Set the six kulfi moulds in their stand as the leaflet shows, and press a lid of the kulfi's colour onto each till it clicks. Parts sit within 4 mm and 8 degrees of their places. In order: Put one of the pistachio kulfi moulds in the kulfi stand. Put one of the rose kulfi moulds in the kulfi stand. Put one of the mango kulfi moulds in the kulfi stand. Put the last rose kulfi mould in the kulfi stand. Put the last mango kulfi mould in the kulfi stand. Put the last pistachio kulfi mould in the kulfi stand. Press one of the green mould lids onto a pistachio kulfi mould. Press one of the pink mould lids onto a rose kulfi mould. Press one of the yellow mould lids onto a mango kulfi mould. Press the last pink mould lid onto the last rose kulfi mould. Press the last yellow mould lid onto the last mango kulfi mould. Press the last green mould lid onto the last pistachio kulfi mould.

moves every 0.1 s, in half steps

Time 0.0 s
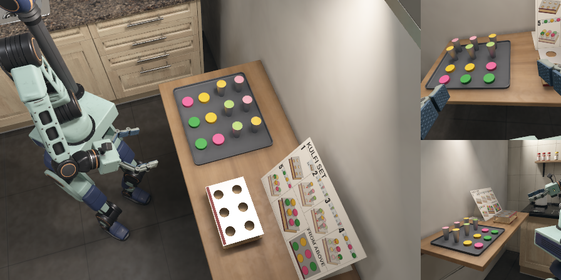C561 R442792404580540544550496414138e372691422

R500500500500500500460
R506502501500500500460
R517504505500500500460
R538508509500500500460
R560514515500500500469
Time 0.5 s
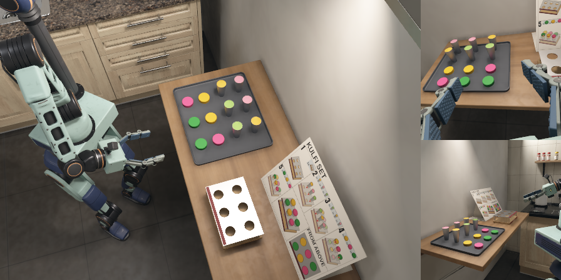C561 R448793406580540545550496414093e373692421

R579520519
R592524525498504502500
R600526529498510509500
R602526533497516515500
R598526534496522521500
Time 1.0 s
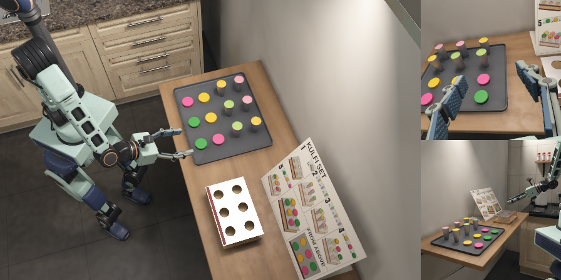C561 R474800414579547539544499410084e382693419

R595526536494528524500
R587524540493528526500
R580522541495528525500
R578520544495530525500
R575522548495528525500
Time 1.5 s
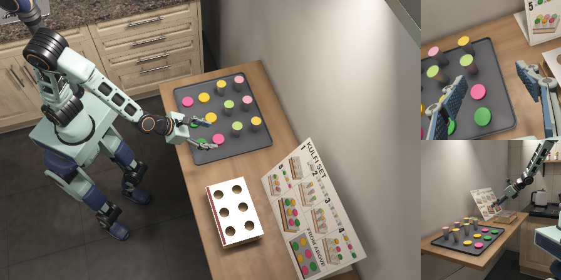C561 R496807425572567517521503402084e388693426

R568522554495526525500
R562522557494524524500
R561520561494524520500
R564524567496522519500
R563534571497518517500
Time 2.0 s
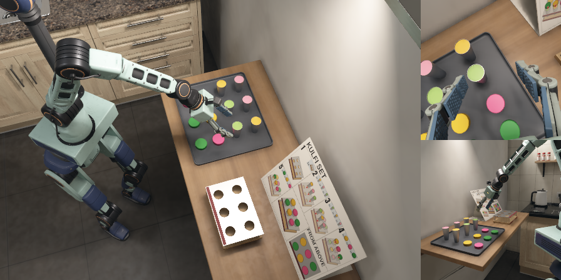C561 R513814442558581500499501400084e404700423

R553546561
R537546542498504502500e560534517
R521536522e537524511
R510524508
R502512502
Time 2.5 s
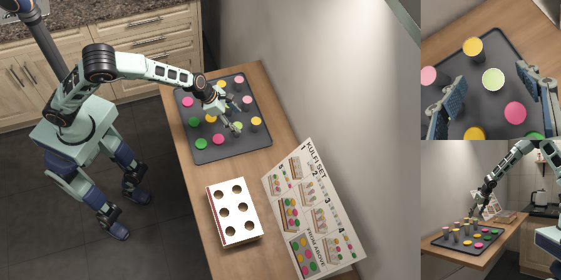C561 R520824451555583497496500400084e419709426

hold
hold
hold
R500508502
R502518502500500500494
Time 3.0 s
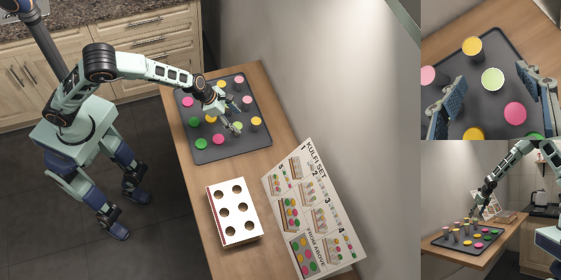C561 R520825451556583497496500400084e420709427

R504532501
R504538499502500500476
R502534500
R502522502
R500512502
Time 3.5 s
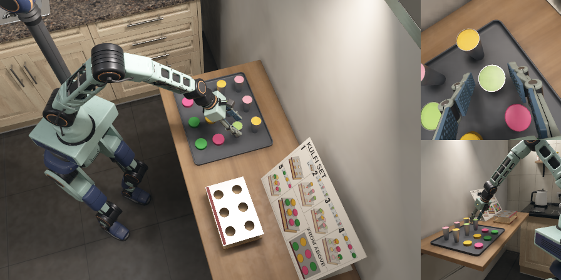C561 R521833451556583498496500400060e424712429

hold
hold
R500498500500500500460
R500500500500500500460
R500500500500500500460
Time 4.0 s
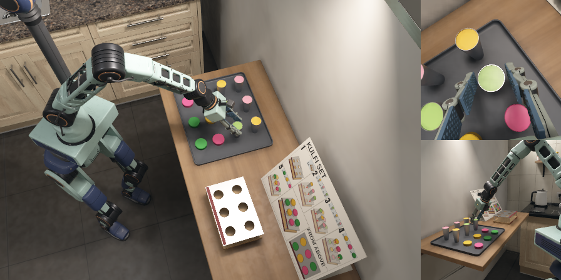C561 R521833451556583498496500400045e424712430

R500500500500500500460
R500500500500500500460
R500500500500500500490
R500498500500500500490
R500488500500500500490
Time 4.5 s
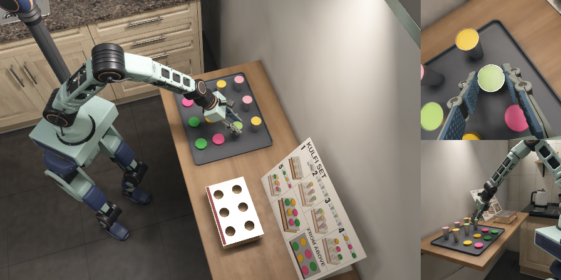C561 R521833451556583498496500400040e424712429

R501476494
R502464471
R504454446500502500500
R505452420500506500500
R505456403500512500500
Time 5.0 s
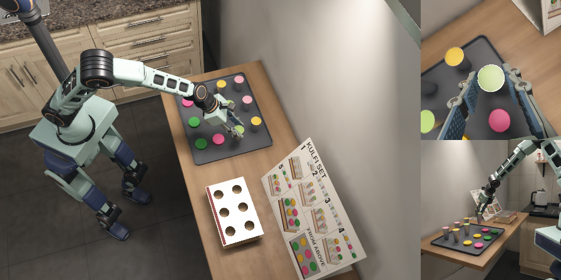C561 R522822438556583496493500400040e418709422

R505462393500516500500
R507466393500518500500
R507468393500520500500
R507472393500520500500
R507472391500522500500
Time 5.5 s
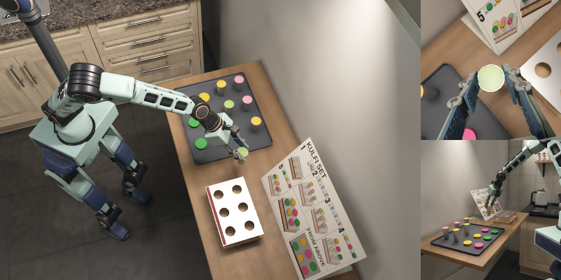C561 R524813408554583487475501403040e412708410

R507474391500522498500
R507474391498522498500
R505476391498520500500
R507476393500518500500
R507476391500516498500
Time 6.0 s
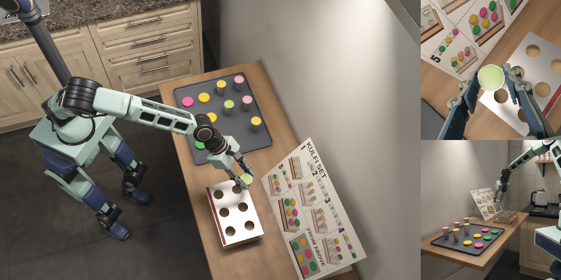C561 R526807379551583477458500409040e411711400

R507478389500512498500
R505482393498508498500
R505488401498506500500
R506494417
R505504444
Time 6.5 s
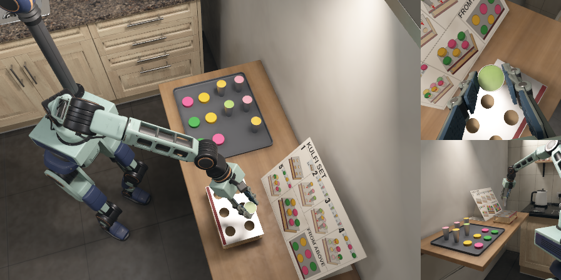C561 R528804353549583474452500412040e411719389

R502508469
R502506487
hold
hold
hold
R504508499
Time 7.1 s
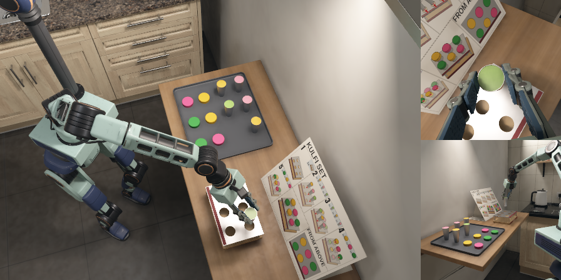C561 R528805350549583473452500412040e411721387

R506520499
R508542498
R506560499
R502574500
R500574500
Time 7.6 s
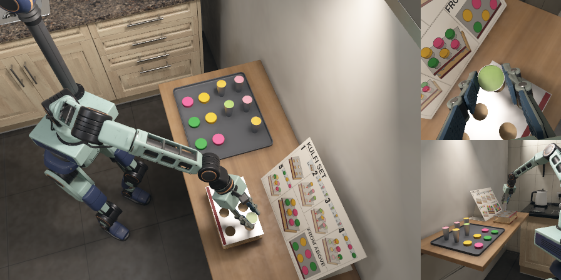C561 R530818350549583473452500412040e416726386

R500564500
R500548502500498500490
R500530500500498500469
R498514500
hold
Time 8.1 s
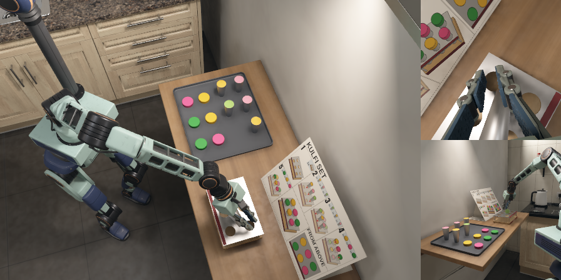C561 R530829350549583474453500412013e419730384

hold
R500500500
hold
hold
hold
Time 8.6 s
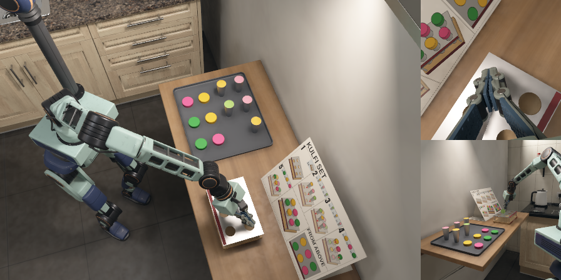C561 R530829350550583474453500412000e419730385

R500492500496494503540
R500482500489488506540
R498470500480476512540
R496464503471462518540
R497462505462452524540
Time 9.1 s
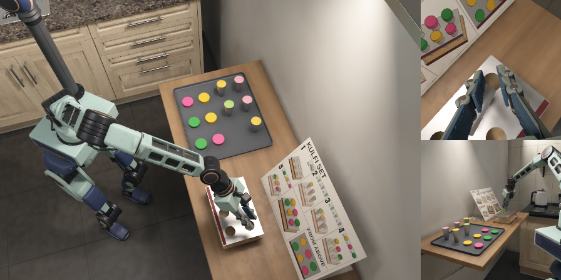C561 R529824350548583471470484406030e418728385

R497466507457446529538
R498470511455444531500
R496472511456442533500
R493474516458442535500
R493480516460444536500
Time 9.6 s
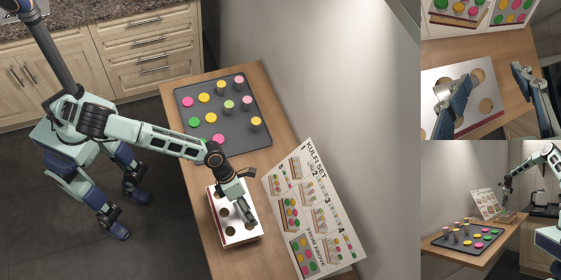C561 R528815353542582460530446421068e418724389

R492484520461444538500
R490488522461444540500
R491490524459444543500
R490494522461446542500
R489500525464446544500
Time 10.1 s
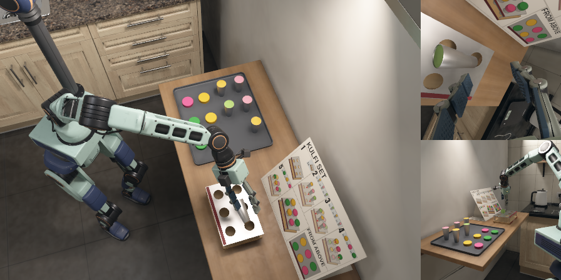C561 R526812359536579451581447473068e419722394

R487502527466448545500
R487504529467448547500
R487508529468450547500
R488512531474456542500
R489518527478464535500
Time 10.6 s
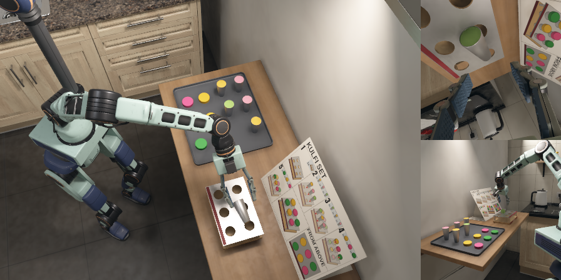C561 R522814367529576442595485528068e423722399

R491524524485474525500
R493528518493488514500
R496530511497496507500
R497526505500498502500
R498516502
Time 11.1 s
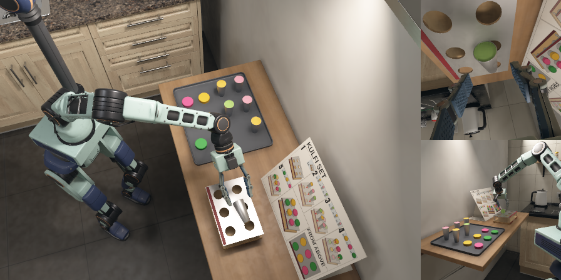C561 R520821371527575440591500541068e426724401

hold
hold
hold
R500504500
R498512500500502500500
R498526502
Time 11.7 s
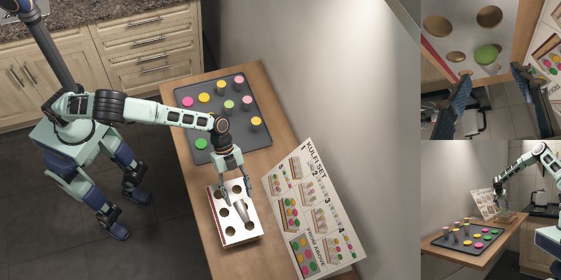C561 R520823371526576440591500540068e427725401

R498536502500502500500
R500540500
R500540500
R500530500
R500516500500500500460
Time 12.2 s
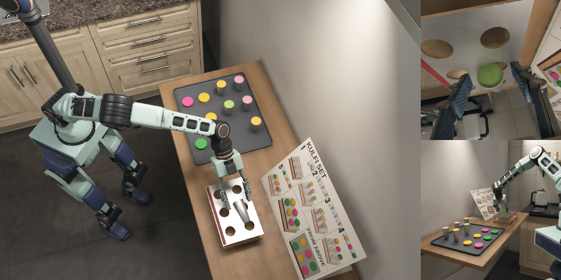C561 R520832371526576440592500539068e430729400

R500506502500500500460
R500502500500500500460
R500500500500500500460
R500500500500500500460
R500500500500500500490
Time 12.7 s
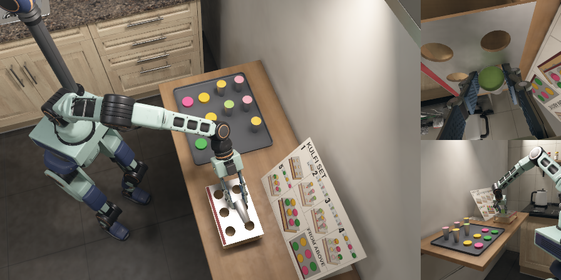C561 R520833371526576440592500539041e431730400

R500498500500500500490
R500490500500500500490
R500482500
R500476500503504493500
R500474498506512487500
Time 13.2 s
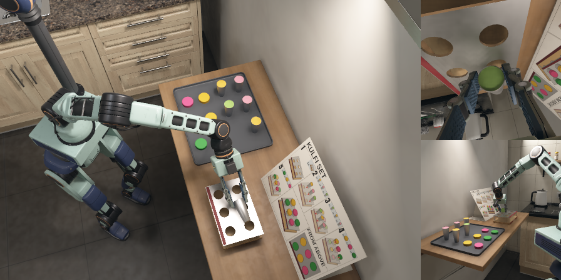C561 R520830371526576440592498538040e429728400

R501470494511522475500
R504468491517534464500
R506466487524542457500
R506470487529548449500
R505472485532552447500
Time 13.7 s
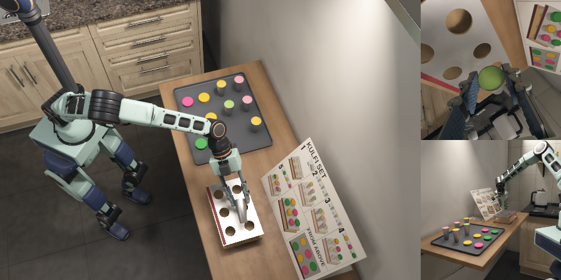C561 R521822369533576444593462503040e423722399

R506476487535552448500
R507478486535550450500
R507480484537552450500
R507480484539552451500
R507480482540552453500
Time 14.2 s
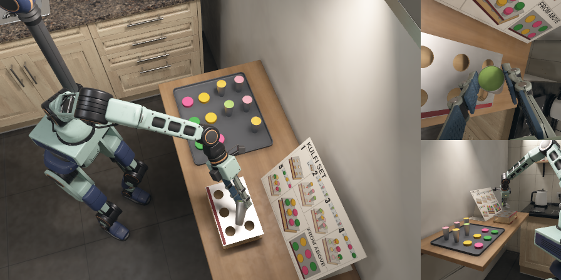C561 R523816365543577452555436446040e416718396

R507480482542552453500
R507482482542550455500e477494484
R507482482545550459500e478496484
R509480482545550461500e481496487
R511476482547552460500
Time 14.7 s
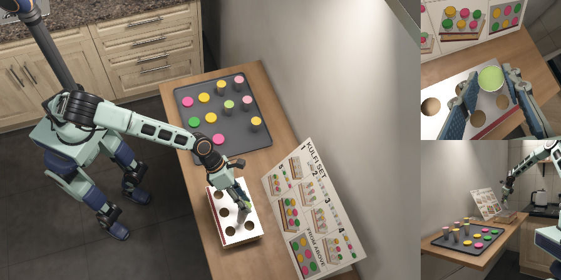C561 R525811360553575461495457410040e411716393

R508476480548548462500
R509476476542542467500
R509476476534534475500
R509480476523524483500
R511482475514514489500
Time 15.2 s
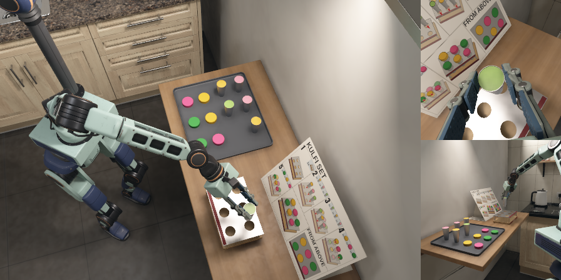C561 R528804354560573467455497411040e407716389

R508498478
R507510482
hold
hold
hold
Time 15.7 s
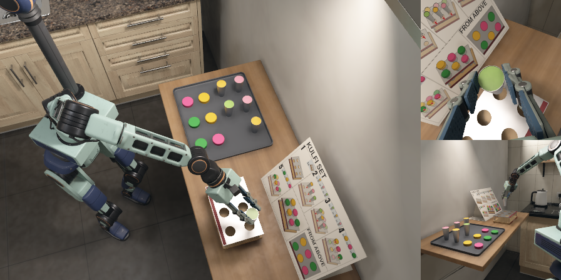C561 R529805350560573468453500412040e407718387

R500500500
R500502500
R500510500
R500522500
R500542500
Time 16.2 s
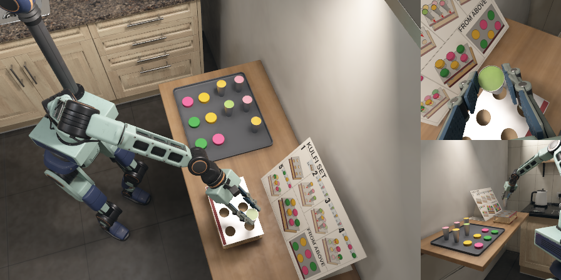C561 R529807350560573468453500412040e408719387

R500560500
R498570500
R498572500
R500562500
R500546502
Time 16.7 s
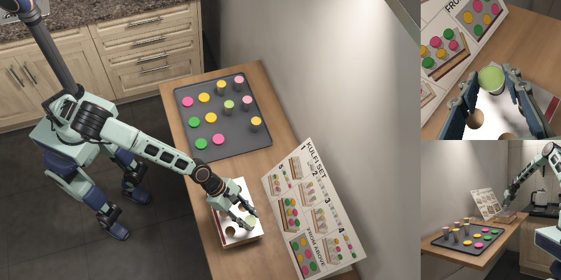C561 R529825350560573468453500412040e416724389

R498528502
R498516500
hold
hold
R500502500
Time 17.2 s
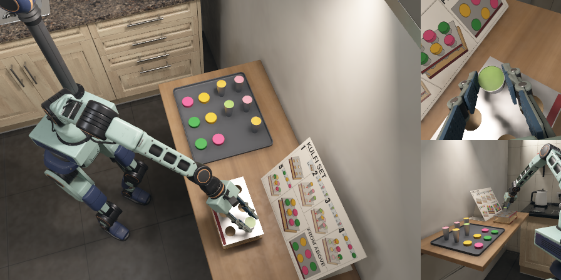C561 R529829350560573468453500412040e419725390

hold
R500502500502500500517
hold
R500500500500500500500
R500500500
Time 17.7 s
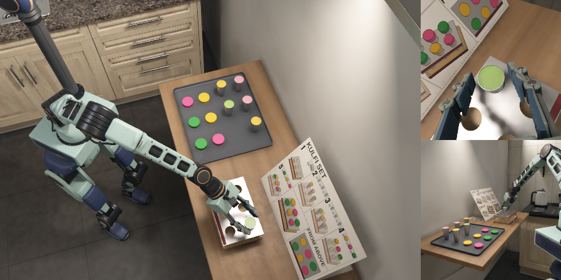C561 R529829350560573468453500412058e418725389

R500498500
R500490500
R500478502
R500460518
R502450540500500500526
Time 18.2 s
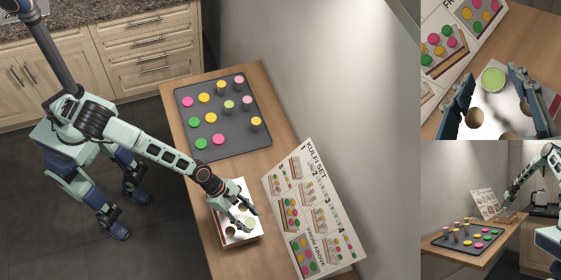C561 R529825352560573468453500412058e416723390

R504456571500496502500
R504470595500490502500
R504484605500484502500
R503492609501478504500
R503500607501476506500
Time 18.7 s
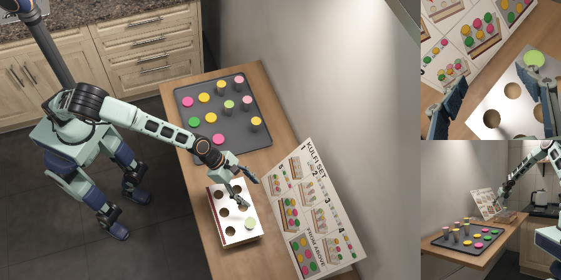C561 R530817376562574475463500407083e414715398

R502506606501474506500
R505508609501470504500
R505506609501468504500
R503506609501468506500
R503506609501468506500
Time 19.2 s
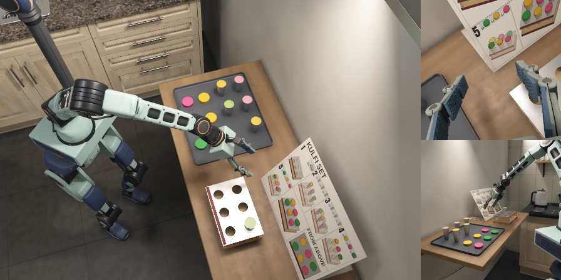C561 R531818406563577492490498401084e415714401

R503508609501468506500
R501508610501466506500
R503508609501468506500
R502508606501470504500
R504508611503472504500
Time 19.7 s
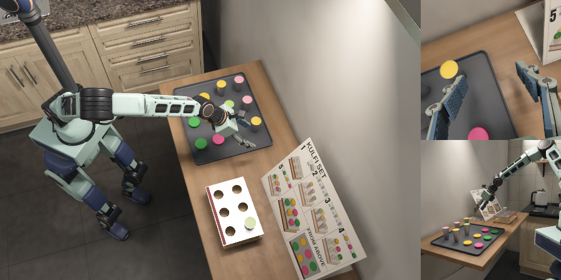C561 R531820435559580510519498402084e420719399

R503506609503474504500
R503508607501478504500
R503510609500482502500
R505512609500488502500
R504514603
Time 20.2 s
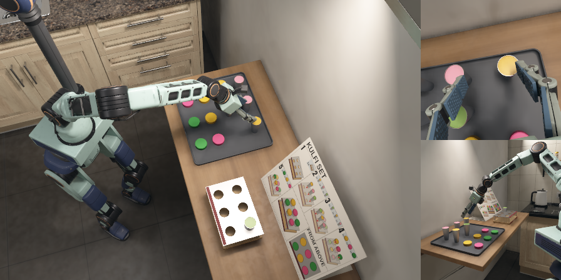C561 R532823465554582521537500407084e429725406

R504514591500498500500
R501516577
R501516549
R501514528
R500508510
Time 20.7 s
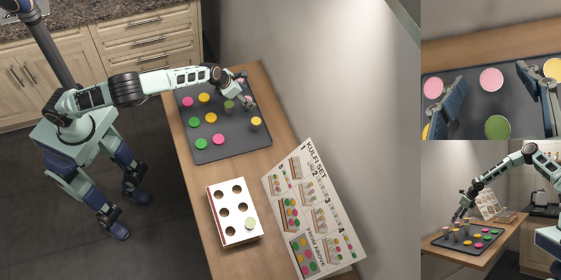C561 R532827482553582521538500407084e436727418

hold
hold
hold
R502506500
R502512500502500500494
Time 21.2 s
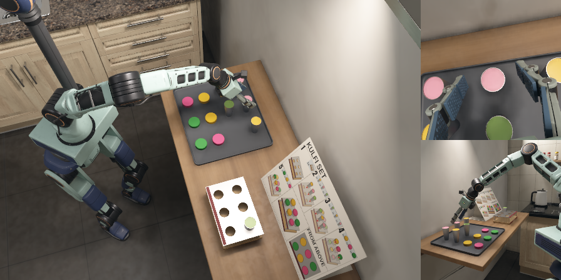C561 R532828483553582522538500407083e436727418

R502520500
R502524500500500500477
R502520502
R500512502
R500506500
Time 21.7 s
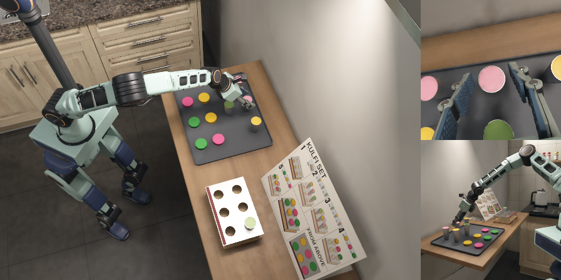C561 R532833483553582522538500407061e438729419

hold
hold
R500500500500500500460
R500500500500500500460
R500500500500500500460
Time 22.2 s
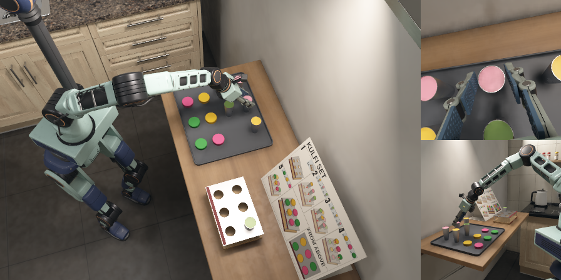C561 R533833483553582522538500407042e438729419

R500500498500500500460
R500500498500500500490
R500500500500500500490
R500498500500500500490
R500490500
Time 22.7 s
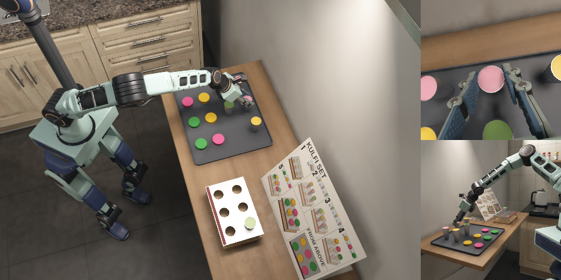C561 R533833482553582522538500407040e438729419

R500476498
R498452492
R498432482500502500500
R496420458500508500500
R495422434500514500500
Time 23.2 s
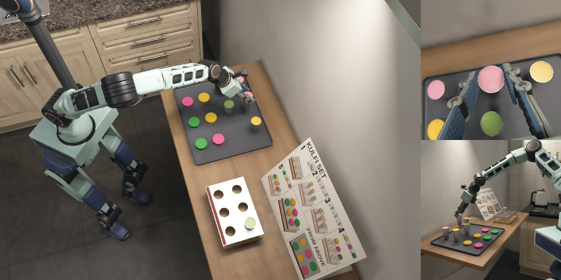C561 R532817476554581520534500406040e432723415

R494432416500520500500
R491448404500524500500
R492462396500526500500
R491470392500528500500
R492478389498530500500
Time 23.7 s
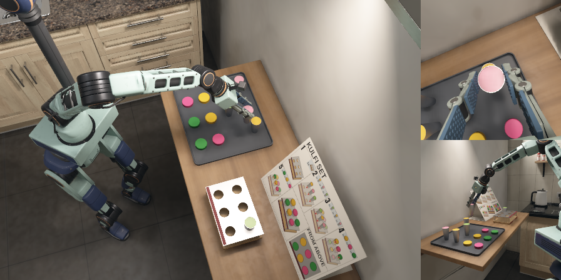C561 R530805449558581507511501401040e418713408

R491484392498532500500
R491488392500532502500
R491492392500532500500
R492494389500530500500
R492496389498530500500
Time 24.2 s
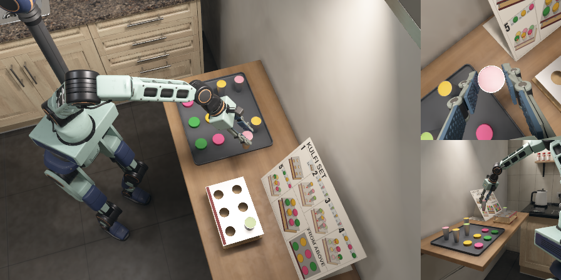C561 R528802419557582490482501402040e411709405

R492496389498528500500
R491498390500526500500
R490498388500524500500
R490500390500520500500
R490502390498514500500
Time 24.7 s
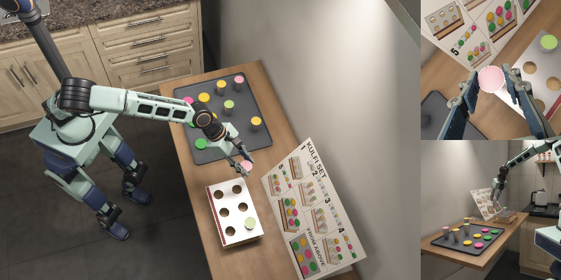C561 R526802389553582478461501408040e408710400

R489504392
R491508402
R494510420500502498500
R498512447
R497514474
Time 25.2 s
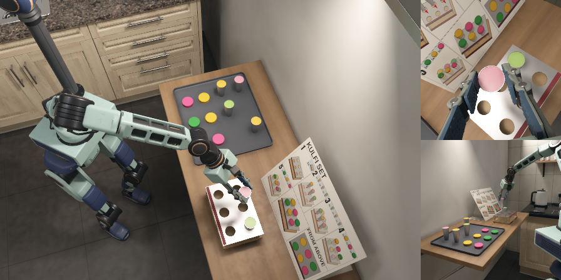C561 R525805368553582477459501409040e406715390

R498508488
hold
hold
hold
R502508502
R502522502
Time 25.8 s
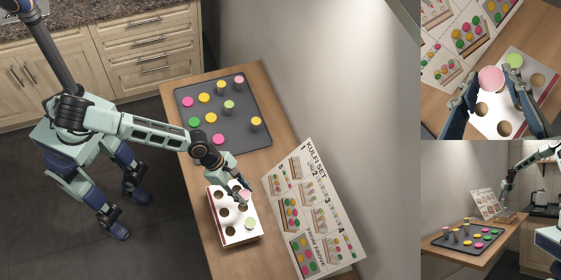C561 R524806367553581476459500409040e406715389

R502542500
R500560500
R500572500
R500572502
R500562502
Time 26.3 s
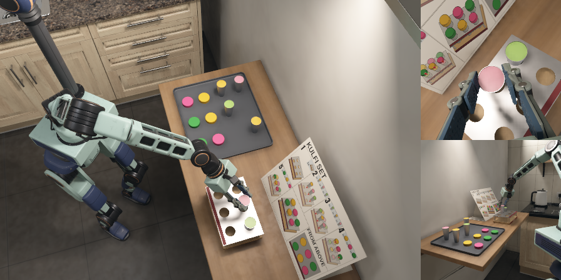C561 R525823367553582476459500409040e412720389

R500544502
R498528500
R498516498
hold
R498508500
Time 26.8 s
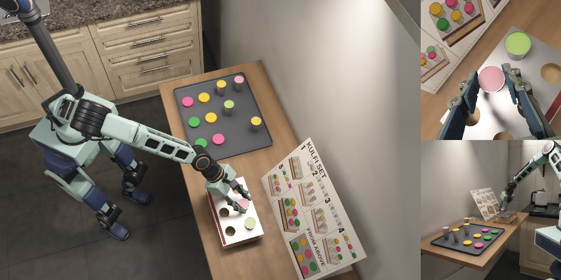C561 R525829367553581476459500409040e415722390

hold
hold
R502500500500500500500
hold
hold
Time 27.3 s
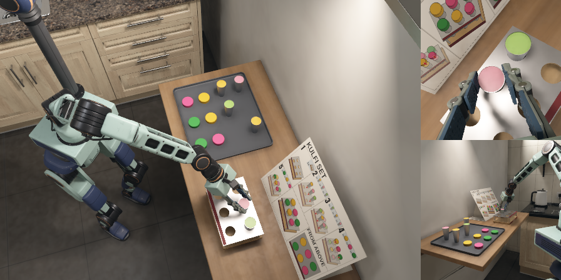C561 R525829367554581476459500409040e415722390

hold
R500500500500500500517
hold
hold
hold
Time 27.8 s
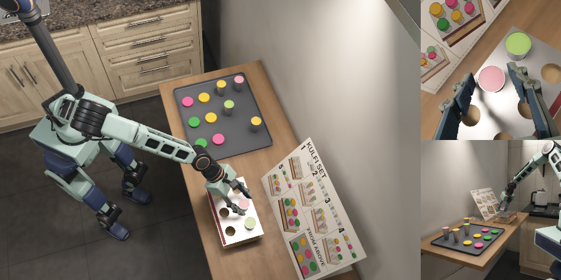C561 R525829367554581476459500409058e415722390

hold
R500496500
R498490500500500502500
R500472510
R505454524500498500526
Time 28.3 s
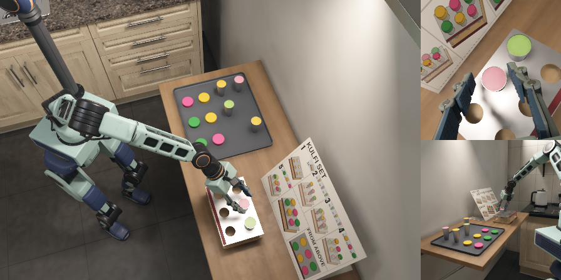C561 R525825369553581477459500409058e414721390

R508458551500494500500
R514474579500488502500
R519490598500480502500
R519496604500476500500
R516500601500472500500
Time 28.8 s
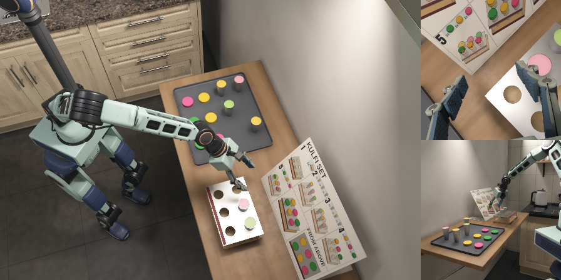C561 R529819392556582485474500403084e414717395

R518498602500470500500
R519500604502468500500
R518500602502468500500
R518500602500468500500
R519502604500468500500
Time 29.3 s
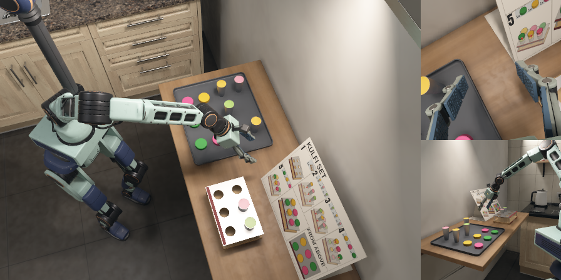C561 R533819420558582502504500400083e418719396

R519502604502470500500
R517506605502474500500
R518508600502482500500
R518514600500488500500
R515520589500492500500
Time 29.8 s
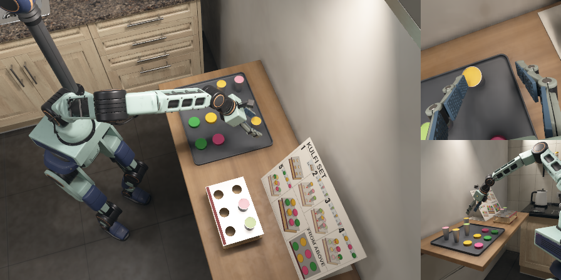C561 R538822447556582513522500402084e427724402

R512526571
R507526547
R505522524
R501514506
R500506500
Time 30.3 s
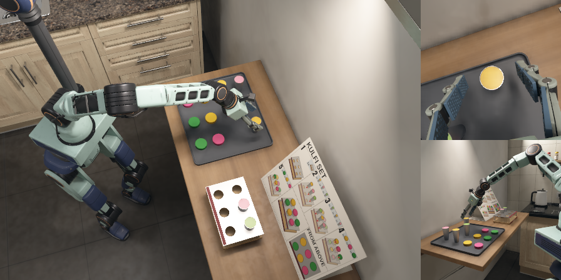C561 R539827456556582513523500403084e433727409

hold
hold
R500504500
R502510500500500500495
R505520503
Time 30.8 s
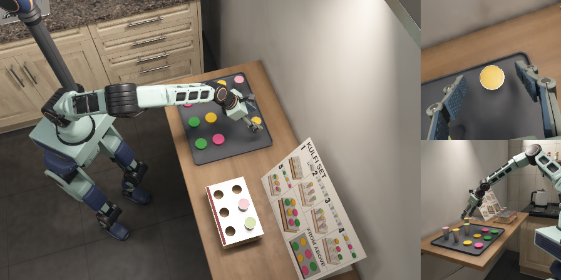C561 R539828456556582513523500403082e433727409

R507524503500500498478
R504522501
R502514502
hold
R500502500
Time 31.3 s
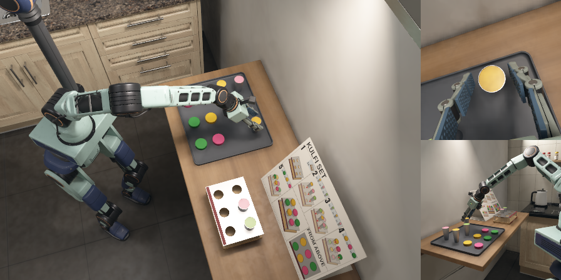C561 R540833456557581513523500403060e435729411

R500500500500500500460
R500500500500500500460
R500500500500500500460
R500500500500500500460
R500500500500500500490
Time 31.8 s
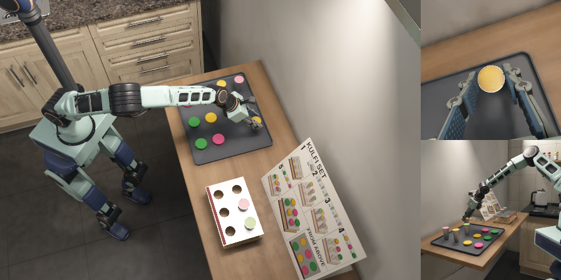C561 R540833456557581513523500403041e435729411

R500500500500500502490
R500498500500500502490
R500490500500500500500
R497476495
R491458477500502500500
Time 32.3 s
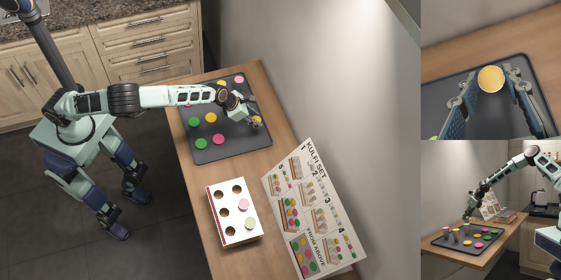C561 R540830456556582513522500403040e434729410

R485448454500506500500
R479446427500514500500
R472452412500522500500
R470456402500530500500
R470460400500532500500
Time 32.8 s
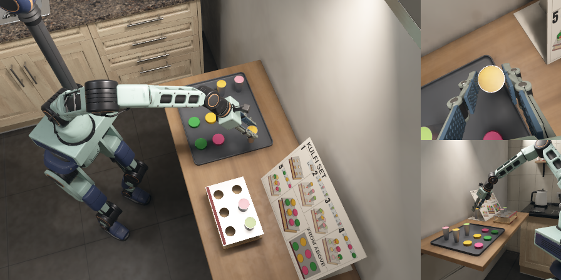C561 R534816434558581503504500400040e422718404

R470464398500532500500
R469466396500534500500
R467468396500534502500
R470470398498530502500
R469472396498526500500
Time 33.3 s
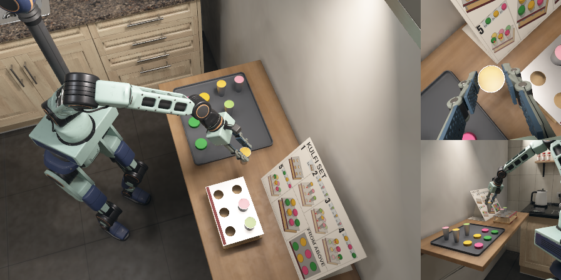C561 R525808406556582486474500403040e410710403

R470476398500520500500
R471482406500512500500
R477492423
R484502448
R491508473
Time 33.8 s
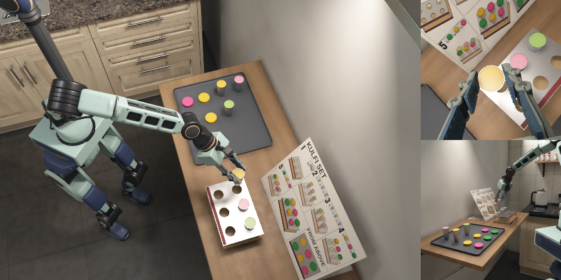C561 R519805385555581482467501405040e402708397

R496508491
hold
hold
hold
R502508500
R502520500
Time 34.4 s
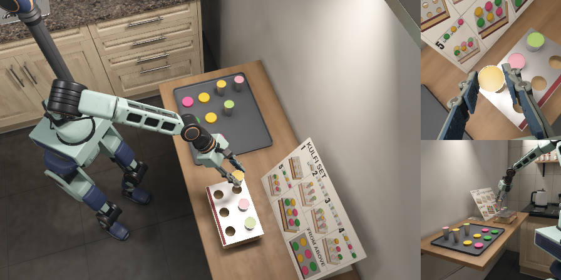C561 R519806384555581481467500405040e402709397

R502542500
R500558500
R500568500
R500574500
R500560500
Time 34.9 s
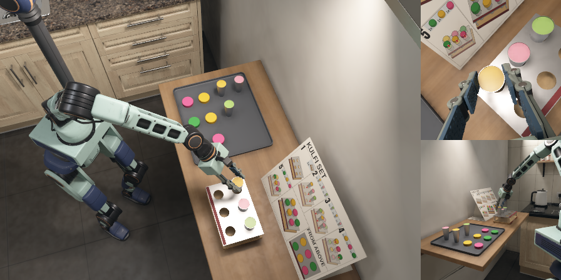C561 R519822384555581481467500405040e410713397

R500544502
R498528502
R498516500
hold
hold
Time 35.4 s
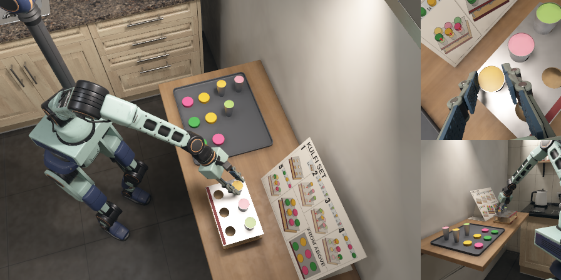C561 R519829384555581481467500405040e414714399

hold
R500500500500500500500
hold
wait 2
R500502500500500500517
hold
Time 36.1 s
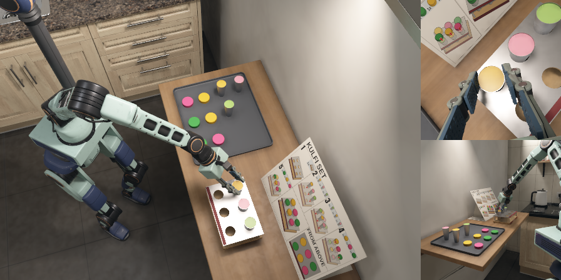C561 R519829385555581481467500405043e414714399

hold
hold
hold
hold
R500496500
R500488500
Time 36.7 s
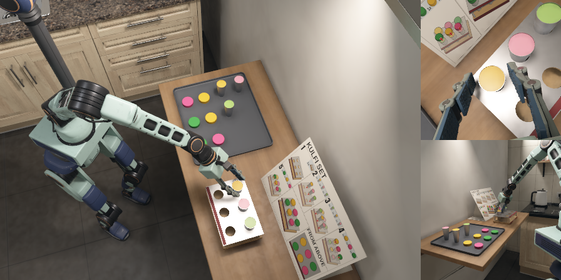C561 R519829385555581481467500405058e414714399

R500474508
R501456526
R502450553500498500526
R504458581500492502500
R506472601500484502500
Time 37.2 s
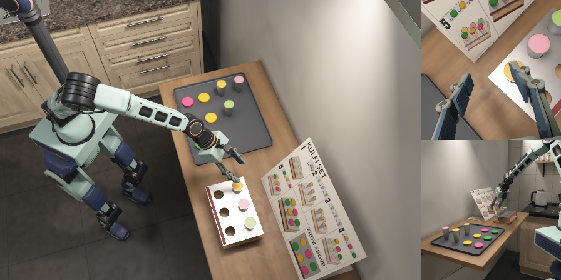C561 R520818398556581484471500404070e410710403

R507482609500478500500
R506490611500474500500
R506496611500472500500
R506502611500468500500
R506504613500466500500
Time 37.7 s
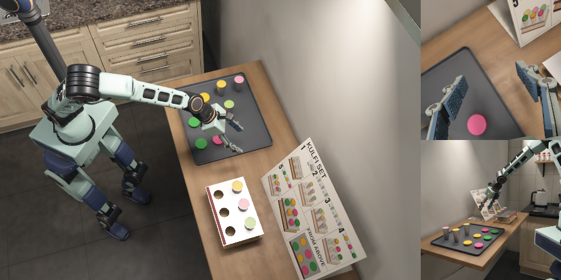C561 R521816428558581498497499400084e411708409

R506506613502466500500
R506508613502464502500
R506508613500464502500
R508508611500466500500
R506510615502466500500
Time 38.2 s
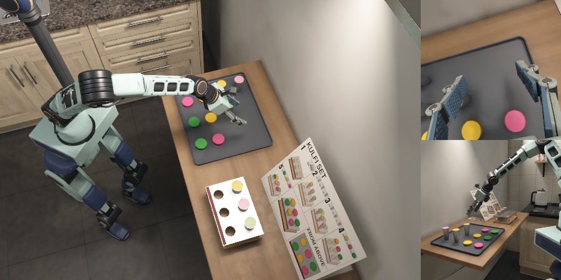C561 R522818459555582516529500404084e419713409

R506512611502468500500
R505512609500472500500
R506512611500474500500
R505512609502480500500
R505514607502488498500
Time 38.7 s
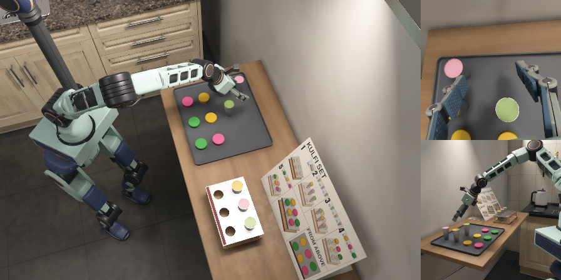C561 R524822489550582529550500414084e431722414

R504518605502494498500
R504520593
R504520571
R502516542
R500512522
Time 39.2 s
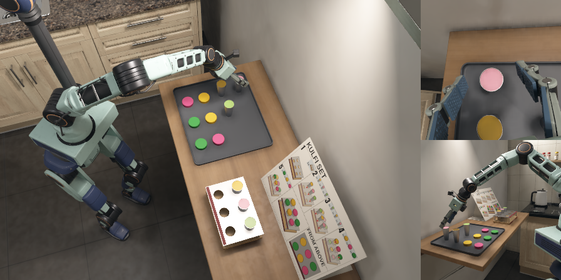C561 R524827508550581530552500414084e438727429

R500506508
hold
hold
hold
R502506498
R502512500500500500494
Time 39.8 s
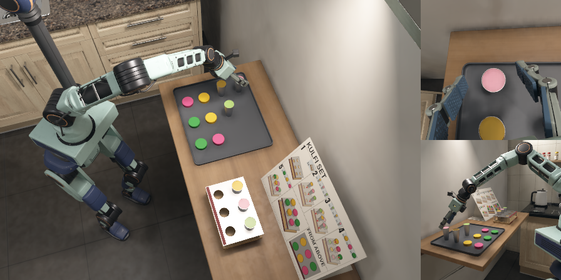C561 R524828509550581530552500414084e438727430

R500518500
R500524500500500500477
R500520500
R500514500
R500508500
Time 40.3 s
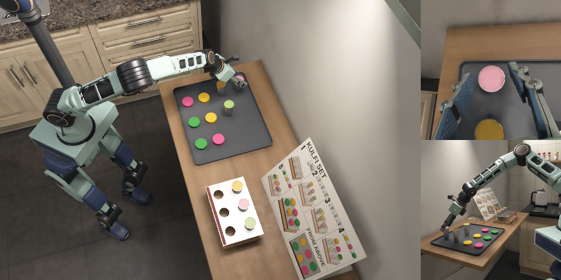C561 R524833509550581530552500414060e440729431

hold
hold
R500498500500500500460
R500498500500500500460
R500500500500500500460
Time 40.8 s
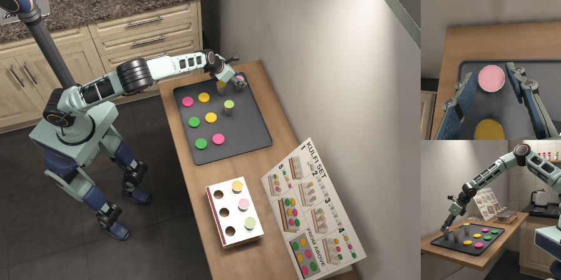C561 R524833509550581530552500414046e440729431

R500500500500500500460
R500500500500500500460
R500500500500500500490
R500500500500500500490
R500490498500500500490
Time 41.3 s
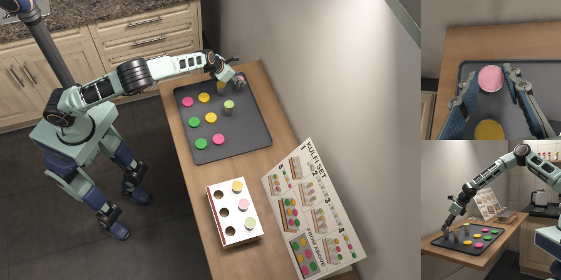C561 R524833509550581530552500414040e440729431

R500476498
R500454488
R497436476
R497426452500504500500
R494430428500510500500
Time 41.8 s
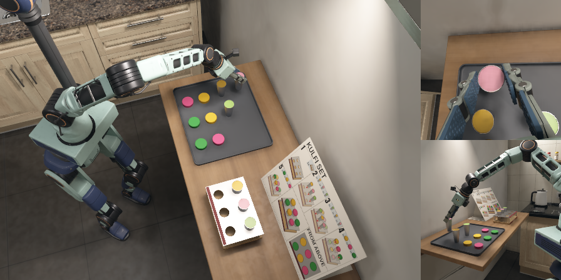C561 R524818501551581529550500413040e435723425

R492440410500514502500
R493452402500518502500
R492464396500522500500
R492472396498524500500
R491476392498528500500
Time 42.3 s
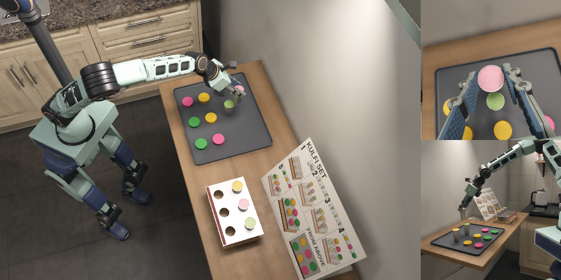C561 R522807474555581519532500405040e420712414

R492480389500530502500
R493486391500530500500
R490488390498530500500
R491490392498530500500
R490492390500532500500
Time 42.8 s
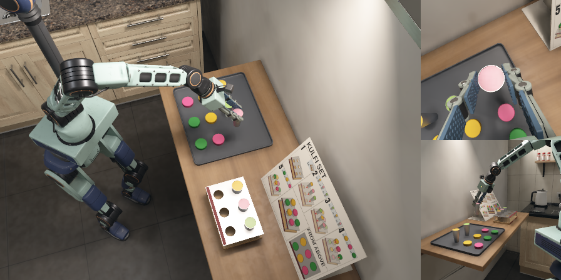C561 R520803444558581503504500400040e408705411

R491494392500532500500
R491496392498532500500
R491496392498532500500
R491496392500530500500
R490496388500530500500
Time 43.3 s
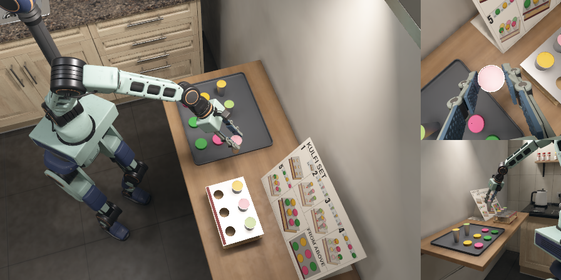C561 R518802414556581486475501403040e402703410

R490498388500530500500
R490498390498528500500
R491498392498526500500
R491498392500522500500
R489500392500520500500
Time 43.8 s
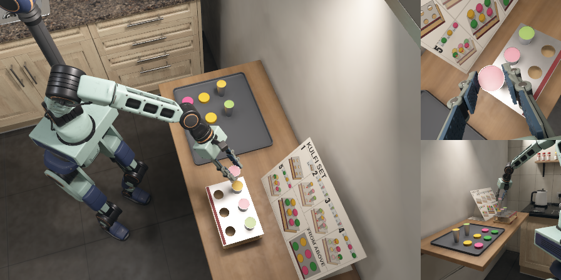C561 R515802384551582473453500412040e401704405

R489502392500516500500
R491502392498512500500
R490504390
R491504394500502498500
R491506404
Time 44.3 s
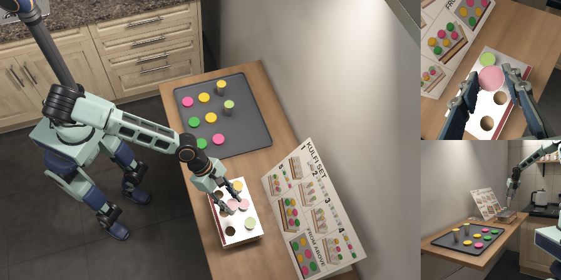C561 R513803355549582470447500415040e400710393

R493510424
R496512450
R497510472
R498506488
hold
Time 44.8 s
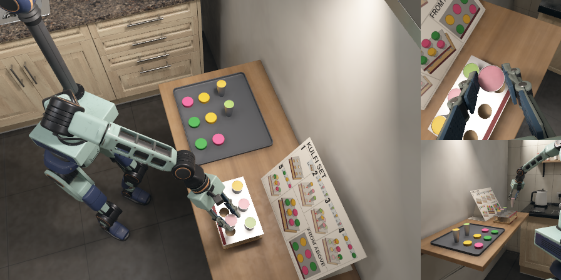C561 R512806345549581469447500415040e399714386

hold
hold
R500508500
R502520500
R502540500
R500558500
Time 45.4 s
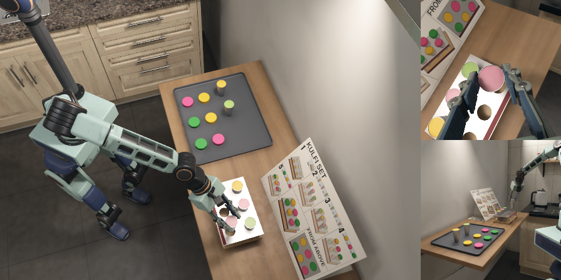C561 R513810345549582469447500415040e401715386

R500570500
R500572500
R500562500
R500544500
R498526500
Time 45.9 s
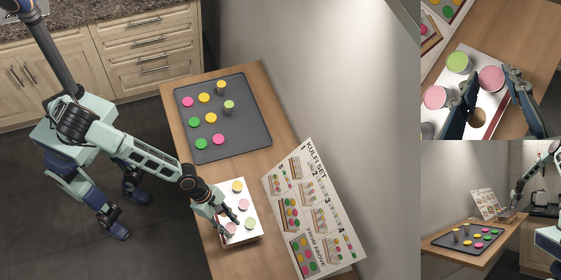C561 R513827345549581469447500415040e408720385

R498514500
R500506500
hold
hold
R500500500
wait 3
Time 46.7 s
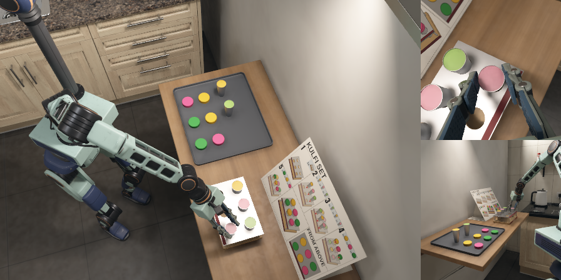C561 R513829345549581469447500415040e409721385

R500500500500500500517
hold
hold
hold
R500498500
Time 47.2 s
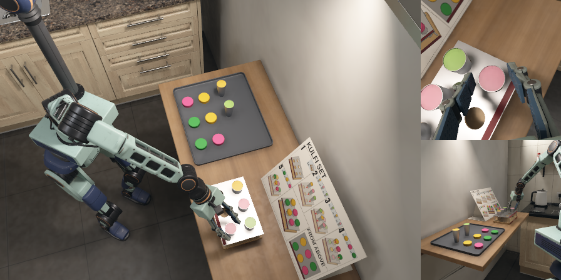C561 R513829345549581469447500415058e409721385

R500488500
R499472506
R500452520
R498444543500498500526
R498450574500496500500
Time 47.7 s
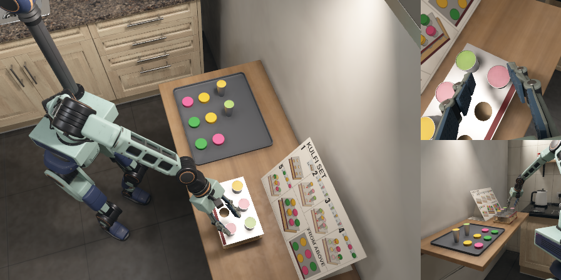C561 R513820349550581469447500415058e405716388

R495464597500490502500
R497478607500484502500
R497490607500478502500
R495500611500474502500
R495504611500472502500
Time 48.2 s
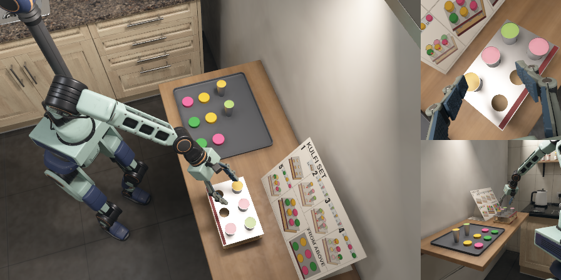C561 R511814378553582477462500408084e401707399

R497506611500470502500
R498508613500468502500
R495510611502466502500
R495508609502466502500
R495508607500466502500
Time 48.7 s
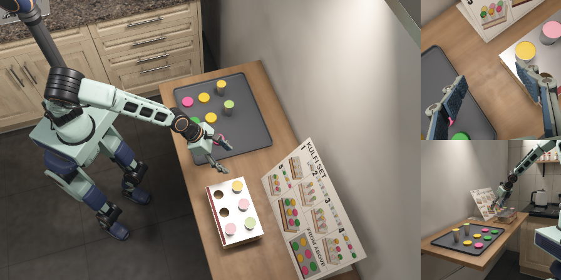C561 R509816407557582494490499400084e400704404

R496510613500464502500
R497510611502464502500
R495508607502464502500
R493510611502466502500
R495510609500468500500
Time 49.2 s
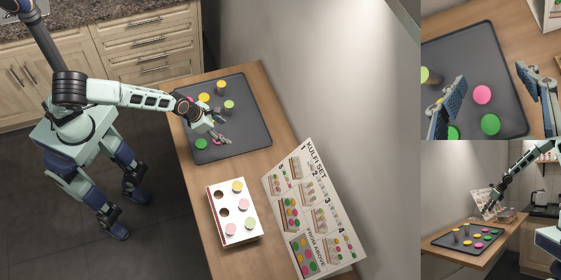C561 R508818437555583512523499403084e404707403

R496510613500468500500
R495508611500470502500
R495508611502474502500
R497510609502476500500
R495512609500480500500
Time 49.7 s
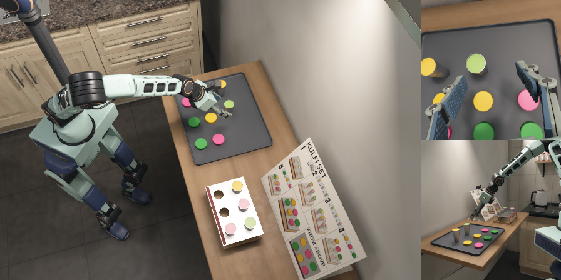C561 R506821468549583526548500412084e414711406

R495512609500486500500
R495514609
R496514603502498500500
R495514591
R497516568
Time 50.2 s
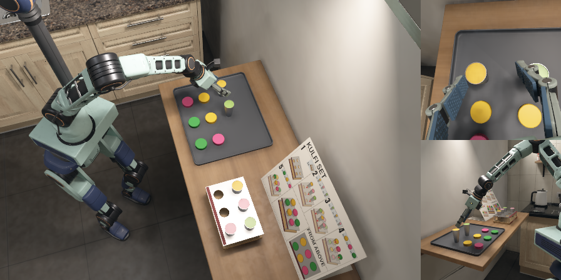C561 R505825496547583530553500415084e424713424

R499516545
R499512525
hold
hold
hold
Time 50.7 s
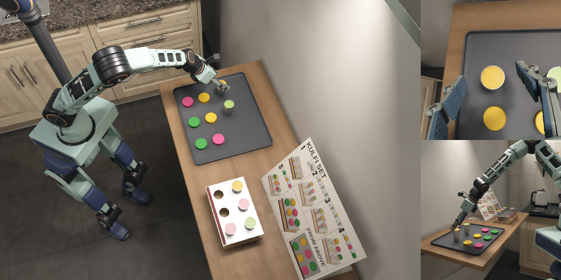C561 R504827502547583530553500415084e426714429

hold
R500506500
R502512502500500500494
R505520503
R505524503500500500476
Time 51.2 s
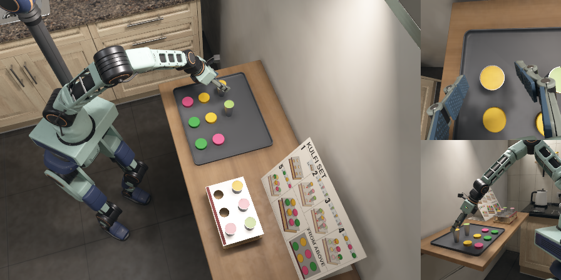C561 R505830503547583530553500415078e428715430

R502522502
R502514502
R502508500
hold
hold
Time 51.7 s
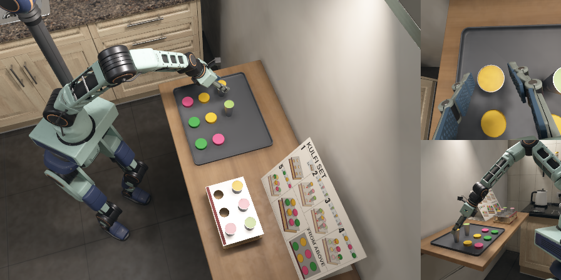C561 R505833503547583530553500415060e429717432

R500498500500500500460
R500500500500500500460
R500500500500500500460
R500500500500500500460
R500500500500500500460
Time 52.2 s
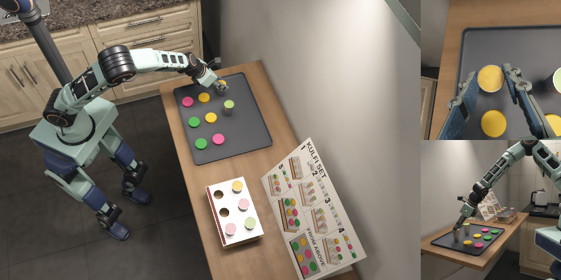C561 R505833503547583530553500415041e429716432

R500500498500500500490
R500498500500500500490
R500488500500500500490
R500474500
R498452492
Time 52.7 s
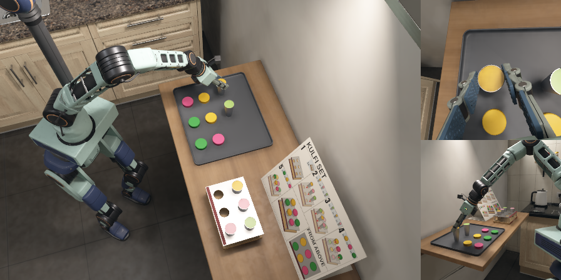C561 R505829503547583530553500415040e428716431

R498432480
R500420459500506500500
R502420436500514500500
R499434414500520500500
R501452402500524500500
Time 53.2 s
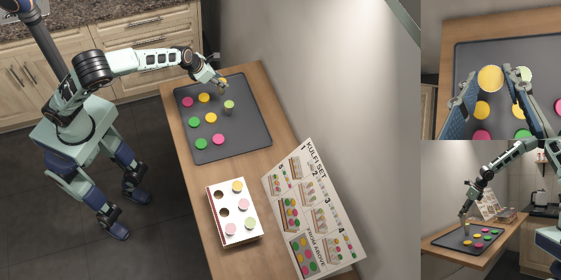C561 R505810487550583524544500410040e416707420

R501468394500526500500
R503478389500528500500
R500488388500532500500
R502492385498534500500
R501494390498534500500
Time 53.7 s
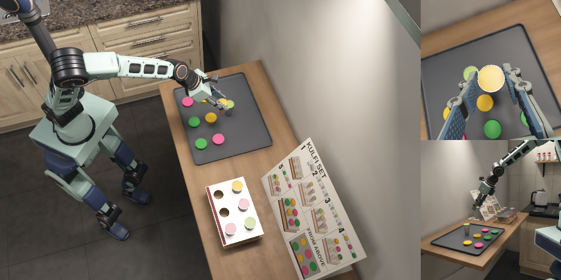C561 R506806457555583509517500401040e402701416

R500492388500536500500
R500492388500536500500
R500494388498534500500
R500494386498534500500
R500492386500534500500
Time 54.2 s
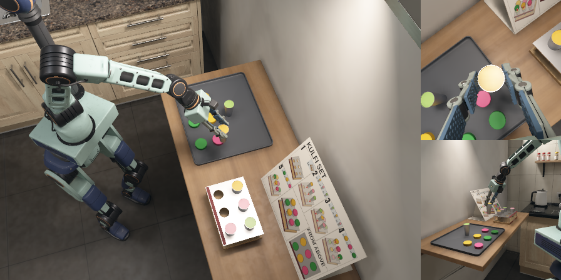C561 R507804426555583491484500401040e396698416

R500492386500532500500
R501494392498530500500
R500496388498528500500
R500496388500526498500
R499496390500522498500
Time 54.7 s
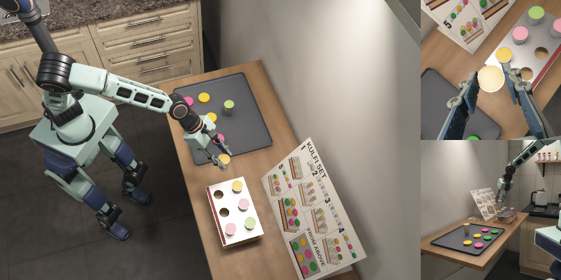C561 R507803396551583478459501409040e395699411

R499496392498518500500
R501498390498512500500
R501502390
R499504404
R501506420
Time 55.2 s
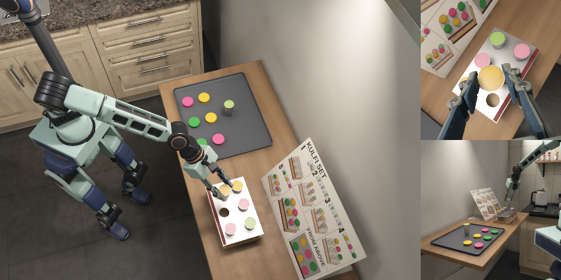C561 R507803368549583474453500412040e395704399

R500510447
R500512469
R500506488
R500502498500500500500
hold
hold
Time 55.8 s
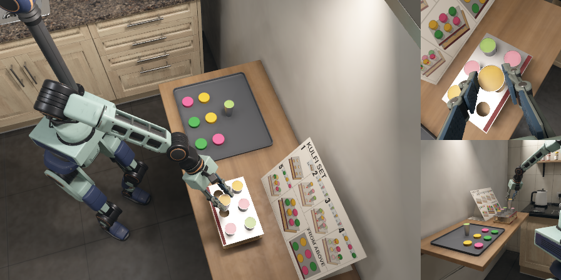C561 R507805362549583474453500412040e396707394

R500510500
R500522500
R500542502
R500558502
R500570500
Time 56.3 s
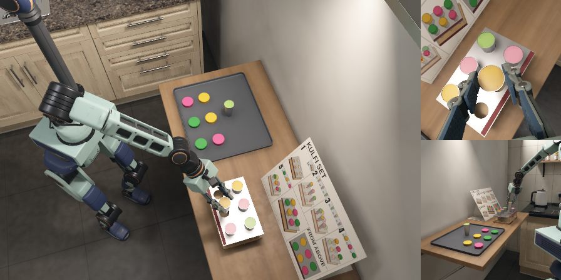C561 R507814362549583474453500412040e399709394

R500572500
R500560500
R498546502
R498530502
R498516500
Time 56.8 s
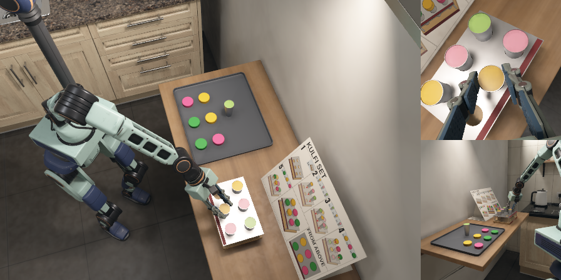C561 R507829362549583474453500412040e408713395

R500506500
hold
hold
R500500500
hold
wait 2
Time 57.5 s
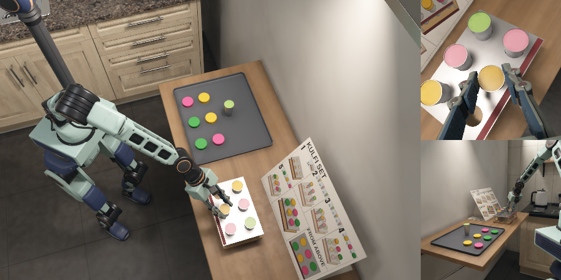C561 R507829362549583474453500412040e408713395

R500500500500500500517
hold
hold
hold
R500498500
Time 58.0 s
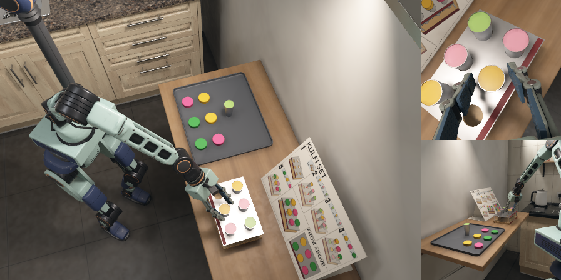C561 R507829362549583474453500412058e408713395

R500490500
R498474502
R500454510
R502444530500498500526
R504454562500492500500
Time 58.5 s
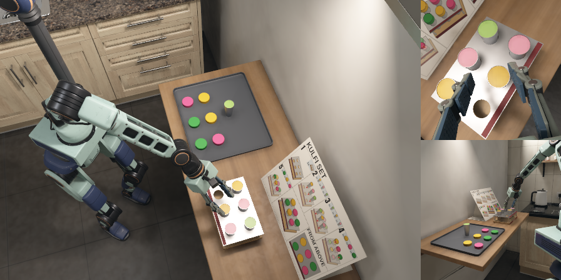C561 R508819367550583474454500411064e403710396

R505472589500484500500
R506492603500478500500
R506504605500474500500
R507508607500472502500
R507506607500468502500
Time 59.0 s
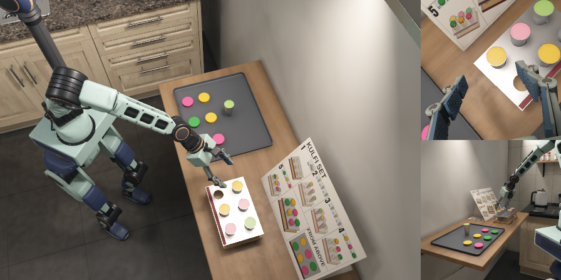C561 R509818395554583486475499403084e402705404

R505506607502466500500
R504508605502466500500
R506508605500464500500
R506508605500464502500
R505508607502466502500
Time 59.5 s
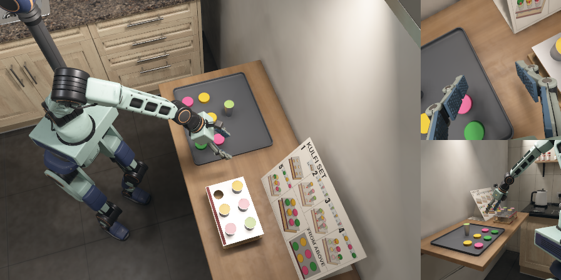C561 R510819424555583504508499400084e404706404

R505508607502468500500
R506508605500468500500
R505508607500470500500
R506510605502476500500
R504512605502480500500
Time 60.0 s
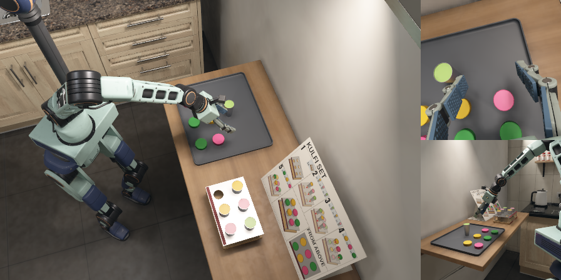C561 R511822453553583518533500406084e412710406

R506512603502488500500
R505514597500494500500
R505516587500498500500
R503518565
R501516536
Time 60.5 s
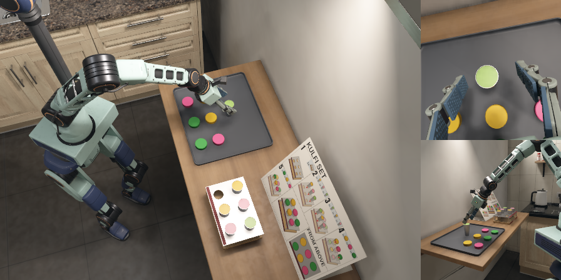C561 R512826475551583520537500407084e421711420

R500512518
R500506508
hold
hold
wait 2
R502504500
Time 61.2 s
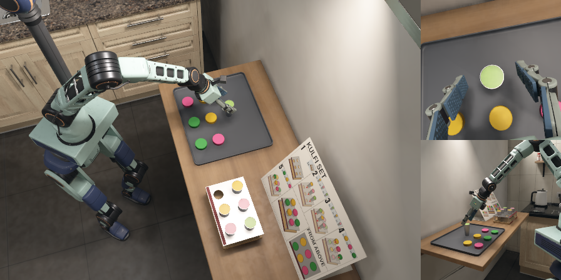C561 R512828476552583521537500407084e422711422

R502510502500500500494
R505518503
R507524503500500500479
R504520501
R502514502
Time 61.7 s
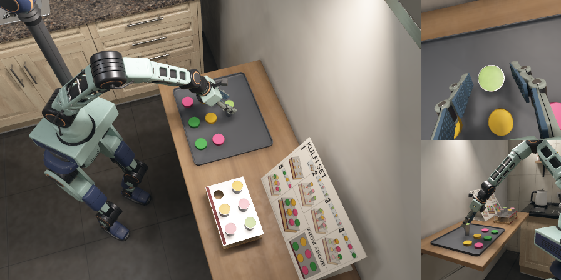C561 R513832477551583521537500407060e425713424

hold
R500502500
hold
R500500500500500500460
R500500500500500500460
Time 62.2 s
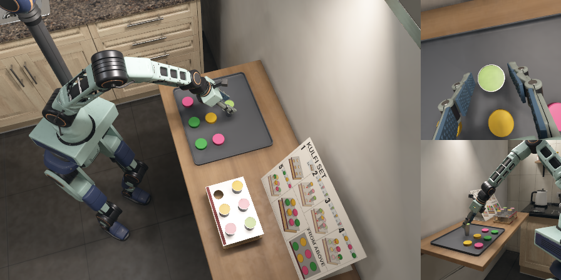C561 R513833477551583521537500407055e425714425

R500500500500500500460
R500500500500500500460
R500500500500500500490
R500500500500500500490
R500500500500500500490
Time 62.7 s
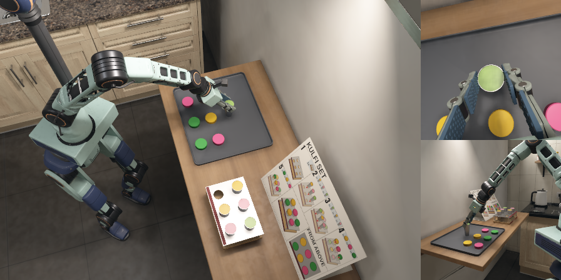C561 R513833477551583521537500407040e425714425

hold
R502494500
R502484498
R497470484
R493458463500502500500
R492452436500508500500
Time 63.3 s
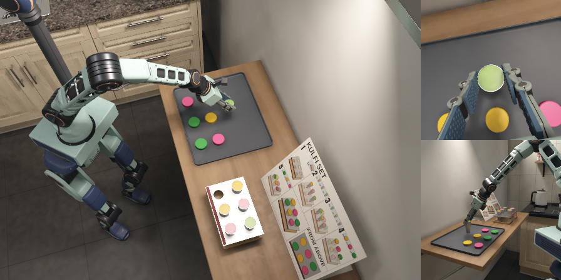C561 R513827473552583520537500407040e421711420

R489454414500516500500
R489460400500524500500
R488466396500530500500
R488468396500534500500
R488472396500536500500
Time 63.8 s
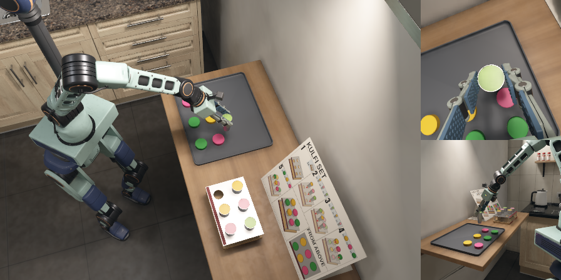C561 R510816447555583508514500401040e407704415

R488472396500536500500
R486474397500536500500
R487476394498536500500
R487476392498536500500
R487476391500534500500
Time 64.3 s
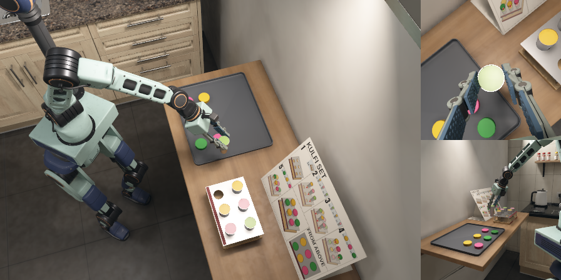C561 R507810418555583489481500402040e398699415

R485476393500530500500
R487478394498524500500
R487482394498518500500
R486486397500512500500
R489492412
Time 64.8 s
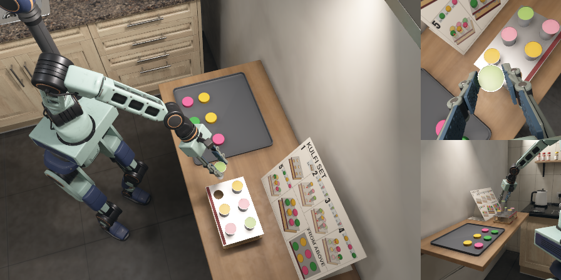C561 R503804390551583479461500408040e393699409

R491498433
R496506458498500500500
R498508482
R499504496
hold
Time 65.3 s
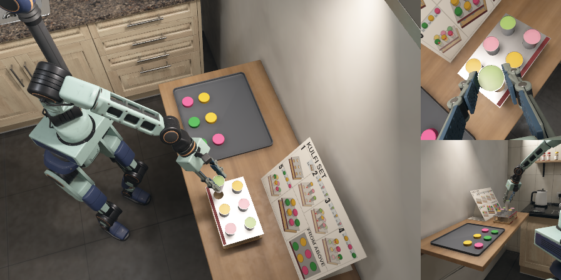C561 R502805379551583478461500408040e392701404

hold
R500500500
R500506500
R500514500
R500530500
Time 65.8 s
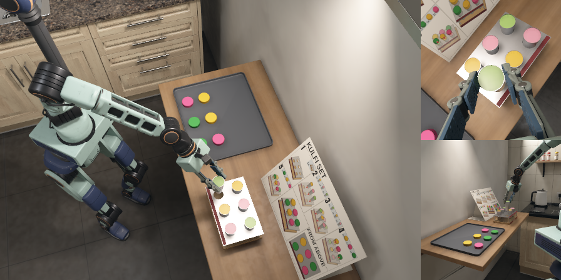C561 R502808379551583478461500408040e393701404

R500550500
R500564500
R500572500
R498568502
R500552500
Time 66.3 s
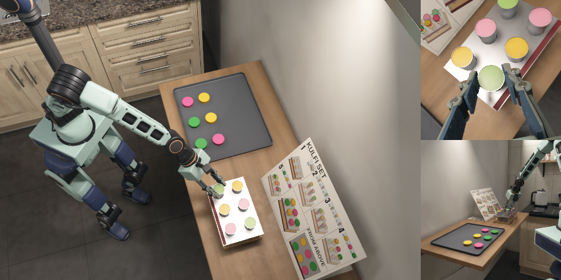C561 R502825379551583478461500408040e403705405

R500534500
R500520500
R498510500
R498504500
hold
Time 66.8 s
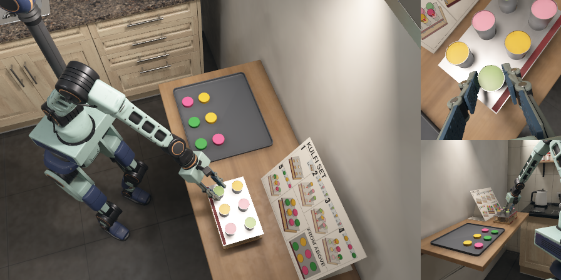C561 R502829379551583478461500408040e408706408

hold
R500502500500500500517
hold
hold
hold
hold
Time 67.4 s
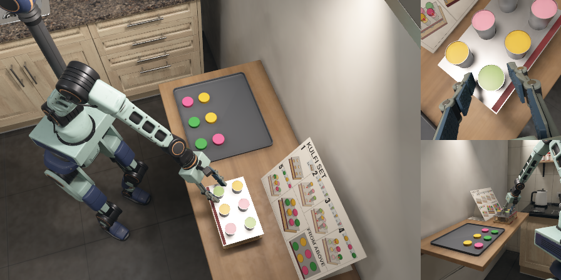C561 R502829379551583478461500408057e408706408

hold
R500494500
R500486500
R496472509
R491458526502498500500
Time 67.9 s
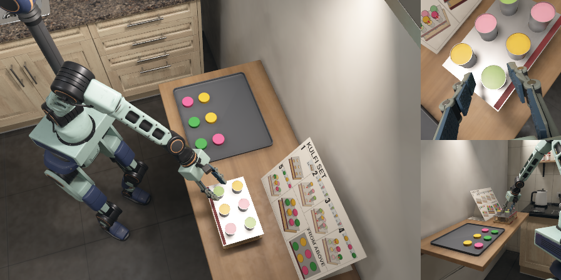C561 R502825381551583478461500408058e405705407

R483462550500494502526
R476478576500488502500
R472496597500480502500
R471510602500476502500
R470520598501474504500
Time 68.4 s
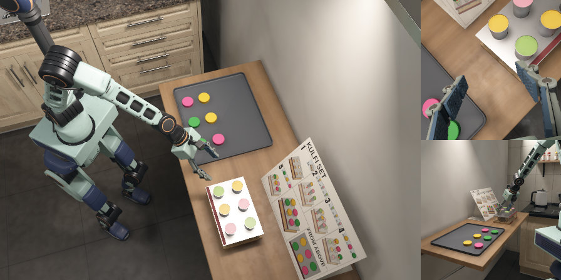C561 R494822403553584486476499403084e398699415

R471528600503474504500
R474526587502478502500e509492555
R479524567501482504500e509496535
R483520550500486502500e504502491
R486520542500490502500e504506469
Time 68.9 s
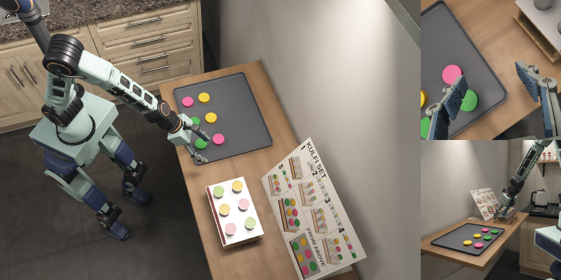C561 R488827421552585495492499400084e398697424

R485524550502488500500e507512464
R481538569502486500500e522520455
R480548573500488502500e537530452
R485554560e551540449
R488554541502498500500e552544453
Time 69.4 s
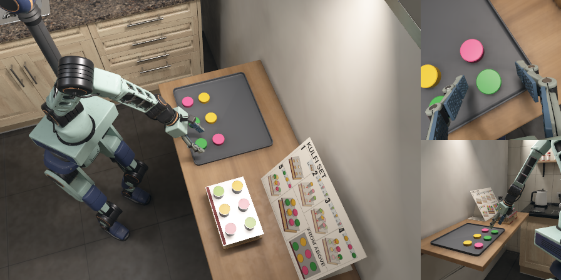C561 R483839438552586500501499400084e406704412

R496538521
R498524509
hold
hold
hold
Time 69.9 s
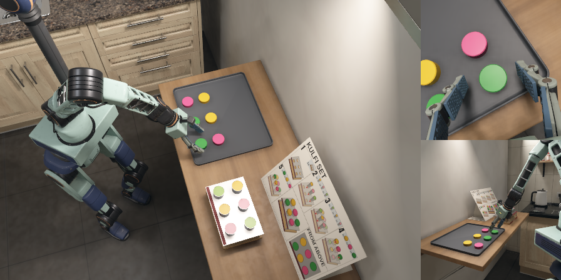C561 R483844440552585501501500400084e412709407

hold
R502510500500500500494
R502516500500500500484
R504520499
R502518500
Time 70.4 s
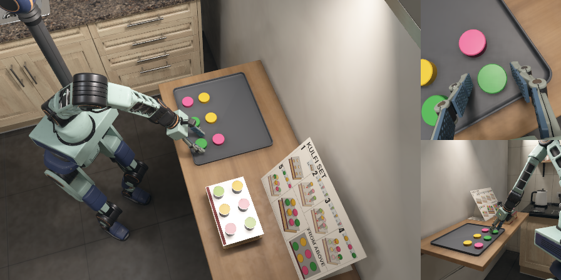C561 R484847440552585501501500400068e415712405

R502510500
hold
R500500500
R500500500500500500460
R500500500500498500460
R500500500500500500460
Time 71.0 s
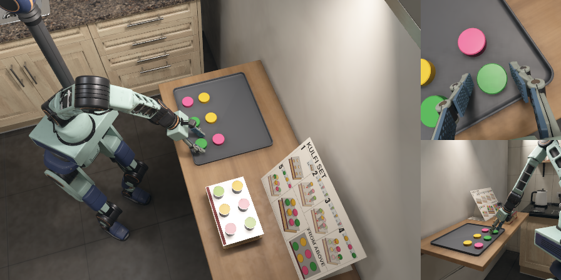C561 R484848440552585501502500400060e416713404

R500500500500500500460
R500500502500500500460
R500500500500500500490
R500498500500500500490
R500488500500500500490
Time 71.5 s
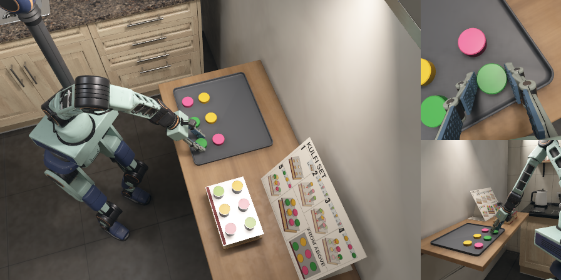C561 R484848440552585501502500400049e416713404

R502476498
R504458489
R509440476500502500500
R520434455498508502500
R529436439498512502500
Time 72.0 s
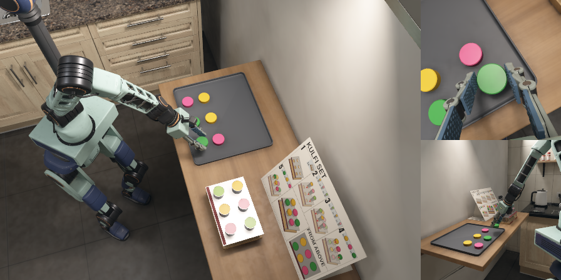C561 R486835434552586499499500400049e405702414

R533448439500512500500
R532460443500512498500e485488515
R530470443500514500500e491500475
R533472430500518500500e493508453
R540472415500520500500e497514445
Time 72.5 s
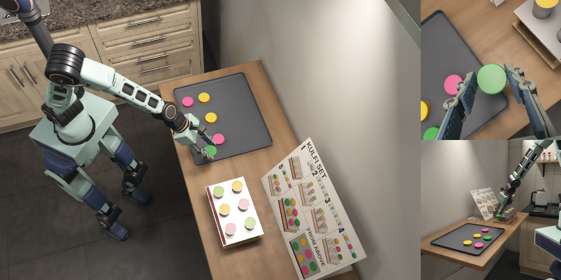C561 R494825420552585494488500401049e400700416

R545472408500522500500
R547476407500524500500
R547478405498524498500
R548480403498524498500
R549482405500522498500
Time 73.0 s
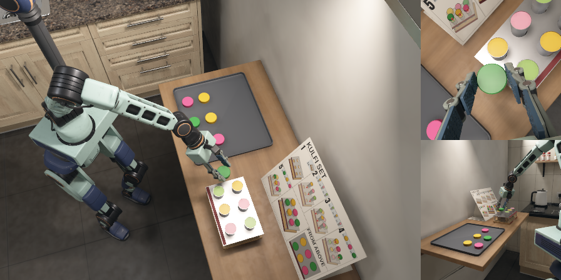C561 R508818392548586482465500406049e403706403

R549484405500522500500
R548486403498520500500
R549488405498518498500
R548492405498512498500
R547496407498508498500
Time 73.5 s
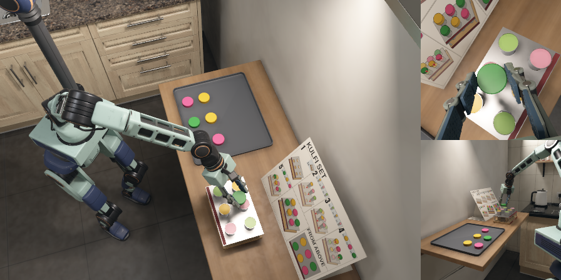C561 R520815369544586475451500413048e411717392

R542506414
R535514430
R524518455
R514520477500500498500
R505514493
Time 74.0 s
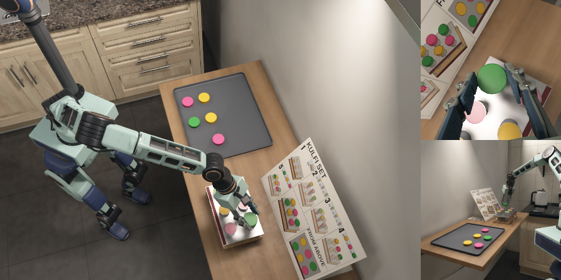C561 R530819350544586474448500414048e417729384

hold
hold
R500506502
R502514500
R502522500
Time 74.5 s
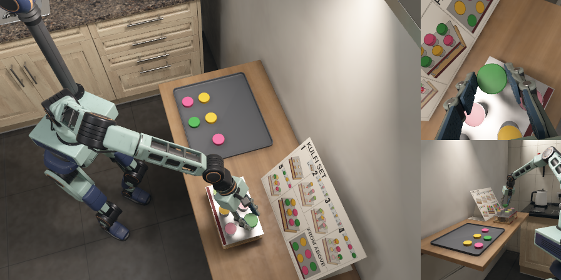C561 R530821350544586473448500414048e418730384

R500524500
R500522500
R500518502
R500516502
R498518500
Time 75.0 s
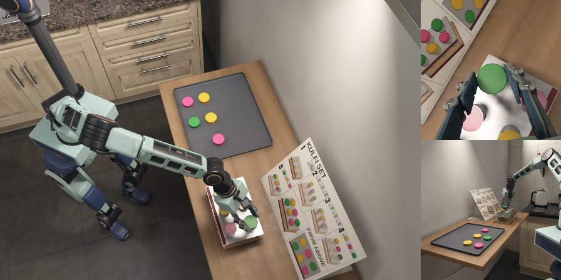C561 R530825350545585473448500414049e419731384

R500524500
R500528500
hold
hold
R500514500
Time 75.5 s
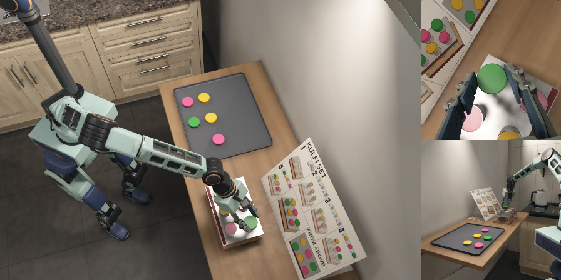C561 R530825350545585473449500414049e419731384

R500504500502500502510
R500502500
R500502500500500502500
hold
R500496500
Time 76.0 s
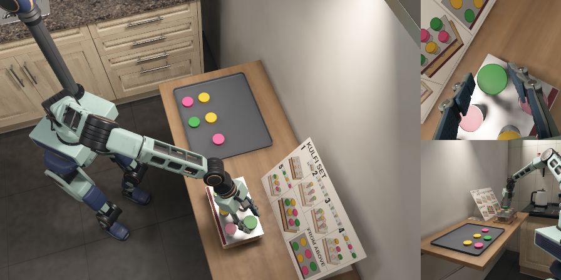C561 R530826350544586473449500414059e419731383

R498488500
R499478504
R493472528
R486470554500500500525
R477478578500496500500
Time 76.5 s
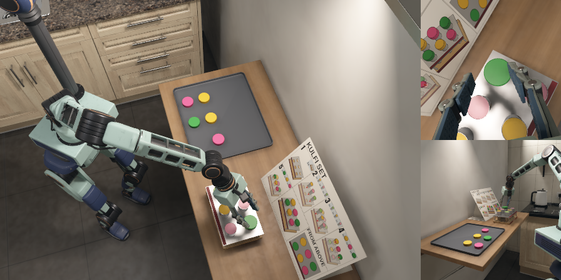C561 R528820356545585473449500414059e417726387

R472488593500494500500
R470496598500492500500
R471500600500488500500
R469504602500486500500
R471506602500486500500
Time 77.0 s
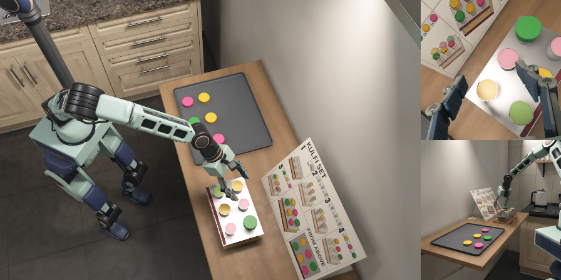C561 R520819382548585477457500410084e411713399

R471508602500486500500
R471510602502484500500
R471510600502484500500
R471514602500484500500
R470518604500484500500
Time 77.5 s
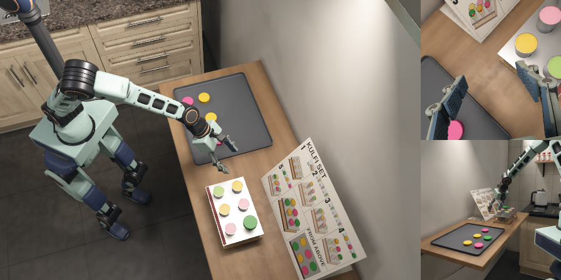C561 R512821410552584484470500405084e409705412

R471522602500486502500
R472528597500488500500
R472536595500490500500
R473546591500492500500
R477554578
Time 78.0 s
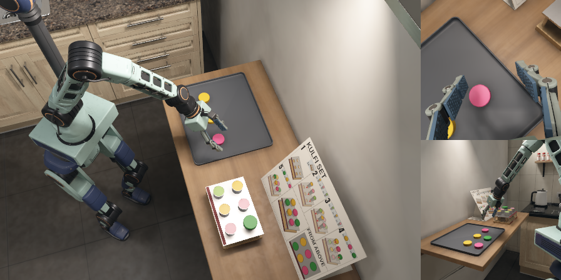C561 R504830436553584489480500402084e412704425

R483564560502498500500
R490564541
R496546519
R498530509
R500514502
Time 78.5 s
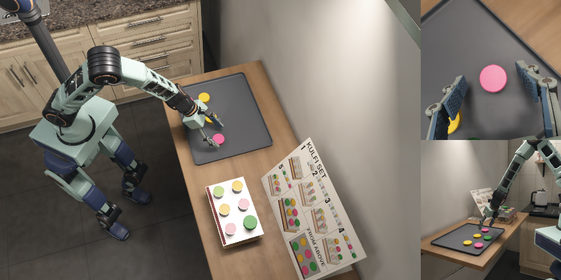C561 R501843445553584490481500402084e423711426

R500504500
hold
hold
R502508500500500500494
R504516499500500500483
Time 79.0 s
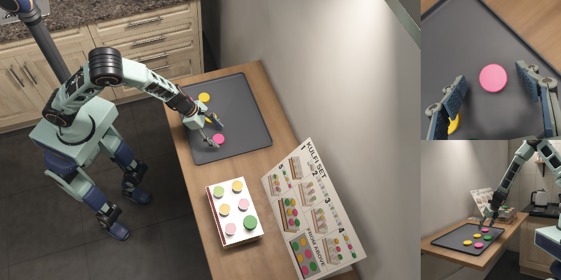C561 R501845445553584490481500402083e423712426

R504518497
R504516497
hold
hold
R498500500
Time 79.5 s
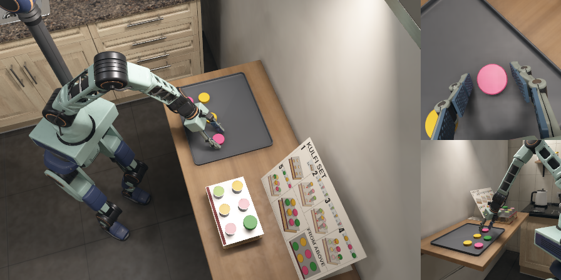C561 R502848445553584490481500402067e426714424

R498500500500500500460
R500500500500500500460
R500500500500500500460
R500500500500500500460
R500500500500500500490
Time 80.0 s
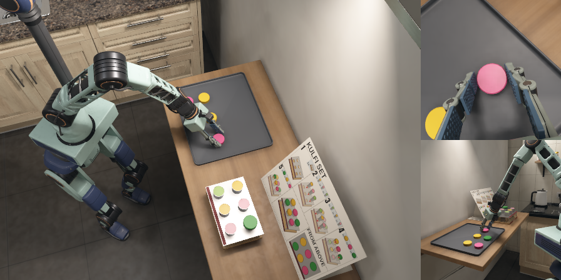C561 R501848445553584490481500402049e426714424

R500500500500500500490
R500494500500500500490
R500484500
R504468487
R510454466500502500500
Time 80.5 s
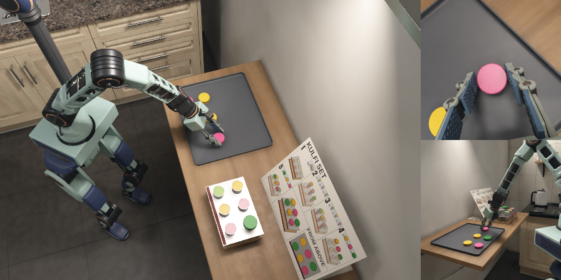C561 R502844444553584490481500402048e423712425

R515446444500504500500
R521446422500508502500
R525446409500510502500
R527450407500512500500
R527454401498514500500
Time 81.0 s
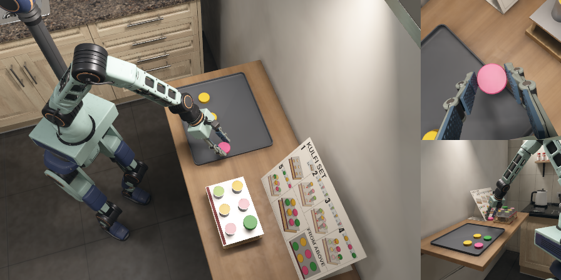C561 R508830424552584486474501404048e413705422

R529458400498514500500
R529460400498514500500
R529460400500514498500
R527462401500514498500
R529466398500514500500
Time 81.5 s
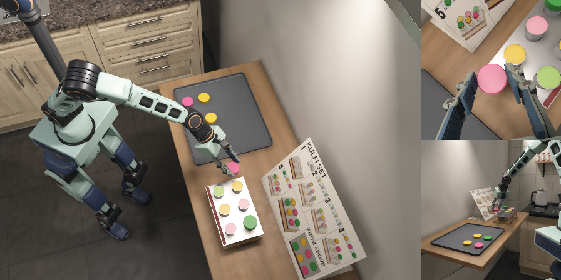C561 R516819397550584479461500408048e410707409

R530470396500512500500
R530478394500508498500
R528492403498504498500
R525510418
R517524444
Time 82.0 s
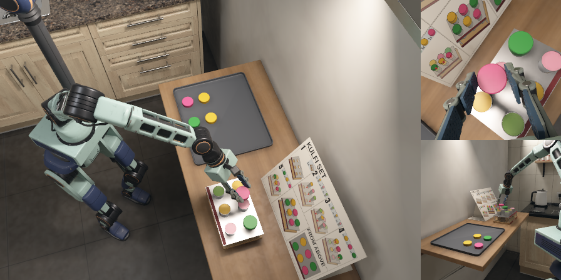C561 R524815371548584476455500411048e412715395

R509526472500502498500
R500518492
hold
R500502502
R500500500
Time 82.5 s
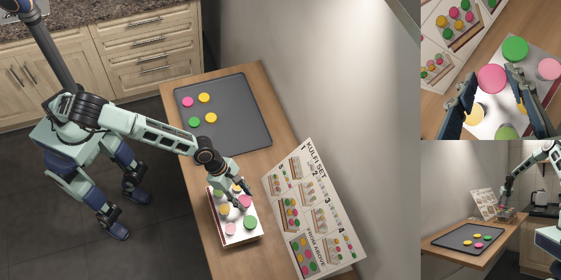C561 R525819367548584475455500411048e414718393

hold
R500504500
R498510500
R498518500
R498524500
R500522500
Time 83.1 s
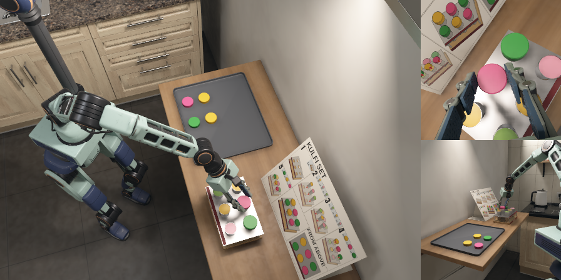C561 R524823367548584475455500411048e415719393

R500518502
R500516500
R500516498
R500522498500500502500
R500526500
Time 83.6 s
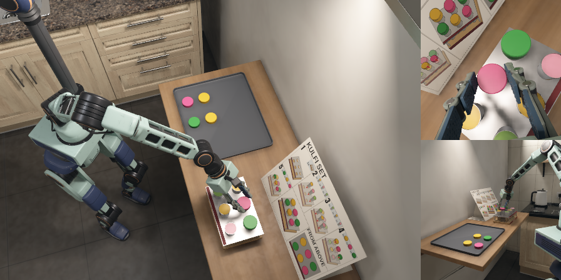C561 R525825367549583475455500411048e416720393

R498528500
hold
hold
R500514500
R500504500503500504510
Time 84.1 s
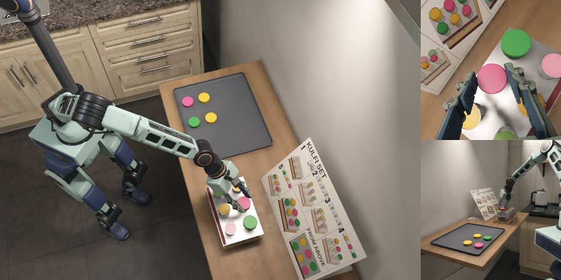C561 R525825367549584475455500411049e416720394

R500502498
hold
R498496500
R500496500
R500488500
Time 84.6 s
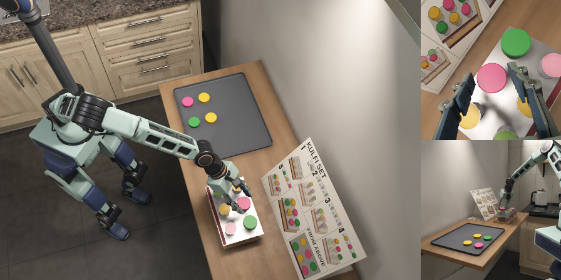C561 R524825367548584476455500411059e416720393

R497478507
R492472530
R483476558500498500525
R476486584498494500500
R471496600500492500500
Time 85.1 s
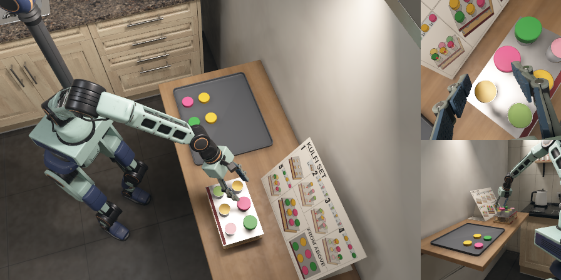C561 R520819382549584477457500410077e412713400

R470502606500488500500
R470508604500484502500
R470512606500482502500
R470514604500480502500
R470516606500478502500
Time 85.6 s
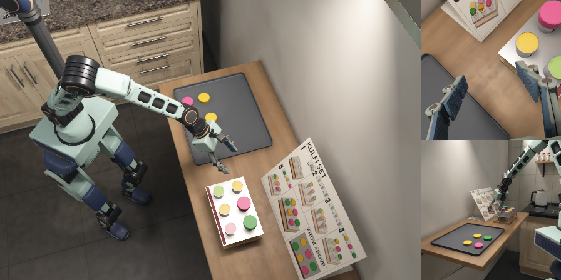C561 R511822410552584485472499404084e409705413

R470516606502478502500
R470518604502480502500
R468520606500480500500
R470520604500480500500
R470522606500480502500
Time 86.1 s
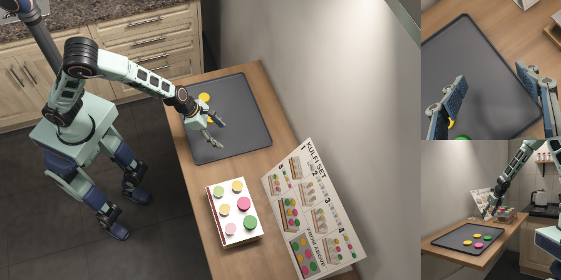C561 R504826436554584494489500401084e408702425

R469526602500484502500
R471530600502486500500
R473534599502488500500
R472540595
R477546582
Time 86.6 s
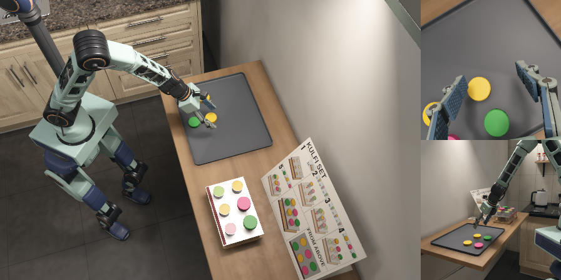C561 R495836465553585500501500400084e414704434

R482548565500498500500
R490540534
R495528515
R499514504502500500500
hold
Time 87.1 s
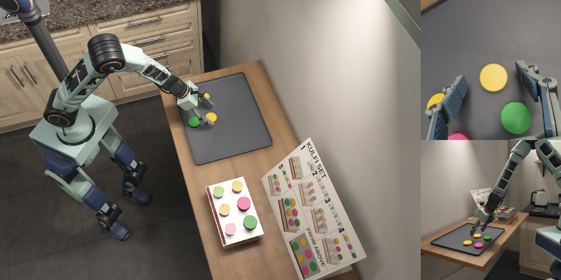C561 R493844472553585500501500400084e423710437

hold
hold
R502508500500500500494
R504516497500500500483
R504520497
R502518498
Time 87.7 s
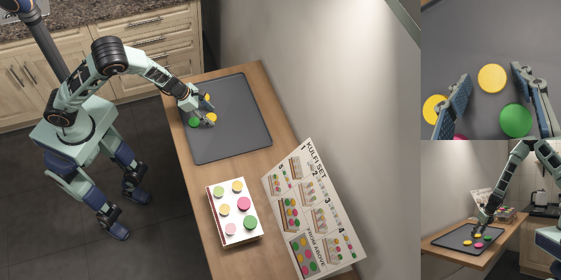C561 R493846471553585501501500400067e425712436

R502510500
hold
hold
R500500500500500500460
R500500500500500500460
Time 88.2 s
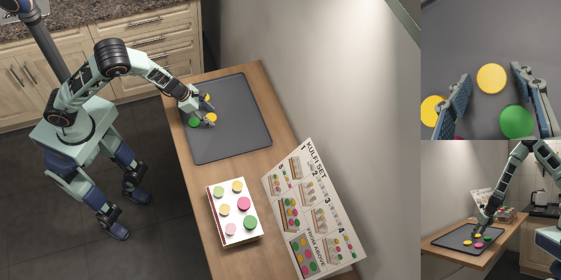C561 R493848471553585501501500400066e426713435

R500500500500500500460
R500500500500500500460
R500500500500500500490
R500500500500500500490
R500500500500500500490
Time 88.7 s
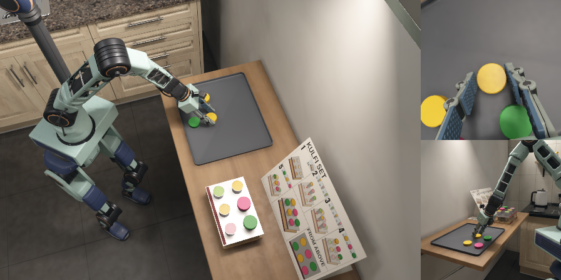C561 R493848471553585501501500400049e426713435

R500490498
R501480496
R504466479
R510456459500502500500
R518454435500506502500
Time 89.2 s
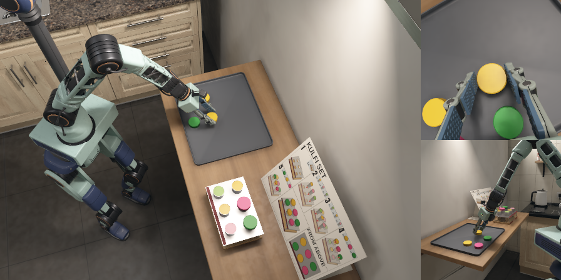C561 R495841467554584500501500400048e420708435

R525456418500512502500
R527460409500516500500
R527464407498518500500
R528468403498520500500e482492473
R528470405500520500500
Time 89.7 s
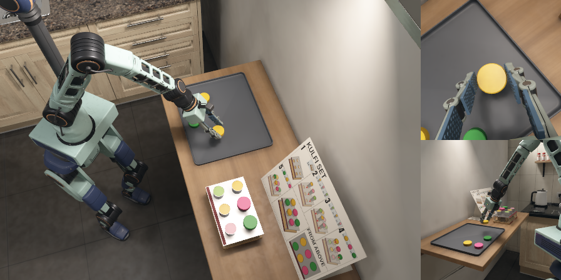C561 R502830443553585493486500401048e412703430

R528474405500522500500
R528472405498522498500
R528474403498522498500
R526474405500520500500
R528476405500518500500
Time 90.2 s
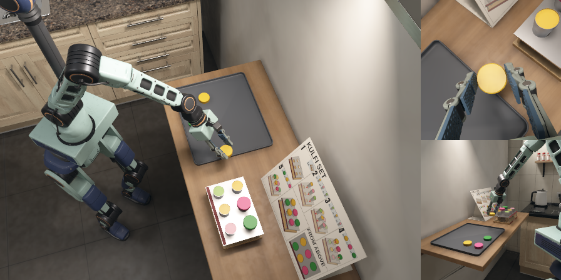C561 R510823417550585483467500406048e410704420

R529476400500516500500
R527480401500512500500
R526482405498508498500
R524488416
R521494433
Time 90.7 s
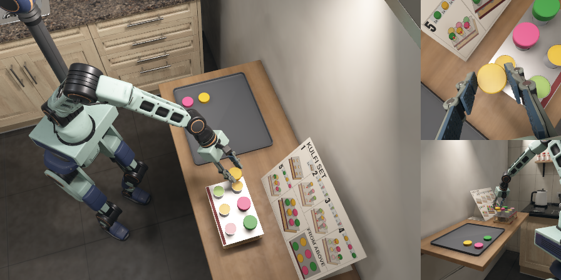C561 R517818391548585477458500409048e411708407

R513504455500500500500
R508508476
R504506491
hold
hold
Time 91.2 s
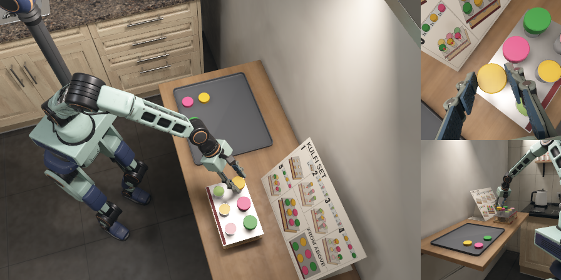C561 R520819385548585477458500409048e412711403

hold
R498508500
R498516500
R498522500
R498522498
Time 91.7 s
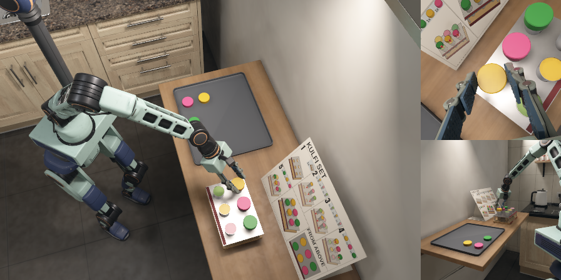C561 R519823385548585477458500409048e414712403

R498520500
R500516500
R500514500
R500518500
R500524500
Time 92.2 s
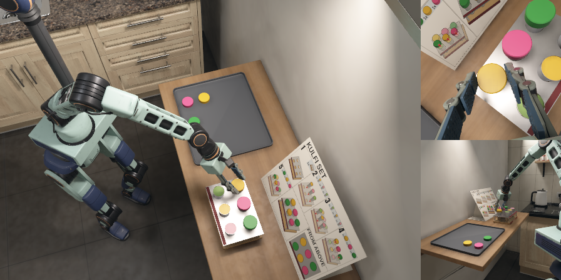C561 R519825385549584477458500409048e415713404

R498528500
R500528500
hold
hold
R500514500
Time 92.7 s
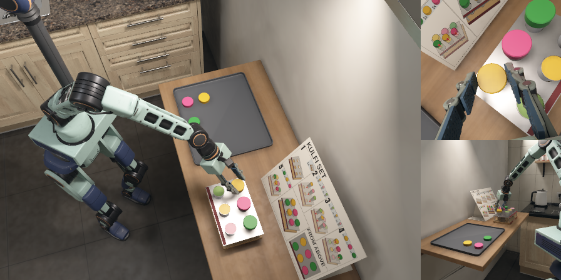C561 R519825385550584477458500409048e416713404

R500504500503500504510
R500500500
hold
hold
R498498500
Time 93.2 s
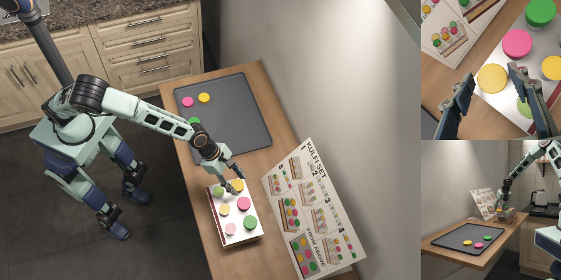C561 R519825385548585478458500409059e415713403

R498490500
R497480507
R487476527
R476478552500500500525
R466486576500496500500
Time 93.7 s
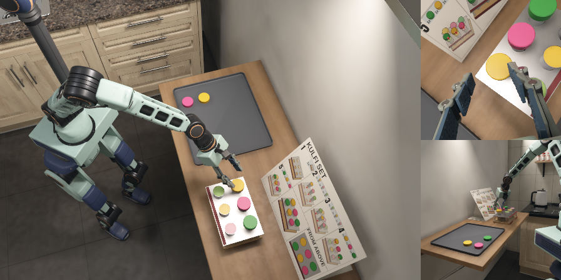C561 R515820392549585478458500409063e411709407

R459496590500490500500
R454504599500484500500
R454508597500482502500
R456514596500478502500
R458516596500476502500
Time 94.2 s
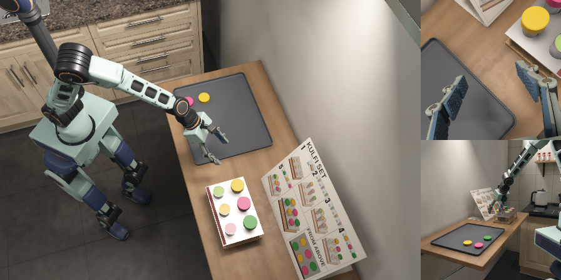C561 R503822419552585486474500403084e405701420

R454518599500474502500
R455518594500474502500
R456518596500472502500
R456520596500472502500
R454522599502472502500
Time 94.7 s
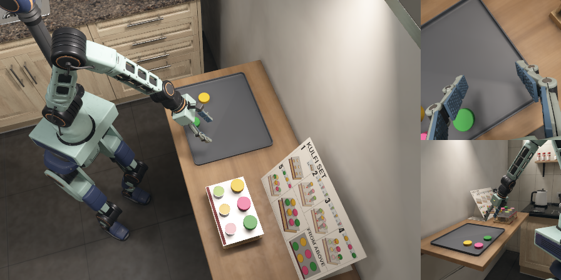C561 R491826445553585499499499400084e401698430

R454522599502474502500
R454522597500476500500
R455524594500478500500
R457524594502480502500
R456526596502482502500
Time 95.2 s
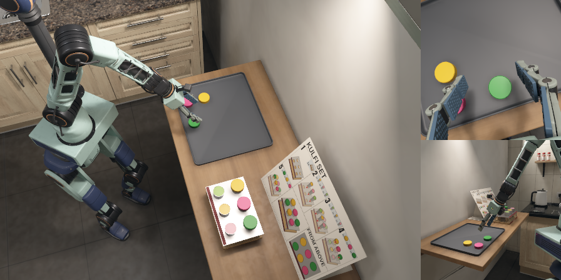C561 R478832471551585510520500402084e403698434

R457528594500488500500
R457534592
R464536578502498502500
R472536563502498502500
R483530538
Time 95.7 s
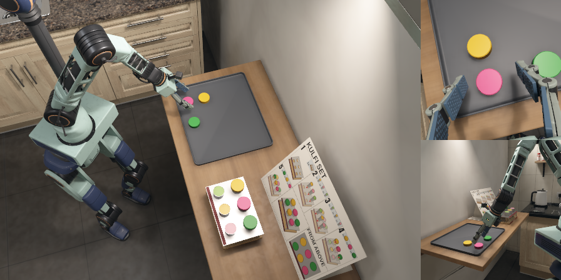C561 R468841491550586512524500403084e415705440

R492524520
R497512507
R498504500
hold
hold
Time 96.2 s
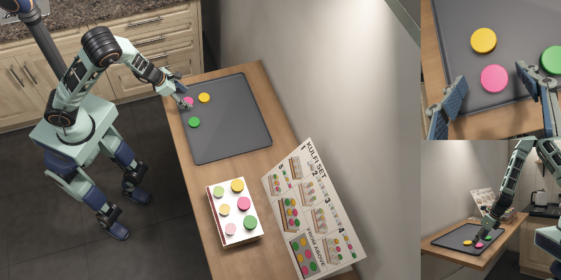C561 R467844492550586512524500403084e419708441

R502508498500500500494
R502516498500500500483
R502518498
R502518498
hold
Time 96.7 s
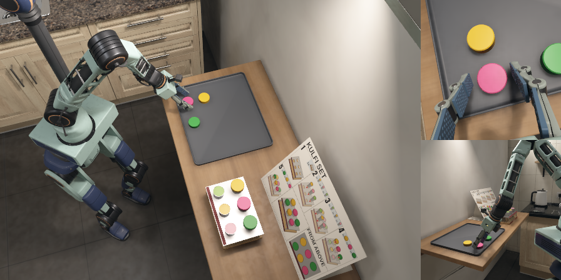C561 R468848492550586512524500403067e423711440

hold
hold
R498500500500500500460
R500500500500500500460
R500500500500500500460
R500500500500500500460
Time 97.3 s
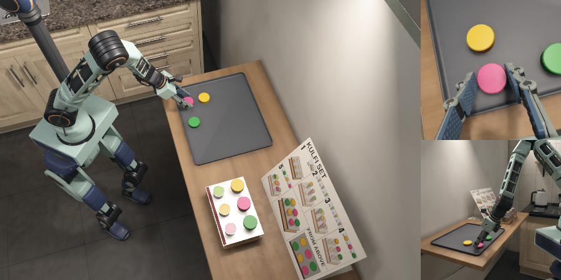C561 R468848492550586512524500403049e423711440

R500500500500500500490
R500500500500500500490
R500496500500500500490
R500486498
R504472487
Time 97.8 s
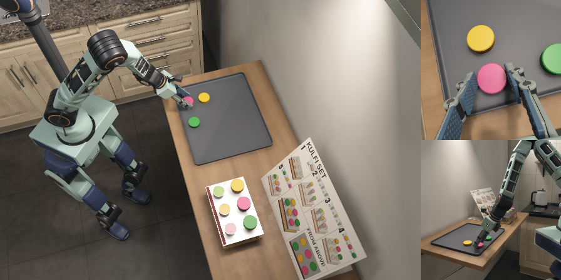C561 R468846492550586512524500403049e422710440

R510458467
R517452442500502500500
R523454420500506500500
R527462407500510500500
R530468402498514500500
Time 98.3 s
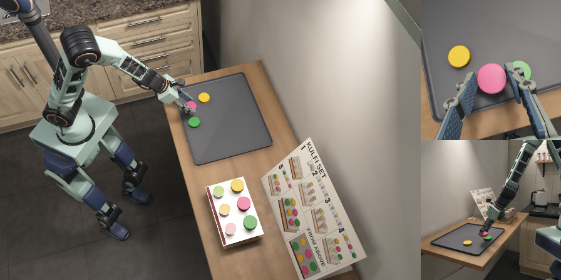C561 R473835475551586511520501402049e406700434

R529470400498516500500
R529474400500518500500
R531476398500520500500
R529480398498520500500
R529480398498522500500
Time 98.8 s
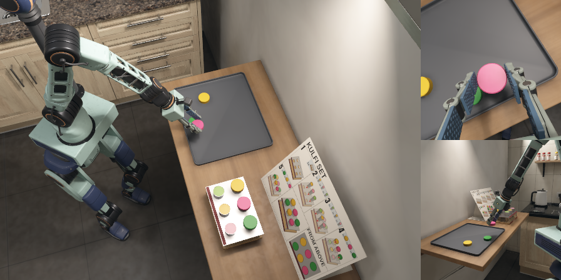C561 R481828447551586502504501400049e396696432

R527482401498522500500
R531482398498524500500
R529482398498524500500
R530480396500524500500
R530482396500522500500
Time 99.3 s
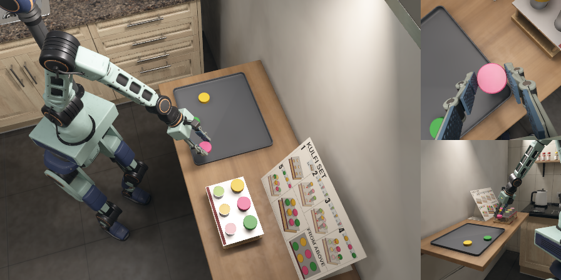C561 R490823420551586491482500402049e396696424

R529484398500522500500
R529484398498522500500
R531482398498520498500
R531484398500520498500
R529486398500518498500
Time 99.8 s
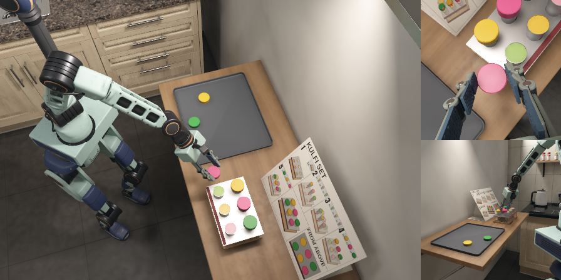C561 R498819392548586481463501407049e398701411

R529488397498516500500
R530488396498514500500
R533490398500512498500
R530492396500510498500
R529496398
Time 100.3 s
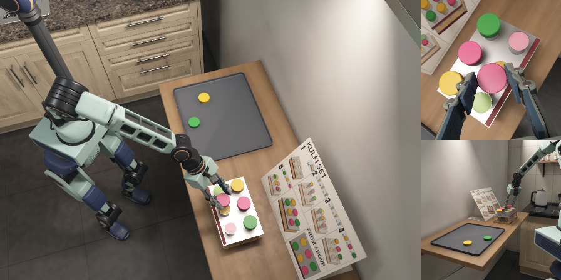C561 R507816364545586476452500413048e402709396

R528502405
R525510418
R519514441
R511516465
R505512485
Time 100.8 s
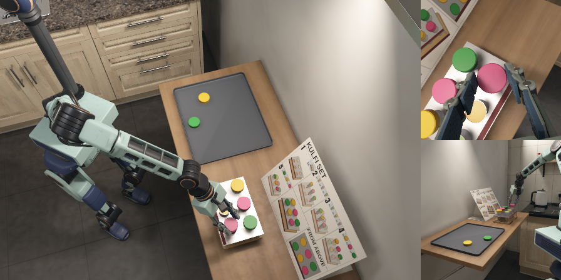C561 R513819345545586475451500413048e405719384

R501506496
hold
hold
R498506500
R498514500
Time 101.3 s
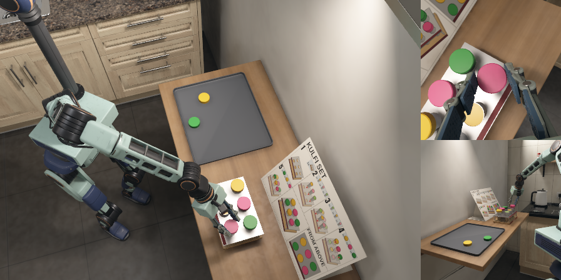C561 R513820345545586475451500413048e405720384

R498520500
R500520500
R500518500
R500516500
R500516500
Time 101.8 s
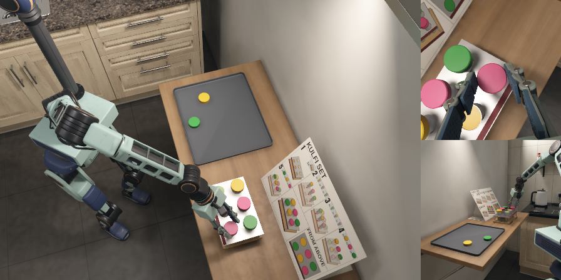C561 R513825345546585475451500413049e407721383

R500518500
R500522500
R500526500
hold
R500526500
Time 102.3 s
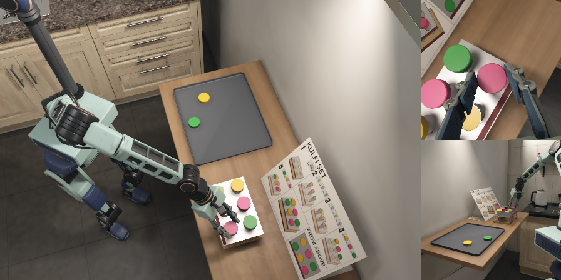C561 R513825345546585474451500413049e407721383

R500526500
hold
R500524500
R500514500
R500504500503500504510
R500502500
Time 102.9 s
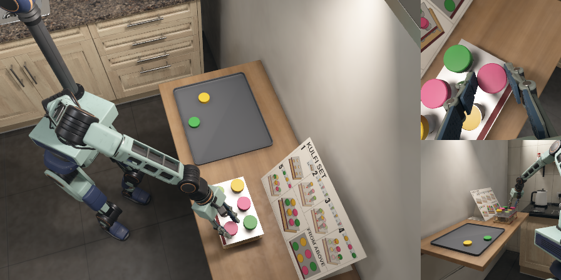C561 R513825345546585475451500413049e407721383

hold
hold
R500496500
R500488500
R499478506
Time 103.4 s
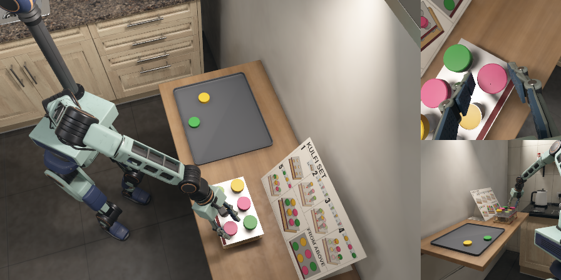C561 R513824345545586475451500413059e407721383

R495468527
R490466553498500500525
R487472580498498500500
R483484599500494500500
R480494606502490500500
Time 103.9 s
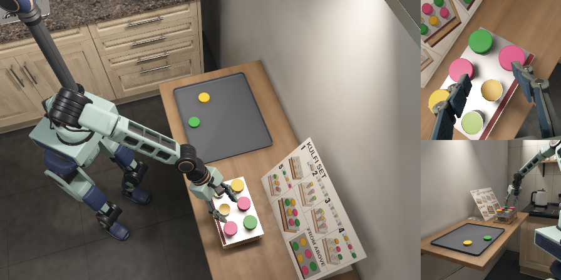C561 R510817361546585475453500412077e403711393

R480502606500486500500
R482506607500484500500
R483508609500482500500
R483508609502480502500
R482510605502480502500
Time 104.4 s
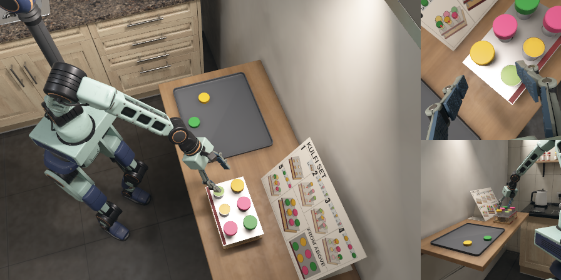C561 R504818390550585482467500406084e401703406

R482512607500478500500
R482514607500478500500
R481516610502478500500
R482516603502478500500
R482516607500476500500
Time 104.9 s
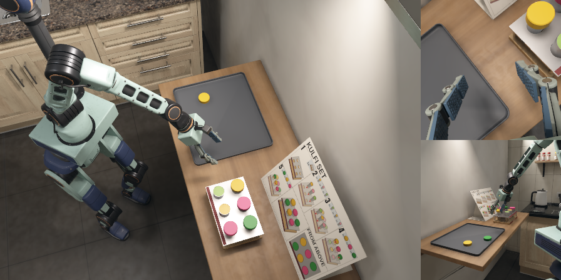C561 R499821419553585493487500401084e400699418

R482516607500476500500e507492554
R480518608500478500500
R482518607500480500500
R482518607500480500500
R482520605502480500500
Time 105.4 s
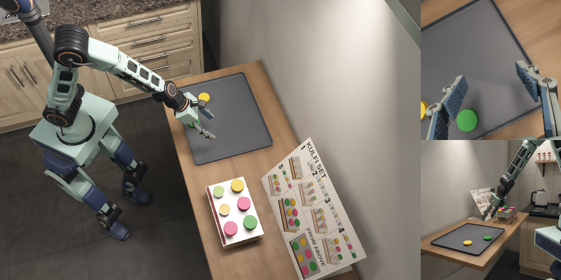C561 R494825445553585502505500400084e402698434

R482522607502482500500e518508521
R480524608500484498500
R482524605500488498500
R482526607502490500500
R484530605502492500500
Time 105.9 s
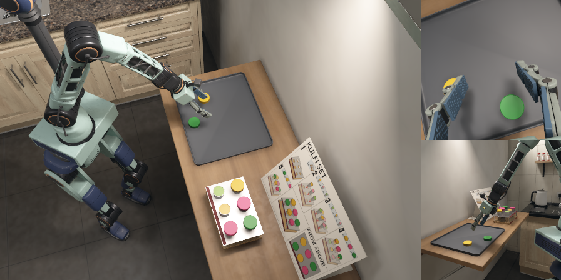C561 R488832477552584510520500402084e409701440

R484536597e543528541
R486540582
R488540565
R496534540
R499526516502500500500
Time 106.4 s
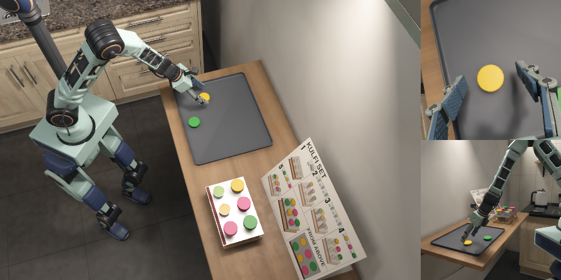C561 R485843496552585511521499402084e421710449

R499512504
hold
hold
hold
R502508502500500500494
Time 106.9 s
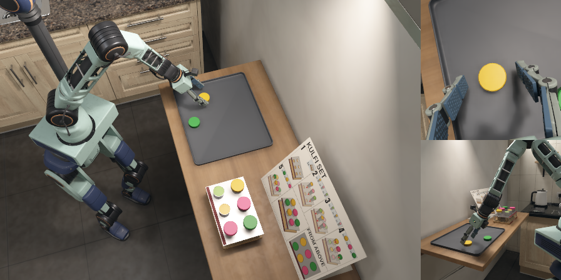C561 R485844497552584512521500402084e422711449

R504514501500500500483
R504518501
R504516501
hold
hold
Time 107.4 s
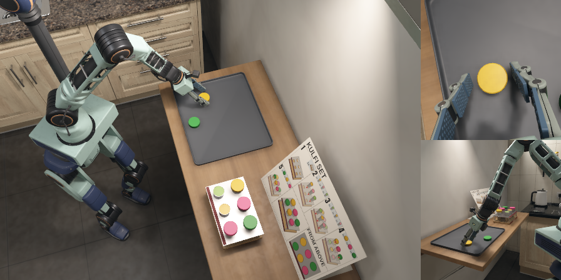C561 R486848497552584512521500402067e426714449

hold
R500500500500500500460
R500502500500500500460
R500502500500500500460
R500500500500500500460
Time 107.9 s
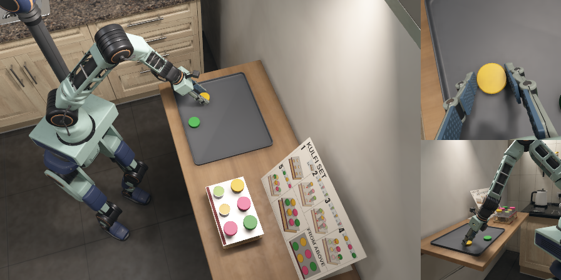C561 R486848497552584512521500402049e426714449

R500500500500500500490
R500500500500500500490
R500494498500500500490
R500482498
R501468485
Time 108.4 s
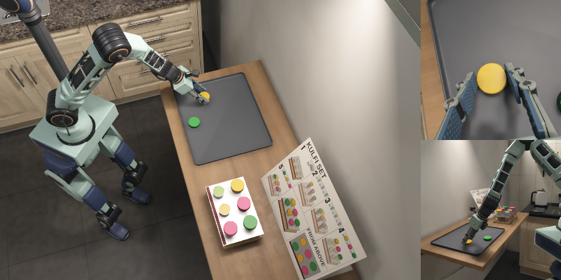C561 R486845497552584512522500402049e424713449

R505454462
R510448435500504500500
R513450412500508500500
R515460399498514500500
R516464395498518500500
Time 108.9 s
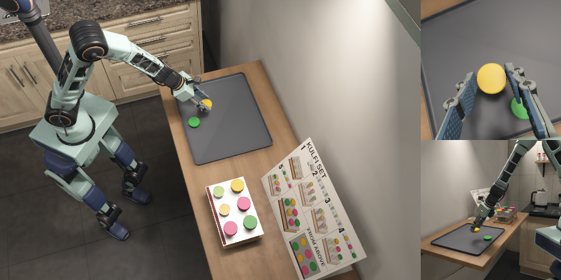C561 R489833476553584508514500401049e411703442

R516470393498520500500
R517472391500520500500
R517476391500522500500
R517476389498524502500
R517478389498526500500
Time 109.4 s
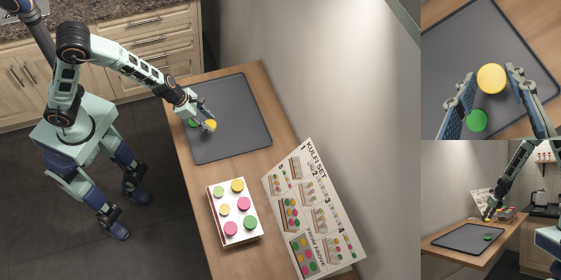C561 R494825447554584497494500400049e403698436

R515480391500526500500
R516478387500526500500
R516478387498526500500
R517480389498524500500
R517482391500524500500
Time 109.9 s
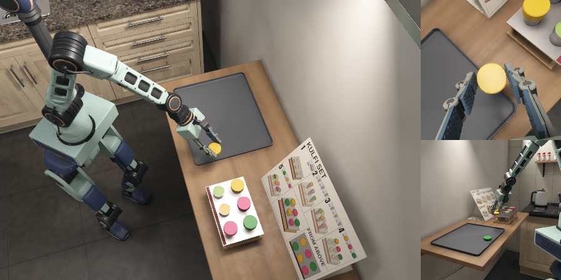C561 R499820417551584484471500404049e401698427

R517482389500522500500
R515484391498520500500
R517484391498518498500
R517486389500516498500
R517488389500512500500
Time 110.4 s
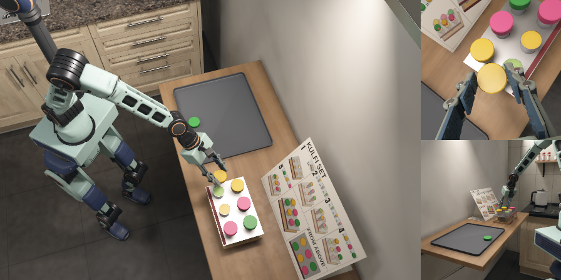C561 R503816390548584477456500410049e402701415

R517492389500508500500
R516500397
R512506408
R509512431
R506518460
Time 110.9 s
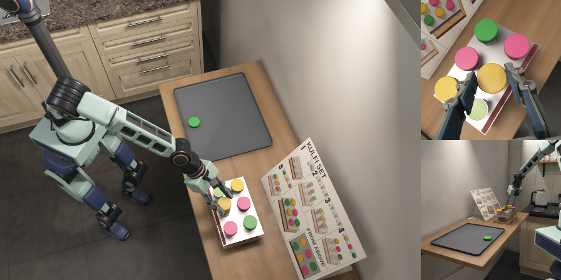C561 R507818363547585475453501412049e403708398

R503516485
hold
hold
R500500500
hold
R500504500
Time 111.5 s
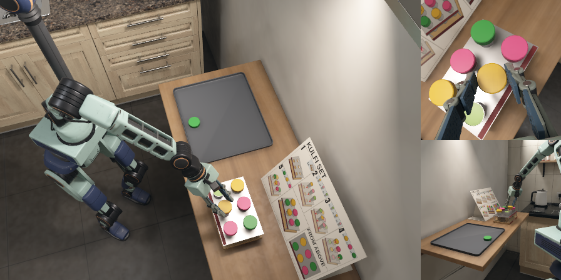C561 R508819362548584475453500412049e404709397

R498510502
R498518502
R498524500
R498524500
R500518500
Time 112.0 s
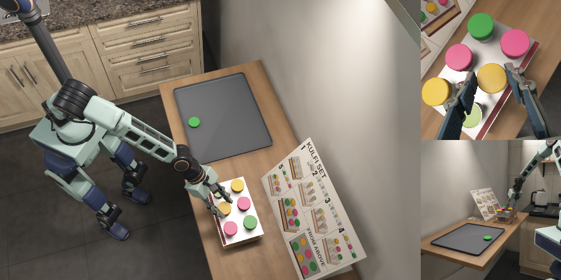C561 R507824362548584475453500412049e406710398

R500516500
R500514500
R500520500
R500524500
R500526500
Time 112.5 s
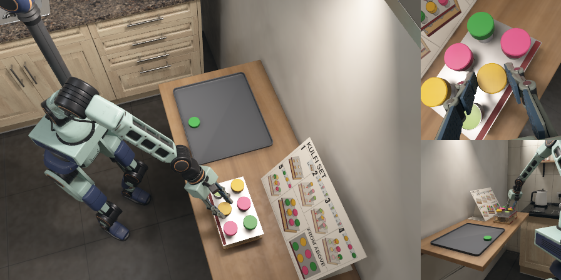C561 R507825362549583474453500412049e408711398

R500526500
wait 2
R500514500
R500502500501500504510
R500500500
hold
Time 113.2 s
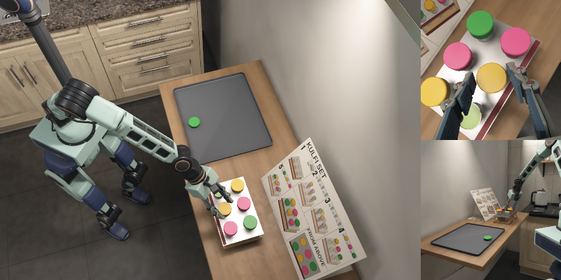C561 R507826362547584474453500412059e408711398

hold
R500498498
R500488500
R497478505
R491468524
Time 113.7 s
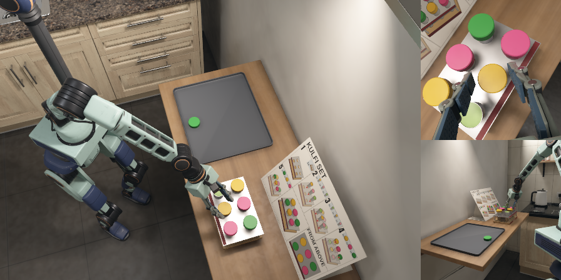C561 R507823363547584474453500412059e406710398

R485464550500498500525
R477474578500496500500
R471490600500492500500
R470504604500486502500
R470512604500484502500
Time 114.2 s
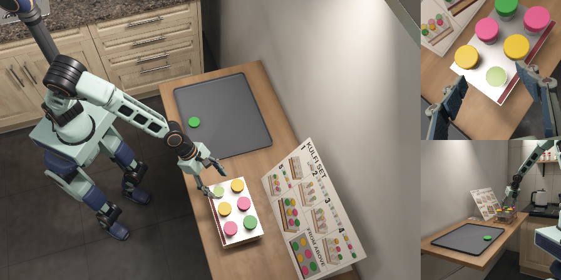C561 R500818384549584477459500409084e400701411

R469518602502482502500
R468520606502480502500
R468522606500478502500
R471522602500478502500
R475522589500482502500
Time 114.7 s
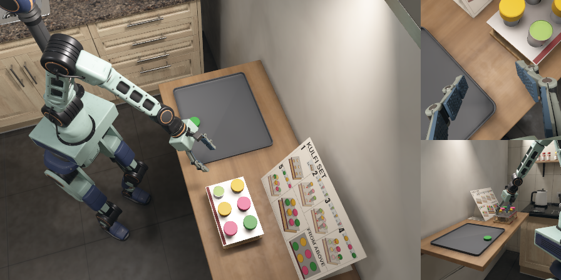C561 R492822412552585487476500403084e397697425

R477520572500486502500
R482518563502486502500
R484516554502488502500
R488514541500492500500e504500520
R489514537500494500500e502500502
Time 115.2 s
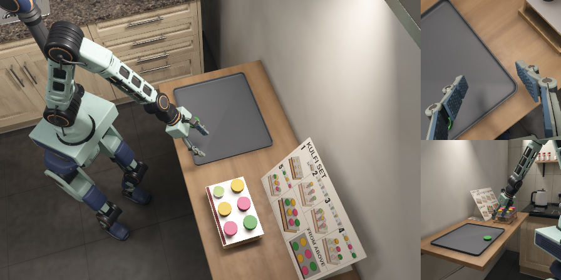C561 R487826427552585493487500401084e398696434

R487514539500492500500e502502491
R489510539500492500500e502502489
R490510541500494500500
R482520563502490500500
R475526589502488500500
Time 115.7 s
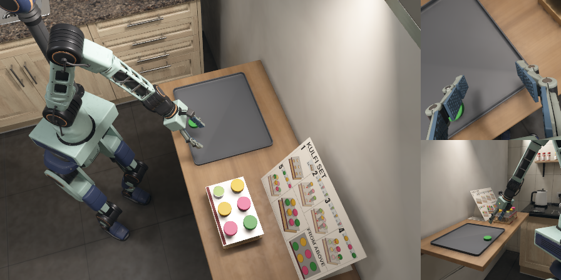C561 R483830440552586497495500400084e399697432

R472532597500490500500
R471538600500492502500
R476540584
R480540563
R487534539
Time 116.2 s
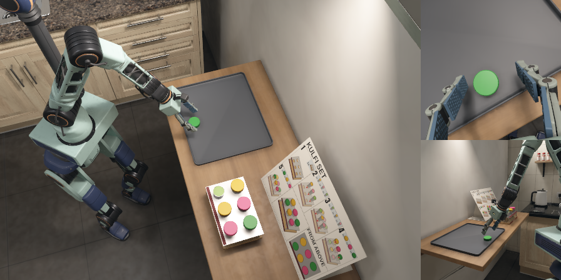C561 R475840463551586499500500400084e410702435

R494526522
R499514506
R500504500
hold
hold
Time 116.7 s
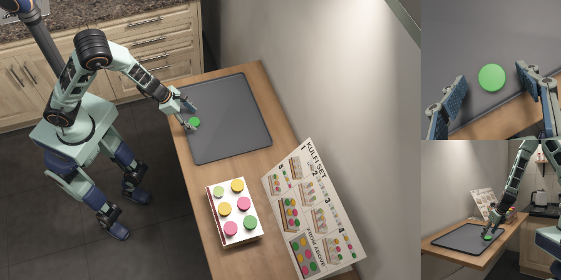C561 R475844466551586500500500400084e415705435

hold
Re508506480
Re518514458
Re522520445
Re521524441
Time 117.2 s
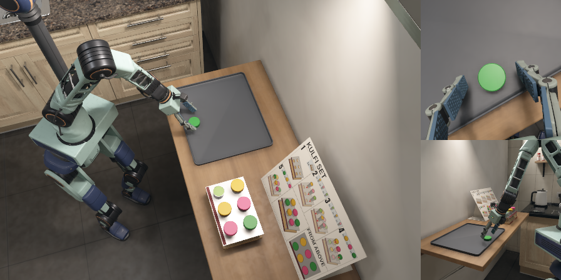C561 R475844466551586500500500400084e417707428

Re523530438
Re524534434
Re525542430
Re523548430
R500502500500500498500e525556428
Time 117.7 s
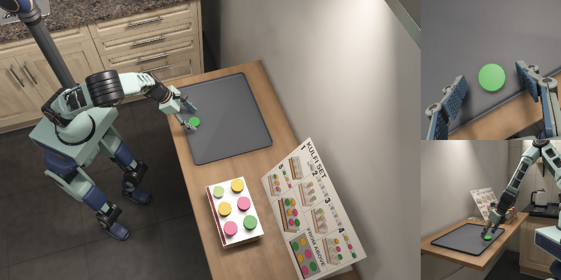C561 R475844466551586500500500400084e424716411

Re523558432
hold
R502500500e505514485
Re503504493
hold
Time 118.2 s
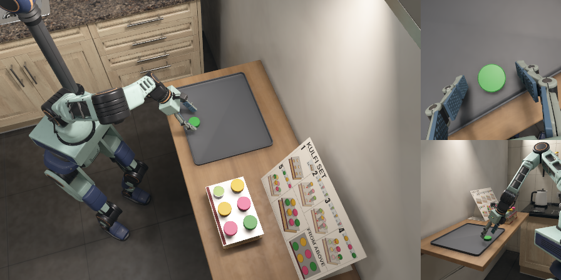C561 R475844465552586500500500400084e427725401

hold
R500508502500500500494
R502516502500500500483
R504520501
R504518501
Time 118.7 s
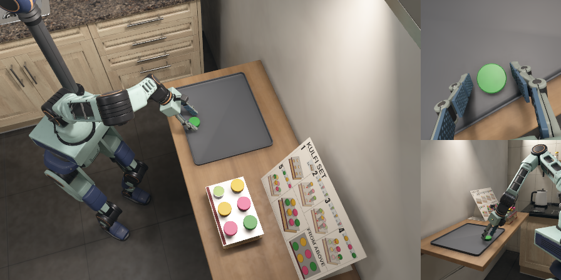C561 R475847466551586500500500400067e429727402

hold
R500504500
hold
R500500500500500500460
R500498500500500500460
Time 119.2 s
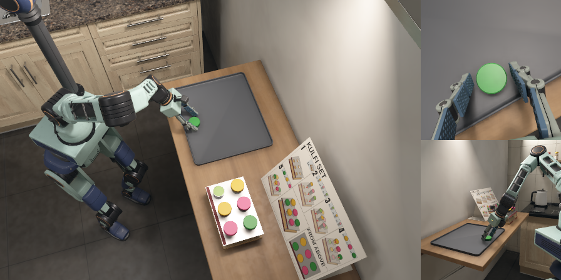C561 R475848466551586500500500400059e430728402

R500500500500500500460
R500500500500500500460
R500500500500500500490
R500500500500500500490
R500496500500500500490
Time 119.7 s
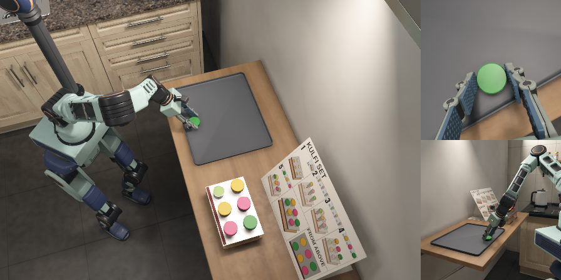C561 R475848466552586500500500400049e430728402

R500486498
R504472487
R508460470
R516454448500504500500
R522454426500510500500e429458469
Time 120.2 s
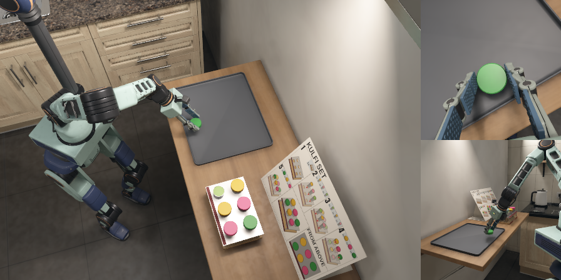C561 R478839458552586499498500400049e421720399

R526458413500514502500e429464469
R528462405500518500500
R528466405500520500500
R526470405500522500500
R528470405500522500500e460486485
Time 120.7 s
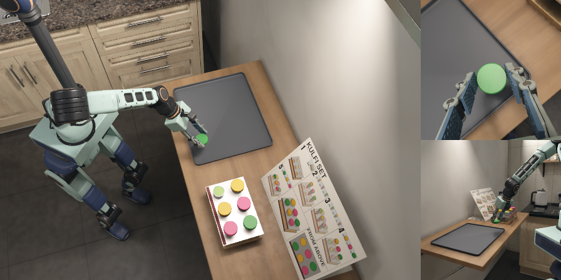C561 R486829433550586491481501402049e404712393

R529472400498522498500e466492484
R527474401498522498500e473496485
R528474403498522500500e477500486
R530474402500520500500
R530476402500518500500
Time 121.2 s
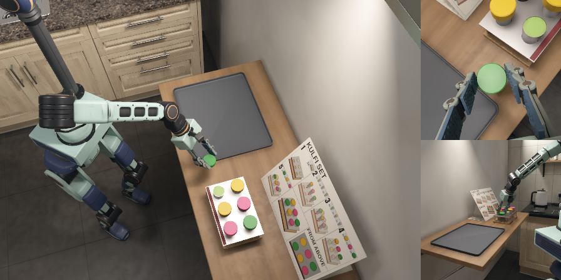C561 R494822406547586481462501407049e396711388

R528478405498514500500
R528480405498510498500
R527486409500506498500e489524465
R523492422e493526463
R517500442e497520474
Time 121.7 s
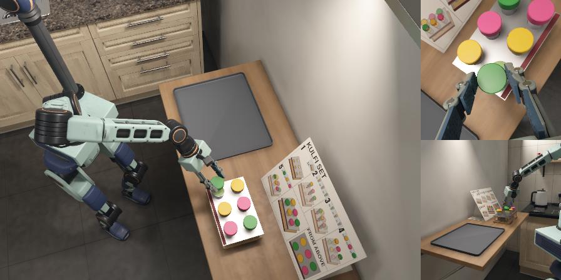C561 R501818382546586478456501410049e393716380

R510506466e503516485
R505508485e503508495
hold
hold
R500500500
hold
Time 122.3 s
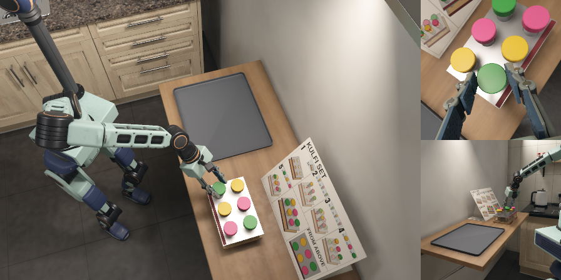C561 R502819379547586478456500410049e393718378

R498504500
R496510501
R498518500
R498524502
R500524502
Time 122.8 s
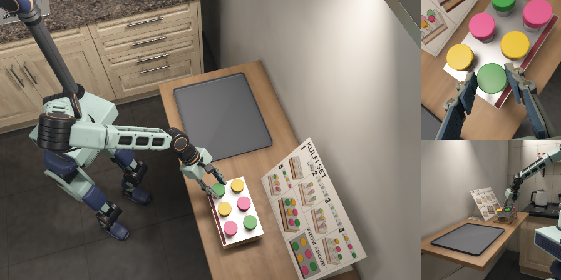C561 R502824379547586478456500410049e394719378

R500518500
R500514500
R500514500
R500520500
R500524500
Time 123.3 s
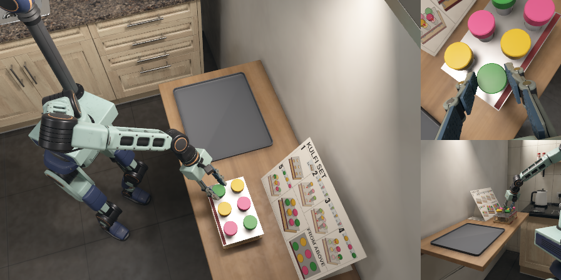C561 R502825379548585477456500410049e396720378

R498526498
R500526500
hold
hold
R500514500
R498504500503500504510
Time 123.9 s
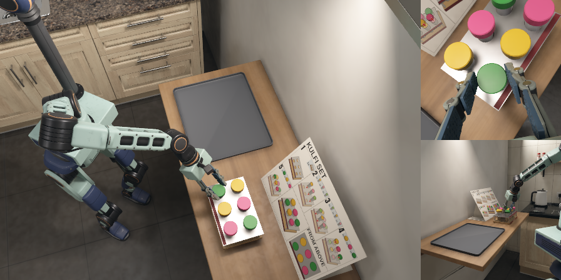C561 R502825379548585477456500410049e396720378

R500502500
hold
hold
R500498500
R500490500
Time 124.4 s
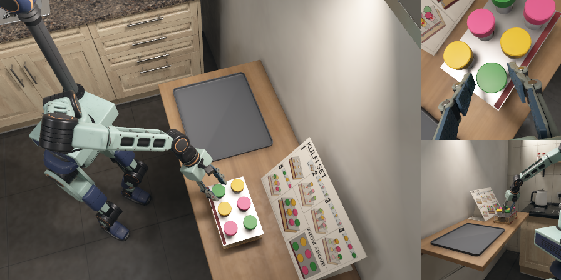C561 R502826380547586478456500410059e396720378

R498478498500502500525
R496460499e480486504
R491444498
R476430491
R459426488
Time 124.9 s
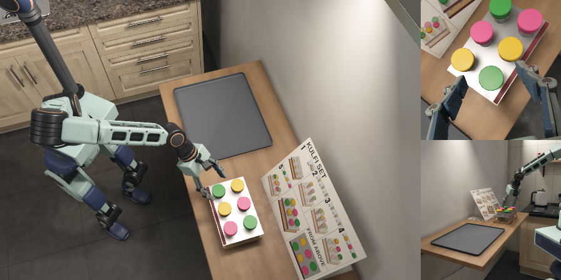C561 R499813378547586477456500410084e388714380

R453440487
R453454487
R466474490
R478486494500500502500
R489494496
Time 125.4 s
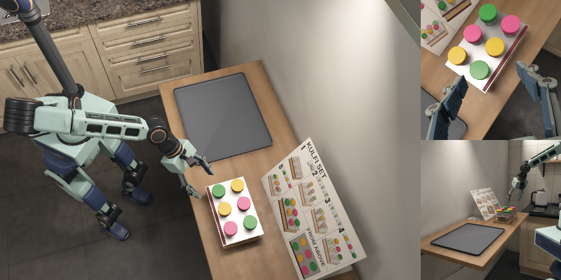C561 R489802376547586478456500410084e375708384

hold
R500500500
Re501506494
hold
hold
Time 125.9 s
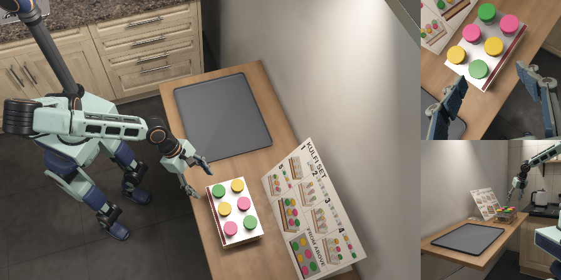C561 R489802375546586477456500410084e375709383

hold
hold
hold
hold
hold
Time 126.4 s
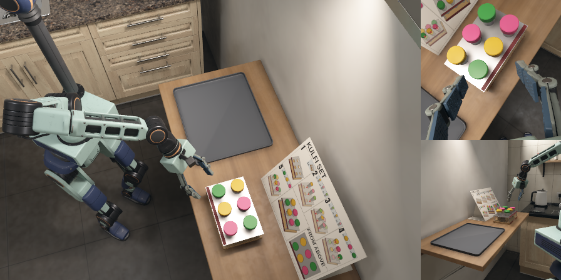C561 R489802375546586477456500410084e375709383

hold
hold
hold
hold
hold
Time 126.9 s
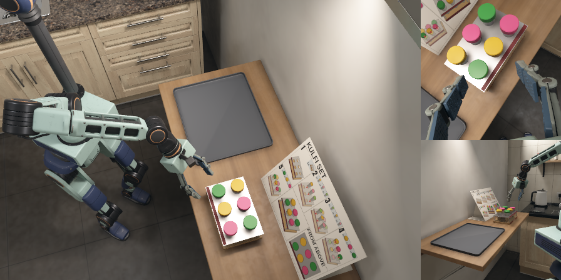C561 R489802375546586478456500410084e375709383

done
